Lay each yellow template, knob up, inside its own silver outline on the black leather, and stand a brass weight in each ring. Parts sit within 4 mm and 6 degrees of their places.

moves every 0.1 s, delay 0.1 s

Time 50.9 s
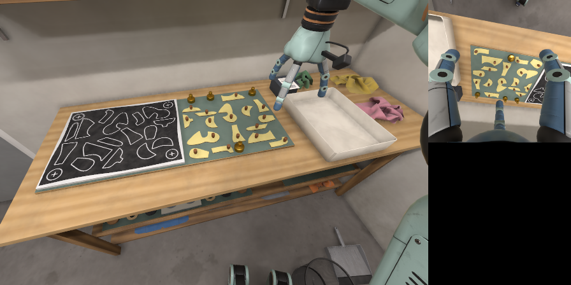C551 R551567351500600500401500513142t500418647i571541647m429541647e552517265

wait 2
R500501500e500496499
Re500492499
Re500488498
Re500484498
R500501500e500481498
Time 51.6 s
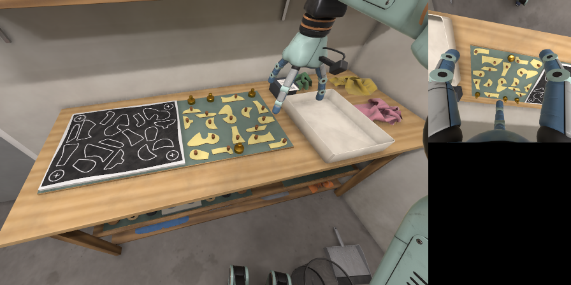C551 R551571351500600500401500513142t500418647i571541647m429541647e552516265

Re500479499
Re500477499
Re500475500
Re500475501
Re500476502
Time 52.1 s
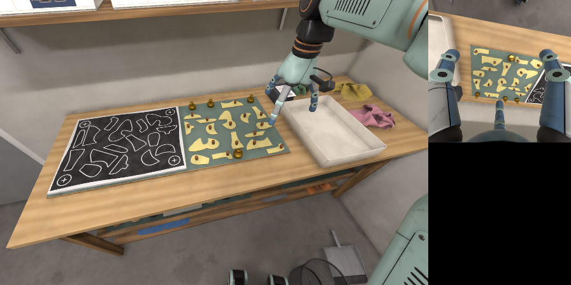C551 R551582352500600500401500513142t500418647i571541647m429541647e552515265

Re500477502
Re500478502
R500500500e500481502
R500499500e500485502
Re500489502
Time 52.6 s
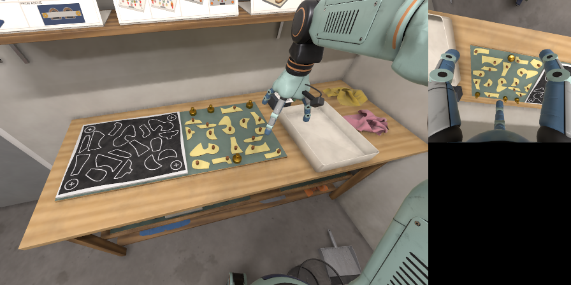C551 R551591352500600500401500513142t500418647i571541647m429541647e552515267

R500499500
hold
hold
hold
hold
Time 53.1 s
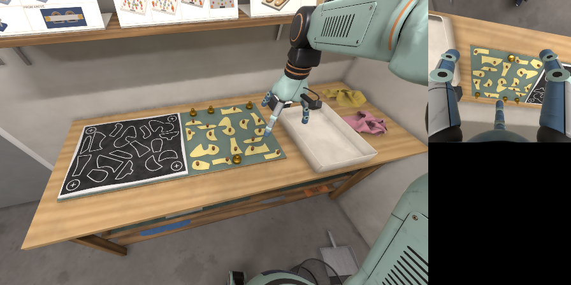C551 R551593353500600500401500513142t500418647i571541647m429541647e552514268

hold
B501500501
B508503508
B519508520
B532514533
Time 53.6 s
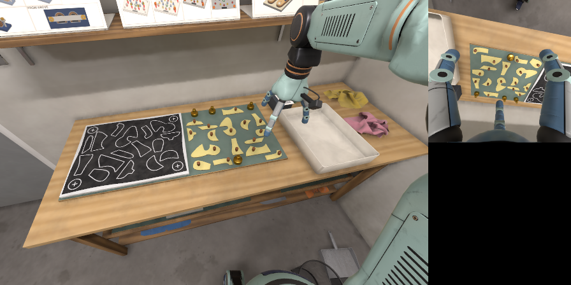C550 R551593353500600500401500513142t500418647i571541647m429541647e552514268

B544519544
B551522552
B556524557
B556525558
B553524556
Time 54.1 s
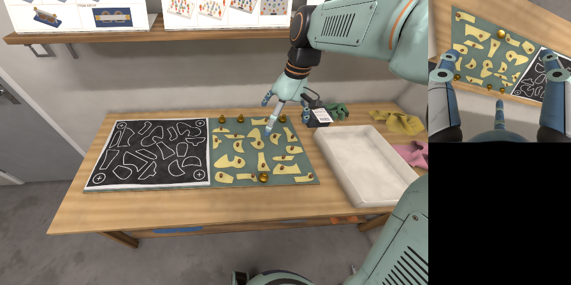C551 R551593353500600500401500513142t500418647i571541647m429541647e553514264

B548521551
B541518543
B532514533
B519508519
hold
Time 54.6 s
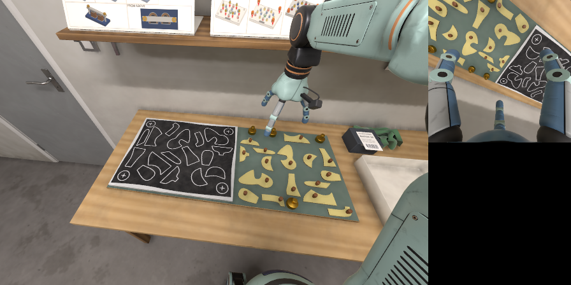C551 R551593352500600499401501513142t500418647i571541647m429541647e552514266

hold
hold
hold
hold
hold
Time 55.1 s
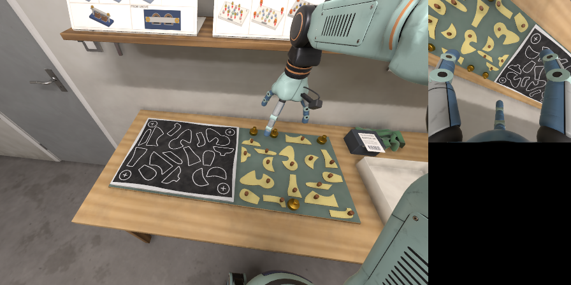C551 R551593353500600500401500513142t500418647i571541647m429541647e552514267

hold
hold
hold
R502505501t500502500i498499500m502499500
R506510501t500512500i490494500m510494500
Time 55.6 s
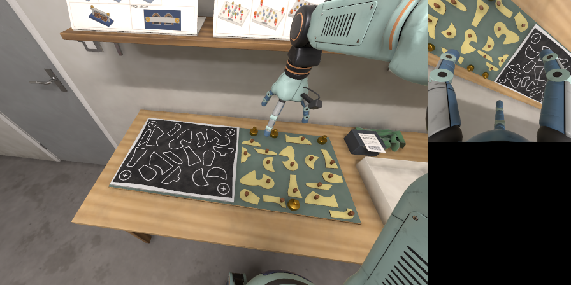C551 R552594353500600500401500513142t500419647i570541647m430541647e552514268

R511519502500499500500i490494500m510494500
R515527503t500510499i491495499m509495499
R518533504500499500500t500507499i491495499m509495499
R521536505500498500500t500506500i490495500m510495500
R522537504t500506500i489494500m511494500
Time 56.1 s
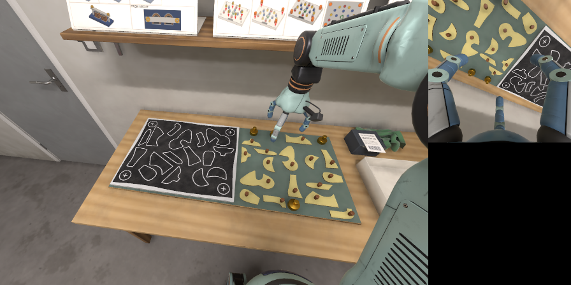C551 R560608354500600499401500511111t500435646i554532646m446531646e554517273

R522536504501498500500t500506500i489494500m511494500
R522535504t500507500i490494500m510494500
R523536505500499499500t500508500i490494500m510494500
R524536505500498499500t500508500i490494500m510494500
R524535505t500509500i490494500m510494500
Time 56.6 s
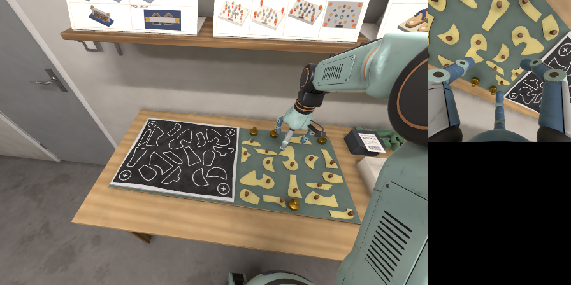C551 R571626357500600499400500508084t500444646i541524647m459524647e558521281

R525534505501498500500t500509500i490494500m510494500
R526533505t500511500i490494500m510494500
R527532505500498500500t500512500i490494500m510494500
R527531506500498500500t500512500i490494500m510494500
R528531506501498499500t500512500i490494500m510494500
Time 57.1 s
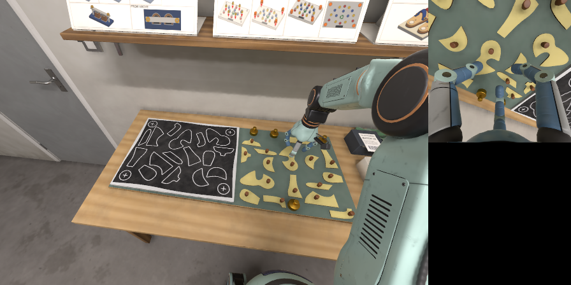C551 R587646359499600499400499504047t500462647i525514647m475514647e567532293

R530530506501498499500t500512500i495497500m505497500
R532526506500498500500t500512500i496498500m504498500
R534524507500497500500t500502499i496498498m504498498
R535517507t500509496i484491493m516491493
R536510507501498499500t500503499i496498498m504498498
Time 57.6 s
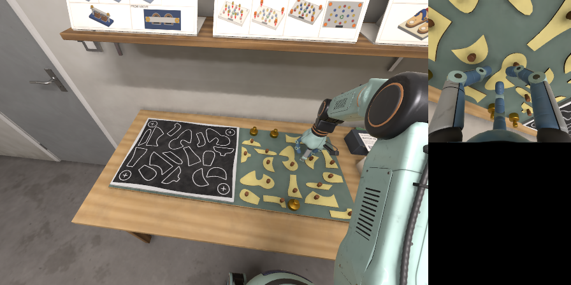C551 R604660363499600499400499500023t500475645i515509645m485509645e578544300

R531504506501498499500t500513496i487492493m513493493
R524501505500498500500t500499503i508504504m492504504
R515501503500498500500t500498501i504502502m496502502
R509502502t500496503i510506505m490505505
R504501501m495503502
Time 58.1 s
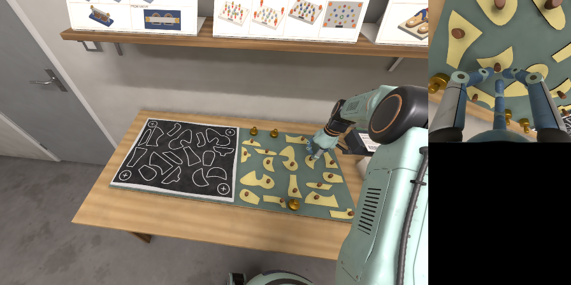C551 R616661365499600500400499497020t500479646i514508645m486508645e584549302

hold
hold
hold
hold
R500506500
R500513500
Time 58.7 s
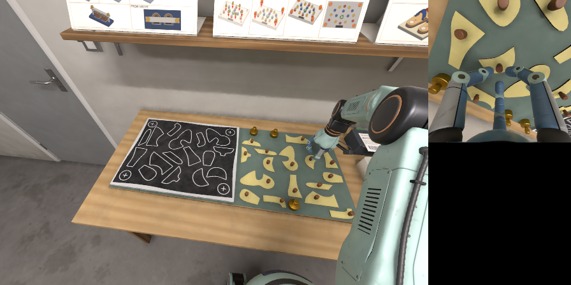C551 R616661365500600500400500497025t500479647i518510647m483510646e584549302

R500516500
R500514500t500505500i496497500m504498500
R500510500500500499500
R500506500t500505500i495497500m504498500
Rt500505500i495498500m504498500
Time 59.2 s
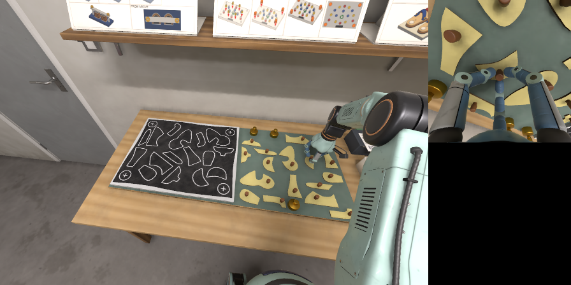C551 R616668365500600500400500497016t500484647i514508647m486508646e585553304

Rt500505500i495498500m504498500
Rt500501500i499500500m504497500
Rt500503498i495497497m504497498
R499499500t500508495i489493493m510494494
R498493500t500512494i485491491m514492491
R495485499500502500500t500510495i488493493m511494493
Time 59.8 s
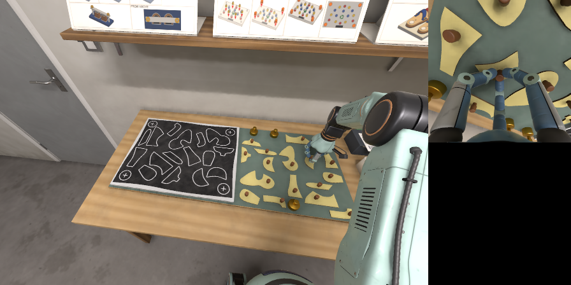C551 R616668365500600500400500497011t500486647i512507647m488507647e585553304

R482479496500505500500
R466475494500509500500i488493493
R451482492500513500500m511494494
R441491491500516500500t500510495i487492492m512493493
R437497490499517501500t500512494i485491491m514492492
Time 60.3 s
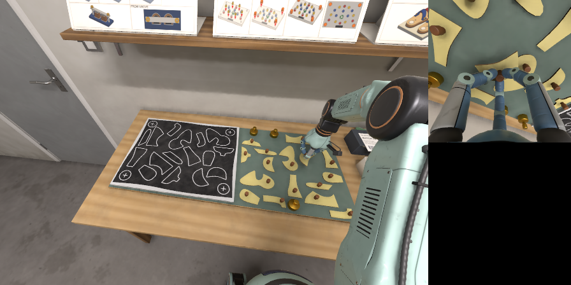C551 R602658363501600500400501509010t500487646i512507646m488507646e576543300

R438499490499517501500t500513494i484490490m515492491
R437500490500517501500
R436500490500517501500
R436500489500517501500m515491491
R437500490500517500500
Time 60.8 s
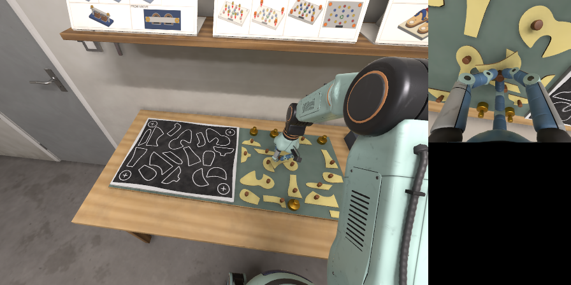C551 R565658357500600500410500543010t500487646i511507646m489507646e556533296

R437500490499517501500
R436500490499517501500
R437500490500517501500
R438500490500517501500
R441500490500517501500
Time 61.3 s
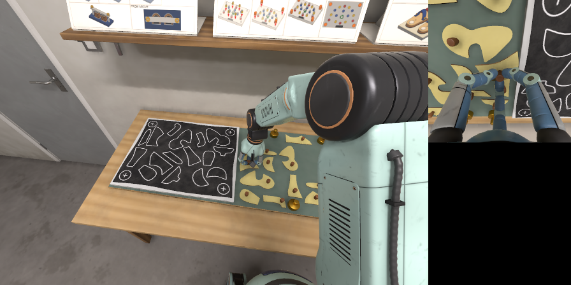C551 R531658352501600500428501569010t500487646i511507646m489507646e540532293

R444500491500516501500
R453500492500513501500
R462500494500510501500
R476501496500506501500
R487503498500504501500
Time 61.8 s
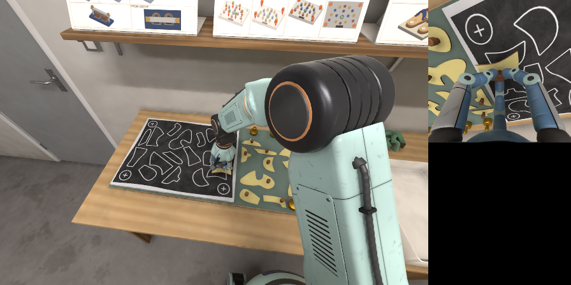C551 R507658348501600500445500584010t500487646i511507646m489507646e530533292

R495502500
R498501500
hold
hold
hold
R501506501500499500500
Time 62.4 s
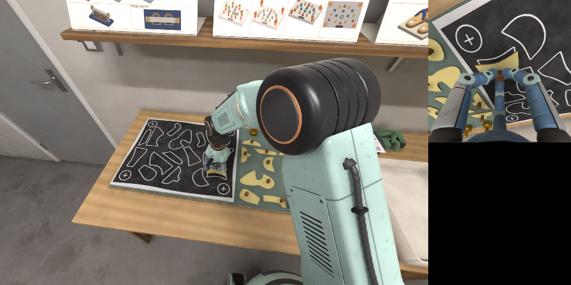C551 R503658348500600500448500586010t500487646i511507646m489507646e528534292

R501513501
R501516501
R500514501t500509495i488492493m512494493
R500509500t500503499i496497498m504498498
R500504500t500499500i501501500m499500500
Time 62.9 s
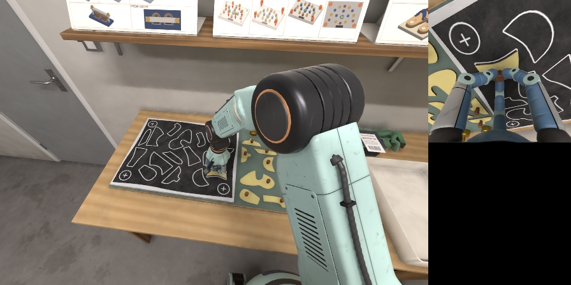C551 R503664348500600500448500585010t500487646i511507646m489507646e527537295

Rt500497500i503502500m497501500
Rt500495500i504502500m496502500
Rt500493500i505503500m494503500
Rt500495500m496502500
Ri502501500
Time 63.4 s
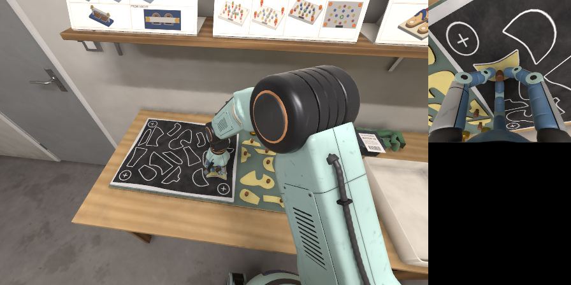C551 R503665348500600500448500585020t500482647i516509647m484509646e527538296

R500497500
R501490500
R508483501
R520479504
R534483508
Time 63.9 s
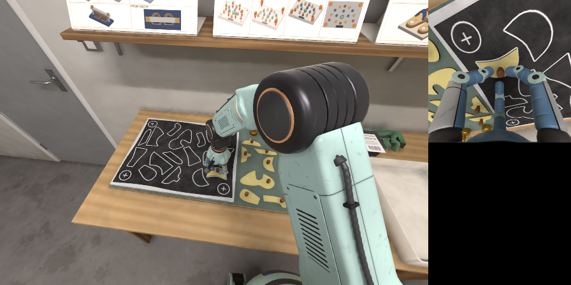C551 R506660348500600500448500585025t500479647i518510647m482510646e530534293

R547492511
R554498512
R556500512
R556500512
R556500512
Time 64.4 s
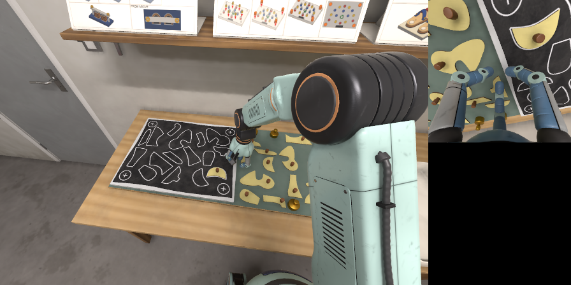C551 R532657354499600500448500585025t500479647i518510647m482510646e544532294

R554500512500499499500
R551500511
R545501510
R535505507
R522508505
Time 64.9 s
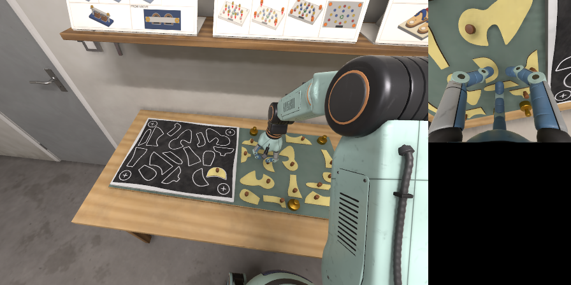C551 R557657359499600500447500585025t500479647i518510647m482510646e555534297

R510510503
R502508501
R500504500
hold
hold
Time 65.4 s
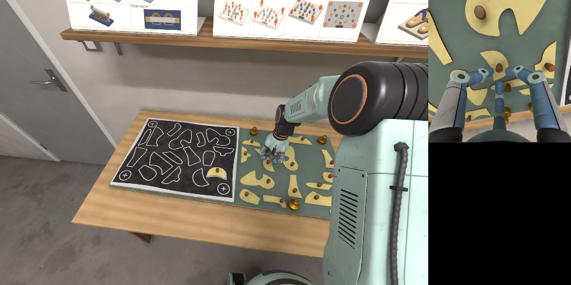C551 R564661361500600500447500585025t500479647i518510647m482510646e558537299

hold
hold
R500506500
R500512500
R500516500
R500515500t500505500i496497500m504498500
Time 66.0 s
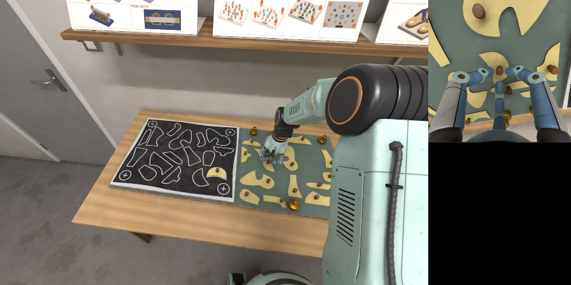C551 R564665361500600500447500585025t500479647i518510647m482510646e558540301

R500511500
R500506500t500505500i495497500
Rt500505500i495498500m504498500
Rt500505500i495498500m504498500
Rt500503500i497499500m504498500
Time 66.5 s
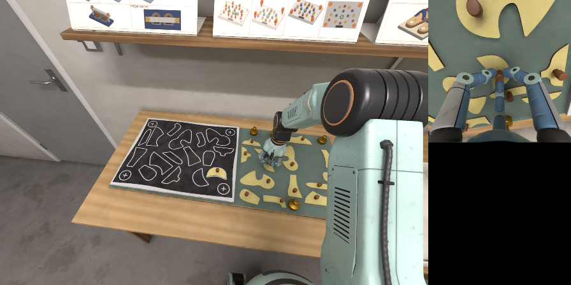C551 R564668361500600500447500585014t500485647i513507647m487508646e558541303

Rt500503499i496498498m503498499
R500499500t500507496i490494494m509495495
R499493500t500512493i484490490m514492491
R496485499500499500500t500513493i483490489m516491490
R484475496500497500500
R469469492500495500500
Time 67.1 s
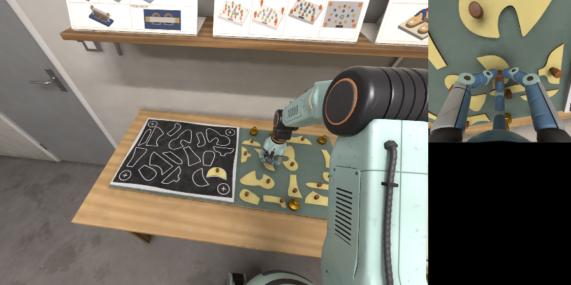C551 R562664360500600500446500584010t500487646i511507647m488507646e556537299

R453474488500492500500
R443484486500489500500i484490490
R439494485499489500500
R438499484499489500500
R438500484500489500500
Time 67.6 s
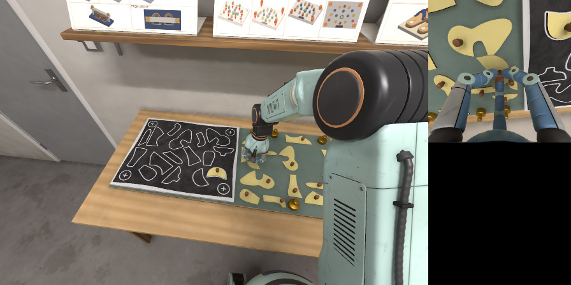C551 R538654354501600500434500575010t500487646i511507647m488507646e545531293

R437500484500488501500
R438500484500489501500
R438501484500489501500
R439501484500489501500
R443501486499490501500
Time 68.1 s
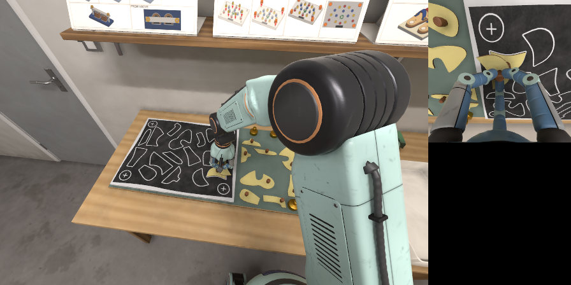C551 R501655345501600501419500558010t500487646i511507647m488507646e526531289

R454503488499491501500
R466507492500494501500
R479510495500496501500
R491510498
R498506499
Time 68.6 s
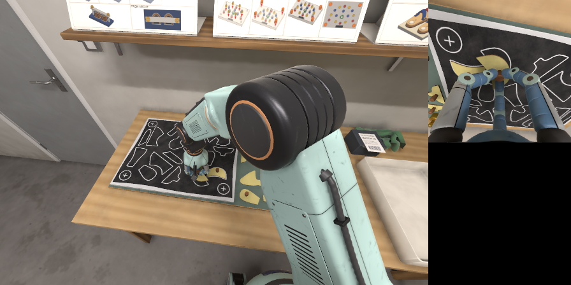C551 R482658341500600500412500548010t500487646i511507647m488507646e517536289

hold
hold
hold
hold
R502506500500499501500
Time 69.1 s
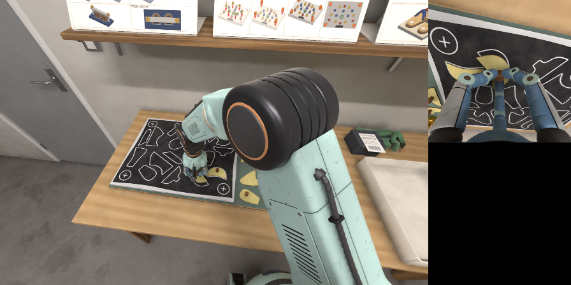C551 R482659340500600500412500548010t500487646i511507647m488507646e517536289

R502513500500499502500
R502515500500499501500
R501514500t500509496i488492493m512493493
R500509500t500503499i496497498m504498498
R499504500t500499500i501501500m499501500
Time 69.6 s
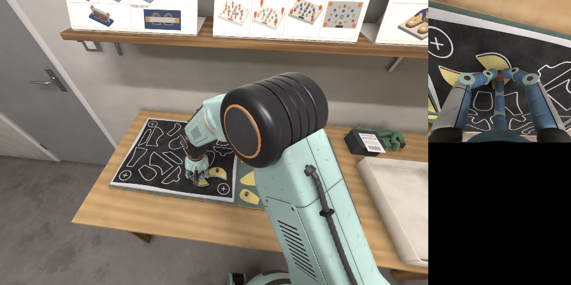C551 R482665340498600500411499546010t500487646i511506647m488507646e517538291

Rt500497500i503502500m497502500
Rt500495500i504503500m496503500
Rt500494500i506504500m494503500
R500500500i505503500m496502500
Ri503501500m498501500
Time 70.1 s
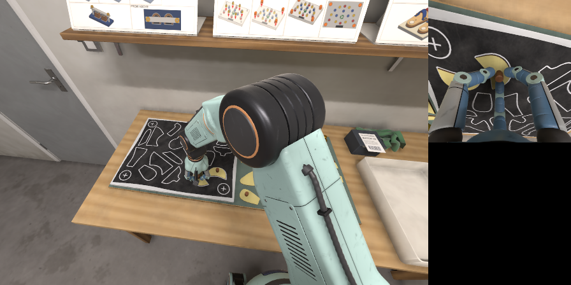C551 R482665340498600500411498546024t500480647i517510647m482510646e516539292

R502495500i501500500
R503488500500501500500
R515482499500504500500
R533480498500508500500
R550484498500511500500
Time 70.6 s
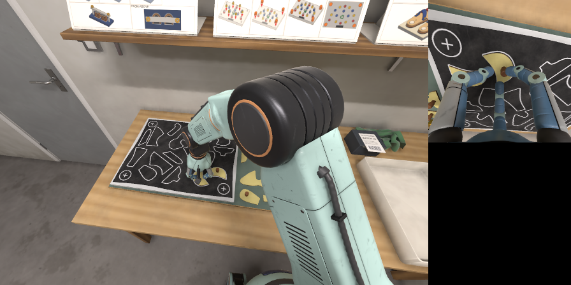C551 R487660340498600500413498550026t500479647i518510647m482510646e519536290

R559493497499513500500
R564498496499515499500
R565500496499515499500
R566500496500515499500
R566500496500515499500
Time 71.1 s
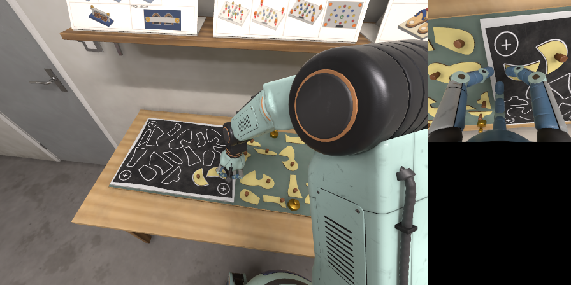C551 R519657338498600500429499570026t500479647i518510647m482510646e536527287

R566500496500515499500
R565500496499515499500
R565500496499515498500
R566500496500515498500
R566500497500515499500
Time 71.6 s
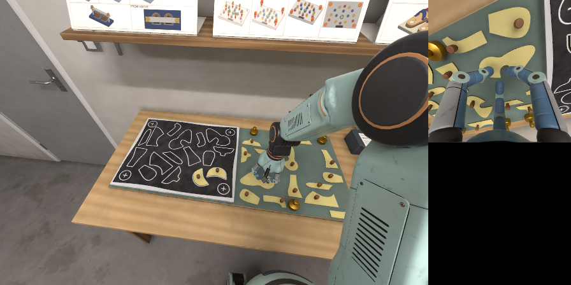C551 R558657335499600500454499589026t500479647i518510647m482510646e555524284

R566500497500515499500
R567500497500516499500
R566500496500516498500
R563500496499514498500
R561500497499514499500
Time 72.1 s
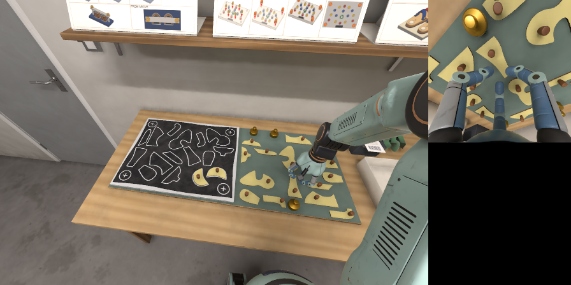C551 R590657333499600500479499598026t500479647i518510647m482510646e568525284

R552502498500512499500
R542505498500510499500
R527508499500506499500
R513510500500503499500
R504508500
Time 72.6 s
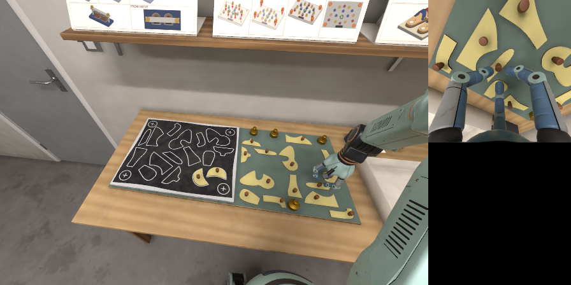C551 R612660331499600500496500600026t500479647i518510647m482510646e582531285

hold
hold
R500500500
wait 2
R500507500
R500513500
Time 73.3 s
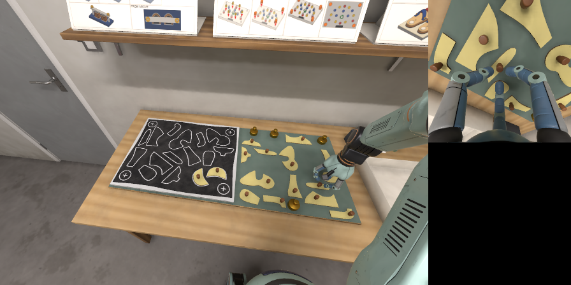C551 R613662331500600500496500600026t500479647i518510647m482510646e582532286

R500516500
R500515500t500505500i495497500m504498500
R500511500
R500506500t500505500i495497500
R500502500t500505500i495497500m504498500
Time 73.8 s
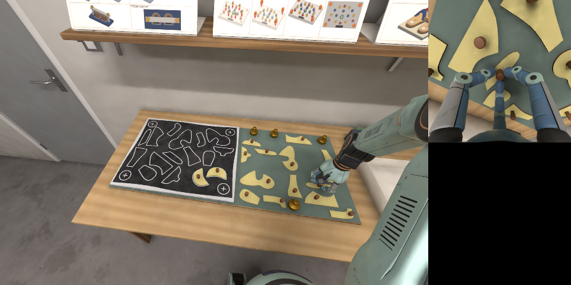C551 R613668331500600500496500600017t500484647i514508647m485509646e584535289

Rt500505500i495497500m504498500
Rt500501500i499500500
Rt500502499i497498499m501499500
R500499500t500507496i491495495m506496496
R499493500t500512495i486491492m512493493
R495485501500498500500t500510495i487492492
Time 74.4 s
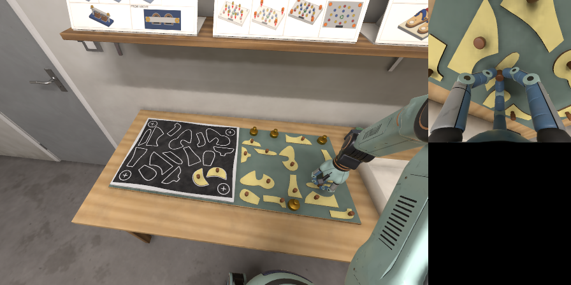C551 R613668331500600500496500600011t500487647i511507647m488507646e584535288

R483475504500492500500m511494494
R470470507500486500500
R454474510500479500500
R444485512500474500500t500510495i487491492m513493493
R439494513499472500500t500512494i485490490m514492491
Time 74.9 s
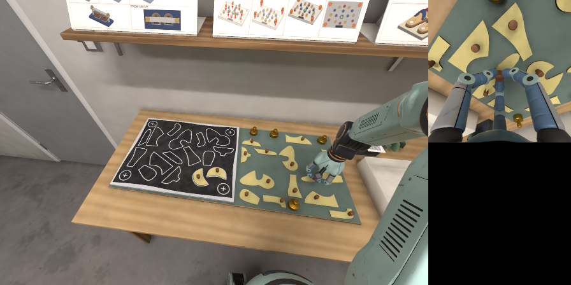C551 R597655335500600500472500596010t500487646i511507647m488507646e571526284

R438498514499472500500t500513493i484489489m516491490
R437500514500471501500t500511494i486491491m513493492
R437500514500470501500t500512494i484490490m514492492
R437500514500470501500t500513494m515491491
R437501514500471501500
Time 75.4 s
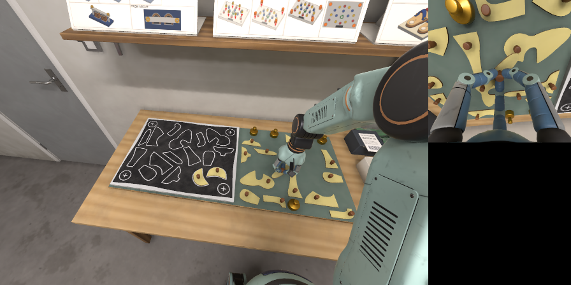C551 R564654343501600500426501567010t500487646i511507647m488507646e555526287

R438501513500472501500
R437501514500471501500
R438500514500471501500
R438500513500471501500
R438500513500471501500
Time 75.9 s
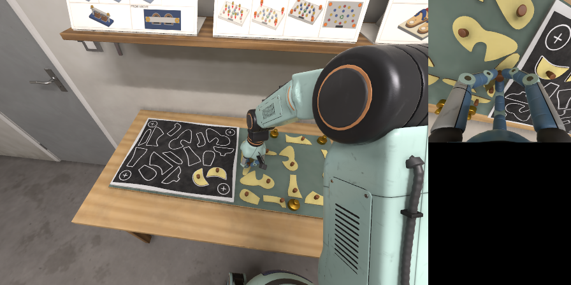C551 R533655349501600500403501525010t500487647i511507647m488507646e543529291

R438501514500472501500t500512494i485490491m514493492
R438501514500472501500t500513493i484489490m515492491
R438500514501471501500
R438500513501471501500
R438501513500472501500i484489489
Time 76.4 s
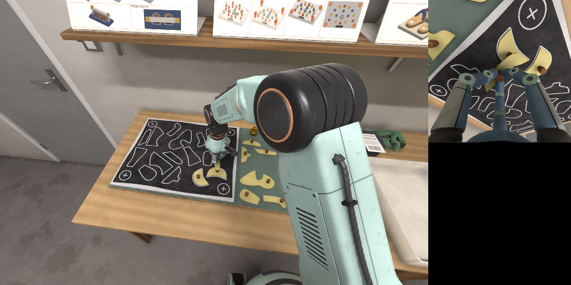C551 R500655357501600500404501471010t500488646i511507647m488507646e526538295

R439501513500472500500
R438501514500471500500
R441500513500473501500
R445501512501475501500
R455504510501479501500
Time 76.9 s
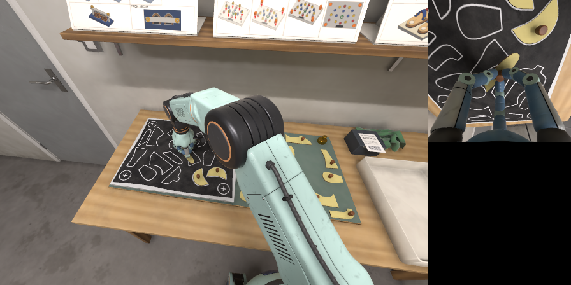C551 R463655365501600499436500423010t500488646i511506647m488507646e506558300

R466508507500484501500
R481510504500491501500
R492510502
R498506501501499501500t500511495i486490492m513493493
Rt500509495i489492493m510494494
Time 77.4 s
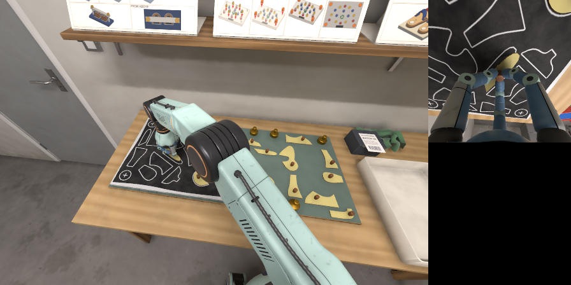C551 R451659368501600500453500412010t500488646i511506647m488507646e500569302

hold
Ri488492493
hold
hold
R501506501500500498500
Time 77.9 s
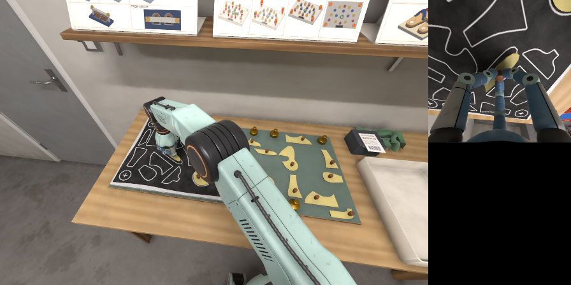C551 R451659368500600500453500412010t500487646i511506647m488507646e500569302

R501512501500500497500
R500515500
R500513500501500499500t500507497i491494495m508496496
R500508500t500502499i497498499m503498499
R500504500t500499500i501501500m499500500
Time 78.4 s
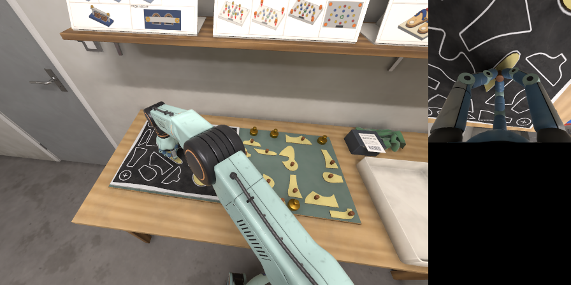C551 R451665368503600501453502412011t500487647i511507647m488507646e498573303

Rt500497500i503502500m497502500
Rt500495500i504502500m496503500
Rt500494500i507504500m494504500
Ri505503500m496502501
Ri503501500m498501501
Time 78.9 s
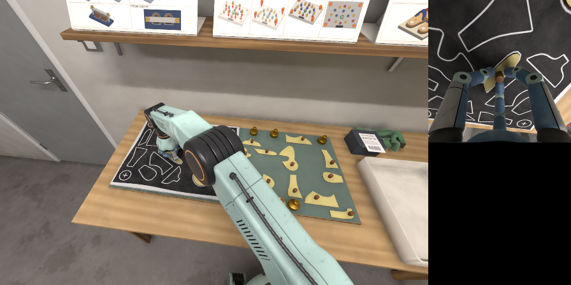C551 R451666368503600501453503412025t500480647i518510647m482511646e498574303

R500497500
R501490501
R506481502
R516471504500501500500i499500500
R530471508500503500500
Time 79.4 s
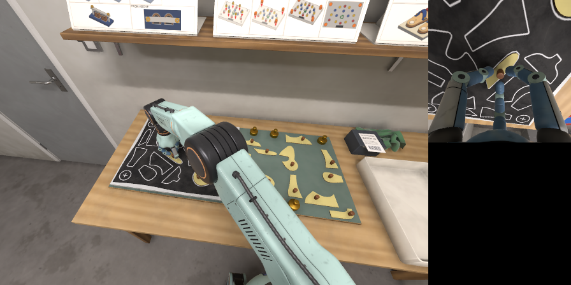C551 R454658369503600501453503412026t500479647i518510647m482511647e501568302

R546482512500504500500
R555493515499504500500
R559498516499504501500
R558499515500505501500
R559499515500505500500
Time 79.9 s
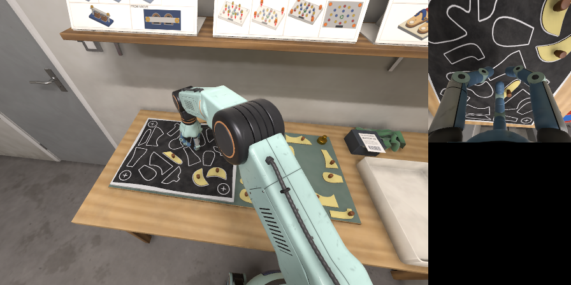C551 R483653376502600501446501416025t500479647i518510647m482511647e517555305

R559500515500504500500
R559500516500504500500
R558499516500505500500
R559500516500505500500
R559500515500505500500
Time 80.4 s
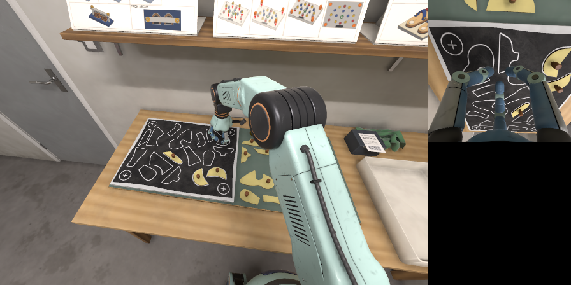C551 R515653385501600500439501421025t500479647i518510647m482511647e533553309

R558500515500505500500
R557500515500504500500
R554501515500504500500
R548506513500504500500
R533515508
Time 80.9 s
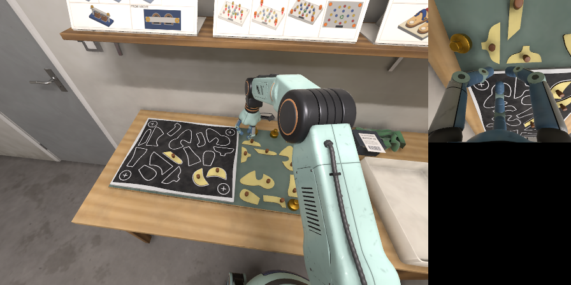C551 R544654392500600500433500426025t500479647i518510647m482511647e548556313

R519519505500501499500
R508516503
R502510501
R500505499
hold
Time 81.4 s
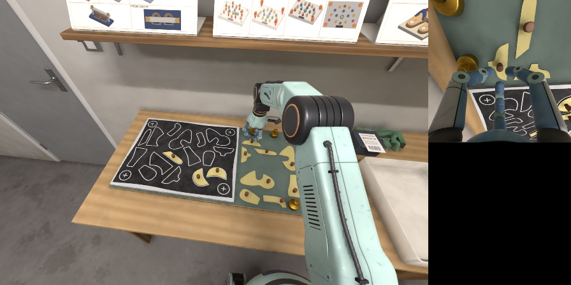C551 R549660393500600500432500427025t500479647i518510647m482511647e550561315

hold
hold
hold
R500506500
R500513500
R500517500
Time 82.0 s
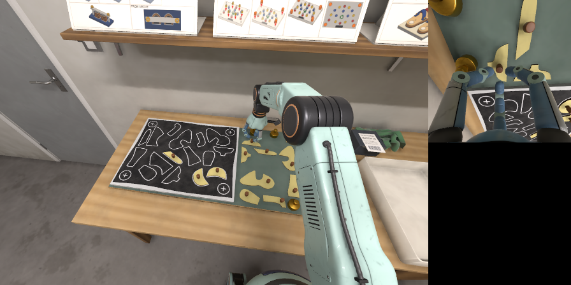C551 R549663393501600500432500427025t500479647i518510647m482511647e550562316

R500515500t500505500i495497500m505497500
R500510500
R500506500t500505500i495497500m505497500
Rt500505500i495497500m505497500
Rt500505500i495497500m505497500
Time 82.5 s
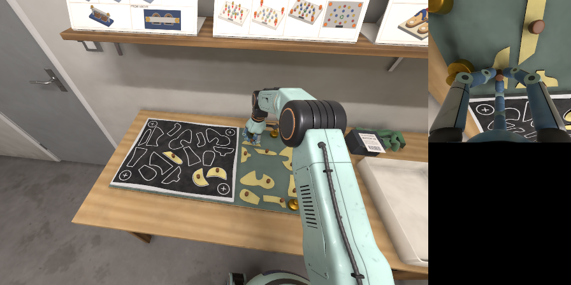C551 R549668393501600500432500427015t500484647i513507647m487508647e550565317

Rt500500499i499499499m505497499
Rt500504498i494496497m505497497
R500499500t500509495i488493492m511493493
R499493500500501500500t500511495i486493492m512493492
R497484498500502500500
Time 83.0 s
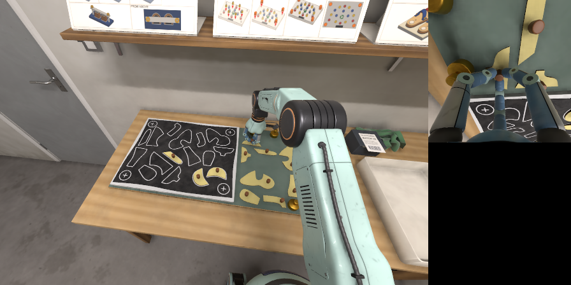C551 R549667393501600500432500427010t500486647i511506647m489506647e550564316

R487473493500508500500i488493493
R474467487500516500500
R460472479500524500500t500510495i487492493m512493493
R450481473500530500500t500511495i486492492m513493493
R447491471499533500500t500512494i485491491m514492491
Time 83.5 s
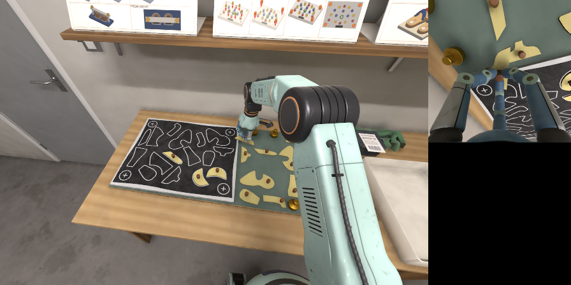C551 R536654386501600501414501449010t500486646i511506647m489506647e545553311

R446497471499534501500t500514493i483490489m516491490
R446499471499534501500
R445499470499534501500
R446500471500533501500
R446500471500534500500
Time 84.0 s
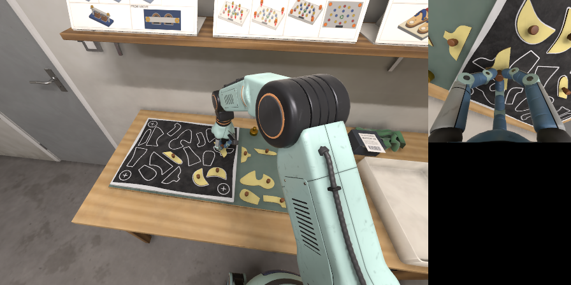C551 R503653369500600500401500516010t500486646i511506647m489506646e528543300

R445500471499534500500
R446500471499534501500
R446500471500534501500
R445500470500534501500i484489489
R448501471500533501500
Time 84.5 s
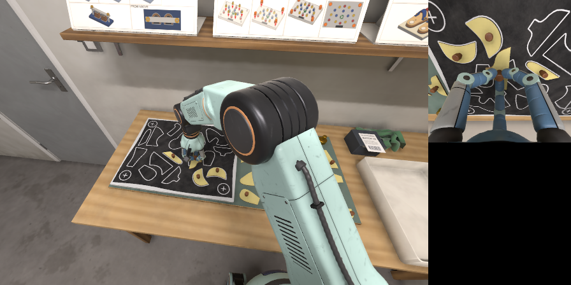C551 R476653355500600500426500567010t500486646i511506647m489506646e517542295

R451502474500531501500
R461506479500524501500
R471511485499518501500
R484513491499511501500
R494511497
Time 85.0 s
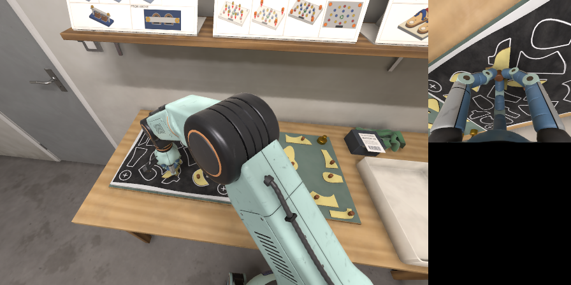C551 R455656343500600500463500593010t500486646i511506647m489506646e504545290

R499506499500501500500
hold
hold
hold
hold
R500506501499498500500
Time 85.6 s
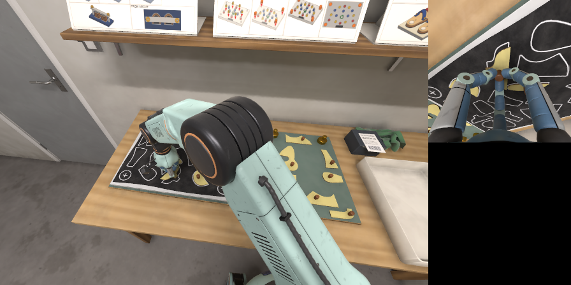C551 R454658343500600500465500594010t500486646i511506647m489506646e503547290

R500513501499497500500
R500516501499498500500
R500515500t500510495i488491493m512493493
R500509500t500503499i496497498m504497498
R501504500t500499500i501501500m499501500
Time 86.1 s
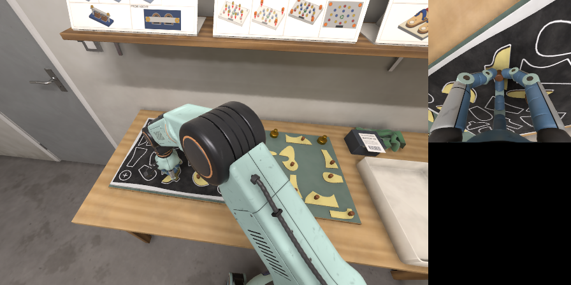C551 R454665343500600498462502593011t500486647i511506647m489506647e501551292

R501501500t500497500i503502500m497502500
Rt500495500i504502500m496502500
Rt500493500i506503500m494503500
Rt500496500
Rt500499500i503502500m497502500
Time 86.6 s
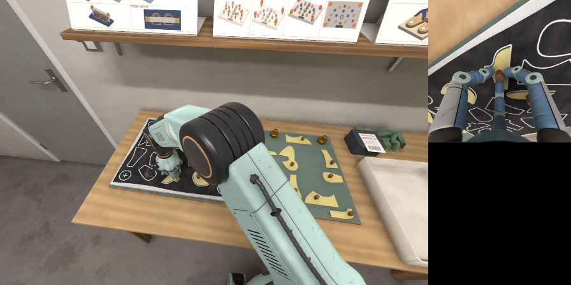C551 R454665343500600498463501593024t500479647i517510647m483510647e501551293

R500497500
R500489500
R508483501500501500500
R525481502500504500500
R542484505500508500500
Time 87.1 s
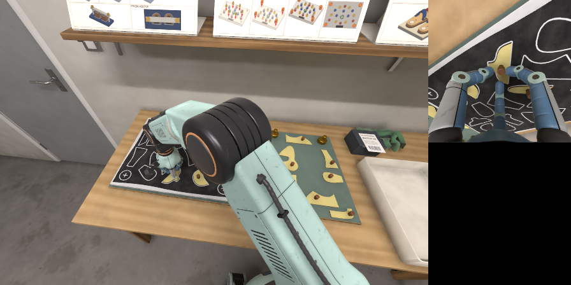C551 R459659344500600499465501594026t500479647i518510647m482511647e505546291

R556491506500510500500
R563497506500511500500
R565500506500512499500
R565500507500512499500
R566500507500511499500
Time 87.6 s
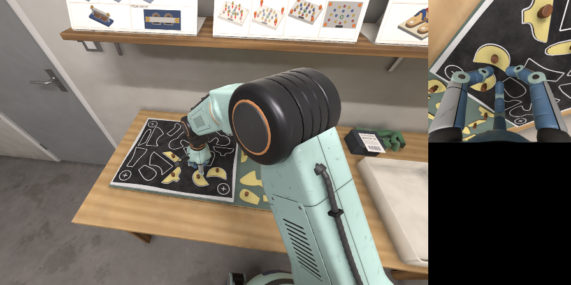C551 R492657347499600499485501599026t500479647i518511647m482511647e523535292

R565500506500511499500
R565500506500511499500
R565500506500512499500
R565500507500512499500
R566501507500512499500
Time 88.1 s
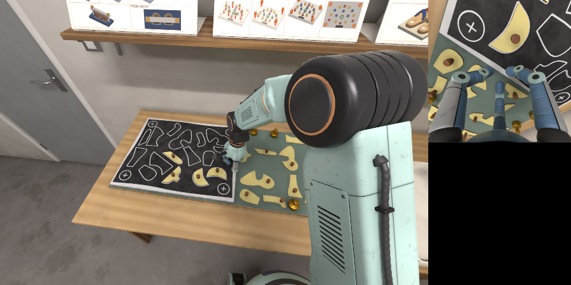C551 R524657349499600499504501600026t500479647i518511647m482511647e537531292

R565500507500511499500
R566500506500511499500
R566500506500511499500
R567500507500512499500
R566500507500512499500
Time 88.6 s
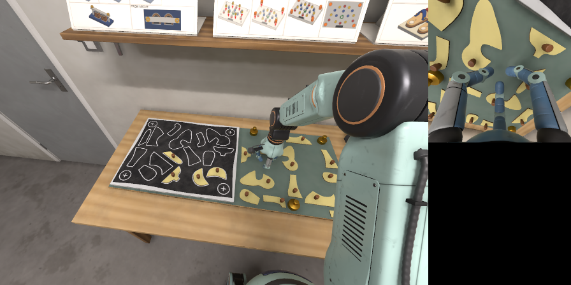C551 R563657353499600499528501596026t500479647i518511647m482511647e557532294

R564500506500511499500
R564501507500511499500
R565500507500512499500
R565500506501512499500
R565500506501512499500
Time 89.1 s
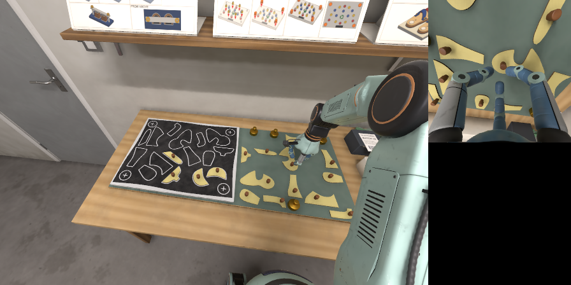C551 R598657356499600500548501588026t500479647i518511647m482511647e574537296

R565501506500511499500
R564501507500511499500
R561501506500511499500
R555501505500510499500
R543504504500507499500
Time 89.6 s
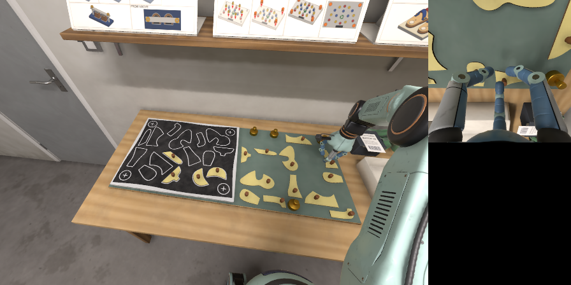C551 R629657359499600499564501577026t500479647i518511647m482511647e588547297

R528507503501505499500
R514510502
R504509501
R500505500
hold
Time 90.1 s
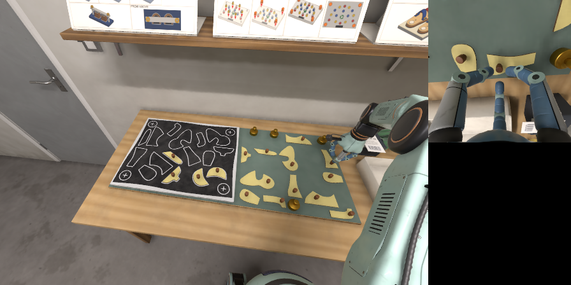C551 R639661360500600500568500573026t500479647i518511647m482511647e596555299

hold
hold
hold
R500506500
R500512500
R500515500
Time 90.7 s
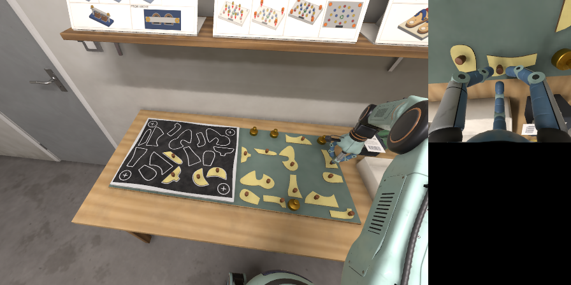C551 R639664360500600500568500573026t500479647i518511647m482511647e596556299

R500514500t500505500i495497500m505497500
R500510500
R500506500t500505500i495497500
Rt500505500i494497500m505497500
Rt500505500i495497500m505497500
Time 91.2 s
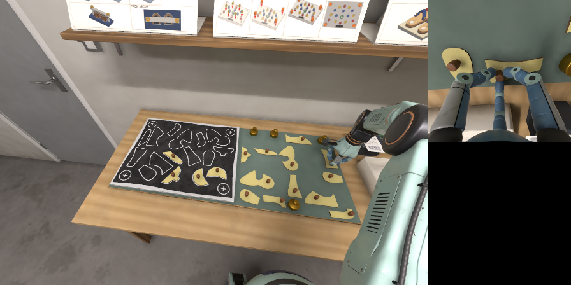C551 R639668360500600500568500573014t500485647i513508647m487508647e597558300

Rt500503500i498499500m501499500
Rt500505497i493496495m507496496
R500499500t500510494i486492491m513492491
R499493500t500513492i482490488m518490488
R496485500m516491489
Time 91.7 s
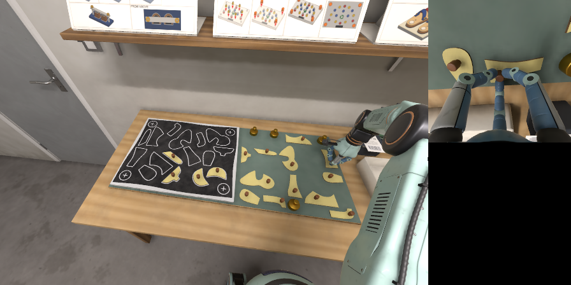C551 R639667360500600500568500573010t500487646i511507647m489507646e596558300

R484475501500498500500m516491490
R470469501500497500500t500512494
R454474502500496500500
R444485502499495500500
R438493502499494500500
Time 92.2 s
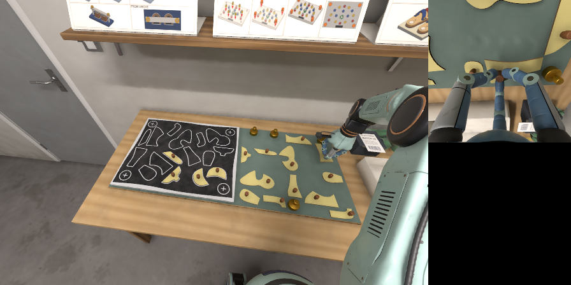C551 R621655361501600500564499577010t500487646i511506647m489507646e585544297

R436498502499494501500
R437500502500494501500
R437500502500494501500
R437499501500495501500
R437500501500495501500
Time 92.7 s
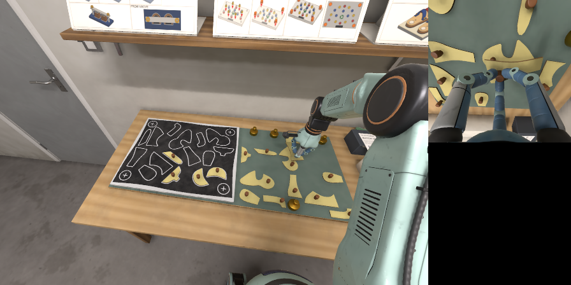C551 R589654362500600500555500583010t500487646i511506647m489507646e571538297

R438500502500494501500
R438500502500494501500
R437500502500494500500
R436500502500494500500
R437500502500494501500
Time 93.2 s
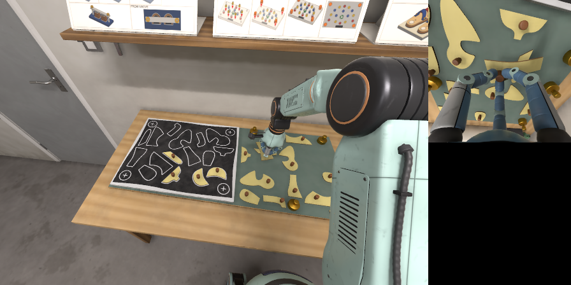C551 R552654363501600500545499589010t500487646i511506647m489507646e552535297

R438499502500495501500
R437499502500495501500
R437500502499494501500
R436501502500494501500
R438501502500494501500
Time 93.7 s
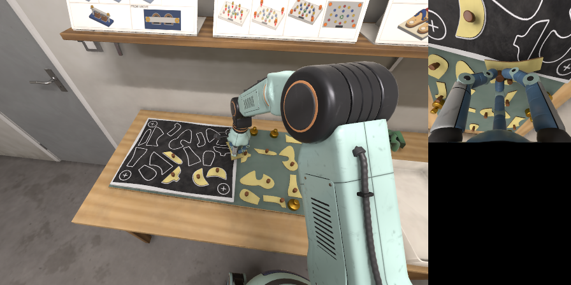C551 R518654364501600500536500593010t500487646i511506647m489507646e536538298

R437500502500494501500
R438500502500494500500
R440500501500495500500
R443501501500495501500
R454504502500496501500
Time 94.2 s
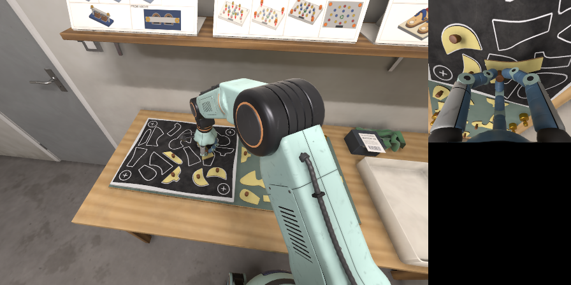C551 R488654365501600500527500596010t500487646i511506646m489507646e522545300

R465507501500497501500
R479509501501498501500
R491509501501499501500
R498506500
hold
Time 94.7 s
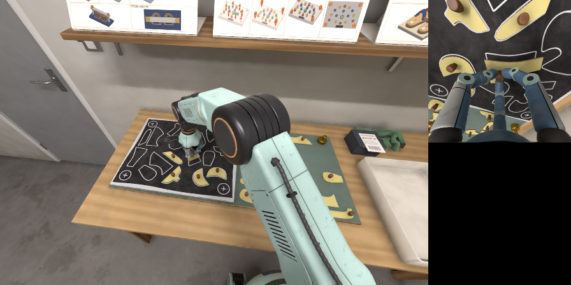C551 R475658366500600500523500597010t500487646i511506646m489507646e513553301

hold
hold
hold
R500507500
R500513500500501501500
R500516500
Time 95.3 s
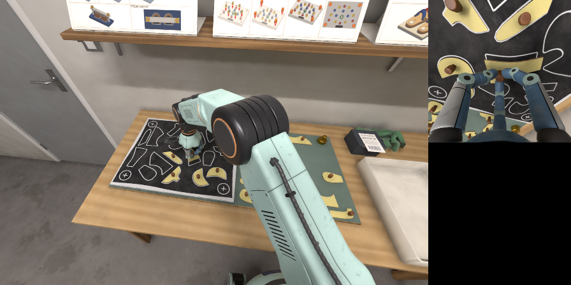C551 R475660366500600500523500597010t500487646i511506646m489507646e513553301

R501514500t500509496i487493493m512493494
R501510499t500503499i496497498m504498498
R500504500t500499500i501501500m499501500
Rt500497500i503502500m497502500
Rt500495500i504503500m496502500
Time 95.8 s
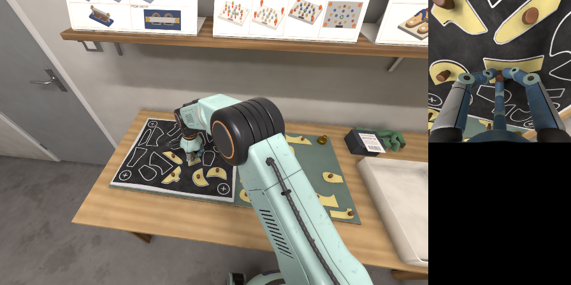C551 R475665366499600500523500597014t500485647i513507647m487508647e512556303

Rt500493500i506503500m495503500
Rt500495500i504502500
Rt500498500m498501500
R501496500
R503489500
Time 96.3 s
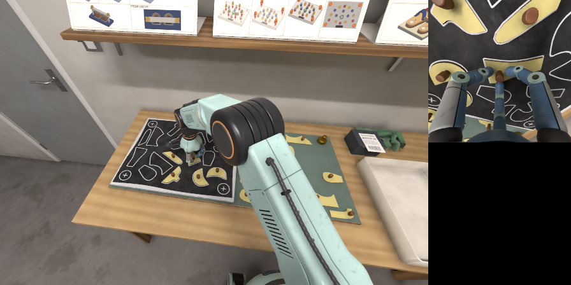C551 R475665366499600500523500597025t500479647i518510647m482510647e512556303

R514483499500502500500
R531480498500504500500
R547484497500506500500
R559491497499507500500
R564497496499508499500
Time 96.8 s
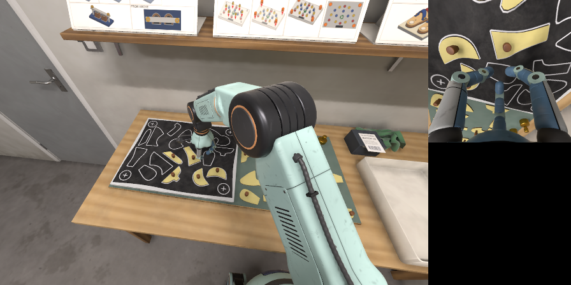C551 R490657365499600501530500595025t500480647i518510647m482510647e520546300

R565500496499509499500
R565500496500509499500
R564500496500508499500
R565500496500508499500
R566500496499508499500
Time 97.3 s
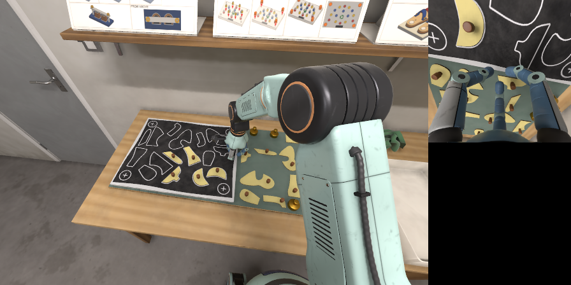C551 R526657362499600500545500590025t500480647i518510647m482510647e538538298

R564500496500508499500
R565500495500508499500
R564500496500508499500
R565500496500509499500
R564500496500508499500
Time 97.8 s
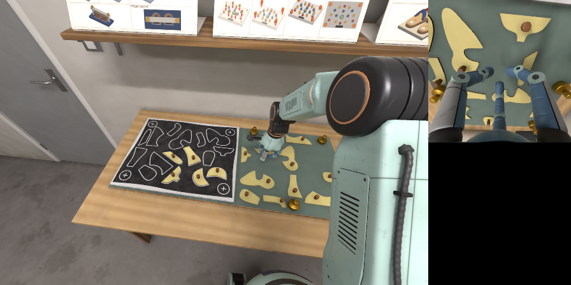C551 R561657360499600500558500582025t500480647i518510647m482510647e555535297

R561500496500508499500
R552502497499507499500
R543505498499505499500
R528508499500503499500
R515510499
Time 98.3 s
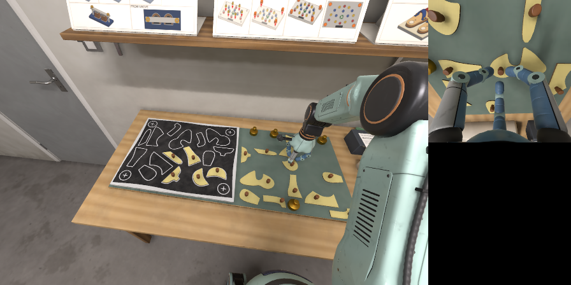C551 R589658358500600499567501574025t500480647i518510647m482510647e569537297

R505507499500501500500
R501504500
hold
hold
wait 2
R499506500
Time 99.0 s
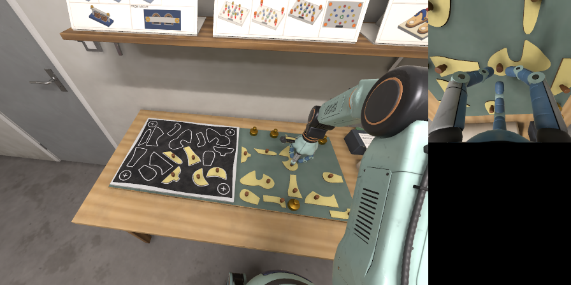C551 R591661357500600500568500573025t500480647i518510647m482510647e571539298

R499513500500500499500
R500516501
R500515501t500505500i495497500m504498500
R500511500
R500505500t500505500i495497500m504497500
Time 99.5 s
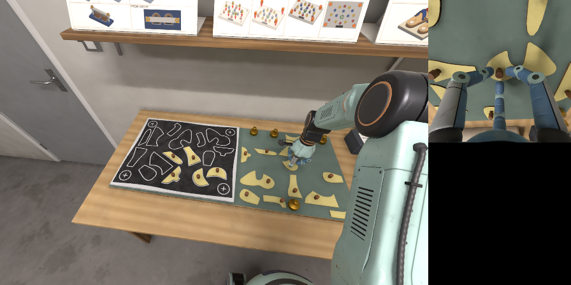C551 R591667358501600499568500573023t500481647i517510647m483510647e572542301

Rt500505500i495497500m504497500
Rt500505500i495497500m504497500
Rt500500499i499499500m505498500
R500501500t500504497i493496496m506497496
R500500500t500510495i487493492m512493493
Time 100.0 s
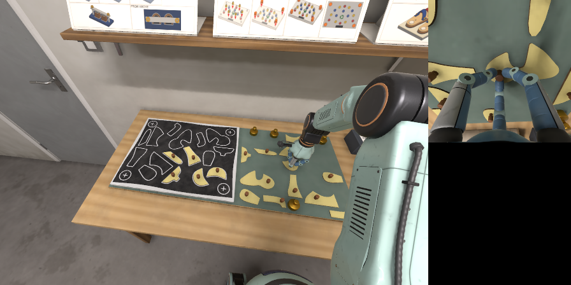C551 R591668358501600500568500573013t500485647i512507648m487507648e572543301

R499494500m511494493
R497485501500499500500
R488474505500495500500t500508496
R477468511500491500500
R464472516500487500500
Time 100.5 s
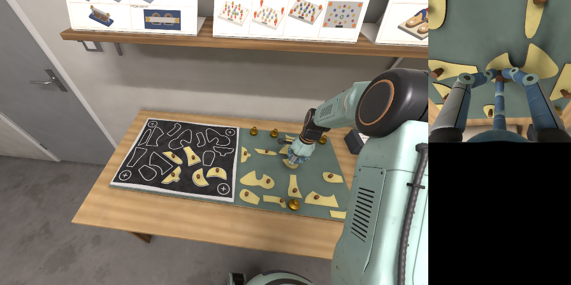C551 R589662359501600500566500575010t500487646i511507647m488507647e570540299

R454481521500483500500
R449489524500481500500
R448496524500480501500
R448499524500479501500
R447500524500479500500t500509496i488492492m512493493
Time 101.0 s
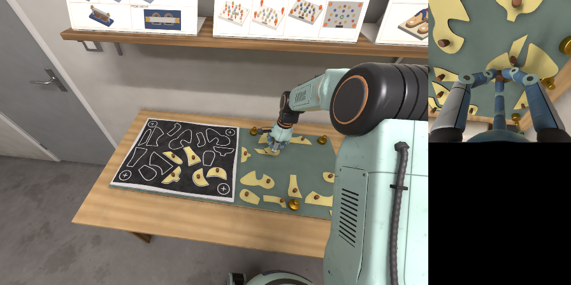C551 R562653371501600500536500593010t500487646i511507647m488507646e555540302

R447500524500480500500
R447500524500480501500
R447500524501480501500i487492492
R447500524501480501500t500510495i486492492m513492492
R449501523500481501500t500511495i485491491
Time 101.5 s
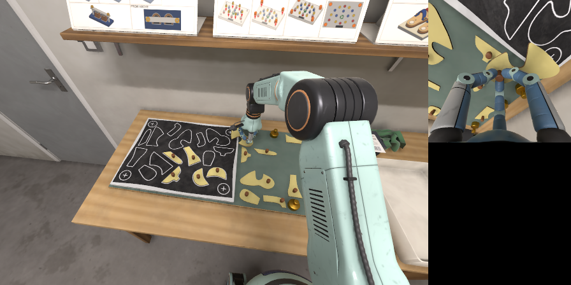C551 R533653384501600500498500600010t500487646i511506646m488507646e541551309

R454502521500482501500t500512494i484491490m515491490
R463507517501485500500
R474512513501490500500
R485513507500494501500m515491491
R494510503
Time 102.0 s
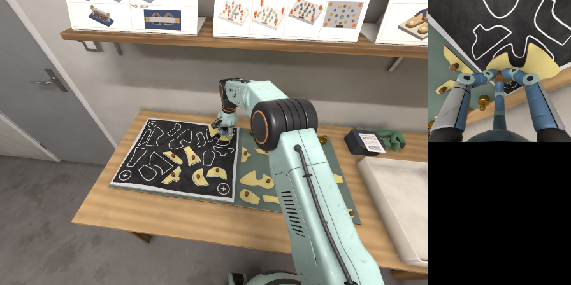C551 R514655393501600500472500596010t500487646i511506646m488507646e532563314

R498506501
Rt500510495i486492492m512492493
R500500500501500500500
hold
hold
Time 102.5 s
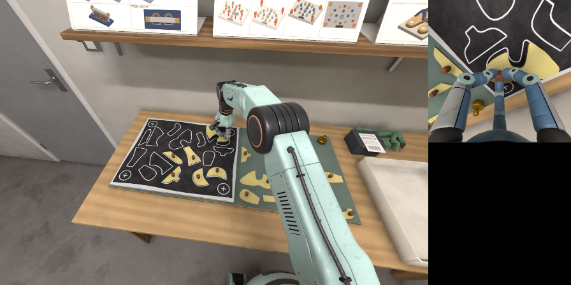C551 R513658394500600500470500596010t500487646i511506647m488506646e532566315

hold
R501506500499501501500
R501512501499502502500
R501515501
R501514501t500508496i489494494m510494494
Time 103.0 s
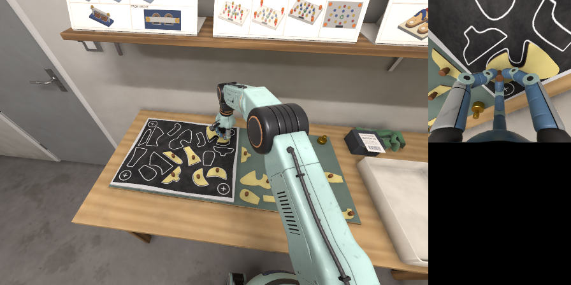C551 R513661394499600499472500596010t500487646i511506647m488506646e532568316

R500510500t500503499i496498498m503498498
R500504500t500499500i501500500m499500500
Rt500497500i503501500m498501500
Rt500495500i504502500m496502500
Rt500493500i506504500m495503500
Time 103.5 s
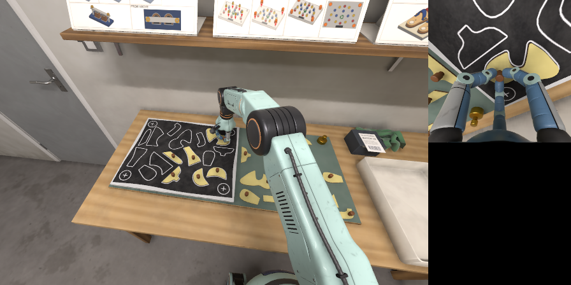C551 R513665394498600500472500596015t500485646i513507647m486508646e532570316

Rt500495500i505503500
Rt500498500i503502500m498501500
R500496500
R501489500
R509483496500499500500
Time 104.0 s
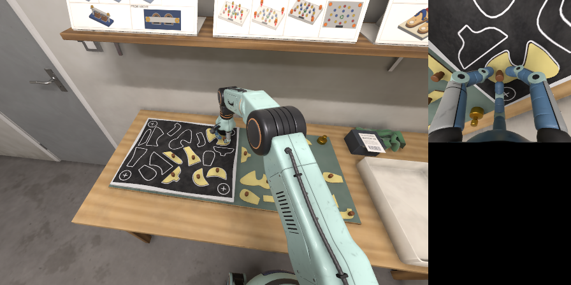C551 R513665394498600500472500596025t500479646i518510647m482510646e532569316

R524480489500497500500
R540483482500495500500
R552492477500493500500
R557499474500492499500
R558500474499492499500
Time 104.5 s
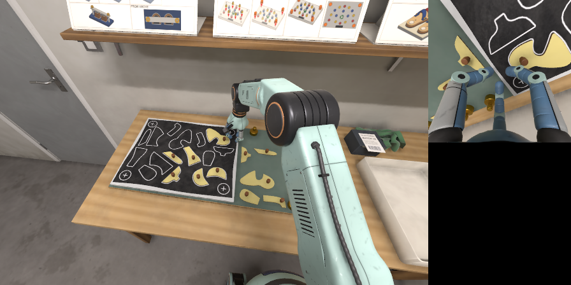C551 R529657387498600500465499594025t500480646i518511647m482510646e541554311

R560499473499492499500
R560500474500493499500
R559500474500493500500
R559500473499492500500
R559500473499492499500
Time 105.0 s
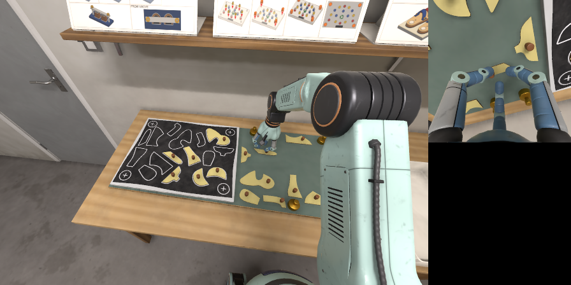C551 R564657371498600500451499587025t500480646i518511647m482510646e560541302

R559500474500492499500
R558500474500492499500
R560500473500492499500
R560500473499493499500
R559500474499493499500
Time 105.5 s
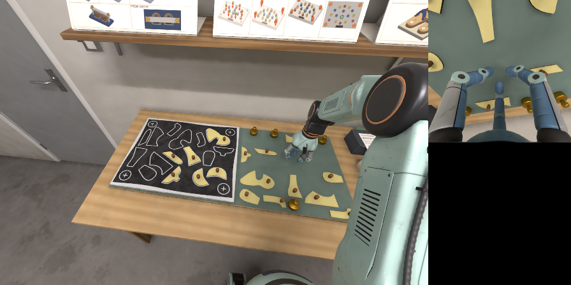C551 R596657356499600501438499579025t500480646i518511647m482510646e575537295

R557500475500492499500
R556500475500492499500
R547501479500494499500
R537504484500496499500
R524507489500497499500
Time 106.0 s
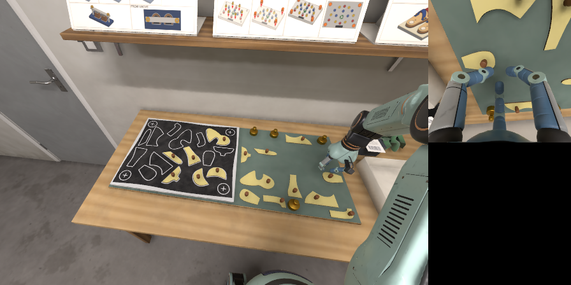C551 R622657344499600500429499570025t500480646i518511647m482510646e586537290

R511510495
R503509499
hold
R499501500
hold
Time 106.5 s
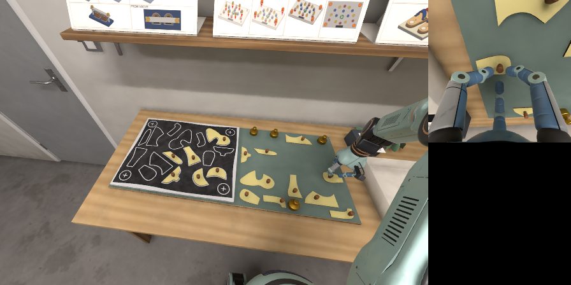C551 R629661341500600500427499568025t500480646i518511647m482510646e590540290

hold
hold
R500507501
R500513501499500500500
R499516501
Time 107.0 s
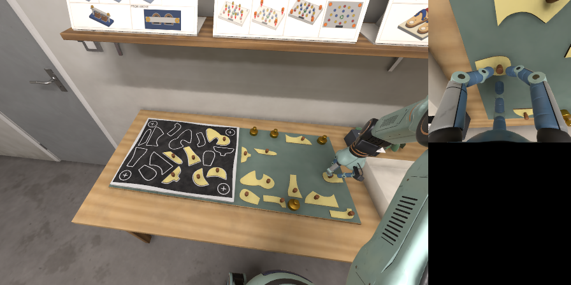C551 R629664341500600500427500569025t500480646i518511647m482510646e591542291

R500515500t500505500i495497500m504498500
R500511500
R500506500t500505500i495497500m504498500
Rt500505500i495497500m504498500
Rt500505500i495497500m504498500
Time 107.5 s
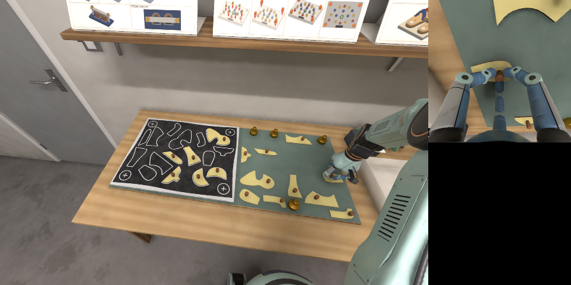C551 R629668342500600499427500569015t500485646i513508647m486508647e592544293

Rt500499500i495497500m502499500
Rt500503498i495497497m504498497
R500499500t500508496i489494493m510494494
R499493500t500513494i486492490m515492491
R496485500500498500500t500510496i489494493m512494494
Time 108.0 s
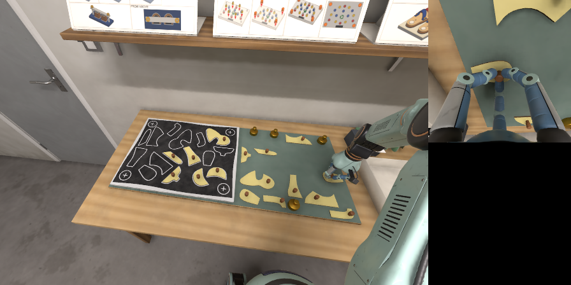C551 R629668342500600500427500569011t500487646i511506647m487507646e592544293

R484475500500494500500t500509496
R470469500500489500500t500508496m511493494
R455474501500483500500
R444484501500479500500t500509495i488493493m512492493
R439493501499477500500t500510495i487493492m513491492
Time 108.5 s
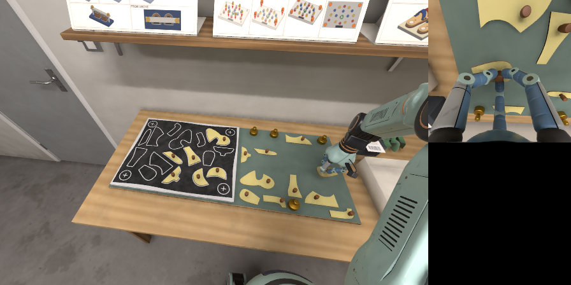C551 R614655342500600500415500552010t500487646i511506646m487507646e583534289

R439498500499477500500t500511494i485492491m515490491
R439500501500477501500t500512494m516490491
R437500501500476501500
R438500501500476501500
R438500501500477501500
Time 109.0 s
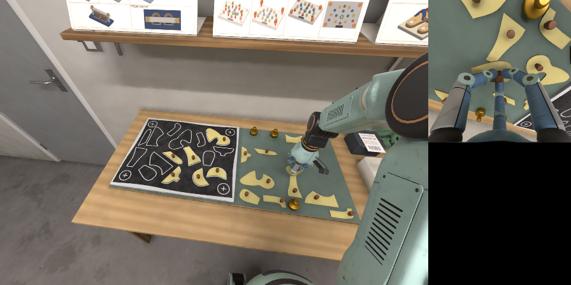C551 R580654342501600500401501511010t500487646i511506646m488507646e566527287

R438500501500477501500
R438500501500476501500
R438500500500476501500
R439501500500477501500
R437501501499477501500
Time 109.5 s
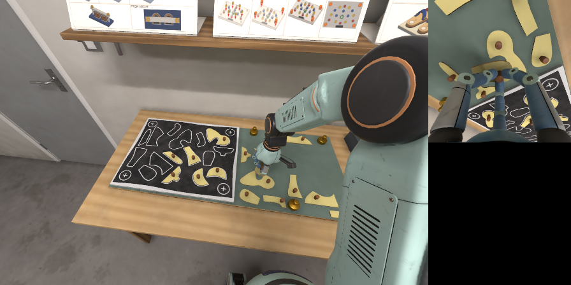C551 R543655343501600500407501463010t500487646i511506646m488507646e548526287

R439500501499477500500
R438500501500477501500
R438500501500477501500
R438500501500477501500
R437500501500476501500
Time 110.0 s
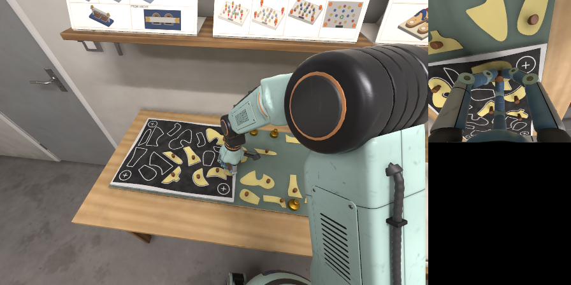C551 R513655344501600500429501430010t500487646i511506646m488507646e535528288

R439500501500477501500
R438500501500477501500
R438501501500477501500
R438501501500477501500
R438500501500477501500
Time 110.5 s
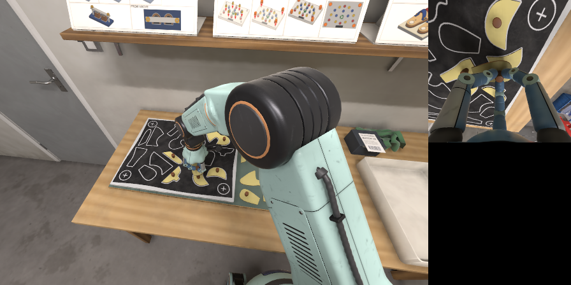C551 R479655344501600500465500406010t500487646i511506646m488507646e518536290

R439500501500477501500
R437500501500476501500
R438500501500477501500
R441500501500478501500m515489490
R446501501500479501500
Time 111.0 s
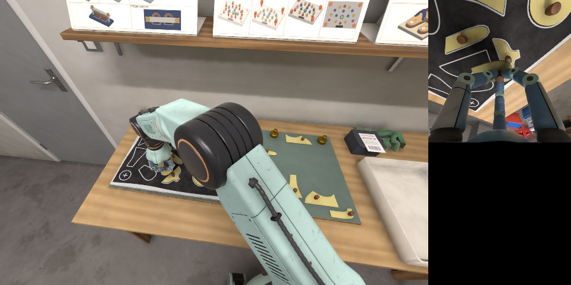C551 R442654345501600499513499401010t500487646i511506646m488507646e497554290

R456504501501483501500
R466508500501487501500
R481510500500493501500
R492510501500497501500
hold
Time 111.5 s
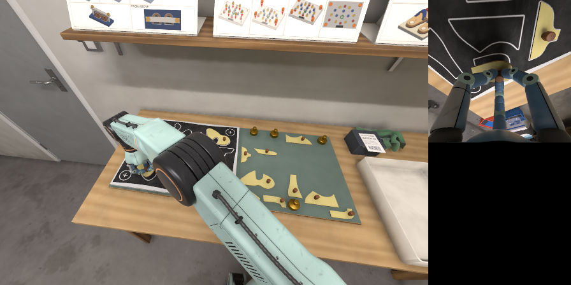C551 R427658346501600500533500406010t500487646i511506646m488507646e488568291

hold
hold
R500501500
hold
hold
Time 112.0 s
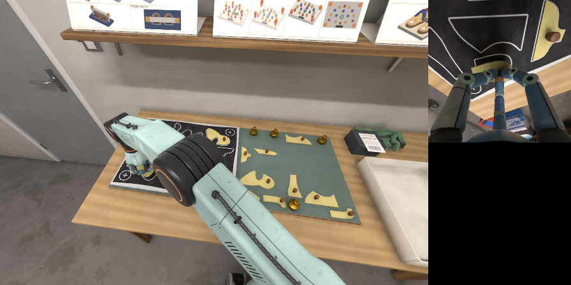C551 R427659346500600500533500406010t500487646i511506646m488507646e488568291

hold
R501506500500502500500
R501513501501503500500
R501516501
R500514501500501500500t500509495i488494493m512492493
R500509500t500503499i496498498m504497498
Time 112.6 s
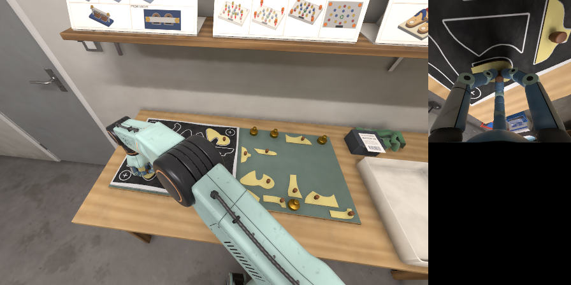C551 R427663346500600501530501405010t500487646i511506646m488507646e487570291

Rt500499500i501501500m499500500
Rt500497500i503502500m497501500
R500502500t500495500i504502500m496502500
Rt500494500i506504500m495503500
Ri505503500m497502500
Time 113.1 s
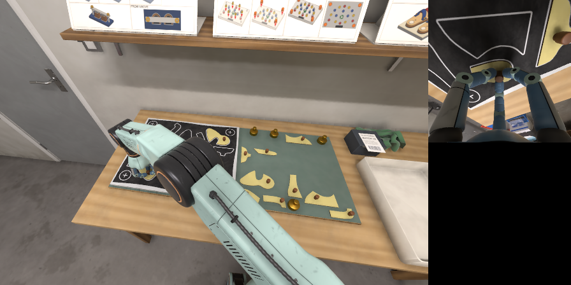C551 R427666346500600500530500405016t500484646i513507646m485508646e487571292

R500498500i503502500
R501492500
R505485501500501500500
R519480505500503500500
R535479509500505500500
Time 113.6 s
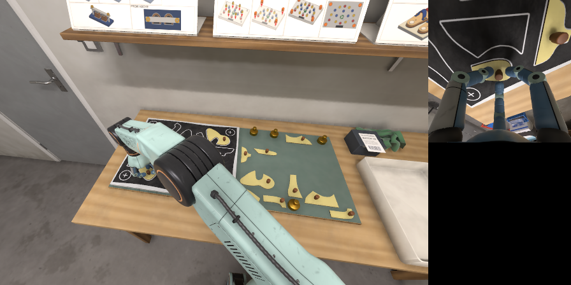C551 R428662346500600501529501404025t500479646i518510646m482510646e488569291

R549486513501506500500
R559494515501508499500
R563499515501509499500
R564500516501509499500
R562500516501508500500
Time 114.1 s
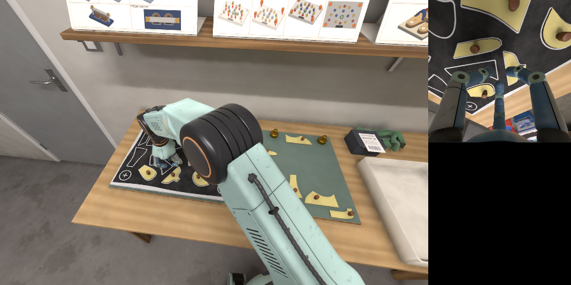C551 R458657354500600503515502401025t500479646i518510646m482510646e506549294

R563499516501508500500
R562499516501509499500
R563500516501509499500
R563500516501508499500
R562500516501508500500
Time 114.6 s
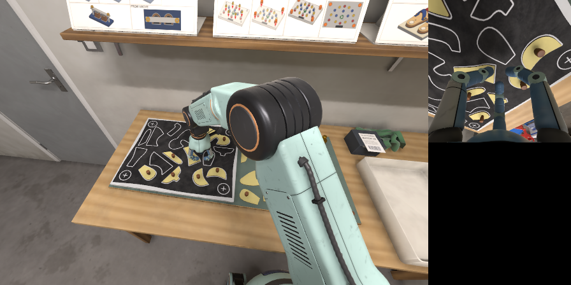C551 R492657362501600504499504400025t500479646i518510646m482510646e524541298

R562500516501509500500
R562500516501509499500
R560500515501508499500
R557500514501508500500
R546503511501506500500
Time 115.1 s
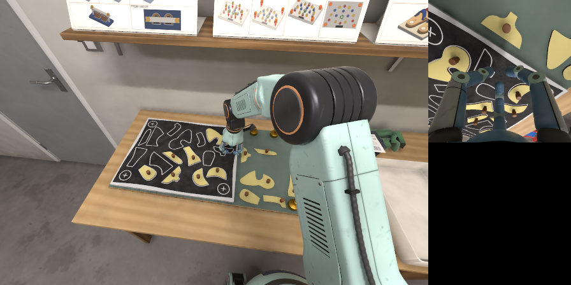C551 R522657369501600506485506401025t500479646i518510646m482510646e537540300

R534506509501505499500
R519509505
R508510502
R502507500
hold
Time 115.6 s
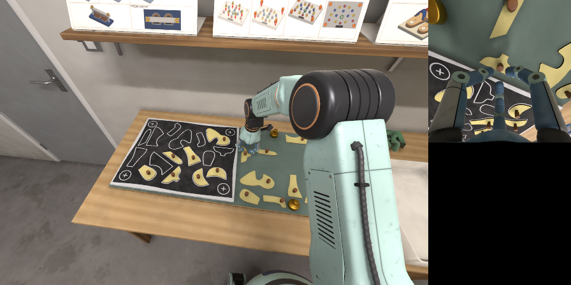C551 R538660373502600506478507403025t500479646i518510646m482510646e545542303

hold
hold
hold
R499506501
R499513501
R500517500
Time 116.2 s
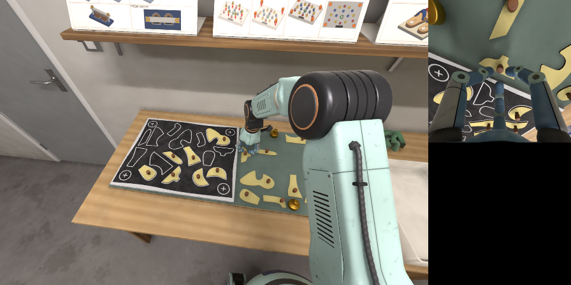C551 R538661373502600507478507403025t500479646i518510646m482510646e544543304

R500516500t500505500i496498500m504498500
R500511500
R500506500t500505500i496498500m504498500
Rt500505500i496497500m504498500
Rt500505500i496497500m504498500
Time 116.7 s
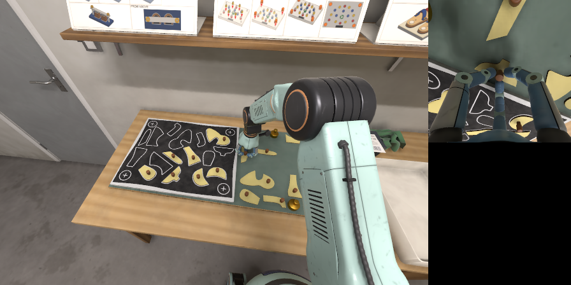C551 R538668373502600507478507403017t500484646i514508647m485508646e544546306

Rt500505500i496497500m504498500
Rt500502499i496498498m503498498
R500499500t500507496i490495494m510495494
R499493500500501500500t500512493i485491490m515491490
R497486500500504500500t500513493i484491490m516491490
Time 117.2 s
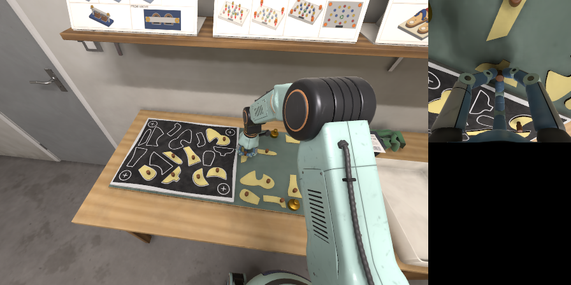C551 R538668373502600507478507403011t500487647i512507646m488507646e544546306

R492479501500513500500
R487476502500522500500
R482478503500528500500t500511494
R481485503499531501500
R480491504499532501500
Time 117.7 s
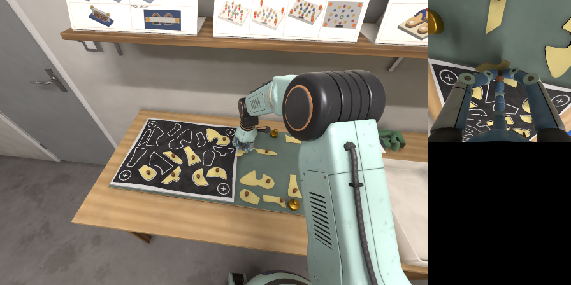C551 R533658374504600506450507414010t500488646i511507646m488507646e541542303

R481494504500533500500
R481496503500532500500
R480497503500532501500
R480498503500533501500
R481499503500533501500
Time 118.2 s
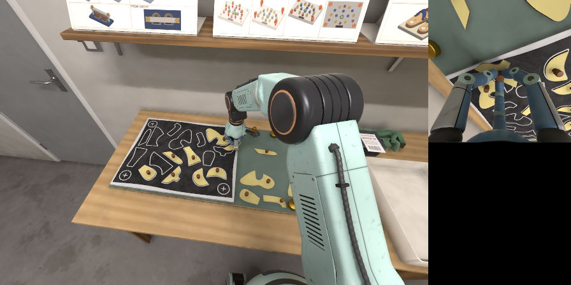C551 R522654376506600503408506462010t500488646i511507646m488507646e535545304

R481501503500531501500
R483502503500529500500
R486505503500524500500
R489508502500519501500
R493508501500512501500
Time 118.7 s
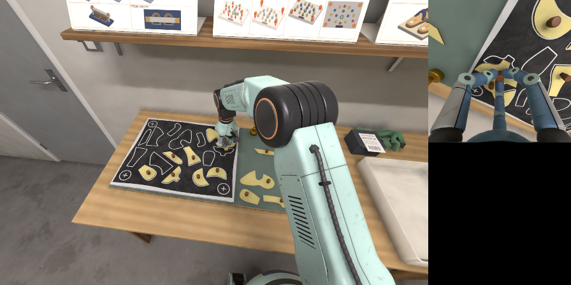C551 R513656378506600499401506514010t500488646i511507646m488507646e530550306

R496509500500506500500
hold
R500502501500501500500
hold
R500500500
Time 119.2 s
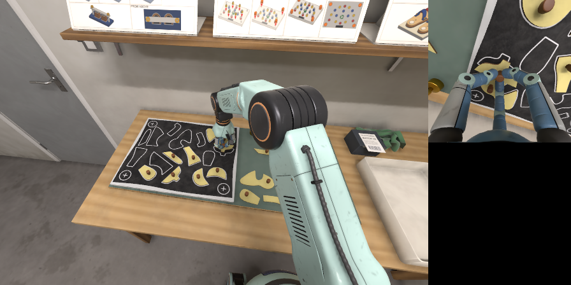C551 R511658378506600499403506523010t500488646i511507646m488507646e530552307

hold
hold
hold
R501506500500499500500
R501512500500499501500
R501515500500499501500
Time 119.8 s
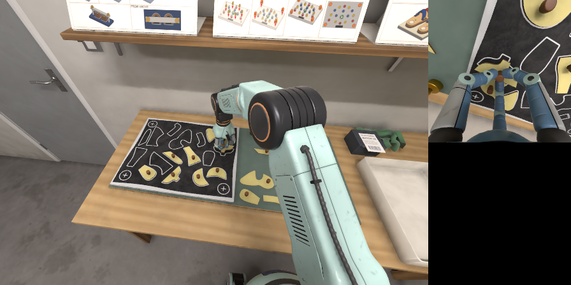C551 R511660378505600499403506522010t500488646i511507646m488507646e530552308

R500514500t500509495i488493493m512493493
R500510500t500503499i496498498m504498498
Rt500499500i501501500m499501500
Rt500497500i503502500m497502500
Rt500495500i504502500m496502500
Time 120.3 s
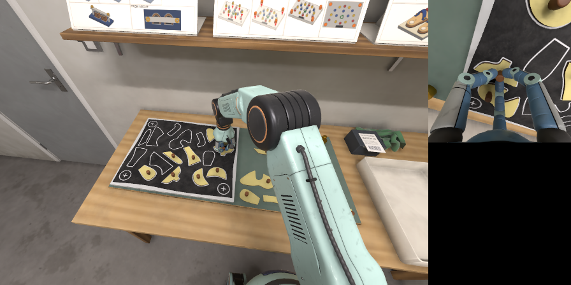C551 R511665378505600499402505521013t500486646i513508647m487508646e530555309

Rt500493500i505503500m495503500
Rt500495500i504502500m497502500
hold
R501494500
R505486501500501500500
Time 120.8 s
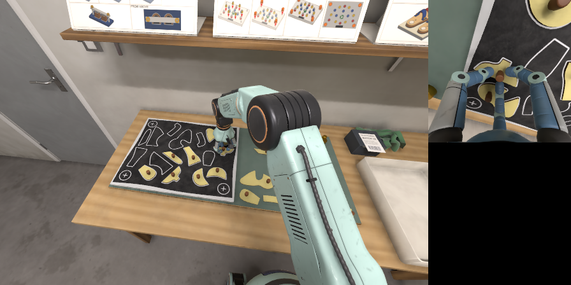C551 R512664378505600499402505521025t500480646i518510646m482510646e530555309

R519479503501506500500
R534477506501510500500
R548484509501513500500
R556493511502516500500
R560498511502517500500
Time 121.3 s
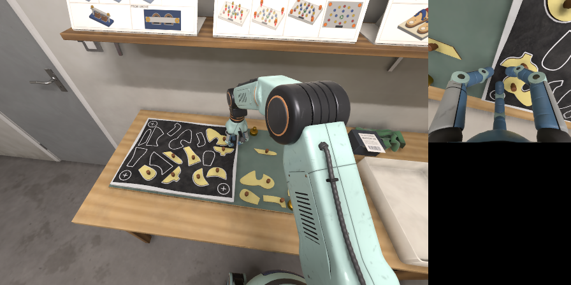C551 R531656382504600500409504540025t500480646i518510646m482510646e540549308

R560499511502517500500
R560500511502517500500
R560500511502518500500
R560500511502518500500
R560500511502517500500
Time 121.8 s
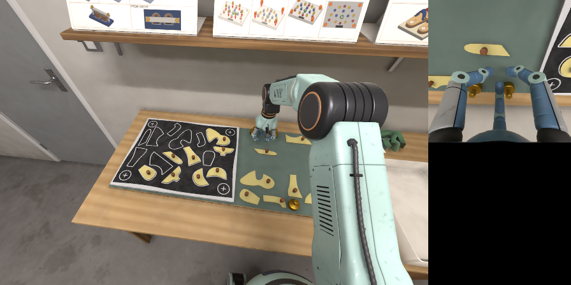C551 R561655387504600502424501565025t500480646i518510646m482510646e553550309

R560500511502517500500
R560500511502517501500
R559500511502517501500
R560500511502517500500
R558501511502516500500
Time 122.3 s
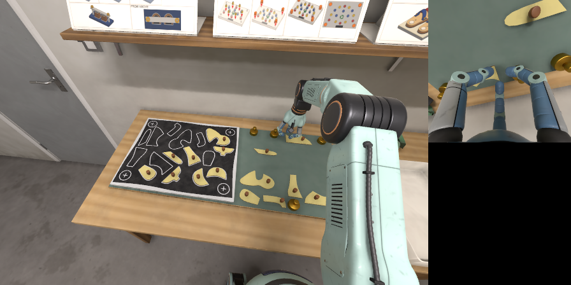C551 R593655392503600504449498586025t500480646i518510646m482510646e569558312

R552502510502515500500
R542507508502512500500
R531512506501509500500
R518513503501505500500
R507511502501502500500
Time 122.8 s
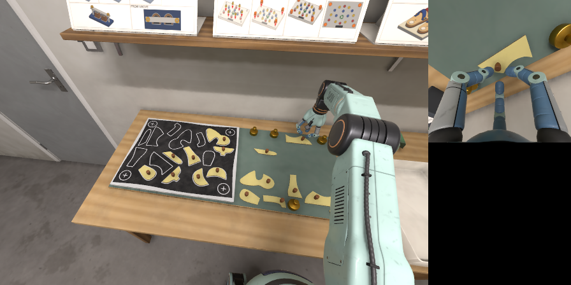C551 R617659397503600506470495595025t500480646i518510646m482510646e583577314

R501506500
hold
hold
hold
hold
R500506501
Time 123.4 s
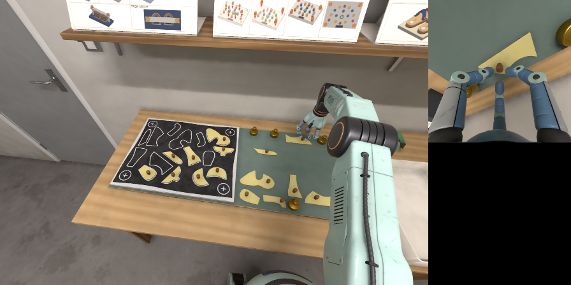C551 R617661397503600506471495595025t500480646i518510646m482510646e583577315

R500513501
R500516500
R500514500t500504500i496498500m503498500
R500510500
R500506500t500504500i496498500m503498500
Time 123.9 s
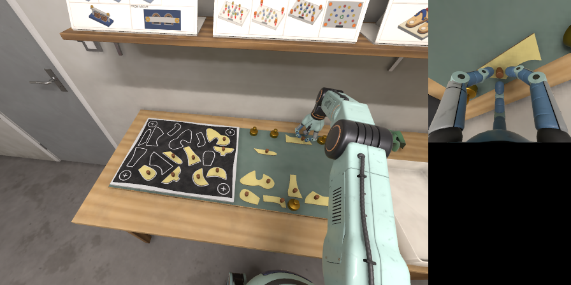C551 R617667397503600506471495595022t500481646i516510646m483510646e584581316

R500502500t500504500i496497500m504498500
Rt500504500i496497500
Rt500504500i496497500m504498500
Rt500500499i499500500m501500500
R500499500t500504497i493496496m507496496
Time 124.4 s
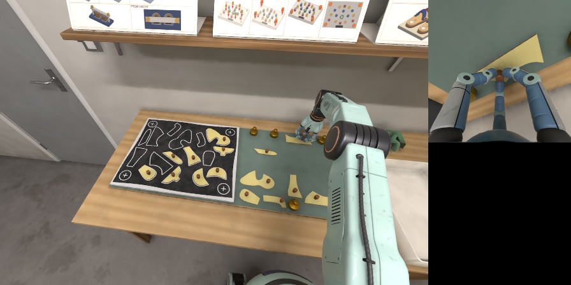C551 R617668397503600506471495595013t500486647i512507647m487508647e584581316

R499493500t500509495i487493492m512493492
R497484499500497500500t500513494i484491489m516491490
R487474494500490500500i485491490m515492491
R476467488500481500500t500511495m514492492
R466471483499474500500
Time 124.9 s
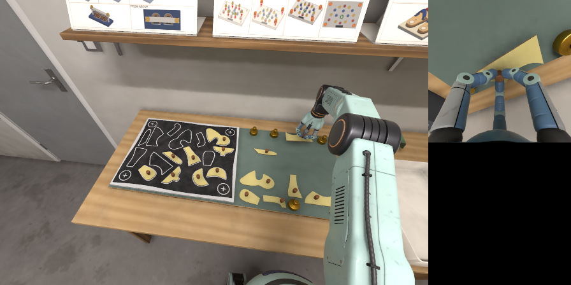C551 R611658394503600507457495590010t500487646i511506646m488507645e580568313

R459481481499469500500
R458491480499467500500
R457495479499466500500
R457498480499467501500
R457499480499467501500
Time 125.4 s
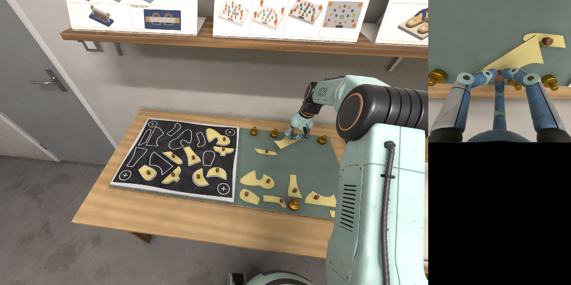C551 R591653385499600507416496554010t500487646i511506646m488507645e572551307

R457500480499466500500
R457500480499466500500
R456500479499466500500
R457500480499467500500
R458499480499467500500
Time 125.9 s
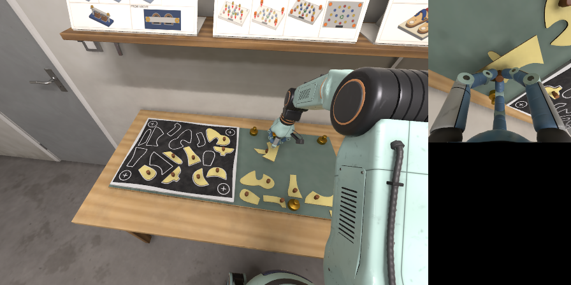C551 R567653374496600504400496494010t500487646i511506646m488507645e561541302

R457499480500466501500
R457500479500466501500
R457500480499466500500
R456500480499466500500
R456500480499467500500
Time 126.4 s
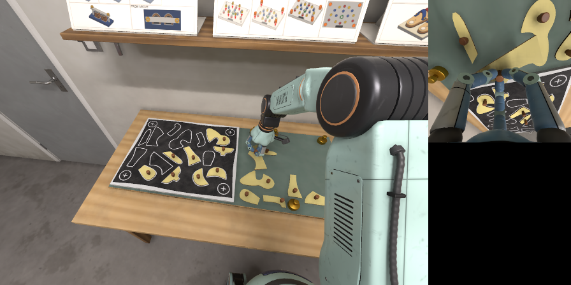C551 R544653363495600501424496436010t500487646i511506646m488507645e551534297

R459500480500468500500
R461500482500469500500
R468500485500475501500
R475500488499480501500
R483501492499487500500
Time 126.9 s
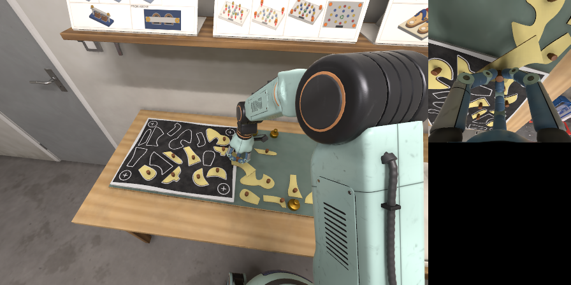C551 R524653354495600498468496405010t500487646i511506646m488507645e541531293

R490502496500493500500
hold
hold
R500500500
hold
hold
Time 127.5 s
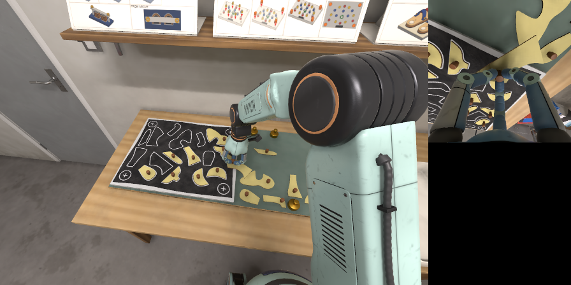C551 R520653352495600497477496403010t500487646i511506646m488507645e538531292

B500502500
B500505500
Ri486491491m513491492 B500509500
B500512500
B500516500
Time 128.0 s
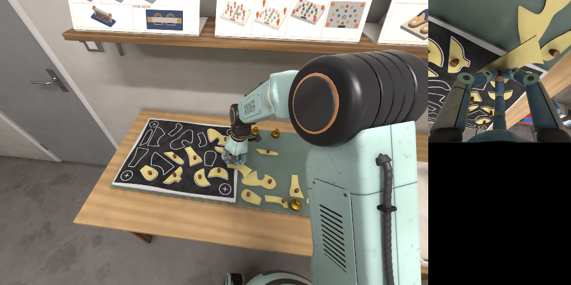C551 R520653352495600497477496403010t500487646i511506646m488507645e539531292

R500500500 B500519500
B500523500
B500525500
B500528500
B500530500
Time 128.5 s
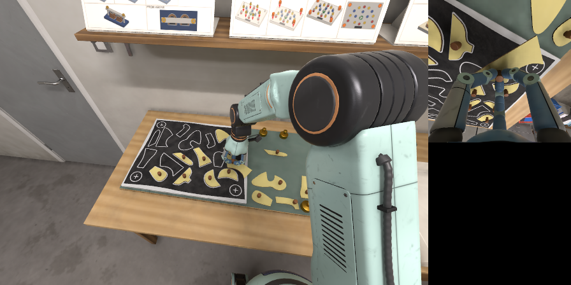C551 R520653352495600497477496403010t500487646i511506646m488506645e540531292

B501532500
B501535501
B500536501
B500537500
B500539500
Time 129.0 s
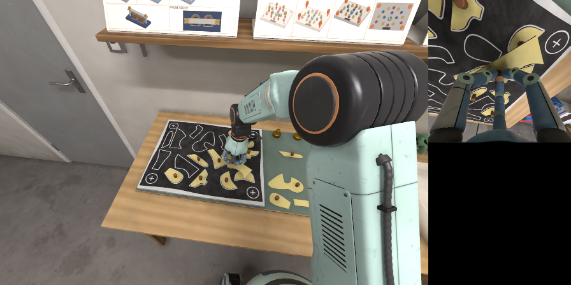C551 R520653352495600497477496403010t500487646i511506646m488506645e538531293

B500539500
B500539500
B501538500
B501539500
B500539500
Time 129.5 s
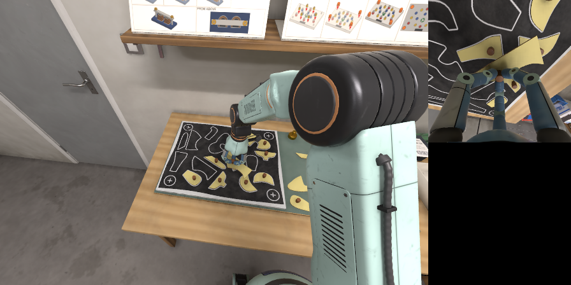C551 R520653352495600497477496403010t500487646i511506646m488506645e538531292

B500537501
B500535501
Rt500512494 B500534500
B500532500
B500529500
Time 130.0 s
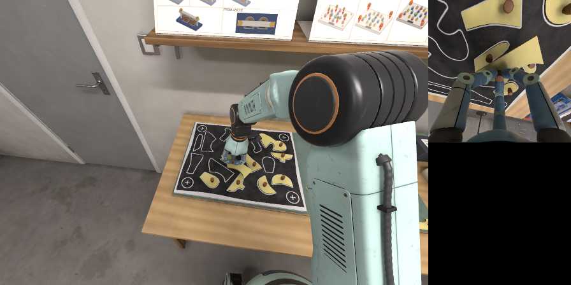C551 R520653352495600497477496403010t500487646i511506646m488506645e540531292

B500526500
B501523500
B501520500
B500518500
B500515500
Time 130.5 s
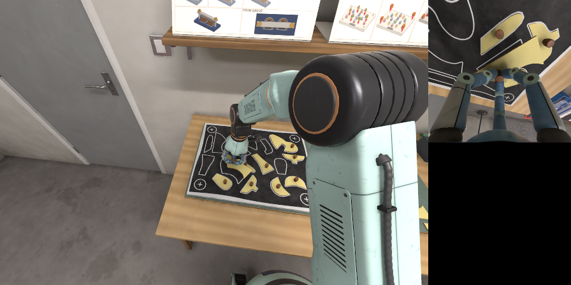C551 R520653352496600497477496403010t500487646i511506646m488506645e539531292

B500511500
B500506500
B500503500
hold
hold
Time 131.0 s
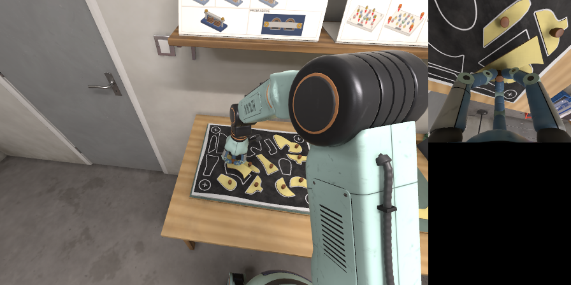C551 R520653352495600497477496403010t500487646i511506646m488506645e538531292

R500506500501499500500
R500512500501498500500
R500517499501498499500
R500520500
R500520500501499500500
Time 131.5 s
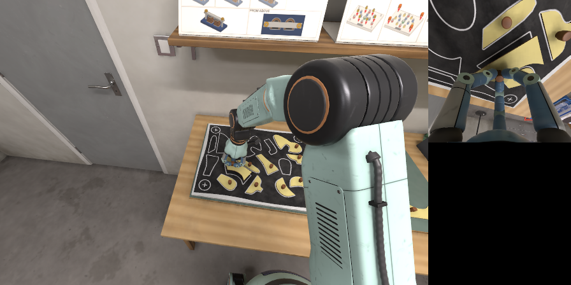C551 R520660352496600498479498402010t500487646i511506646m488506645e537534295

R500517500t500509496i490492494m510494495
R500511500t500503498i496497498m503498498
Rt500499500i501501500m499500500
Rt500497500i503502500m497501500
R500500500t500496500i504502500m496502500
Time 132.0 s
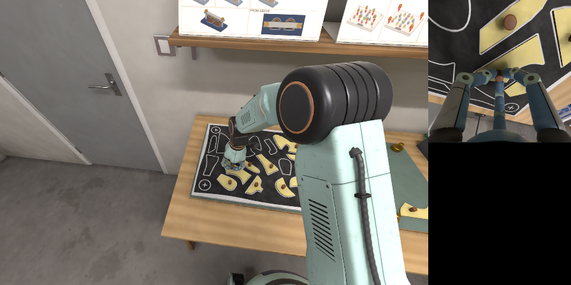C551 R520665352496600499480498402014t500485646i513507646m486507646e537537298

hold
Rt500497500i503502500m498501500
R500499500m499501500
R502493499500501500500t500498500i502502500
R506486497500502500500m499501501
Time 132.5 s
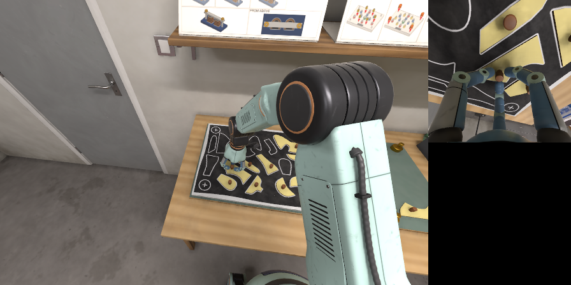C551 R520665352496600499480498402022t500481646i516509646m483509646e537537298

R519481492500506500500t500499501
R535481486500510499500
R548487480499514499500
R555495477499516499500
R557499476499517499500
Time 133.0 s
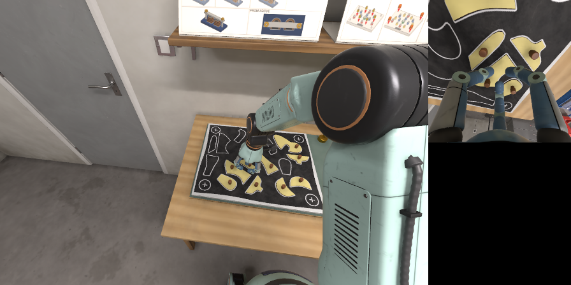C551 R537657345496600499463498407025t500480647i517510646m482510647e544529291

R558500476499518499500
R559500476499518499500
R558500476499517498500
R558501476499517498500
R557500476500517498500
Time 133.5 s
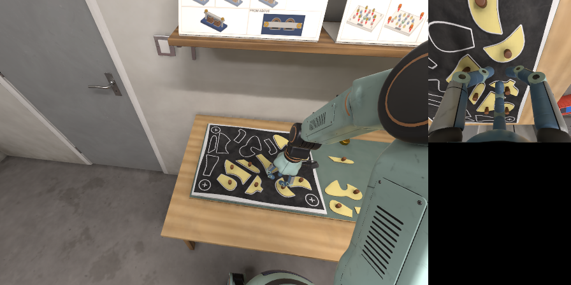C551 R571657330497600500433498426025t500480647i517510646m482510647e562523282

R557500477500517498500
R558500476499518499500
R558500476499517499500
R558501477499517498500
R556501478499517498500
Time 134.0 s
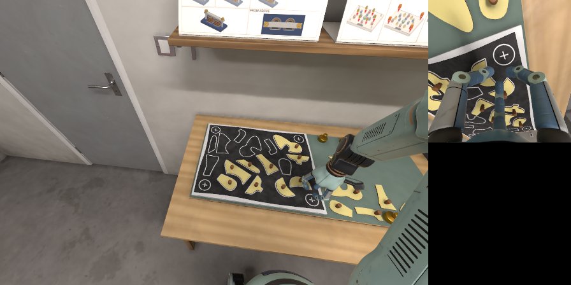C551 R602657317498600500413499452025t500480647i517510646m482510647e576522276

R551501479500515498500
R543503482500512498500
R532507487500509499500
R520510493499506499500
R509510497
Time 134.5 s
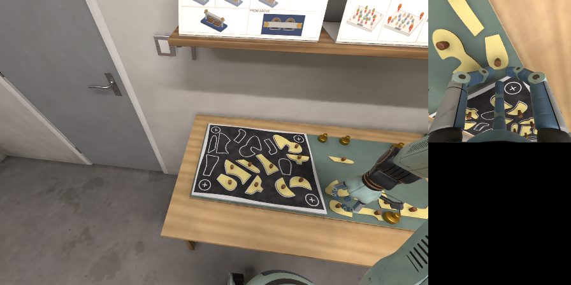C551 R621659309499600500404499471025t500480647i517510646m482510647e586525274

R502506500500501499500
hold
hold
hold
hold
R500506500
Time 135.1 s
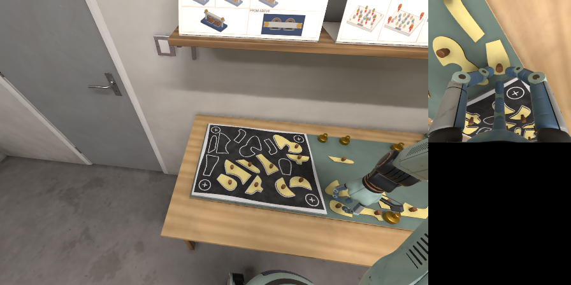C551 R622661309500600500404500472025t500480647i517510646m482510647e587526275

R500512500
R500516500
R500516500t500506500i497498501m505498500
R500511500
R500505500t500506500i496497500m505497500
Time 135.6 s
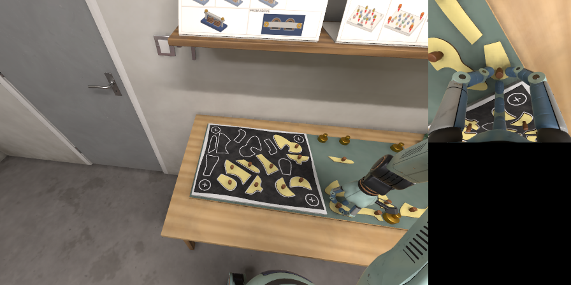C551 R622667309500600500404500472023t500481647i517510646m483510647e590530278

Rt500506500i495497500m505497500
Rt500506500i495497500m505497500
Rt500500499i495497499m501500499
R500501500t500506497i494496496m507495496
R500500500t500511494i488493492m513492492
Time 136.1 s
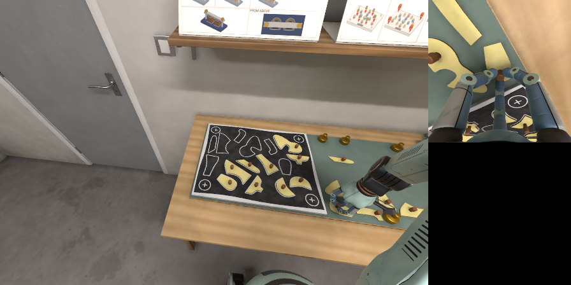C551 R622668309500600500404500471012t500487648i513507648m487508648e590530279

R500493501
R498485503500502500500
R491476512500508500500
R482470522500515500500
R473475533500523500500
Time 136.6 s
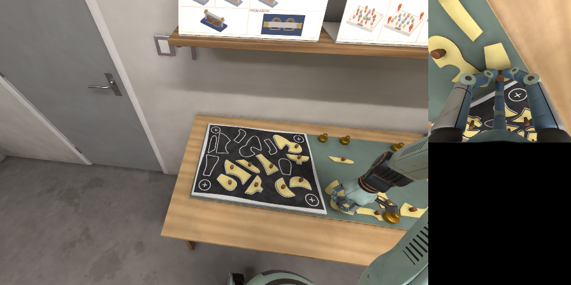C551 R621662311500600500403500476010t500488647i512507646m488507647e587527277

R467485540500529501500t500511495i488493493m514491492
R464493545500531501500t500512493i486492491m516490490
R463498546500532501500t500514493i484491491m517490489
R463500545500532500500
R464500544501532500500t500513493
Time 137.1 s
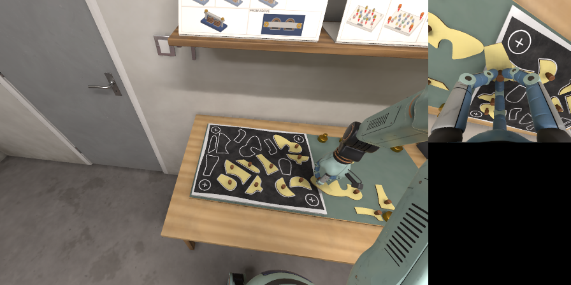C551 R604654332501600500404501528010t500488647i512507646m488507647e575526283

R466500543501531501500i484491490
R468501540501529501500
R473504534501524501500
R479508526501518501500
R488510515500511501500
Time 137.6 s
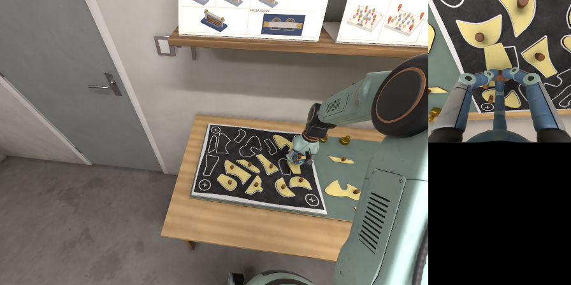C551 R586655354501600500431501573010t500488646i512507646m488507647e568533293

R495509506500505500500t500511494i487492492m514491491
R500505501t500509496i489494494m512492493
R500502500
hold
Rt500510495
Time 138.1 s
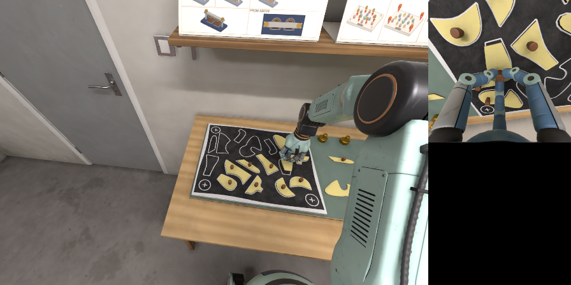C551 R583658358500600500439501580010t500488647i512507646m488507647e567537297

hold
hold
R500506500500499499500
R500512500499499499500
R500515500
R500514500499500499500t500507497i492495496m510494495
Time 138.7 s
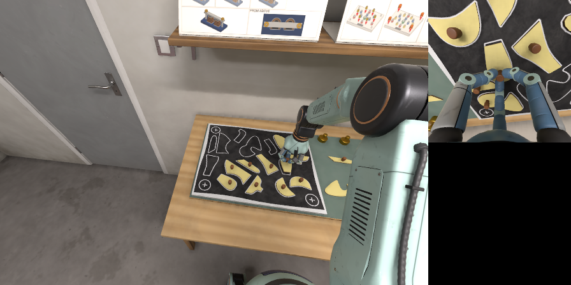C551 R583662358501600499439502579010t500488647i512507646m488507647e567538298

R500509499t500502499i497498499m503498499
R500504500t500499500i501501500m499500500
Rt500497500i503502500m497502500
Rt500495500i504503500m496502500
Rt500492499i506504499m494504499
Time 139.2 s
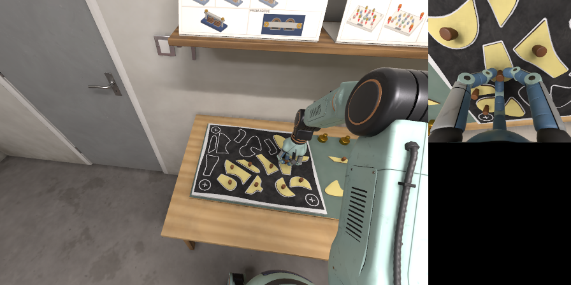C551 R583665358502600498439503579017t500484647i514508647m485508647e567541301

Rt500494500i504502500m496502500
Rt500497500i502501500m498501500
R501496499
R503489499
R512483494
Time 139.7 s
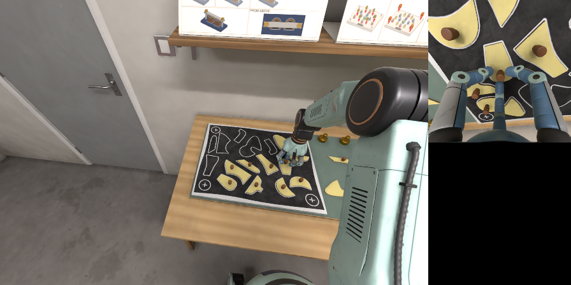C551 R584663358502600498439503579026t500479647i518511647m482510647e567539299

R527480485500501500500
R542484477501502501500
R553492472501503501500
R557498470500503500500
R557500470500503500500
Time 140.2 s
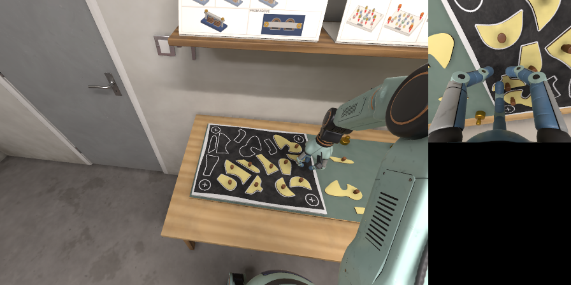C551 R606657346501600500442501581026t500479647i518511647m482510647e577534291

R557500470500503500500
R557501470500502500500
R557501470500502500500
R554500471500503500500
R547501475
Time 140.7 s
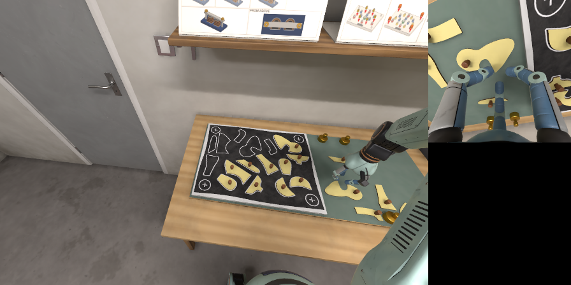C551 R636657330499600500446499584026t500479647i518511647m482510647e593535283

R536505480500502499500
R524509487
R513510494
R505508498
hold
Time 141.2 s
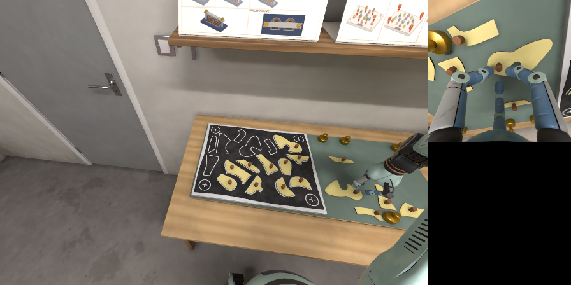C551 R648661323500600500447500585026t500479647i518511647m482510647e600538281

hold
hold
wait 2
R500507500
R499513500
R499516500
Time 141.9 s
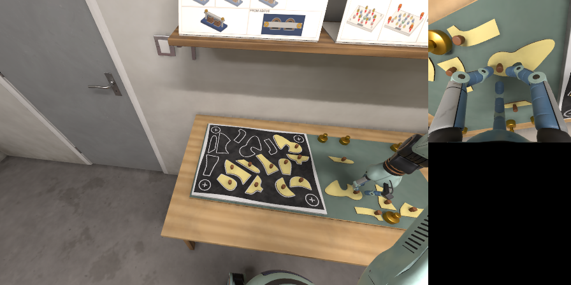C551 R648662323500600500447500585026t500479647i518511647m482510647e601539282

R500514500t500506500i496497500m505497500
R500510500
R500506500t500506500i496497500m505497500
Rt500506500i495498500m505497500
Rt500506500i495498500m505497500
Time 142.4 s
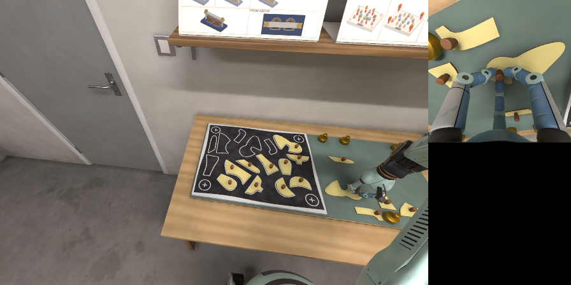C551 R648668323500600500447500585015t500485647i514508647m487508647e602543284

Rt500501499i495498500m501499499
Rt500505497i496497497m506497496
R500499500t500509494i490494493m512493492
R499493500t500513494i486492491m516491491
R497485501500502500500t500510495i489493493m512493493
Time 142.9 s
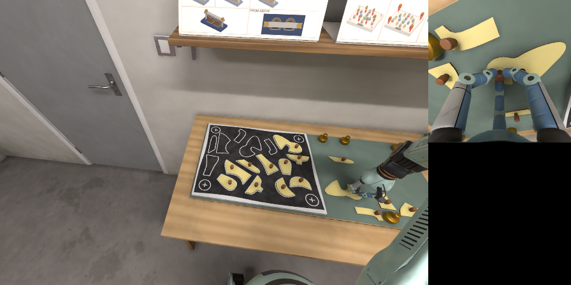C551 R648668323500600500447500585011t500487646i512507646m488507646e602542283

R487474506500507500500
R475467513500514500500
R460471520500522500500i488493493m512493493
R449481524500527501500t500510495i487492493m513492493
R445491526500530501500t500512494i486492491m515491491
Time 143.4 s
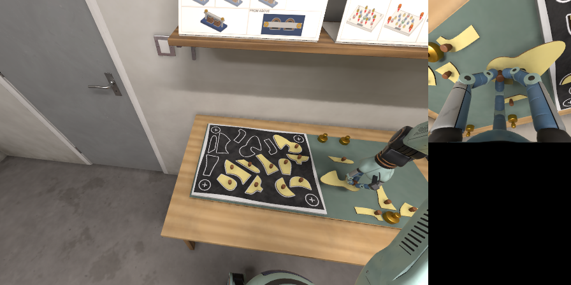C551 R638655328501600501465500594010t500488646i512507646m489507646e593534282

R444496527500531501500t500513493i484491490m516490490
R443499528500532501500
R443500528500532501500
R442500528500532501500i484490490
R443500527500532501500
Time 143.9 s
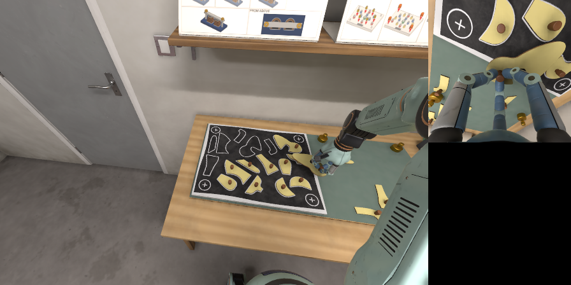C551 R605653344501600500527500596010t500488646i512507646m489507646e575531289

R443500527500532501500
R444500528501531501500
R443500528501532501500
R444500527500532501500
R444500527500531501500
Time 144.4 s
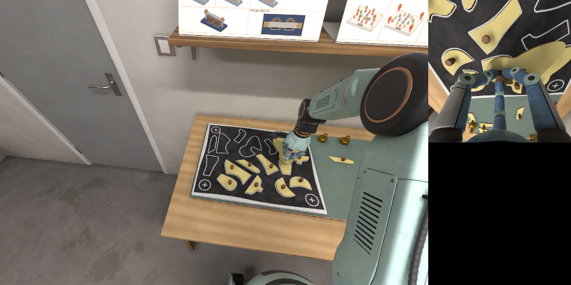C551 R574653359500600500576500565010t500488646i512507646m489507646e561534296

R444501527501531500500
R446501526501530500500
R450502524501528501500
R460506519500522501500
R471511514500516501500
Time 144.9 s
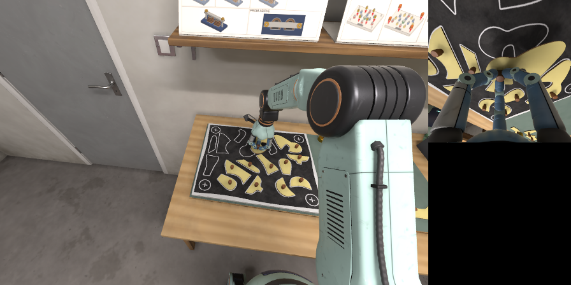C551 R545653373500600500599500515010t500488646i512507646m489507646e548542303

R484512508501510501500
R494511503
R498506501501501500500
hold
hold
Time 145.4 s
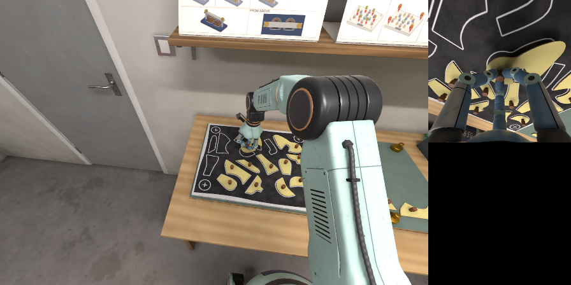C551 R539658377500600500600500503010t500488646i512507646m489507646e545546306

hold
hold
R500507499500500499500
R499513499501501498500
R499516499501501498500
R500515500t500509496i488492493m512492493
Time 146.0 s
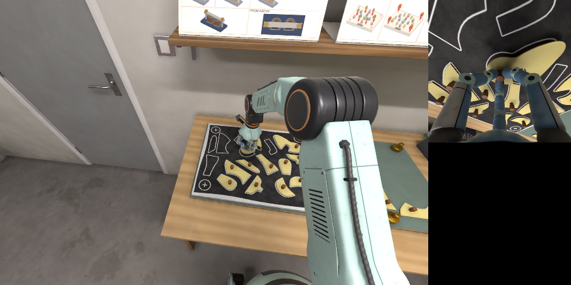C551 R539661376501600501600499502010t500488646i512507646m489507646e545547307

R500510500t500503499i496497498m504497498
R500504500t500499500i501501500m499501500
Rt500497500i503502500m497502500
Rt500495500i504502500m496502500
Rt500493500i505503500m494503500
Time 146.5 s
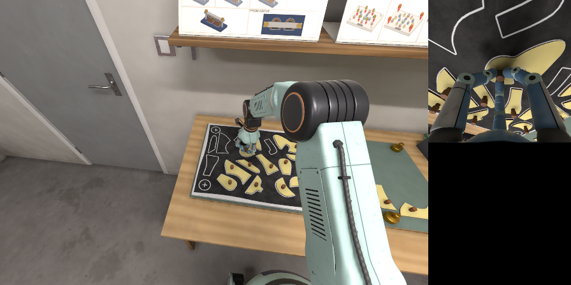C551 R539665376502600501600498502015t500485647i514508646m487508646e544549308

Rt500495500m496502500
Ri502501500
R501496500
R502489499
R510482493500501500500
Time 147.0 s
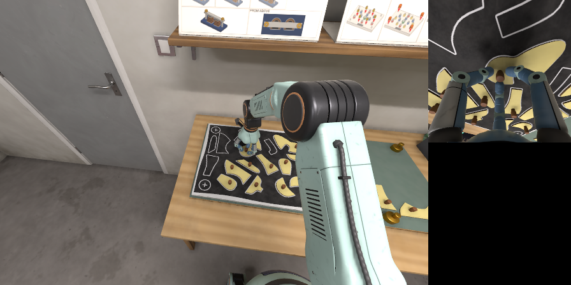C551 R539665376502600501600498502025t500480647i518510646m482510646e544549308

R524477485
R538479477500502500500
R548487471499503500500
R553495467499503500500
R554499467499503500500
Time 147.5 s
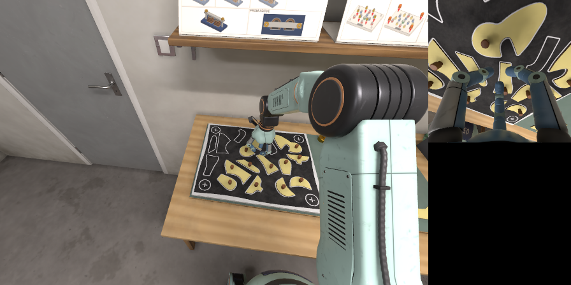C551 R557655365502600501600498498025t500480647i518510646m482510646e555535298

R555500466499504500500
R555501466499504500500
R555500466500503500500
R553500467500503500500
R554500466499503500500
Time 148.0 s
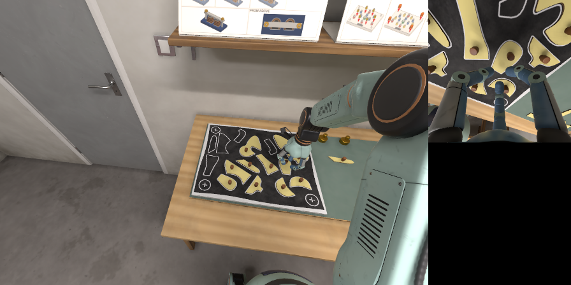C551 R586655347501600501600499492025t500480647i518510646m482510646e569529288

R555500466499503500500
R555500467499504499500
R555500467499504499500
R554500467500503500500
R555500467500503500500
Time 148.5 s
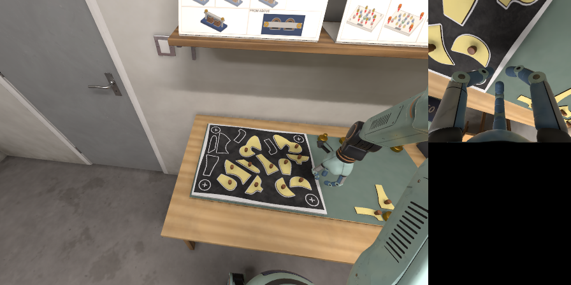C551 R612655330500600500599500486025t500480647i518510646m482510646e580528282

R554500467499503499500
R554500467499503499500
R552500468499503500500
R550501469499503500500
R544504473500503499500
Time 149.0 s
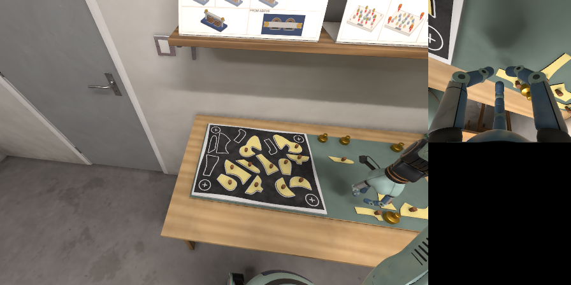C551 R644655310499600500598501480025t500480647i518510646m482510646e598531273

R534509480500502499500
R522512486
R510512493499501499500
R504508498
R501504500
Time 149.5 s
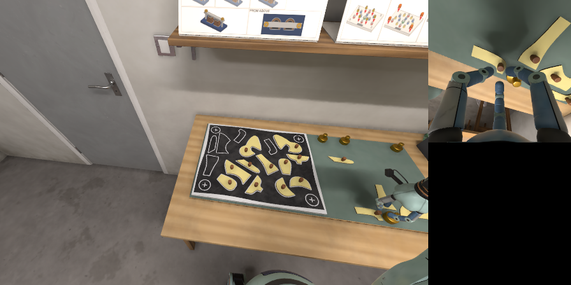C551 R657660302500600500597500477025t500480647i518510646m482510646e605535271

R500501500500500500500
hold
hold
hold
R500506500
R500513500
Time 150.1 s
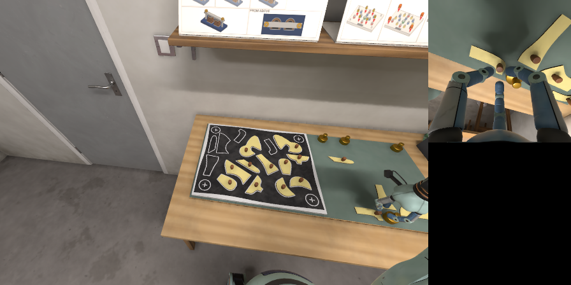C551 R657662302500600500597500477025t500480647i518510646m482510646e606536272

R500517500
R500516500t500505500i496498500m504498500
R500511500
R500506500t500505500i496498500m504498500
Rt500505500i496498500m504497500
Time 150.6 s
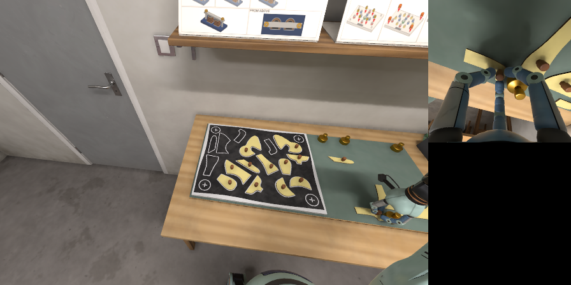C551 R657668302500600500597500477017t500484647i515509646m486508647e608540274

Rt500505500i496498500m504497500
Rt500505500i496498500m504497500
Rt500503498i497498498m504498498
R500499500t500507496i491494494m510495494
R499493501t500512493i485491490m515491490
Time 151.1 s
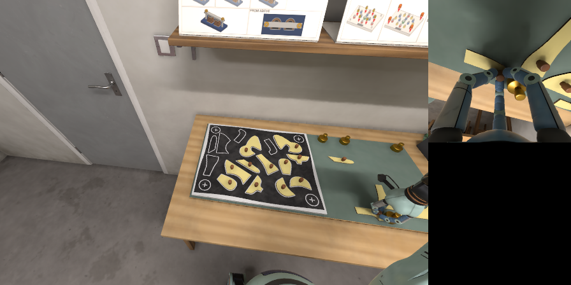C551 R657668302500600500597500477012t500487647i513507646m488507647e608540274

R497484503500501500500t500513493i484491490m516491490
R488473510500504500500
R477466520500508500500
R465472532500513500500
R456482540500516501500
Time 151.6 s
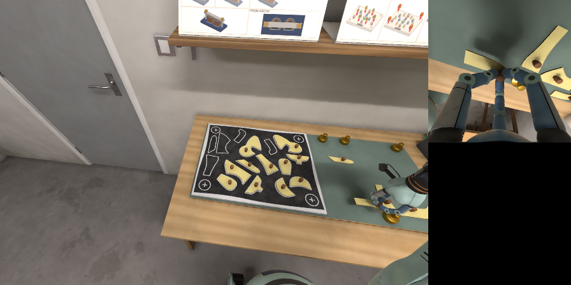C551 R648655310501600500594499466010t500488646i512507646m489507646e598532274

R453492543500517501500
R452497543500518500500
R451499544500519500500
R451500545501519501500
R452500544501518501500
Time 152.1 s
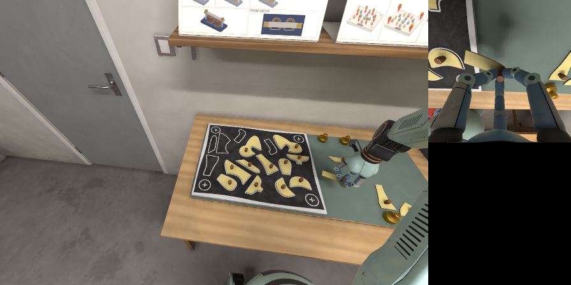C551 R622653334500600499577499436010t500488646i512507646m489507646e585531283

R452500544501518501500
R452500543501518500500
R451501544500518500500
R451500544500518501500
R451500544501518501500
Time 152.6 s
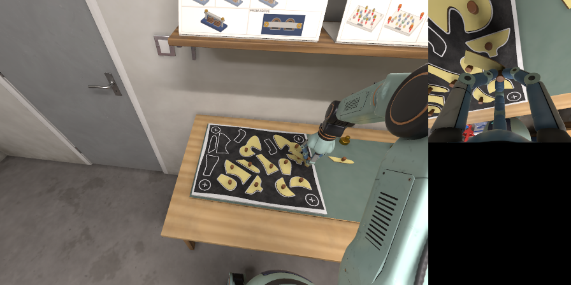C551 R596653358500600499552499414010t500488646i512507646m489507646e572536295

R454500542501518500500
R456502539501517500500
R464507532501513501500
R474511524501510501500
R486512513500506500500
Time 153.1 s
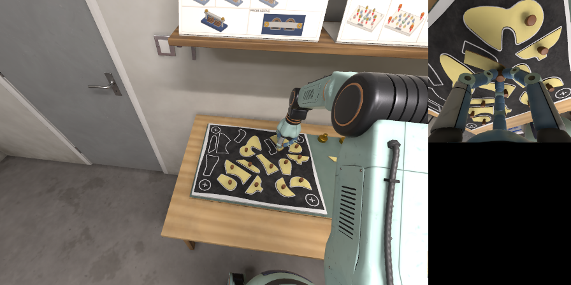C551 R577655376500600500529500404010t500488646i512507646m489507646e564544303

R494511505
R499507501
R500502500501500501500
hold
hold
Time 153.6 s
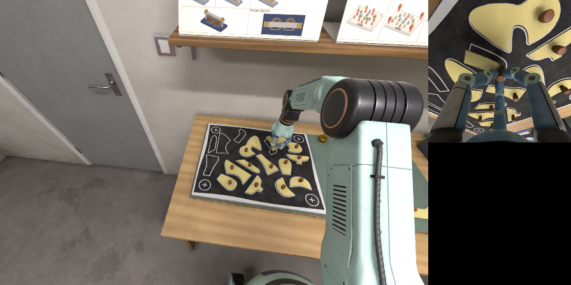C551 R574658378500600500525500403010t500488646i512507646m489507646e562548307

hold
R501506501501501500500
R501513501502502499500
R500516500501502499500
R499513500t500509496i488494494m511493493
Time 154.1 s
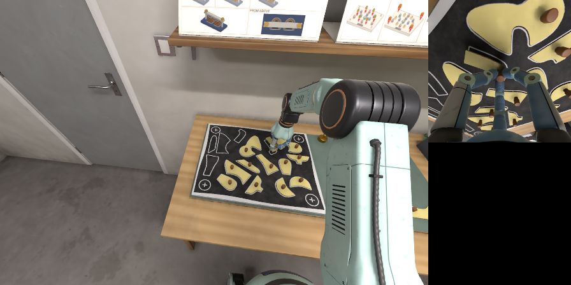C551 R574662378501600501523501403010t500488646i512507646m489507646e563549307

R500508501t500503499i496498498m504497498
R500504500t500499500i501500500m499501500
Rt500497500i503502500m498502500
Rt500495500i504502500m496503500
Rt500493500i505503500m495503500
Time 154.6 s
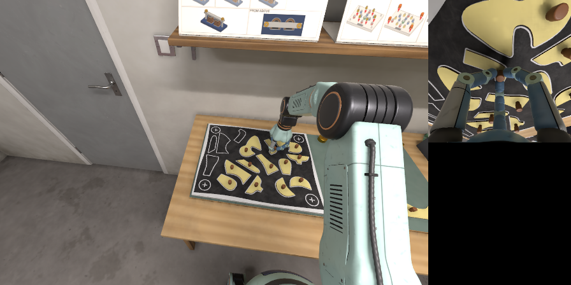C551 R574665378501600501523501403016t500485647i515508646m486508646e563551309

Rt500495500i503502500
R501499500
R502493500
R506487499500501500500
R520482496500504500500
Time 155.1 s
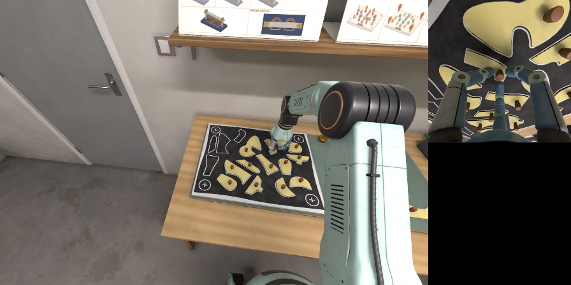C551 R575662378501600502522501403025t500480647i518510646m482511647e563549308

R536481494500506500500
R549487492500508500500
R557495491499509500500
R561499490499510500500
R560500490500510500500
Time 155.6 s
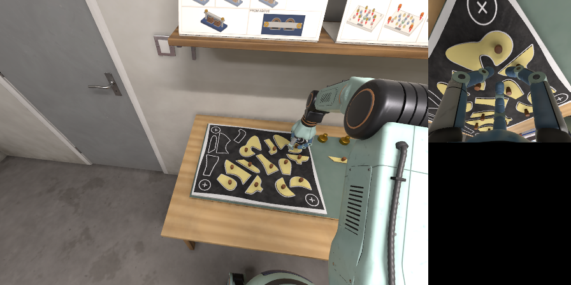C551 R601657374500600501507501400025t500480647i518510646m482511647e576548304

R560501490500509500500
R561500490500509500500
R559500490500510500500
R560500490499510500500
R557501490499509500500
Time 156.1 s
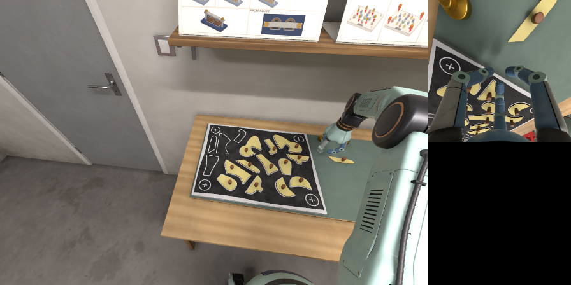C551 R630657369500600501491501400025t500480647i518510646m482511647e589554302

R554501491500509499500
R545504492500507499500
R533507494500505499500
R519509497500503499500
R508509499500502500500
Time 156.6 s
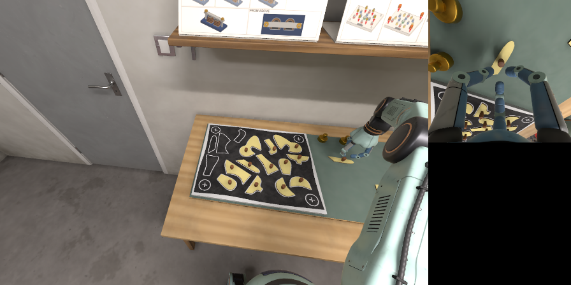C551 R654659364500600500478500402025t500480647i518510646m482511647e603567300

R502506500
hold
hold
R500500500
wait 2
R500506500
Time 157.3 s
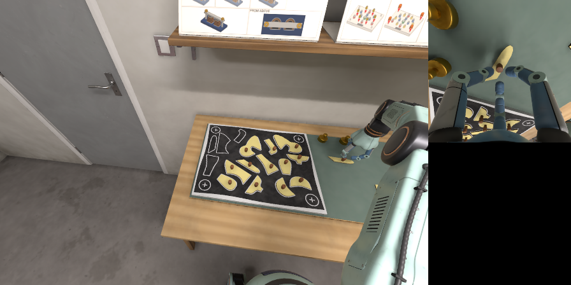C551 R655661364500600500477500403025t500480647i518510646m482511647e604569301

R500513500
R500516501
R500514501t500505500i497498500m504497500
R500511500
R500506500t500505500i497498500m504497500
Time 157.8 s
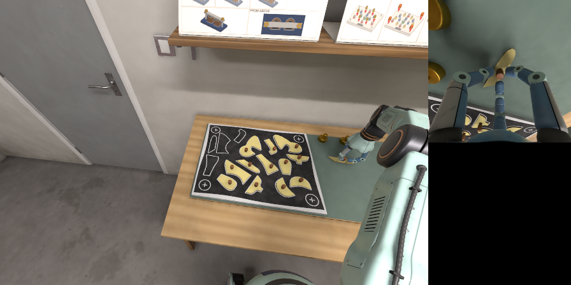C551 R655667364500600500477500403022t500482647i517510646m484510647e605572301

Rt500505500i496498500m505497500
Rt500505500m505498500
Rt500505500i496498500m505498500
Rt500501500i499499500m502499499
R500499499t500506497i493496496m508495495
R499494500t500510494i487492492m514491491
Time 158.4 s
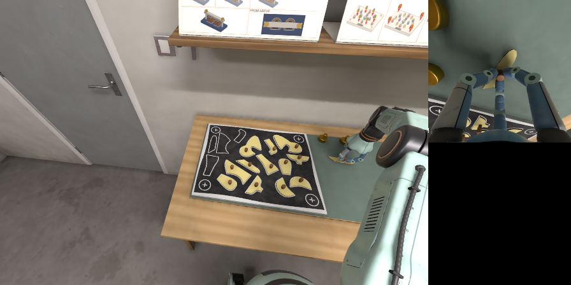C551 R655668364500600500477500403013t500487648i514508647m488507648e605573302

R497485501500499500500t500513492i484491490m517490489
R485475503500495500500
R472469505500491500500t500508496i490494495m511493494
R457474507500487500500
R446484508499484500500t500509496i489494494m512493493
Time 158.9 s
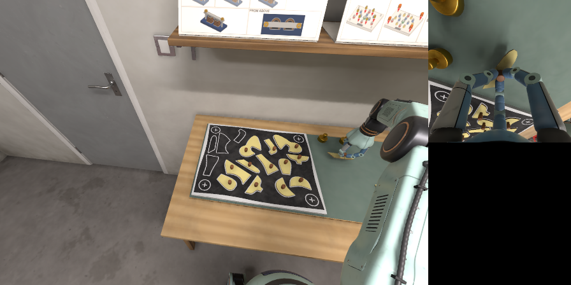C551 R646657366500600501486500401010t500488646i513507646m489506646e597560301

R441493509499483500500t500508496m511494494
R440498510500482500500
R440500509500482501500
R440500509500483501500
R439500510500483500500t500509496m512493493
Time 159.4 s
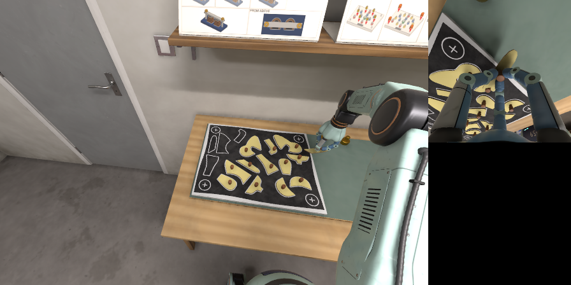C551 R614654371500600500519500402010t500488646i513507646m489506646e580549303

R440500510500482500500
R440500510499482501500m511494494
R440500509499482501500t500509495m512493493
R440500509500482501500i490494494
R441500510500482501500m511494493
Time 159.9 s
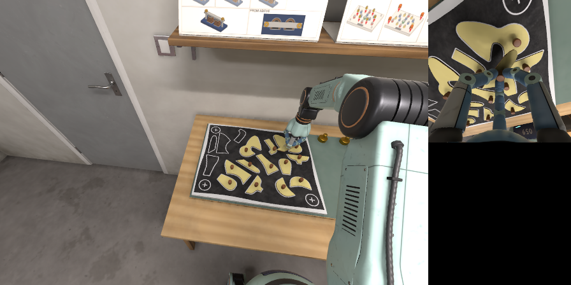C551 R582654376501600500551499414010t500488646i512507646m489506646e564546305

R439500510500482500500t500508496
R440500509500483500500m511494494
R440500509500482501500
R440500510500482501500
R440500510500482501500
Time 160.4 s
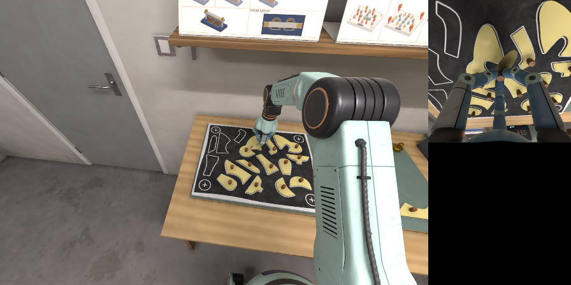C551 R553654381501600499574499433010t500488646i513507646m489506646e552547307

R440501509500482500500
R441501510501483500500
R440501510500483501500
R443500509500483501500t500509496i489493494m512493493
R446501508500484501500t500508496i490494494m511494494
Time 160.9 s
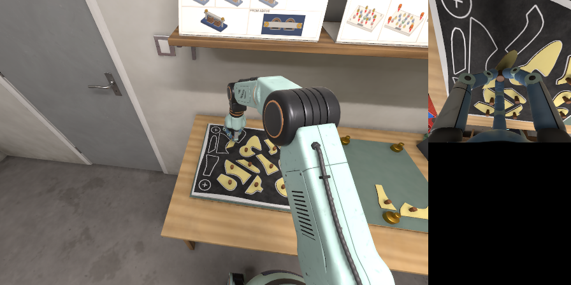C551 R520655387501600500592499461010t500488646i513507646m489506646e536555311

R456504507500487501500
R468508506501490500500t500509496i489493494m512493494
R481509504501494500500t500508496i490494495m511494494
R492509501
R498506500500499501500
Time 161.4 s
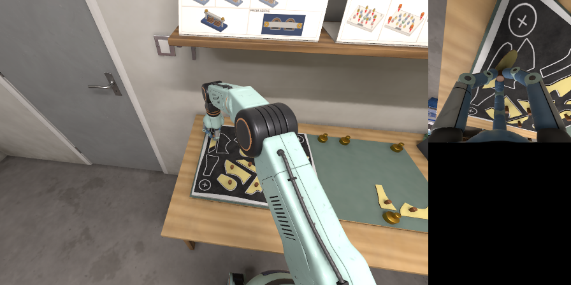C551 R499657391501600500598499482010t500488646i513507646m489506646e525566313

R500502500
hold
hold
hold
R500506500500499501500
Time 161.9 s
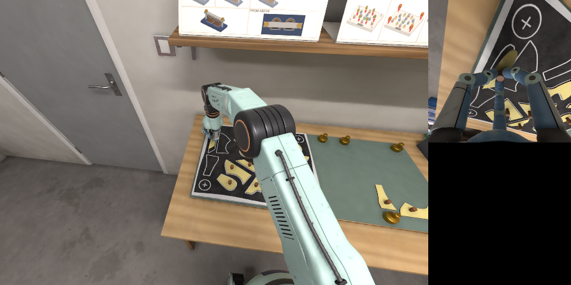C551 R498659391500600500599500483010t500488646i513507646m489506646e524567313

R500513500500498502500
R500516500
R500514499t500506497i492495496m509495496
R500509500t500502499i497498499m503498499
R500503500500499500500t500499500i501501500m499501500
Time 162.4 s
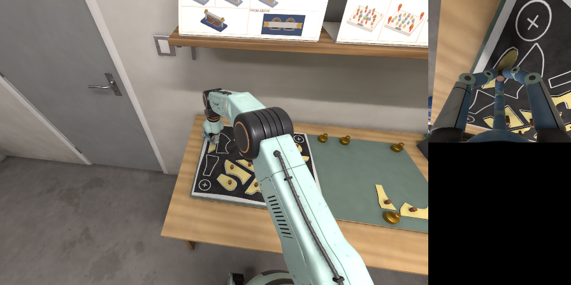C551 R498665390498600500599501485011t500488646i513507646m489506646e525569314

Rt500497500i503502500m497502500
Rt500495500i504503500m496503500
R500501500t500493500i506503500m494503500
Ri503502500m496502500
R500499500t500497500i501500500
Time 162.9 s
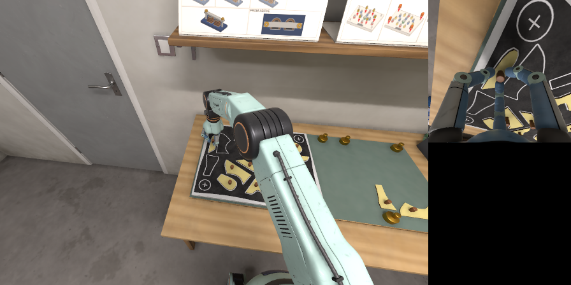C551 R498666390498600500599501486025t500480647i518511646m483510647e524570314

R501493500
R505485498
R519477492i500500501
R534474484500499499500
R547481478
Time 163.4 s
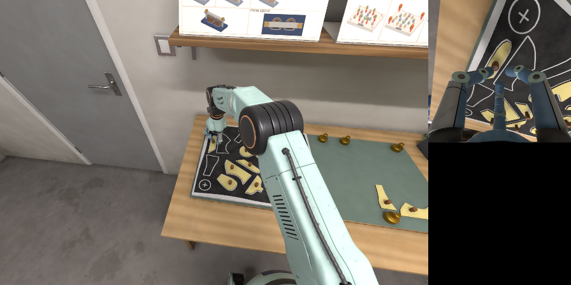C551 R506657387499600500599501486025t500479646i518510647m482510647e529558311

R556491474499499499500
R560497473499499498500
R561499473499499498500
R561500472499498498500
R560500472
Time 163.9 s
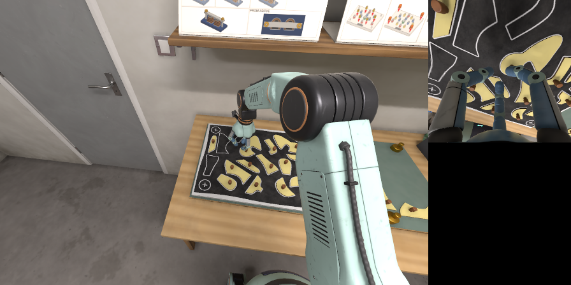C551 R534655374501600500599499488025t500479646i518510647m482510647e541544304

R559500473499499498500
R561500473499499498500
R561500473499498498500
R559500473
R559500473499499498500
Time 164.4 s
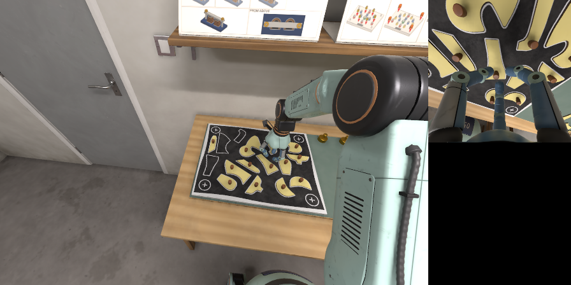C551 R566655359503600499600497491025t500479646i518510647m482510647e556534296

R560500473499499498500
R560500473499498498500
R560500473
R561500473500499498500
R561500473499499498500
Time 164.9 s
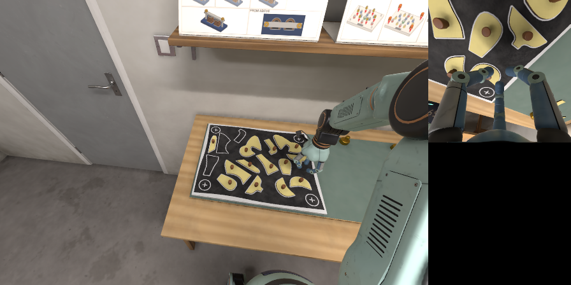C551 R599655344505600499600495493025t500479646i518510647m482510647e571530289

R560500473499499498500
R560500473499498498500
R560500473
R560500473500499498500
R560500473500499498500
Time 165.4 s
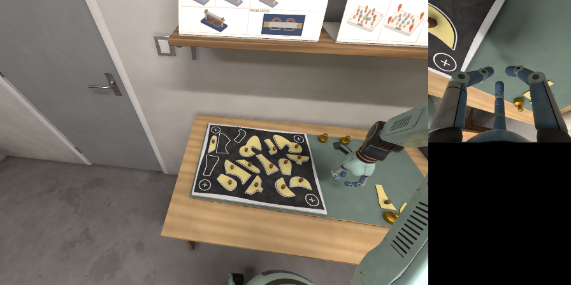C551 R634655327507600498600493496025t500479646i518510647m482510647e589532282

R560500473499499498500
R561500473499499498500
R561500473499498498500
R560500473499498498500
R559500474500499497500
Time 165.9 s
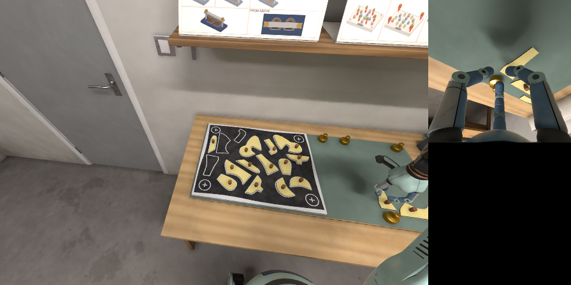C551 R667655312509600497600491499025t500479646i518510647m482510647e605538276

R560500473500499497500
R560500473
R559501474499499498500
R559501474499498498500
R558500474
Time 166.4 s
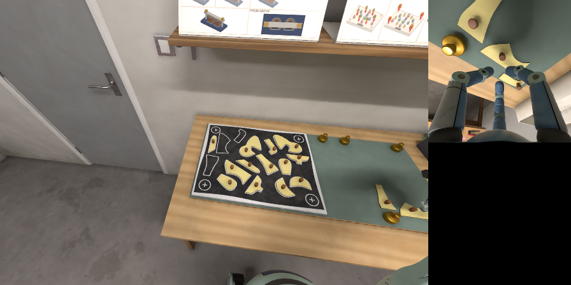C551 R699655297511599497599489502025t500479646i518510647m482510647e622552268

R553501476500499498500
R543508481500499498500
R531513486
R517514492
R507512498
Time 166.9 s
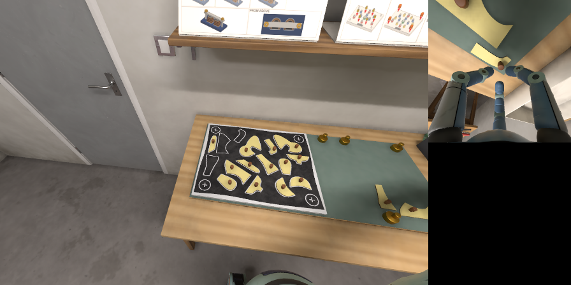C551 R719659288512599497599488503025t500479646i518510647m482510647e633570263

R502507500
R500502500500500499500
R500500500
hold
hold
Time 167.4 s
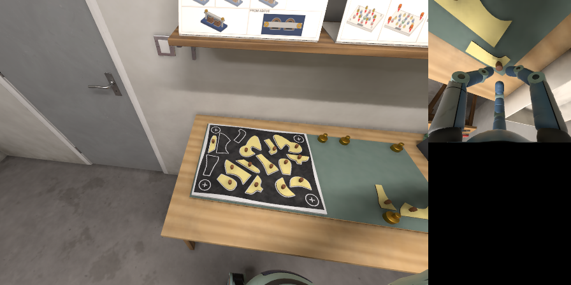C551 R720661288513599497599487503025t500479646i518510647m482510647e634571263

R500507501
R501513501
R501516500
R500515500t500505500i495497500m505498500
R499511500
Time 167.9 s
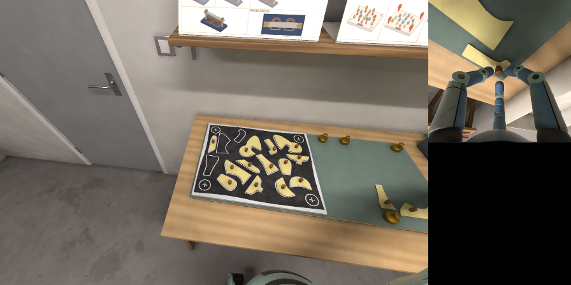C551 R720666288513599497599487503025t500479646i518510647m482510647e635573263

R500505500t500505500i495497500m505498500
R500502500t500505500i494497499m505497500
Rt500505500i494497499m504497500
R500500500t500499500i499500500m502498500
Rt500504497i493496496m506496496
R500499500t500509495i487492492m513493492
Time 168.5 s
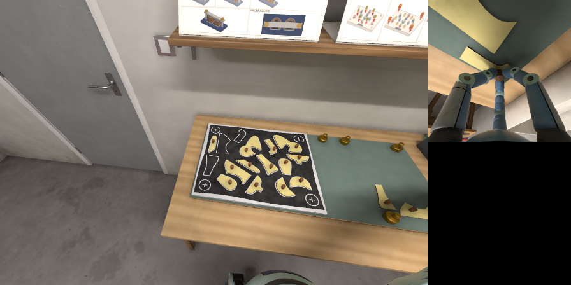C551 R720668288514599497599486503013t500485647i513507648m488507648e635575264

R499493501m512493493
R497484502500499500500m511494494
R488474508500498500500i489494494
R477466515500496500500
R463471524500494500500t500509496i488493493m512494493
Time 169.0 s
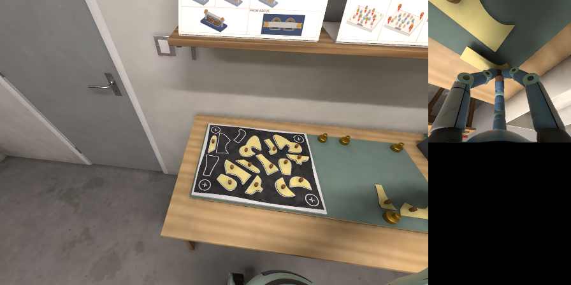C551 R718662289514599497599486504011t500486646i512506647m489507646e633569264

R453480530500493501500
R448489533499492501500i489493494m511494494
R447495534500491501500t500510495i487493492m512493493
R447499535500491501500t500511494i485492491m513492491
R447500534500491501500t500510495i487493492m512493493
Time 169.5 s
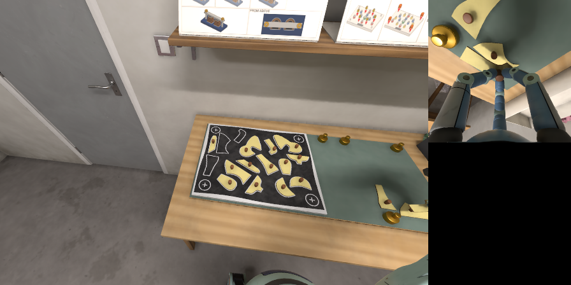C551 R694652305514599499597486518010t500486646i512506647m489507646e617548271

R447500534500491501500t500508496i489494494m510494494
R447500534500491501500t500509496i488493493m511493494
R447500535500491501500t500508496i489493494m510494494
R448500534500492501500t500510495i487492492m512493493
R447500534500491501500t500511495i486492492m514492492
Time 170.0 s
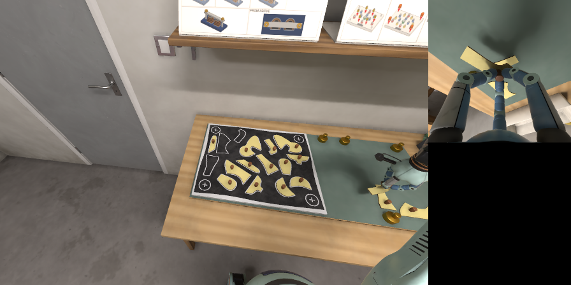C551 R665652324514599501593486534010t500486646i511506646m489507646e602539279

R447500534500491501500t500510495i487493493m512493493
R448500534500491501500t500509496i488493494m511493494
R448500534500491501500i489493494m510494494
R446500534500491501500
R447500534500492501500
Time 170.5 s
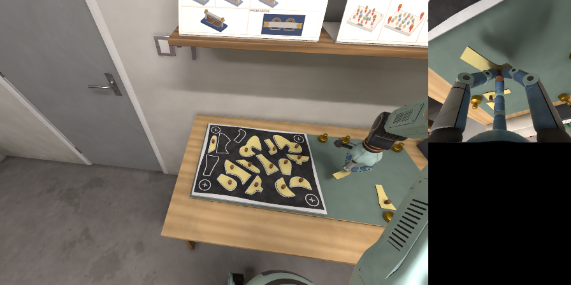C551 R634652345513599503585487551011t500486646i512506647m489507646e585536289

R447500535500492501500i488493493m511493494
R448501534500491501500
R448501534500491501500i489493494m510494495
R447500535500491501500
R447500535501491501500m510494494
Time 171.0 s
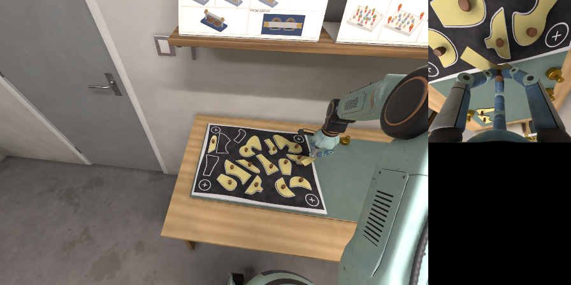C551 R605653364512599504576488564011t500486646i512506647m489507646e572538297

R447500534501491501500i488493493m511493493
R447500534500491501500t500511495i487492492m513492493
R447500534500491501500t500510495i488493493m511494494
R448500534500491501500
R447500535500491501500t500509496i489493494m510494494
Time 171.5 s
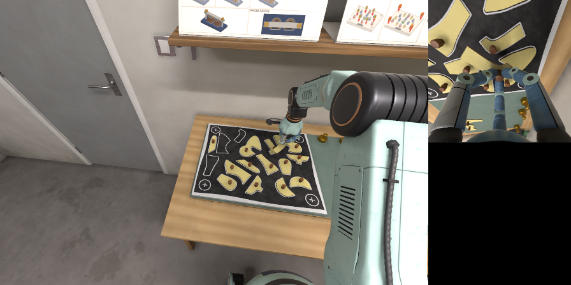C551 R580652381510599506566489574010t500486646i512506646m489507646e562544304

R448501534501491500500t500509495i488492493m511493493
R447501534501491500500t500509496i489493494m510494494
R450500532500492501500i488493493m511493494
R453502531500492501500t500510495
R461508525501494501500t500511494i487492492m512493493
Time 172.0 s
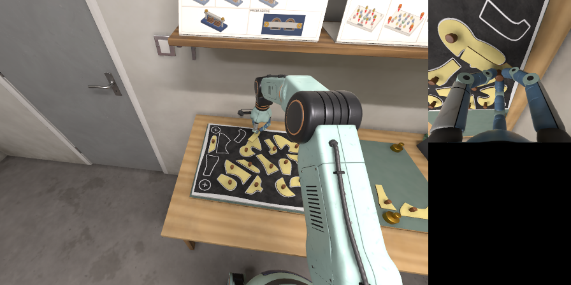C551 R552652399509599507553490584010t500486646i512506647m489506646e549559314

R473513518501496500500t500512494i485491491m514492492
R486513510501497500500t500513493i485490490m515491491
R494512504t500511494i486491491m513492492
R499506501t500510495i488492492m511493493
Rt500509496i489493494m510494495
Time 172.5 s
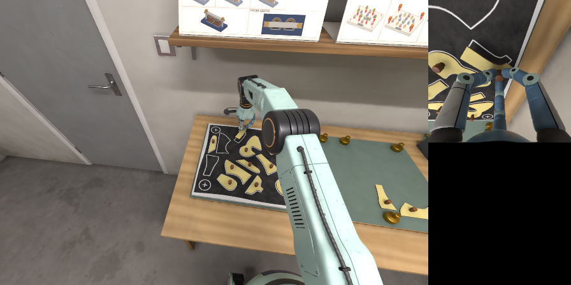C551 R539658408508599508546489588010t500487646i511506646m489507646e542574319

hold
hold
hold
R501507501
R501513501500500501500
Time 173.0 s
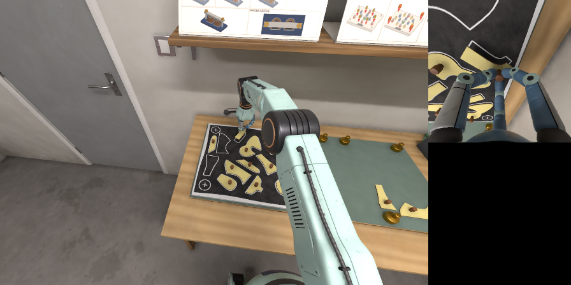C551 R539658408508599508546489588011t500486646i512506646m489507646e542574319

R501516501
R500514500t500507497i492495496m507495496
R500510500t500502499i497498499m503498499
Rt500499500i501501500m499501500
Rt500497500i503502500m497502500
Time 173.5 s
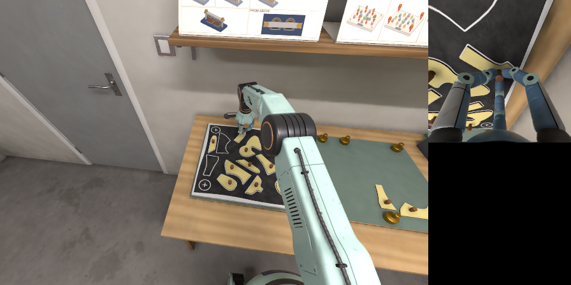C551 R539665408507599508547489588012t500486646i512506647m488507647e542578320

Rt500495500i504502500m496503500
Rt500494500i506503500m494503500
Rt500496500i504503500m496502500
R500499500i502502500
R501493499
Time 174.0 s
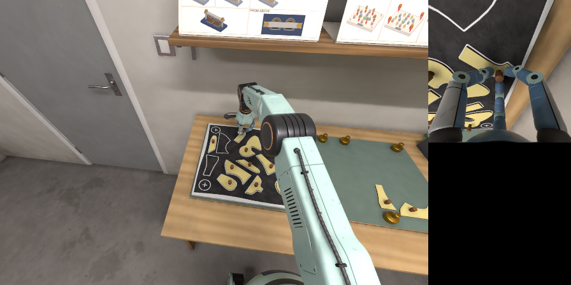C551 R539665408507599508547489588025t500479646i518510647m483510647e542578320

R504486497
R516478489499502500500
R529475480499504501500
R541481472500505501500
R548491466499505501500
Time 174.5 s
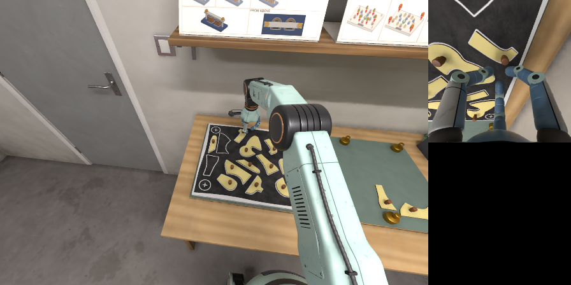C551 R548656402506599508550490586025t500479646i518510647m483510647e549561315

R551497464499505501500
R551499464499506501500
R552500464499506501500
R552500463498506501500
R551500464498506501500
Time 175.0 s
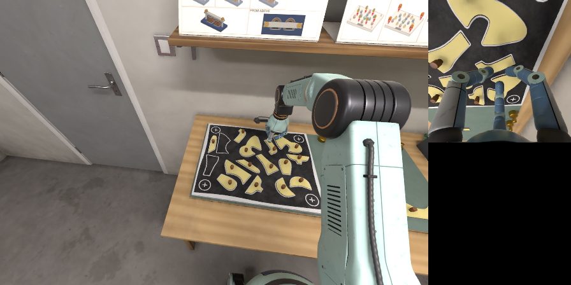C551 R573655384505600507558491581025t500479646i518510647m482510647e560547307

R551500464499506501500
R551500464499506501500
R552499464499506501500
R552500464498506500500
R553500464498506500500
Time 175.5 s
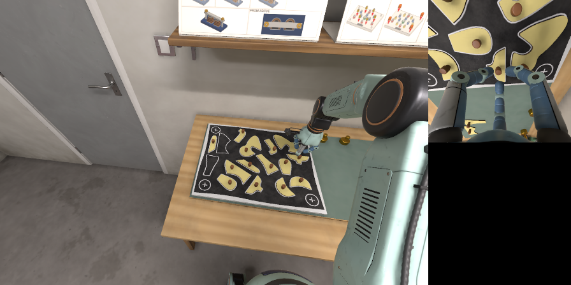C551 R603655362503600505568494573025t500479646i518510647m482510647e577538295

R551500465499505501500
R552500464499505501500
R551500464499506500500
R551500464499506500500
R551500464498506500500
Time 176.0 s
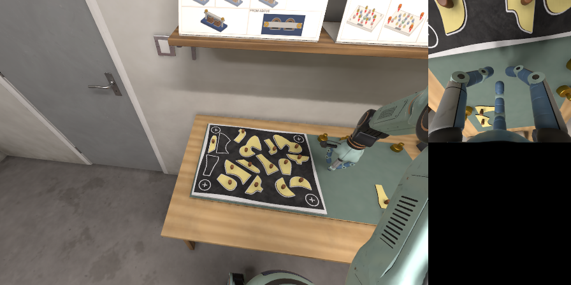C551 R631655342502600503575497566025t500479646i518510647m482510647e590537287

R553500463498506500500
R552500464499506500500
R551500464499506501500
R549500465499506501500
R546502468499505500500
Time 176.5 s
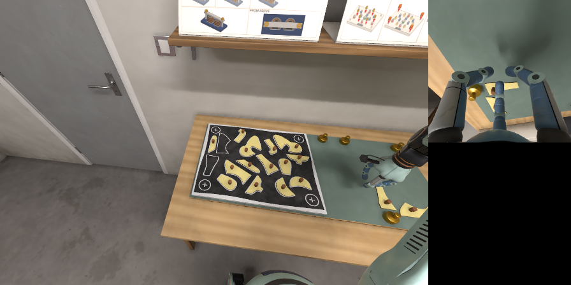C551 R658655323500600501582499557025t500479646i518510647m482510647e605541278

R537507474499504500500
R527513481499503500500
R515514490499502499500
R506511496
R501506499
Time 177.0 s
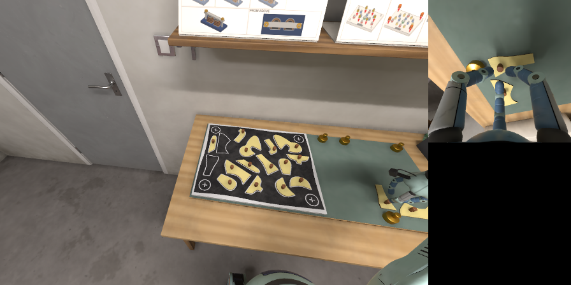C551 R673660312500600500585500553025t500479646i518510647m482510647e613547276

hold
hold
hold
hold
R500506501
R500513501
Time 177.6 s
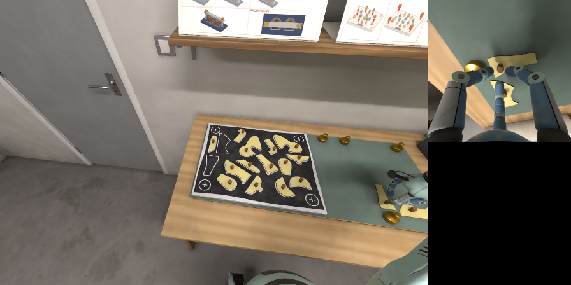C551 R673661312500600500585500553025t500479646i518510647m482510647e614547276

R501516500
R500515500t500505500i495497500m504497500
R500511500
R500506500i495497500m504497500
Rt500505500i495497500m505497500
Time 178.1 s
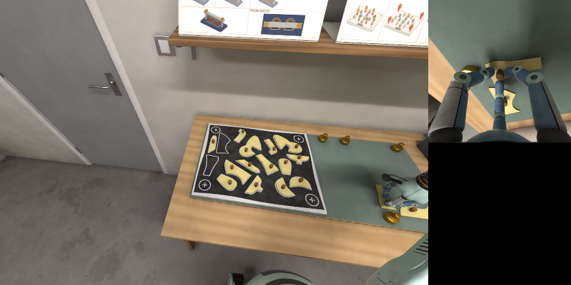C551 R673668312500600500585500553017t500483646i514508647m485508647e616551277

Ri495497500m505498500
Rt500505500i499500499m501500499
Rt500502498i495497497m505498497
R500499500t500507496i489494493m511494494
R499493500t500511494i483490490m517490491
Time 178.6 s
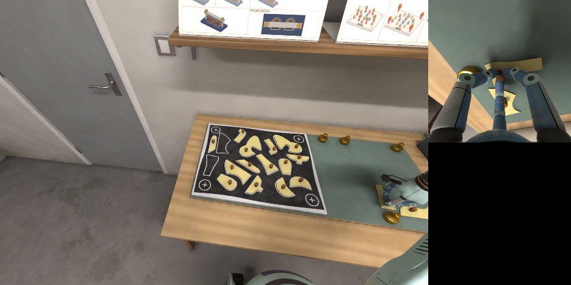C551 R673668312500600500585500553011t500487646i512507647m488507646e615551277

R496484501500498500500t500512494i482490489m517490490
R484473505500492500500
R471467509500485500500i483491490
R456472513500478500500
R444482516500472500500
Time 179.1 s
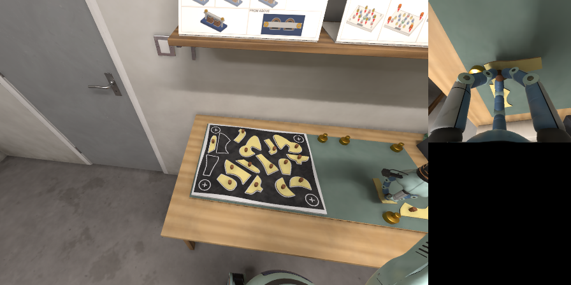C551 R662655316501600500572499569010t500487646i511506646m489506646e605539276

R438491518500469500500
R436497518499468501500
R438500518499469501500
R438500518500469501500
R438500518500469501500
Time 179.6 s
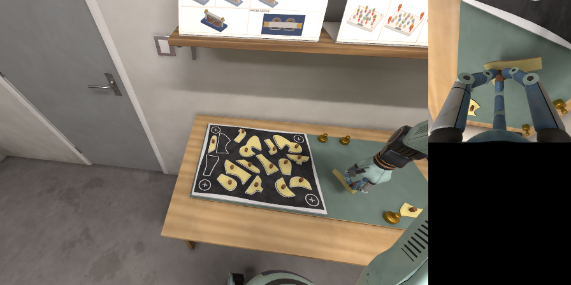C551 R631653324501600500528500596010t500487646i511506646m489506646e590530279

R436500519500468501500
R436500518500468501500
R437500518500468501500
R438500518500469501500
R437500519500469501500
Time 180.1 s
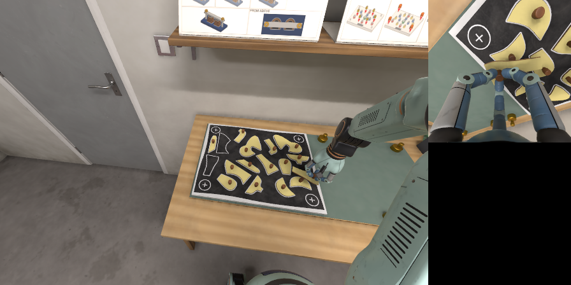C551 R597653334501600500468500595010t500487646i511506646m489506646e574525282

R437500519500468501500
R437500518500468501500
R437500518500469501500
R437500519500468501500
R437500519500468501500
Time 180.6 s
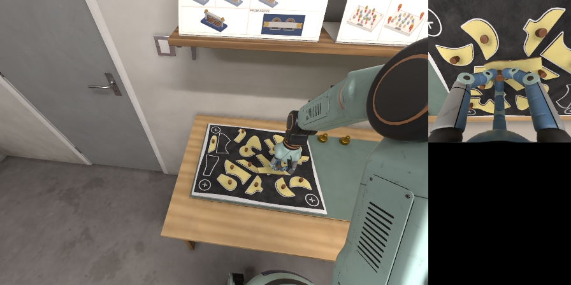C551 R564653344501600500421501561010t500487646i511506646m489506646e558525286

R436500519500468501500
R437500519500469501500
R437500519500469501500
R437500518500469501500
R438500518500469501500
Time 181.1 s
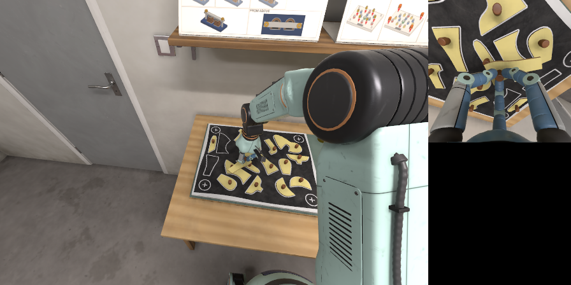C551 R526653356501600500400501500010t500487646i511506646m489506646e540532293

R439500518500469501500
R445501517501472501500
R455506513501478501500
R466511509500483501500
R481513506500490501500
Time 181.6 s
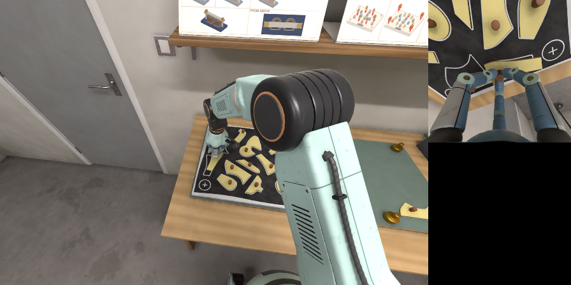C551 R501654363501600500410501457010t500487646i511506646m489506646e528540298

R493512503
hold
R500502500
hold
hold
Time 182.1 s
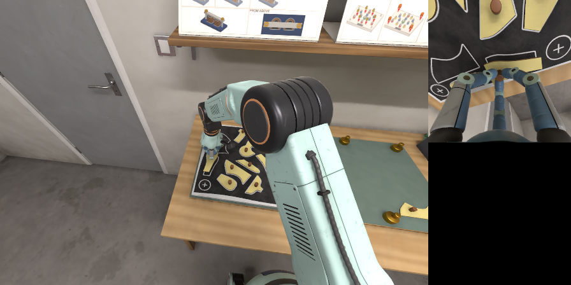C551 R497658364500600500412500452010t500487646i511506646m489506646e525544300

hold
R501506499501500501500
R501512499501500502500
R501515500
R500514500t500509495i487494493m513494493
R500510500t500503499i496498498m505498498
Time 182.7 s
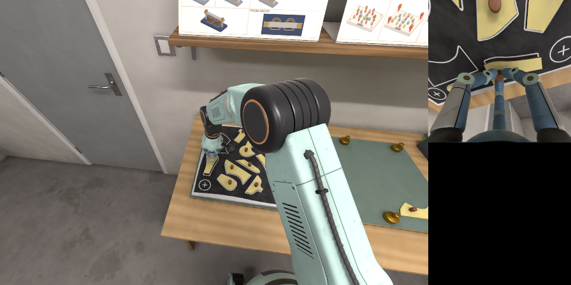C551 R497663364498600501412499452010t500487646i511506646m488506646e524547302

R500504500t500499500i501500500m499500500
R500501500t500497500i503501500m497501500
Rt500495500i504502500m496502500
Rt500493500i506504500m494504500
Rt500496500i504503500m496503500
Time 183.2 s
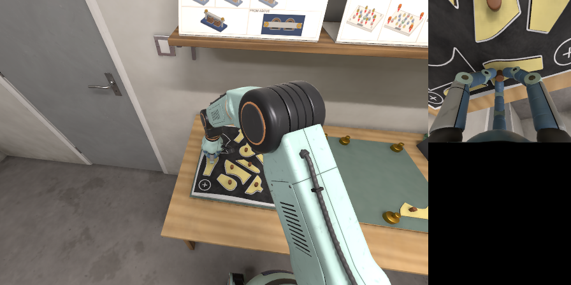C551 R497665364498600501412499452018t500483646i515508647m485508647e524547302

R500499500
R501493500
R505485499
R519479494500502500500
R535477489500504500500
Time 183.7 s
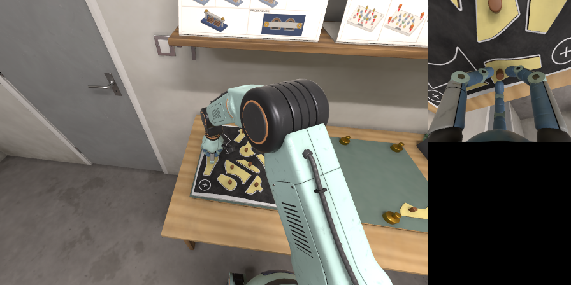C551 R498662364498600501412499452025t500480646i518510647m482510647e525545301

R548484486500505500500
R556493484499506500500
R560498483499507500500
R560500482499506499500
R560500482499506499500
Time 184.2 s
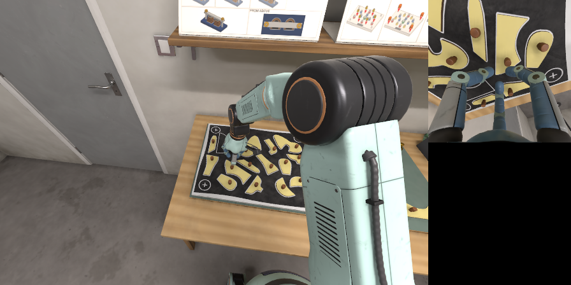C551 R524655356498600501408498461025t500480646i518510647m482510647e539533294

R559500482500506499500
R561500482500507499500
R561500482499507499500
R560500483499506499500
R559500483500506499500
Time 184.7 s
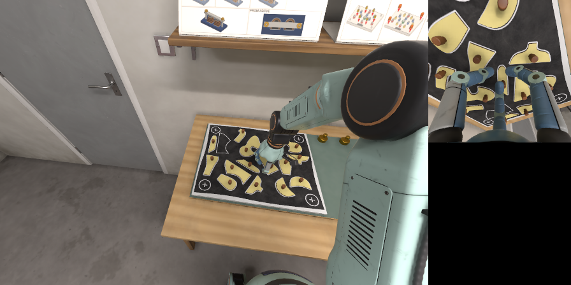C551 R556656346498600501404498473025t500480646i518510647m482510647e555527289

R560500482500506499500
R560501482499506499500
R559501483499507499500
R560500483500507499500
R560500483500506499500
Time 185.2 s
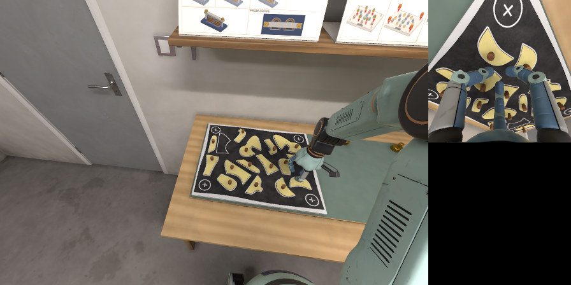C551 R592656335498600501401498486025t500480646i518510647m482510647e573526284

R559500483499506499500
R560500483499506499500
R560500483500506499500
R559501482500507499500
R559500483499507499500
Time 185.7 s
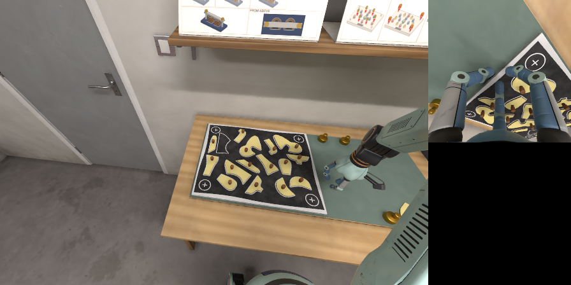C551 R624656325498600501400498497025t500480646i518510647m482510647e588530280

R560500483499506499500
R560500483500506498500
R560500483500506498500
R561500482500506499500
R560501483500507499500
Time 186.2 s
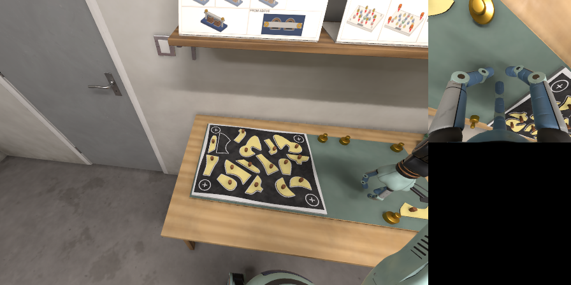C551 R656655316499600500400499509025t500480646i518510647m482510647e605538276

R559501483500507499500
R557501483500506499500
R553501484500505499500
R544506487500505499500
R532511491500504499500
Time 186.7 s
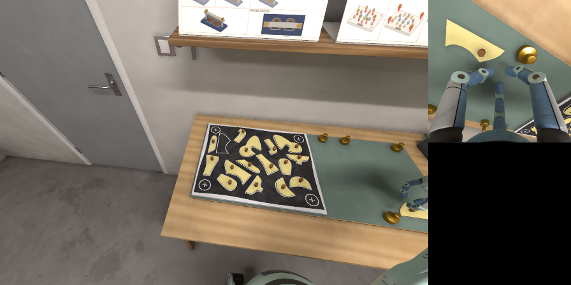C551 R684656307499600500402499519025t500480646i518510647m482510647e618550272

R518513495
R506511498
R501506500
R500502500
hold
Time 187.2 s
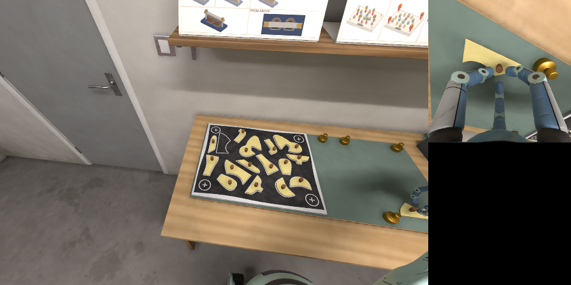C551 R694661304500600500403500523025t500480646i518510647m482510647e624558271

R500500500
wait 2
R500507500
R500513500
R500516501
R501514501t500504501i495498500m505498500
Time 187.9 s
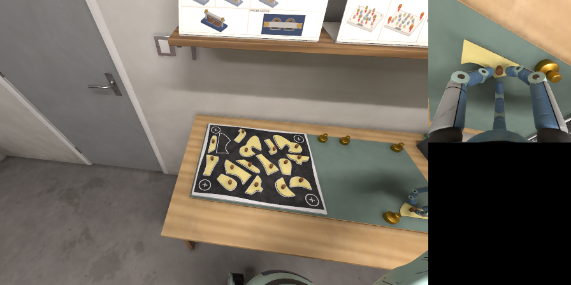C551 R693665304500600500403500523025t500480646i518510647m482510647e625560272

R500510500
R500505500t500504500i495497500m505497500
Rt500506500i495497500m505497500
Rt500506500i495497500m505497500
R500500500t500505500i499499500m503498500
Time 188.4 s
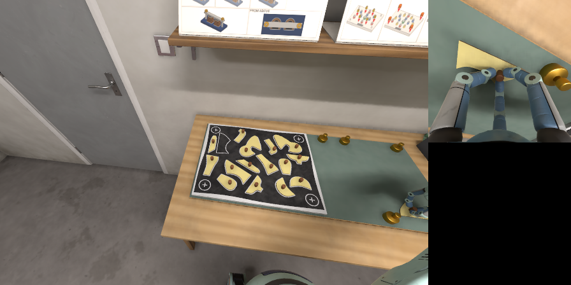C551 R694668305500600500403500523014t500485647i513508647m487508647e626562272

Rt500504497i493496496m506496496
R500500500t500509494i487492492m513493492
R499494500t500513492i482490488m517490488
R497484502500501500500i483490489
R487473507500504500500i484491490m516491490
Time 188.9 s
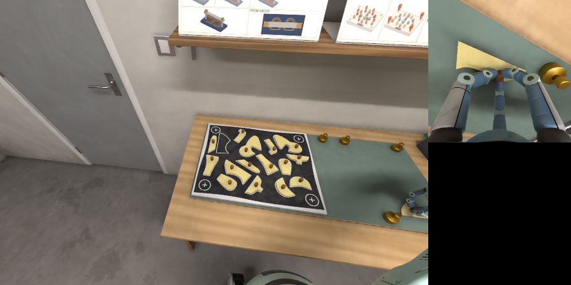C551 R693665305500600500403500523010t500487646i511506646m489506646e625560272

R474467512500506500500
R461472519499509500500
R451481524499512501500
R445490528500514501500
R445496528500514501500
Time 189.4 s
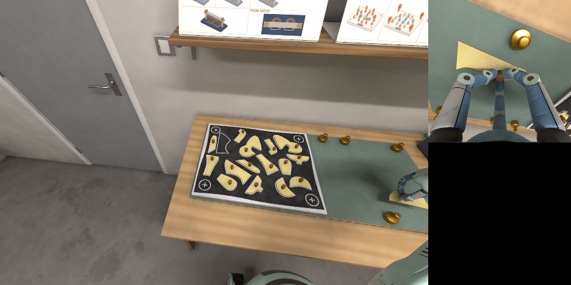C551 R671653316501600500409500541010t500487646i511506646m489506646e610543276

R444499527500514501500
R444500528500514501500
R444500528500514500500
R444500528500514500500
R443500528500514501500
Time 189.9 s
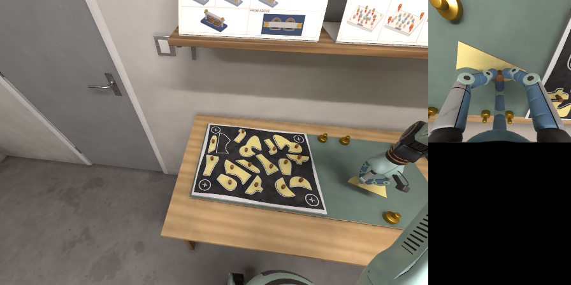C551 R644653329501600500421501561010t500487646i511506646m489506646e597537281

R443500528500514501500
R445500527500514501500
R444499528500514501500
R444500528500514501500
R444500528501514501500
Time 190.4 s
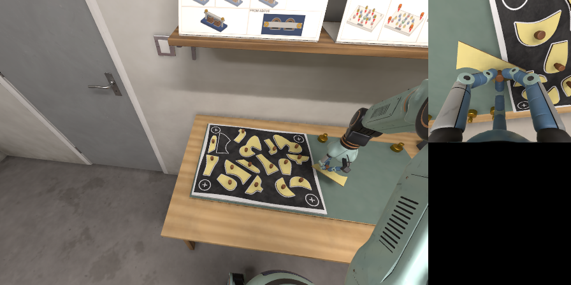C551 R614653345501600499440501580010t500487646i511506646m489506646e582533288

R445500527501514501500
R444500528500514501500
R444500528500514501500
R444500528500514501500
R444500528500514501500
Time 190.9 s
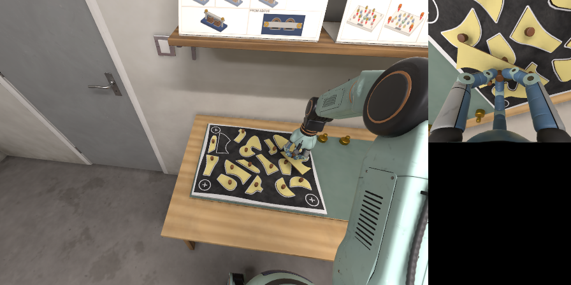C551 R581653362500600499465501594010t500487646i511506646m489506646e565536296

R443500528501514501500
R444500528501513500500
R444499528500514500500
R444500528500514501500
R444500528501514501500
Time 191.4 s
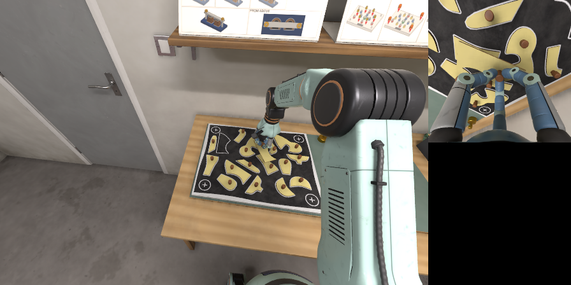C551 R550653377500600499491501600010t500487646i511506646m489506646e551543304

R445500528501514501500
R445500527500513501500
R446501527500513500500
R450502525501512500500
R460507520501510501500
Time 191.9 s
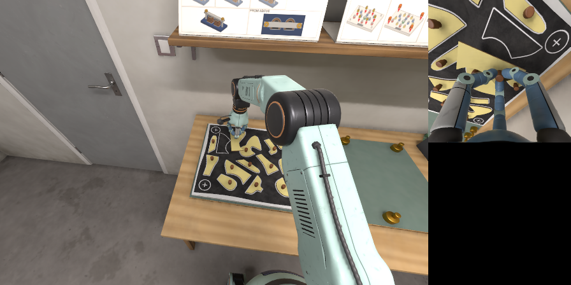C551 R522653392501600499515501599010t500487646i511506646m489507646e536559313

R470511514501508501500
R483513508
R493511504
R499506501500501500500
hold
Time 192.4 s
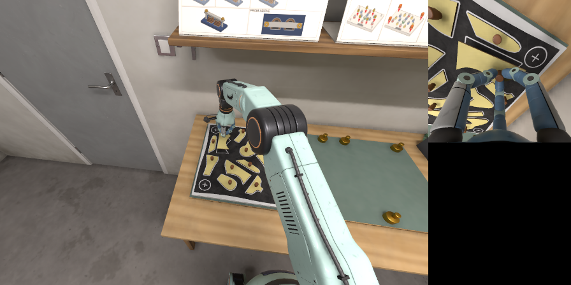C551 R513658396500600500523500597010t500487646i511506646m489507646e532568316

hold
hold
Rm515490491
hold
hold
R500507500501500501500
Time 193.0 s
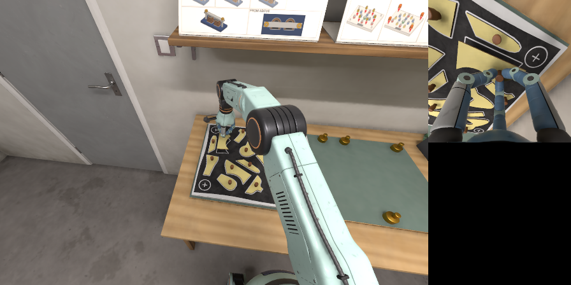C551 R513658396500600500523500597010t500487646i511506646m489506646e532569316

R500513500501501501500
R500515499
R500515500t500509495i487494493m512493493
R500510500t500503499i496498498m504498498
Rt500499500i501500500m499500500
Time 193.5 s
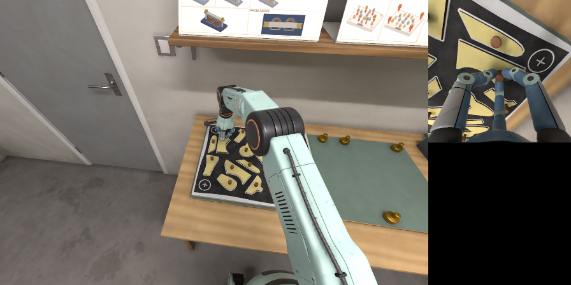C551 R513665396499600500524500597010t500487646i511507646m489506646e532571317

Rt500497500i503501500m497502500
R500500500t500495500i504502500m496502500
Rt500494500i505503500m494503500
Rt500496500m496502500
hold
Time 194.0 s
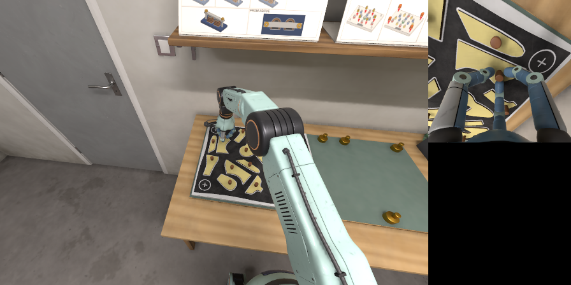C551 R513665396499600501524500597024t500480647i517510647m483510647e532571317

R501497500t500497500i503502500m498502500
R502490499t500498500
R509483494m498501500
R523477486
R537479477
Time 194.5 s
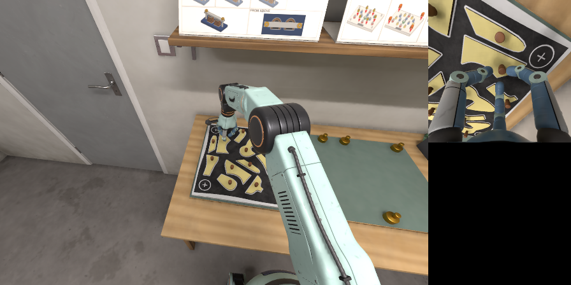C551 R516660394499600501524499597029t500478647i520511647m481511647e533567315

R547487470
R552496468
R555499467
R554500467
R554500466
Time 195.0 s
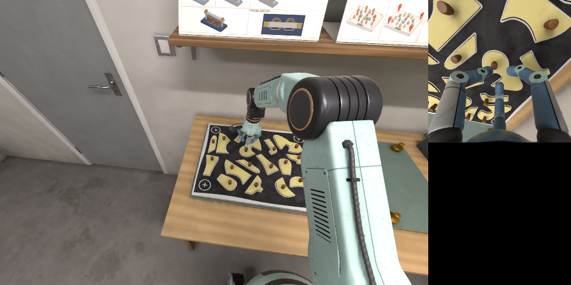C551 R545656376499600501524499597029t500478647i520511647m480511647e549543304

R553500466
R553500467
R554500467499499499500
R555500467
R555500466
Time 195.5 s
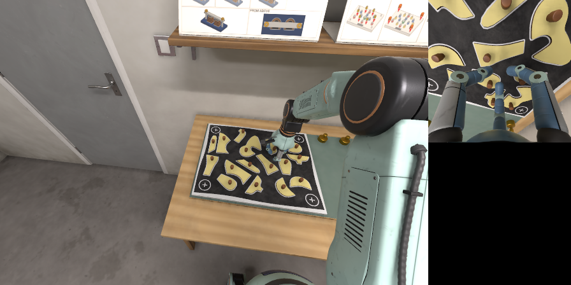C551 R574656357499600501523499597029t500478647i520511647m480511647e563533295

R553500467
R553500467
R554500467
R554500467
R554500467
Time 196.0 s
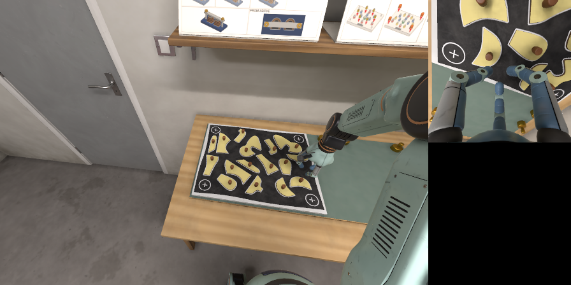C551 R603656339499600501523500597029t500478647i520511647m480511647e576529286

R554500467
R554500466
R554500467
R554500467
R554501467499500499500
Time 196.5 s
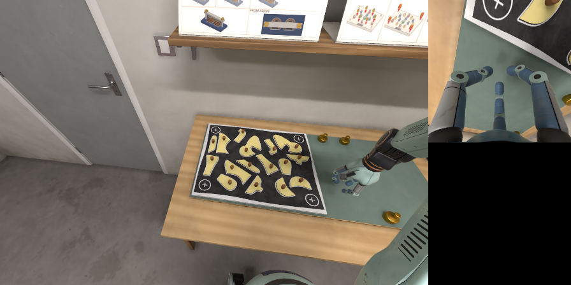C551 R632656320499600501523500597029t500478647i520511647m480511647e591530278

R554501467
R553500468
R551500468
R545500472
R538500477
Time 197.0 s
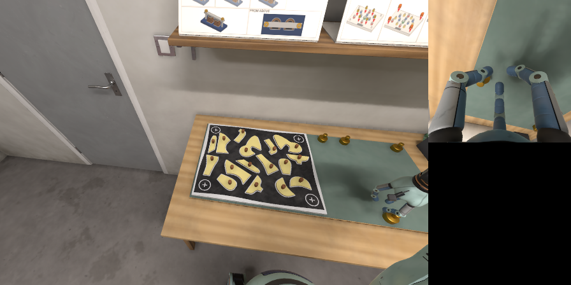C551 R659656303499600500523500597029t500478647i520511647m480511647e605535271

R528501483
R517502489
R508503495
R503501499
R501500500
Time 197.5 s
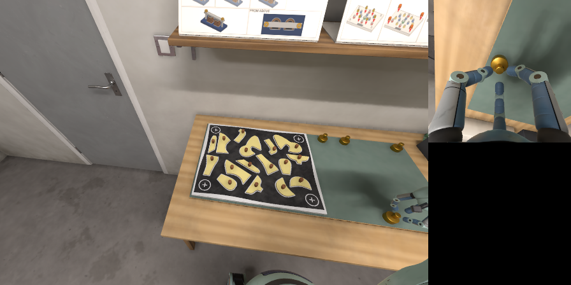C551 R668656297499600500523500597029t500478647i520511647m480511647e610537268

hold
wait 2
R500506500
R500513500
R500516500
R501514500t500505500i495497500m505498500
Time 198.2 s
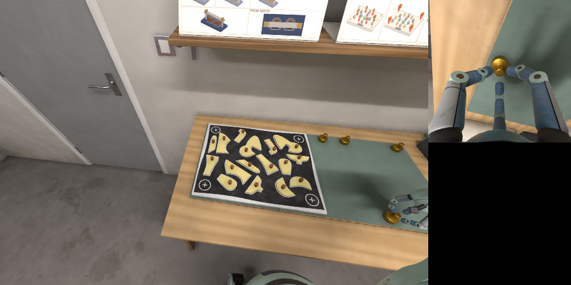C551 R668661297499600500523500597029t500478647i520511647m480511647e611540269

R500510500500500499500
R500506500t500505500m505498500
Rt500505500i495497500m505497500
Rt500505500i495497500m504497500
Rt500505500i495497500m505497500
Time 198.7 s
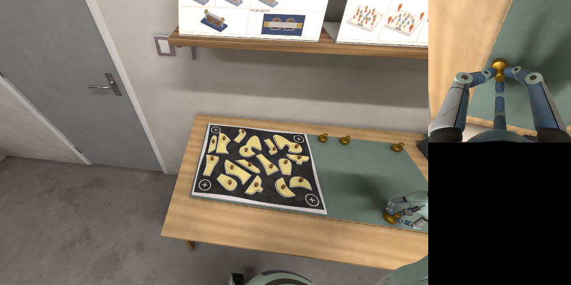C551 R668664297500600500523500597016t500484647i514508647m486508647e612541270

Rt500499500i499500500m505497500
R500499500t500508496i489494494m510494495
R499493501t500516491i480488486m518489487
R495486501i479488486m519489486
R481477504t500518490i478487485m520488485
R466472508t500519489i476486483m522488484
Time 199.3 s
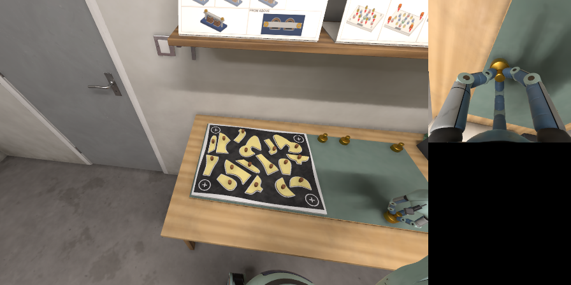C551 R667661298500600500523500597011t500486646i513507647m489506646e610539269

R452478512t500521488i474484481m525486482
R442490514
R439497515m524486482
R439498515
R439499514
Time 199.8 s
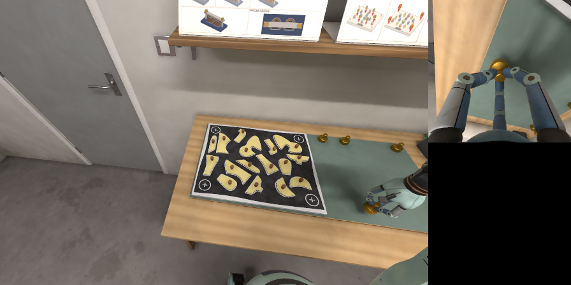C551 R642653304501600500523500597011t500487646i513507647m489506646e593526270

R439499514
R442499514
R445499514
R453499512
R463500509
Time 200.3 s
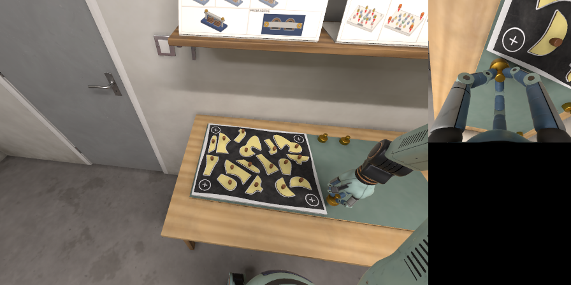C551 R610653312501600500523500597011t500487646i512507647m489506646e577520272

R477501506
R487502503
R495501501
R499500500500499501500
hold
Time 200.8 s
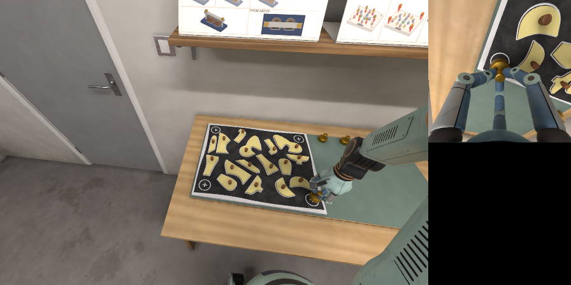C551 R598654315501600500523500597011t500487646i512507647m489506646e572519273

hold
hold
R500505500500500501500
R501512500
R501515500
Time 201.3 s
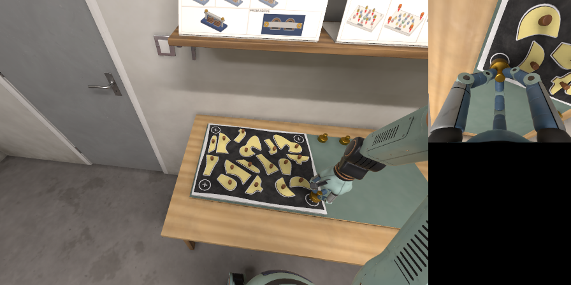C551 R599655315499600500522500597011t500487646i512507647m489506646e573520274

R500514500t500515492i480487486m519490487
R499509500t500505497i493495496m507496496
R500503500t500499500i501500500m499500500
R500500500t500497500i502502500m497501500
Rt500496500i504503500m496502500
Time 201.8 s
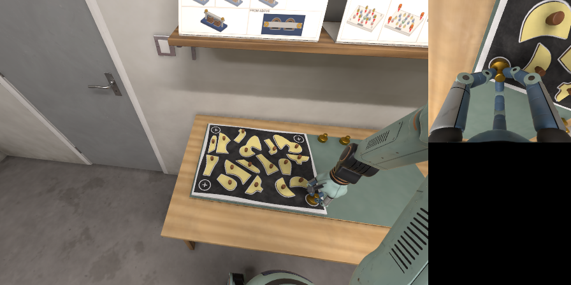C551 R599661315499600500522500597014t500485646i514508647m488507647e576523278

Rt500492500i506504500m492505500
Rt500494500
Ri503502500m496503500
R500496500
R501489502
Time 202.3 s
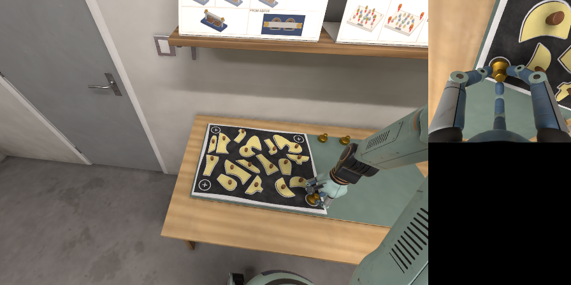C551 R599661315499600500522500597030t500477646i520512647m480511647e575523278

R506482511501500500500
R514478526502500499500
R522480540503500498500
R527489551504500498500
R530497556504500498500
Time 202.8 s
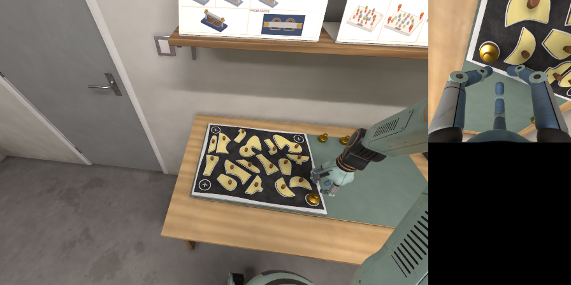C551 R606651328501600503522497597030t500477646i520512647m480512647e576524279

R531500557505500497500
R530500556505500497500
R531500557505500497500
R531501557505500497500
R530501557506500497500
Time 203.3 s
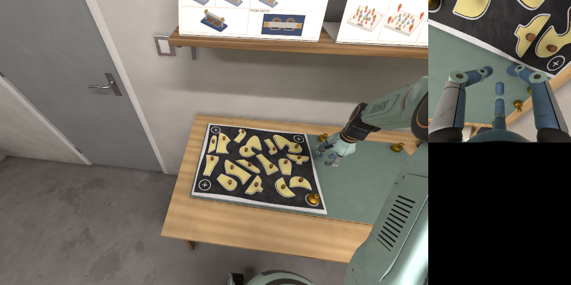C551 R623650359505599510522489597030t500477646i520512647m480512647e584540293

R530501556506500497500
R530501556506501497500
R528501551505501497500
R524502544504500498500
R519505535504500498500
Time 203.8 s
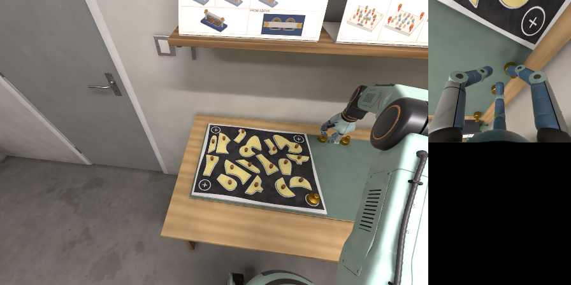C551 R639650387509598518522481596030t500477646i520512647m481512647e592565306

R513509525504500498500
R508511516
R505512509
R502509504
R501504501
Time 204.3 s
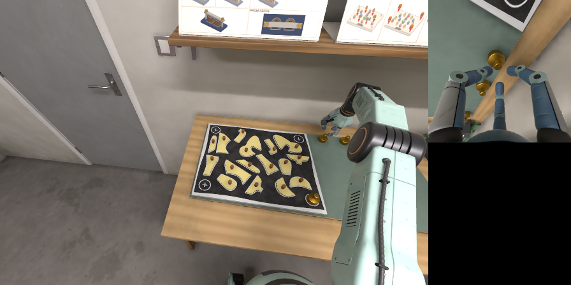C551 R644655397511597521522477595030t500477646i520512647m481512647e595579310

R500501500
hold
hold
hold
R500506500
R499513500
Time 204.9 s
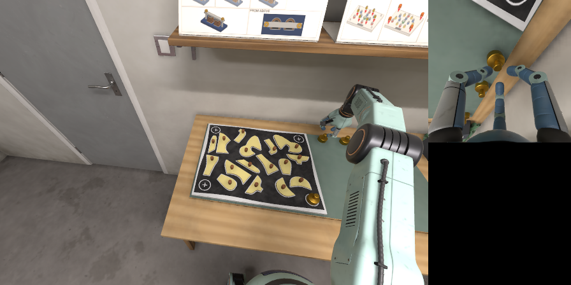C551 R644656398511597521522477595030t500477646i520512647m481512647e595580310

R499516500
R500515500t500504500i495497499m504497500
R500511499
R500506500t500504500i495497500m504497500
R500502500t500504500i496498500m504497500
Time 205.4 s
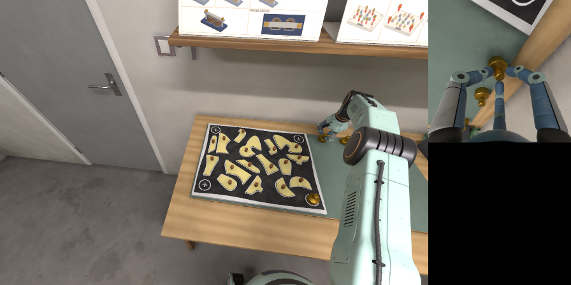C551 R644663397511597521522477595022t500481646i516510646m483509647e595582311

Rt500504500i496498500m504498500
Rt500504500i496497500m501500500
Rt500504500i500499500m500500499
Rt500504500
Rt500503499i493496497m507496497
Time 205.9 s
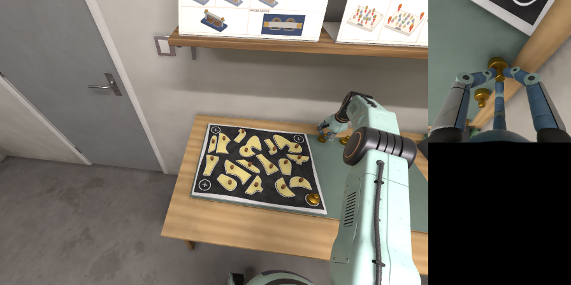C551 R644663397511597521522477595014t500486647i513507647m485508647e595582311

Rt500510494i483490490m518490491
Rt500513492i479488487m522488488
Ri480490487m520489488
Rt500513493i480491488
hold
R500498500
R499492500
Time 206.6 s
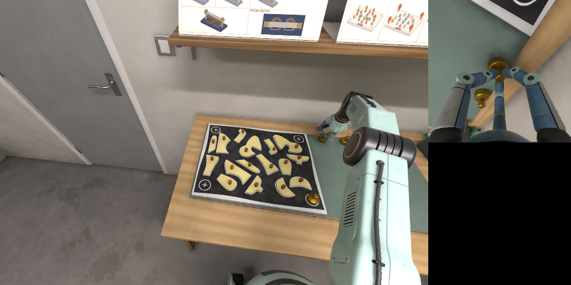C551 R644664397511597521522477595012t500487646i512506646m486507646e595583311

R496483500500499500500
R483472502500497500500t500514493i479490487m521489488
R468466503500496500500
R453472505500494500500t500516491i477489485m523488485
R441482506499492500500t500518490i474488483m525486483
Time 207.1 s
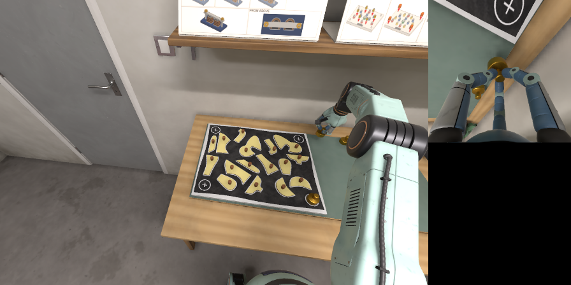C551 R631651399510597522516476596012t500487646i512506646m486507646e588568310

R435492507499491500500t500519489i473487481m526486482
R434496507499490501500
R435499507499490501500m527486482
R436499507499491500500
R435499507499491500500
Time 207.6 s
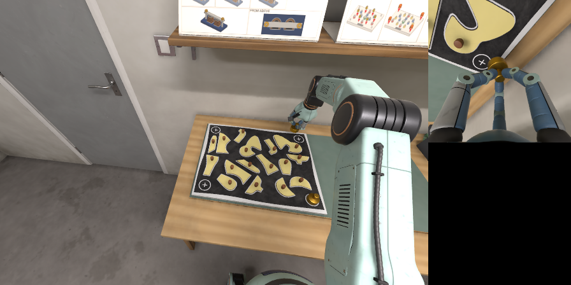C551 R600649403506597522500478597011t500487646i512506646m486507646e574559310

R435499506499491501500
R435499507499490501500
R435499507500490501500
R435500507500491500500
R434499507499491500500
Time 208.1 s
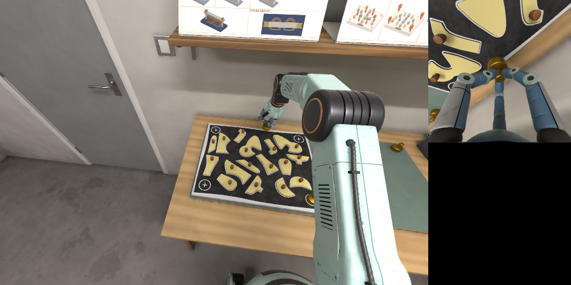C551 R564649407502598522483479596011t500487646i512506646m486507646e558556312

R435499507499491500500
R436499507500491501500
R435499506499490501500
R436499507499490500500
R438500507500491500500i473488482
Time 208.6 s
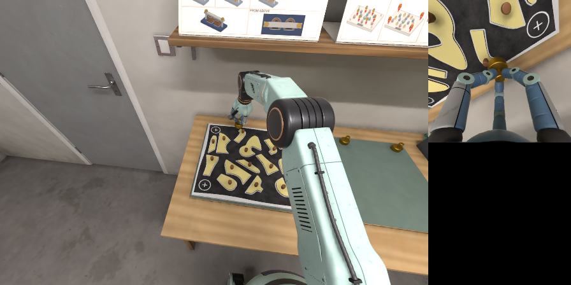C551 R526649411499598520465481592011t500487646i512506646m486507646e539565316

R442500506500492500500
R454503505500493501500
R465507504500495501500
R480509502500497500500
R491509501
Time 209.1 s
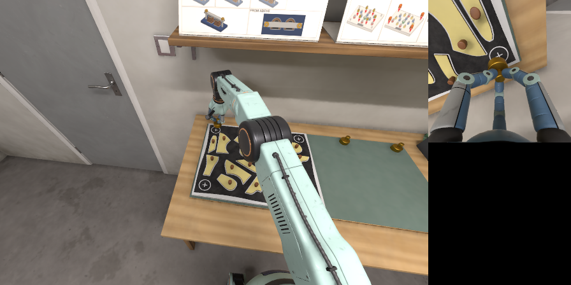C551 R503652414497598519455482588011t500487646i511506646m486507646e527581318

hold
R500501500
hold
hold
hold
R500506500500500501500
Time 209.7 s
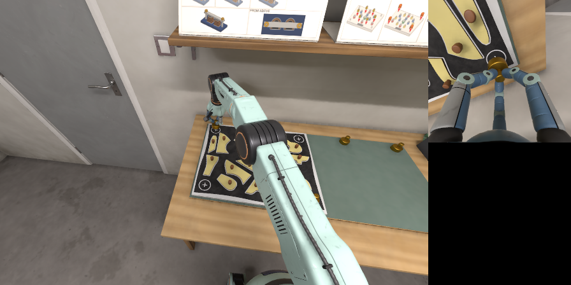C551 R502653414497598519455481587011t500487646i511506646m486507646e527583318

R500512500500500502500
R501515500
R501514500t500514492i479491487m521490487
R500509500t500505498i492497497m508496497
R500503500t500499500i501500500m499500500
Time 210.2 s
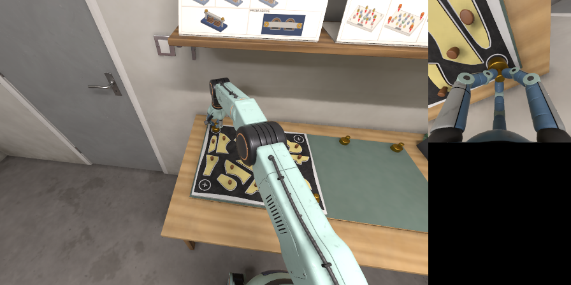C551 R502660414495598519455481587012t500487646i511506646m486507646e527585319

R500501500t500497500i502501500m497501500
Rt500495499i504502499m496502499
Rt500492500i507505499m494504499
Rm496503500
Rt500496501
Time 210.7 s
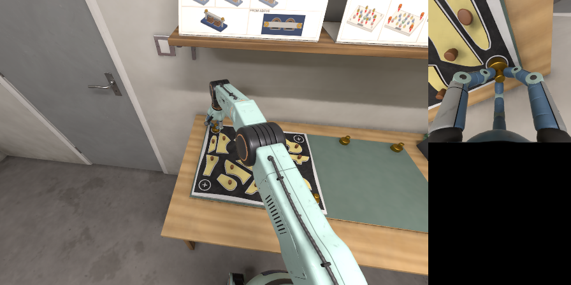C551 R502661414495598519455481587025t500480646i517510646m481510646e527585319

R501496500i502501501m500501501
R502489500
R512482498m501500500
R526477497499499499500
R541481495498498499500
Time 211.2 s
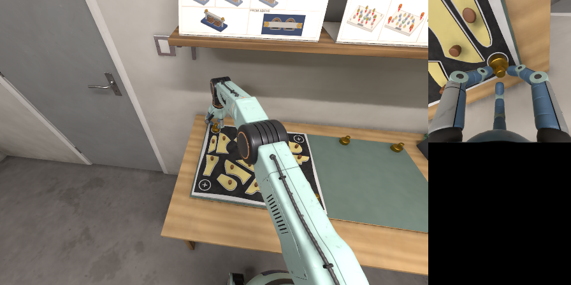C551 R506655414495598519455481587030t500477646i520512647m480512647e531577318

R551489494498498499500
R558496494498499498500
R559499493497499498500
R558500493497499498500
R556499494497498498500
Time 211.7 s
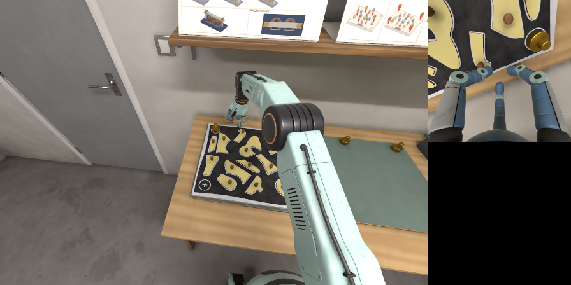C551 R532651410497599516453485587030t500477646i520512647m480512647e542567317

R558500494497498498500
R558500494498499498500
R557500493498499498500
R557500493498498498500
R556500494497498498500
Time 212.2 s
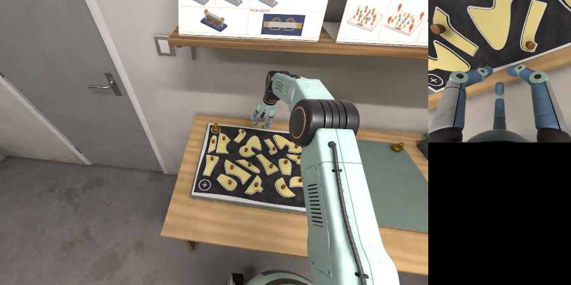C551 R562651406499599511450490586030t500477646i520512647m480512647e557564316

R553500494
R546502495498499498500
R538504496
R524506497
R513508498499500499500
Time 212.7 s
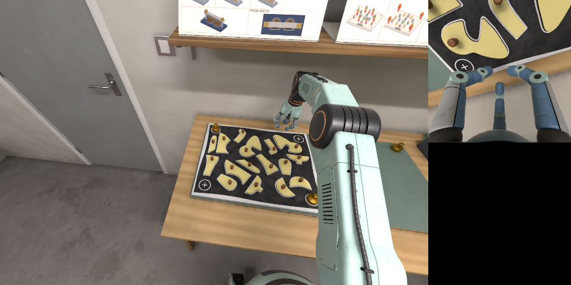C551 R589652403501600508447494585030t500477646i520512647m480512647e569569316

R504507500
hold
hold
R500500499
hold
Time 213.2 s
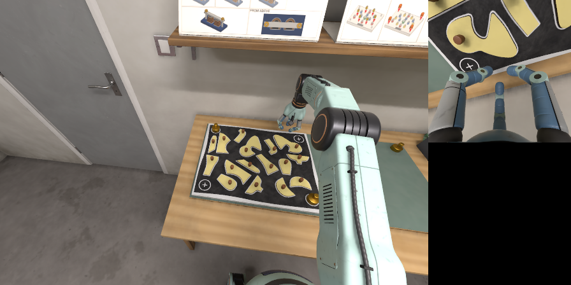C551 R592654403502600507447495585030t500477646i520512647m480512647e571571317

R500500500
B500499500
B500496500
B500492500
B500488500
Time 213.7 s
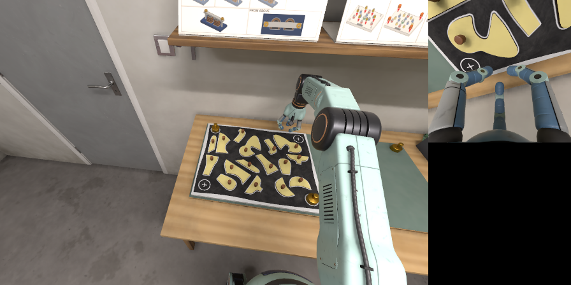C551 R593654403502600507447495585030t500477646i520512647m480512647e571571317

B500484500
B501480500
B501477500
B500474500
B500472500
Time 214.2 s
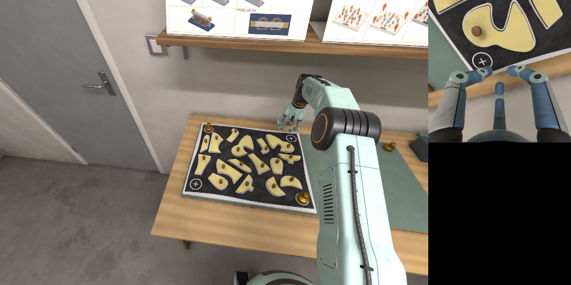C551 R592654403502600507447495585030t500477646i520512647m480512647e571571316

B501469500
B501467500
B500464499
B500463499
B501462500
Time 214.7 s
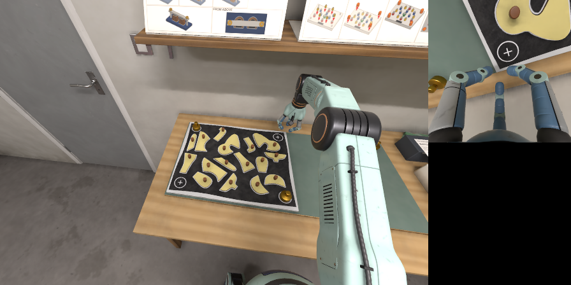C551 R592654403502600507447495585030t500477646i520512647m480512647e569571317

B501461500
B501461500
B501461500
B500462500
B500464500
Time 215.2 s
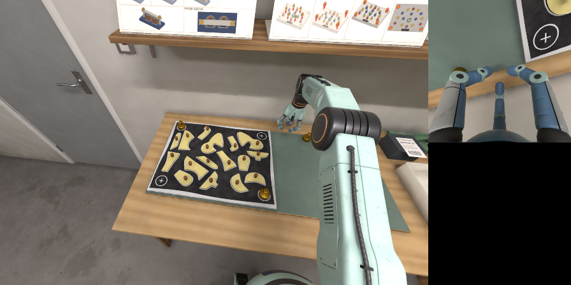C551 R592654403502600507447495585030t500477646i520512647m480512647e571571317

B501465500
B501467500
B500468500
B500471500
B501474499
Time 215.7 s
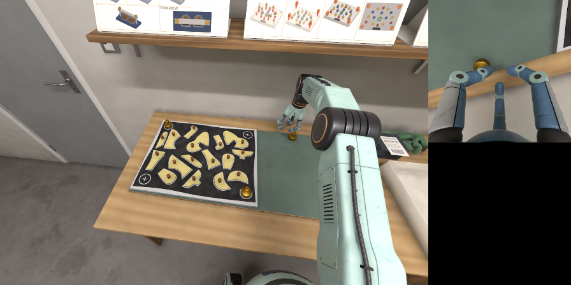C551 R592654403502600507447495585030t500477646i520512647m480512647e569571317

B501477499
B500480500
B500485500
B500488500
B500492500
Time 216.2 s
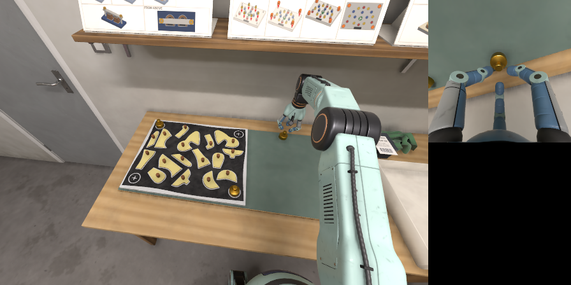C551 R592654403502600507447495585030t500477646i520512647m480512647e570571317

B500496500
hold
hold
hold
hold
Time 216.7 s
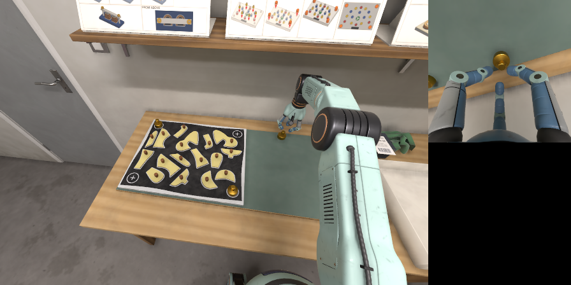C551 R592654403502600507447495585030t500477646i520512647m480512647e571571317

R500501500
R497508501
R495516502
R497520502
R499519500t500505500i495497500m504497500
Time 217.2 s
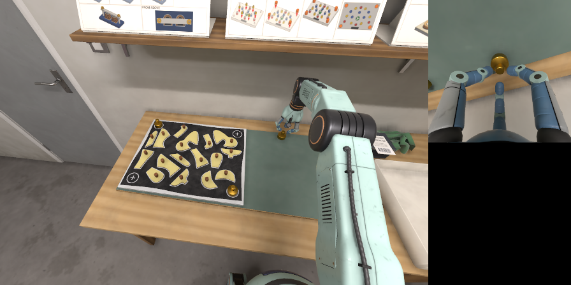C551 R591659403502600507447495585030t500477646i520512647m480512647e571573317

R500513500
R500507500t500505500i495497500m505497500
R500503500t500505500i495497500m505497500
Rt500505500i495497500m505497500
Rt500505500i495497500m505497500
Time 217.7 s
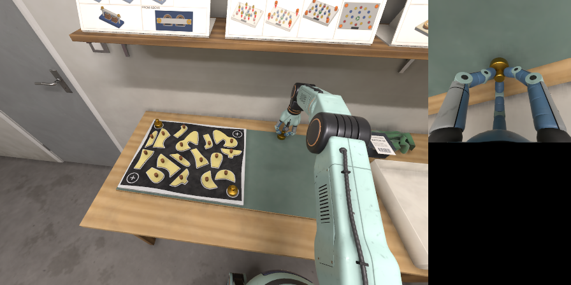C551 R591664403502600507447495585015t500485647i514508647m486508647e571576318

Rt500501499i498499499m502499499
R499499500t500508495i489493493m511494493
R498493500t500516491i479488486m521488486
R495484500t500522488i474485480m527485480
R482476501t500521488m526485481
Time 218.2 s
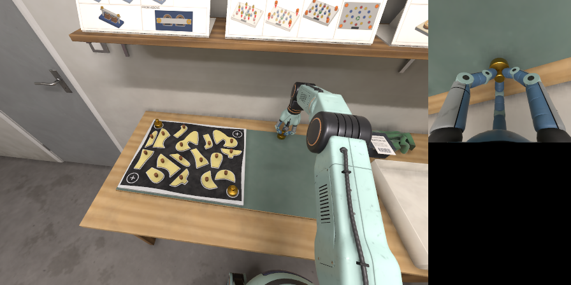C551 R590661403502600507447495585011t500487646i512507646m488507646e570574317

R465473502
R448479503
R440490502499500500500
R437497502
R437498503
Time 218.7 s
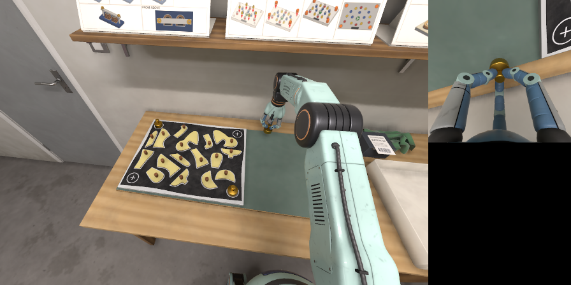C551 R567653404502600506447496585011t500487646i512507646m488507646e560567317

R439499503
R442500502
R451499502
R462499501499500501500
R476501501
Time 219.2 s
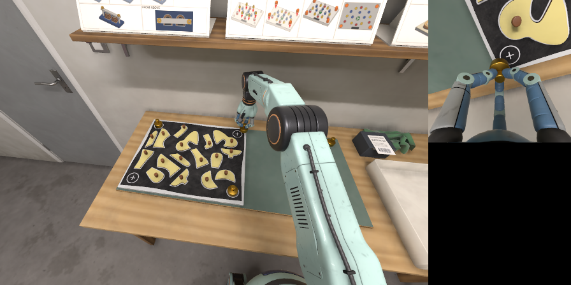C551 R537653406502600506447496585011t500487646i512507646m488507646e544570318

R487503501
R494502500
hold
hold
hold
hold
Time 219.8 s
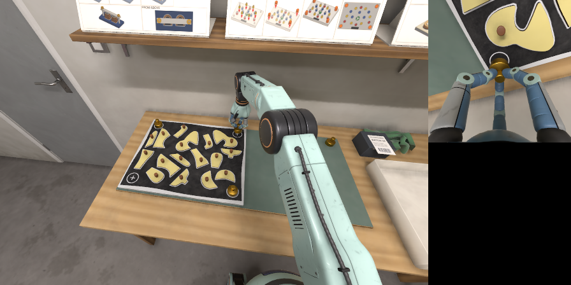C551 R531654406502600505447497585011t500487646i512507646m488507646e540573319

R500505500
R500511500
R500514500
R500514500t500515492i480488487m520489487
R500509500t500505498i493496497m507496497
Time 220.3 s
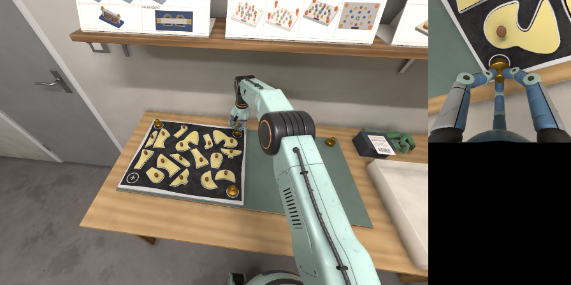C551 R531659406502600505447497585011t500487646i512507646m488507646e540575319

R500503500t500499500i501500500m499500500
R500500500t500497500i502502500m497501500
Rt500495499i504502499m496502499
Rt500492499i507504499m494504499
Rt500494500m495504500
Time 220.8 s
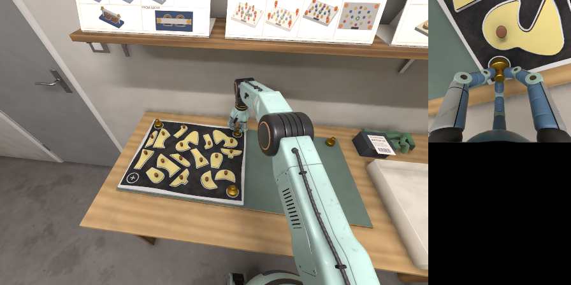C551 R531661407501600505447496585019t500482646i515509646m484508646e540577320

Ri504502501
R501496500t500499501
R502489500
R511481499
R526476497501500500500
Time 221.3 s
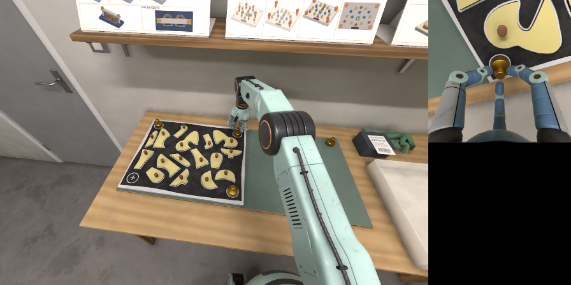C551 R532657406502600505447496585030t500477647i520511647m480512646e541575319

R542481494502500500500
R555490493503500499500
R560498492
R562500492502500499500
R561500493503500499500
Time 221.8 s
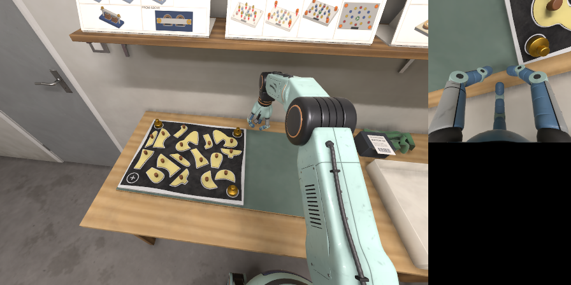C551 R558651403502600509447494585030t500477647i520511647m480512646e552562315

R561500493503500499500
R561500492503500499500
R561500492503500499500
R561500492502500499500
R561499493502500499500
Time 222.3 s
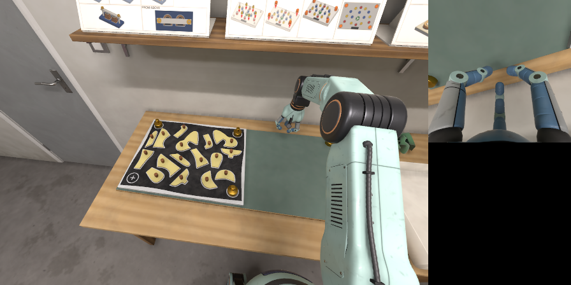C551 R591651399503599515447489584030t500477647i520511647m480512646e568558312

R562500493503500499500
R562500492503500499500
R560500492503500499500
R561500492503500499500
R559500493503500499500
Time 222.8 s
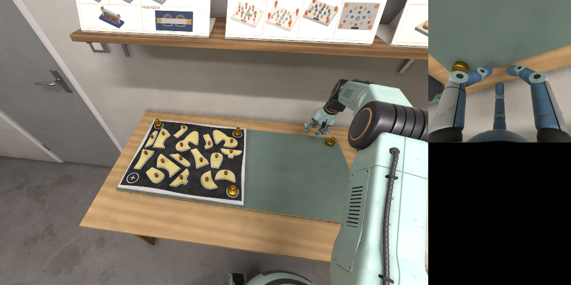C551 R628651394504598520446485583030t500477647i520511647m480512646e588563308

R558500493503500499500
R549504494502500499500
R537509496502500499500
R522511498
R510511499
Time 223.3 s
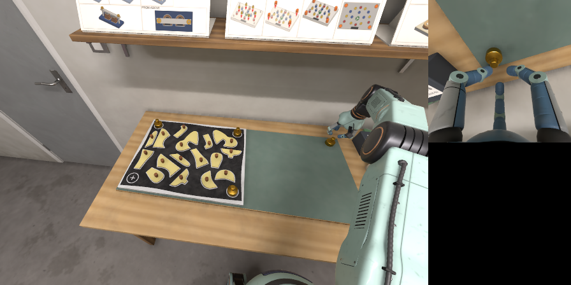C551 R650653391505597523446483583030t500477647i520511647m480512646e599574306

R502508500
hold
R500501500
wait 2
R500501500
R500506500
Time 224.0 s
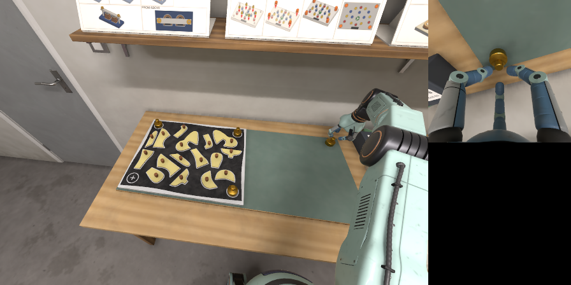C551 R652656391505597524446483583030t500477647i520511647m480512646e600577306

R500512500
R500516500500501500500
R500516500t500505500i495497499m504498500
R500511500
R500506500t500505500i495497500m504497500
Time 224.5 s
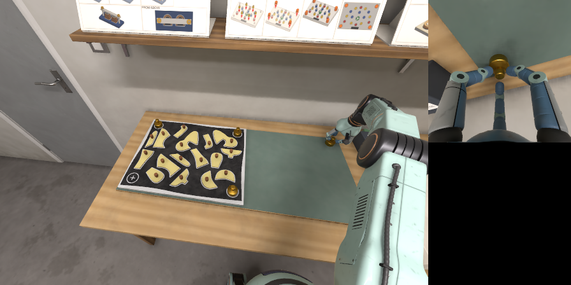C551 R652663391506597523447483583023t500481647i517510646m483511647e601581307

Rt500505500i496498500m504497500
Rt500505500i496498500m504497500
Rt500505500i495497500m504498500
Rt500501500i499500500m501500500
R500499500t500508496i490494494m510494494
R499493500t500516491i480489486m520488487
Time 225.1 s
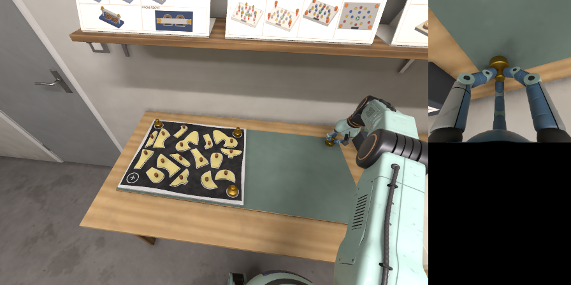C551 R652664391506597523447483583015t500485647i513508648m486508647e601581307

R496484500t500521487i474485480m526485480
R485472497i475486482m525486483
R471467493
R454471490t500519489
R443482487
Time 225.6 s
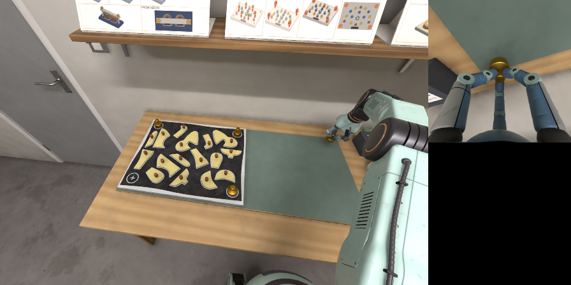C551 R643652389506597524447483583011t500487646i512507646m488507645e593561304

R438491487
R437496487
R437499486498500501500
R437499486
R438499486
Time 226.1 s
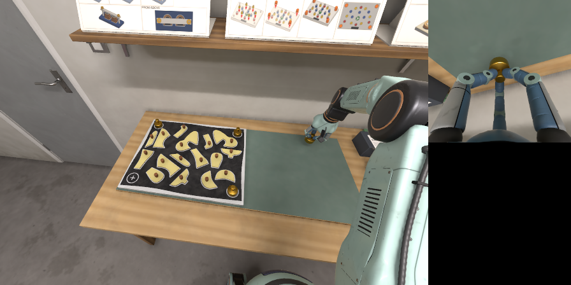C551 R609650382506597523447484583011t500487646i512507646m488507645e575542299

R438499486
R438499487
R438499487
R437499487
R437499487499499501500
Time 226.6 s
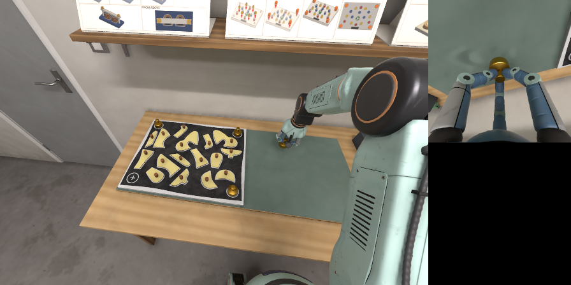C551 R575649375506597523447484583011t500487646i512507646m488507645e559533295

R438499486
R438499486
R436499487
R437499486
R438499486499500501500
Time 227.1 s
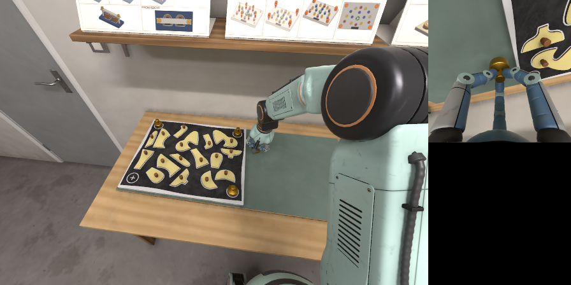C551 R541649368505597522447484583011t500487646i512507646m488507645e544529291

R438499487
R437499487
R437499486499500500500
R437500486
R438500487
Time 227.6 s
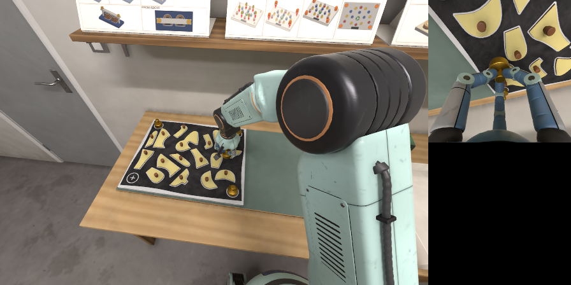C551 R511649362506598521447485583011t500487646i512507646m488507645e531530289

R437499487
R438499487
R438499486499500501500
R437499486
R437499486
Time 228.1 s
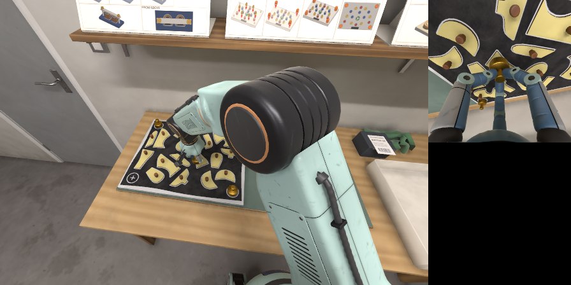C551 R477649355506598520447486584011t500487646i512507646m488507645e515535287

R439500487
R437500487
R438499487500499501500
R437499486
R439499487500500501500
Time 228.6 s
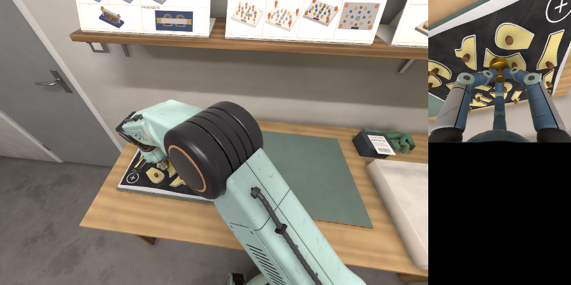C551 R439649348505598520446486583011t500487646i512507646m488507645e493551284

R442500487
R447500489500500501500
R459503492
R471507494
R484509497
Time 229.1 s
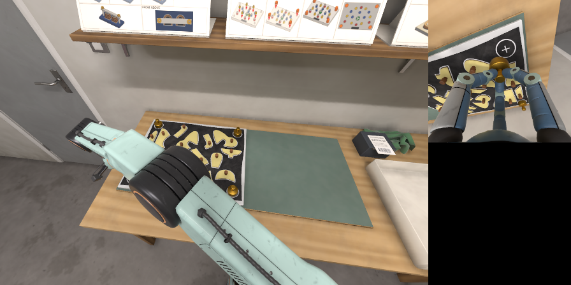C551 R414650342505598519447487584011t500487646i512507646m488507645e480569282

R493508499
R498505500
R500501500
hold
hold
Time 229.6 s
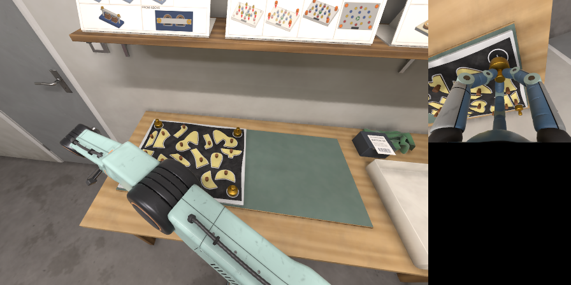C551 R409654341505598519447486584011t500487646i512507646m488507645e477576282

hold
R500505500498500501500i475487482m523486484
R501512500497500501500
R501515500
R500514500499500500500t500515492i480489488m518489489
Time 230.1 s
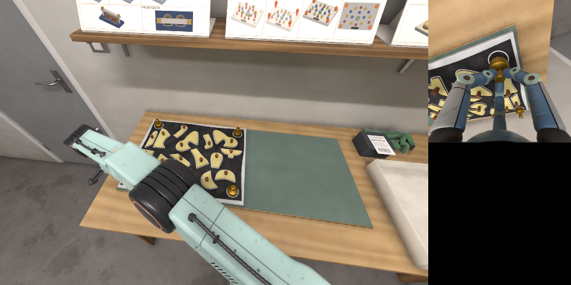C551 R409657341504598517447487584011t500487646i512507646m487507645e477577283

R500509499t500505498i493496497m507496497
R500504499t500499500i501500500m499500500
Rt500497500i503501500m498502500
R500501500t500495499i504502499m496502499
Rt500492500i506504500m494504500
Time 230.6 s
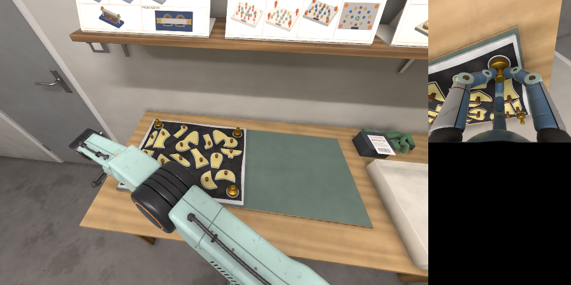C551 R409661341504599516447488584016t500485646i514508646m485508646e476580283

Rm494503500
R500499500m497502501
R501493500
R502484499
R507471494499500500500
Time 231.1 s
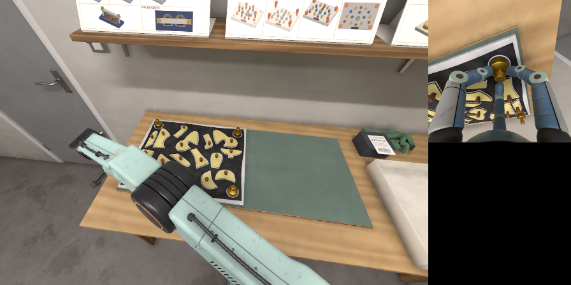C551 R409659341504599516447488584030t500477646i520512646m480512647e477577283

R513462488497500501500t500493500i506503500m495503500
R523462481495500501500t500489500i510505500m491505500
R532467475494500501500
R538477470493500501500
R539486469493500501500
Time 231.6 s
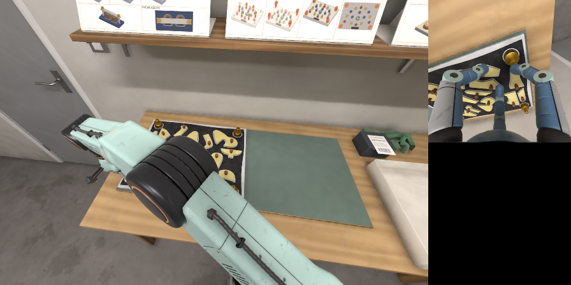C551 R420641331501600510447492585049t500467646i528516647m472516647e489549278

R534493473494500500500
R527497478494500500500
R518500485
R512500491497500500500
R505500496
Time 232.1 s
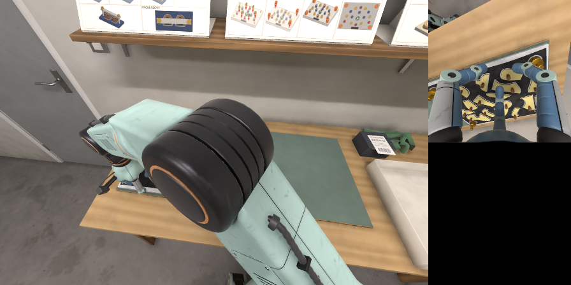C551 R435639319500600501447499585051t500466646i529517647m471517647e499536274

hold
hold
hold
hold
hold
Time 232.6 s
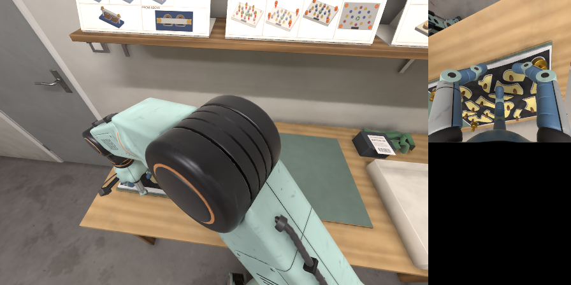C551 R436639318500600500447500585051t500466646i529517647m471517647e499536274

hold
hold
hold
hold
hold
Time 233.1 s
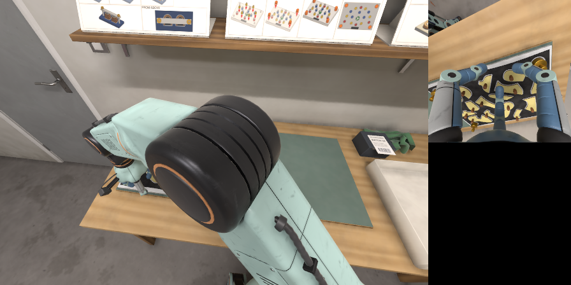C551 R436639318500600500447500585051t500466646i529517647m471517647e499536274

done
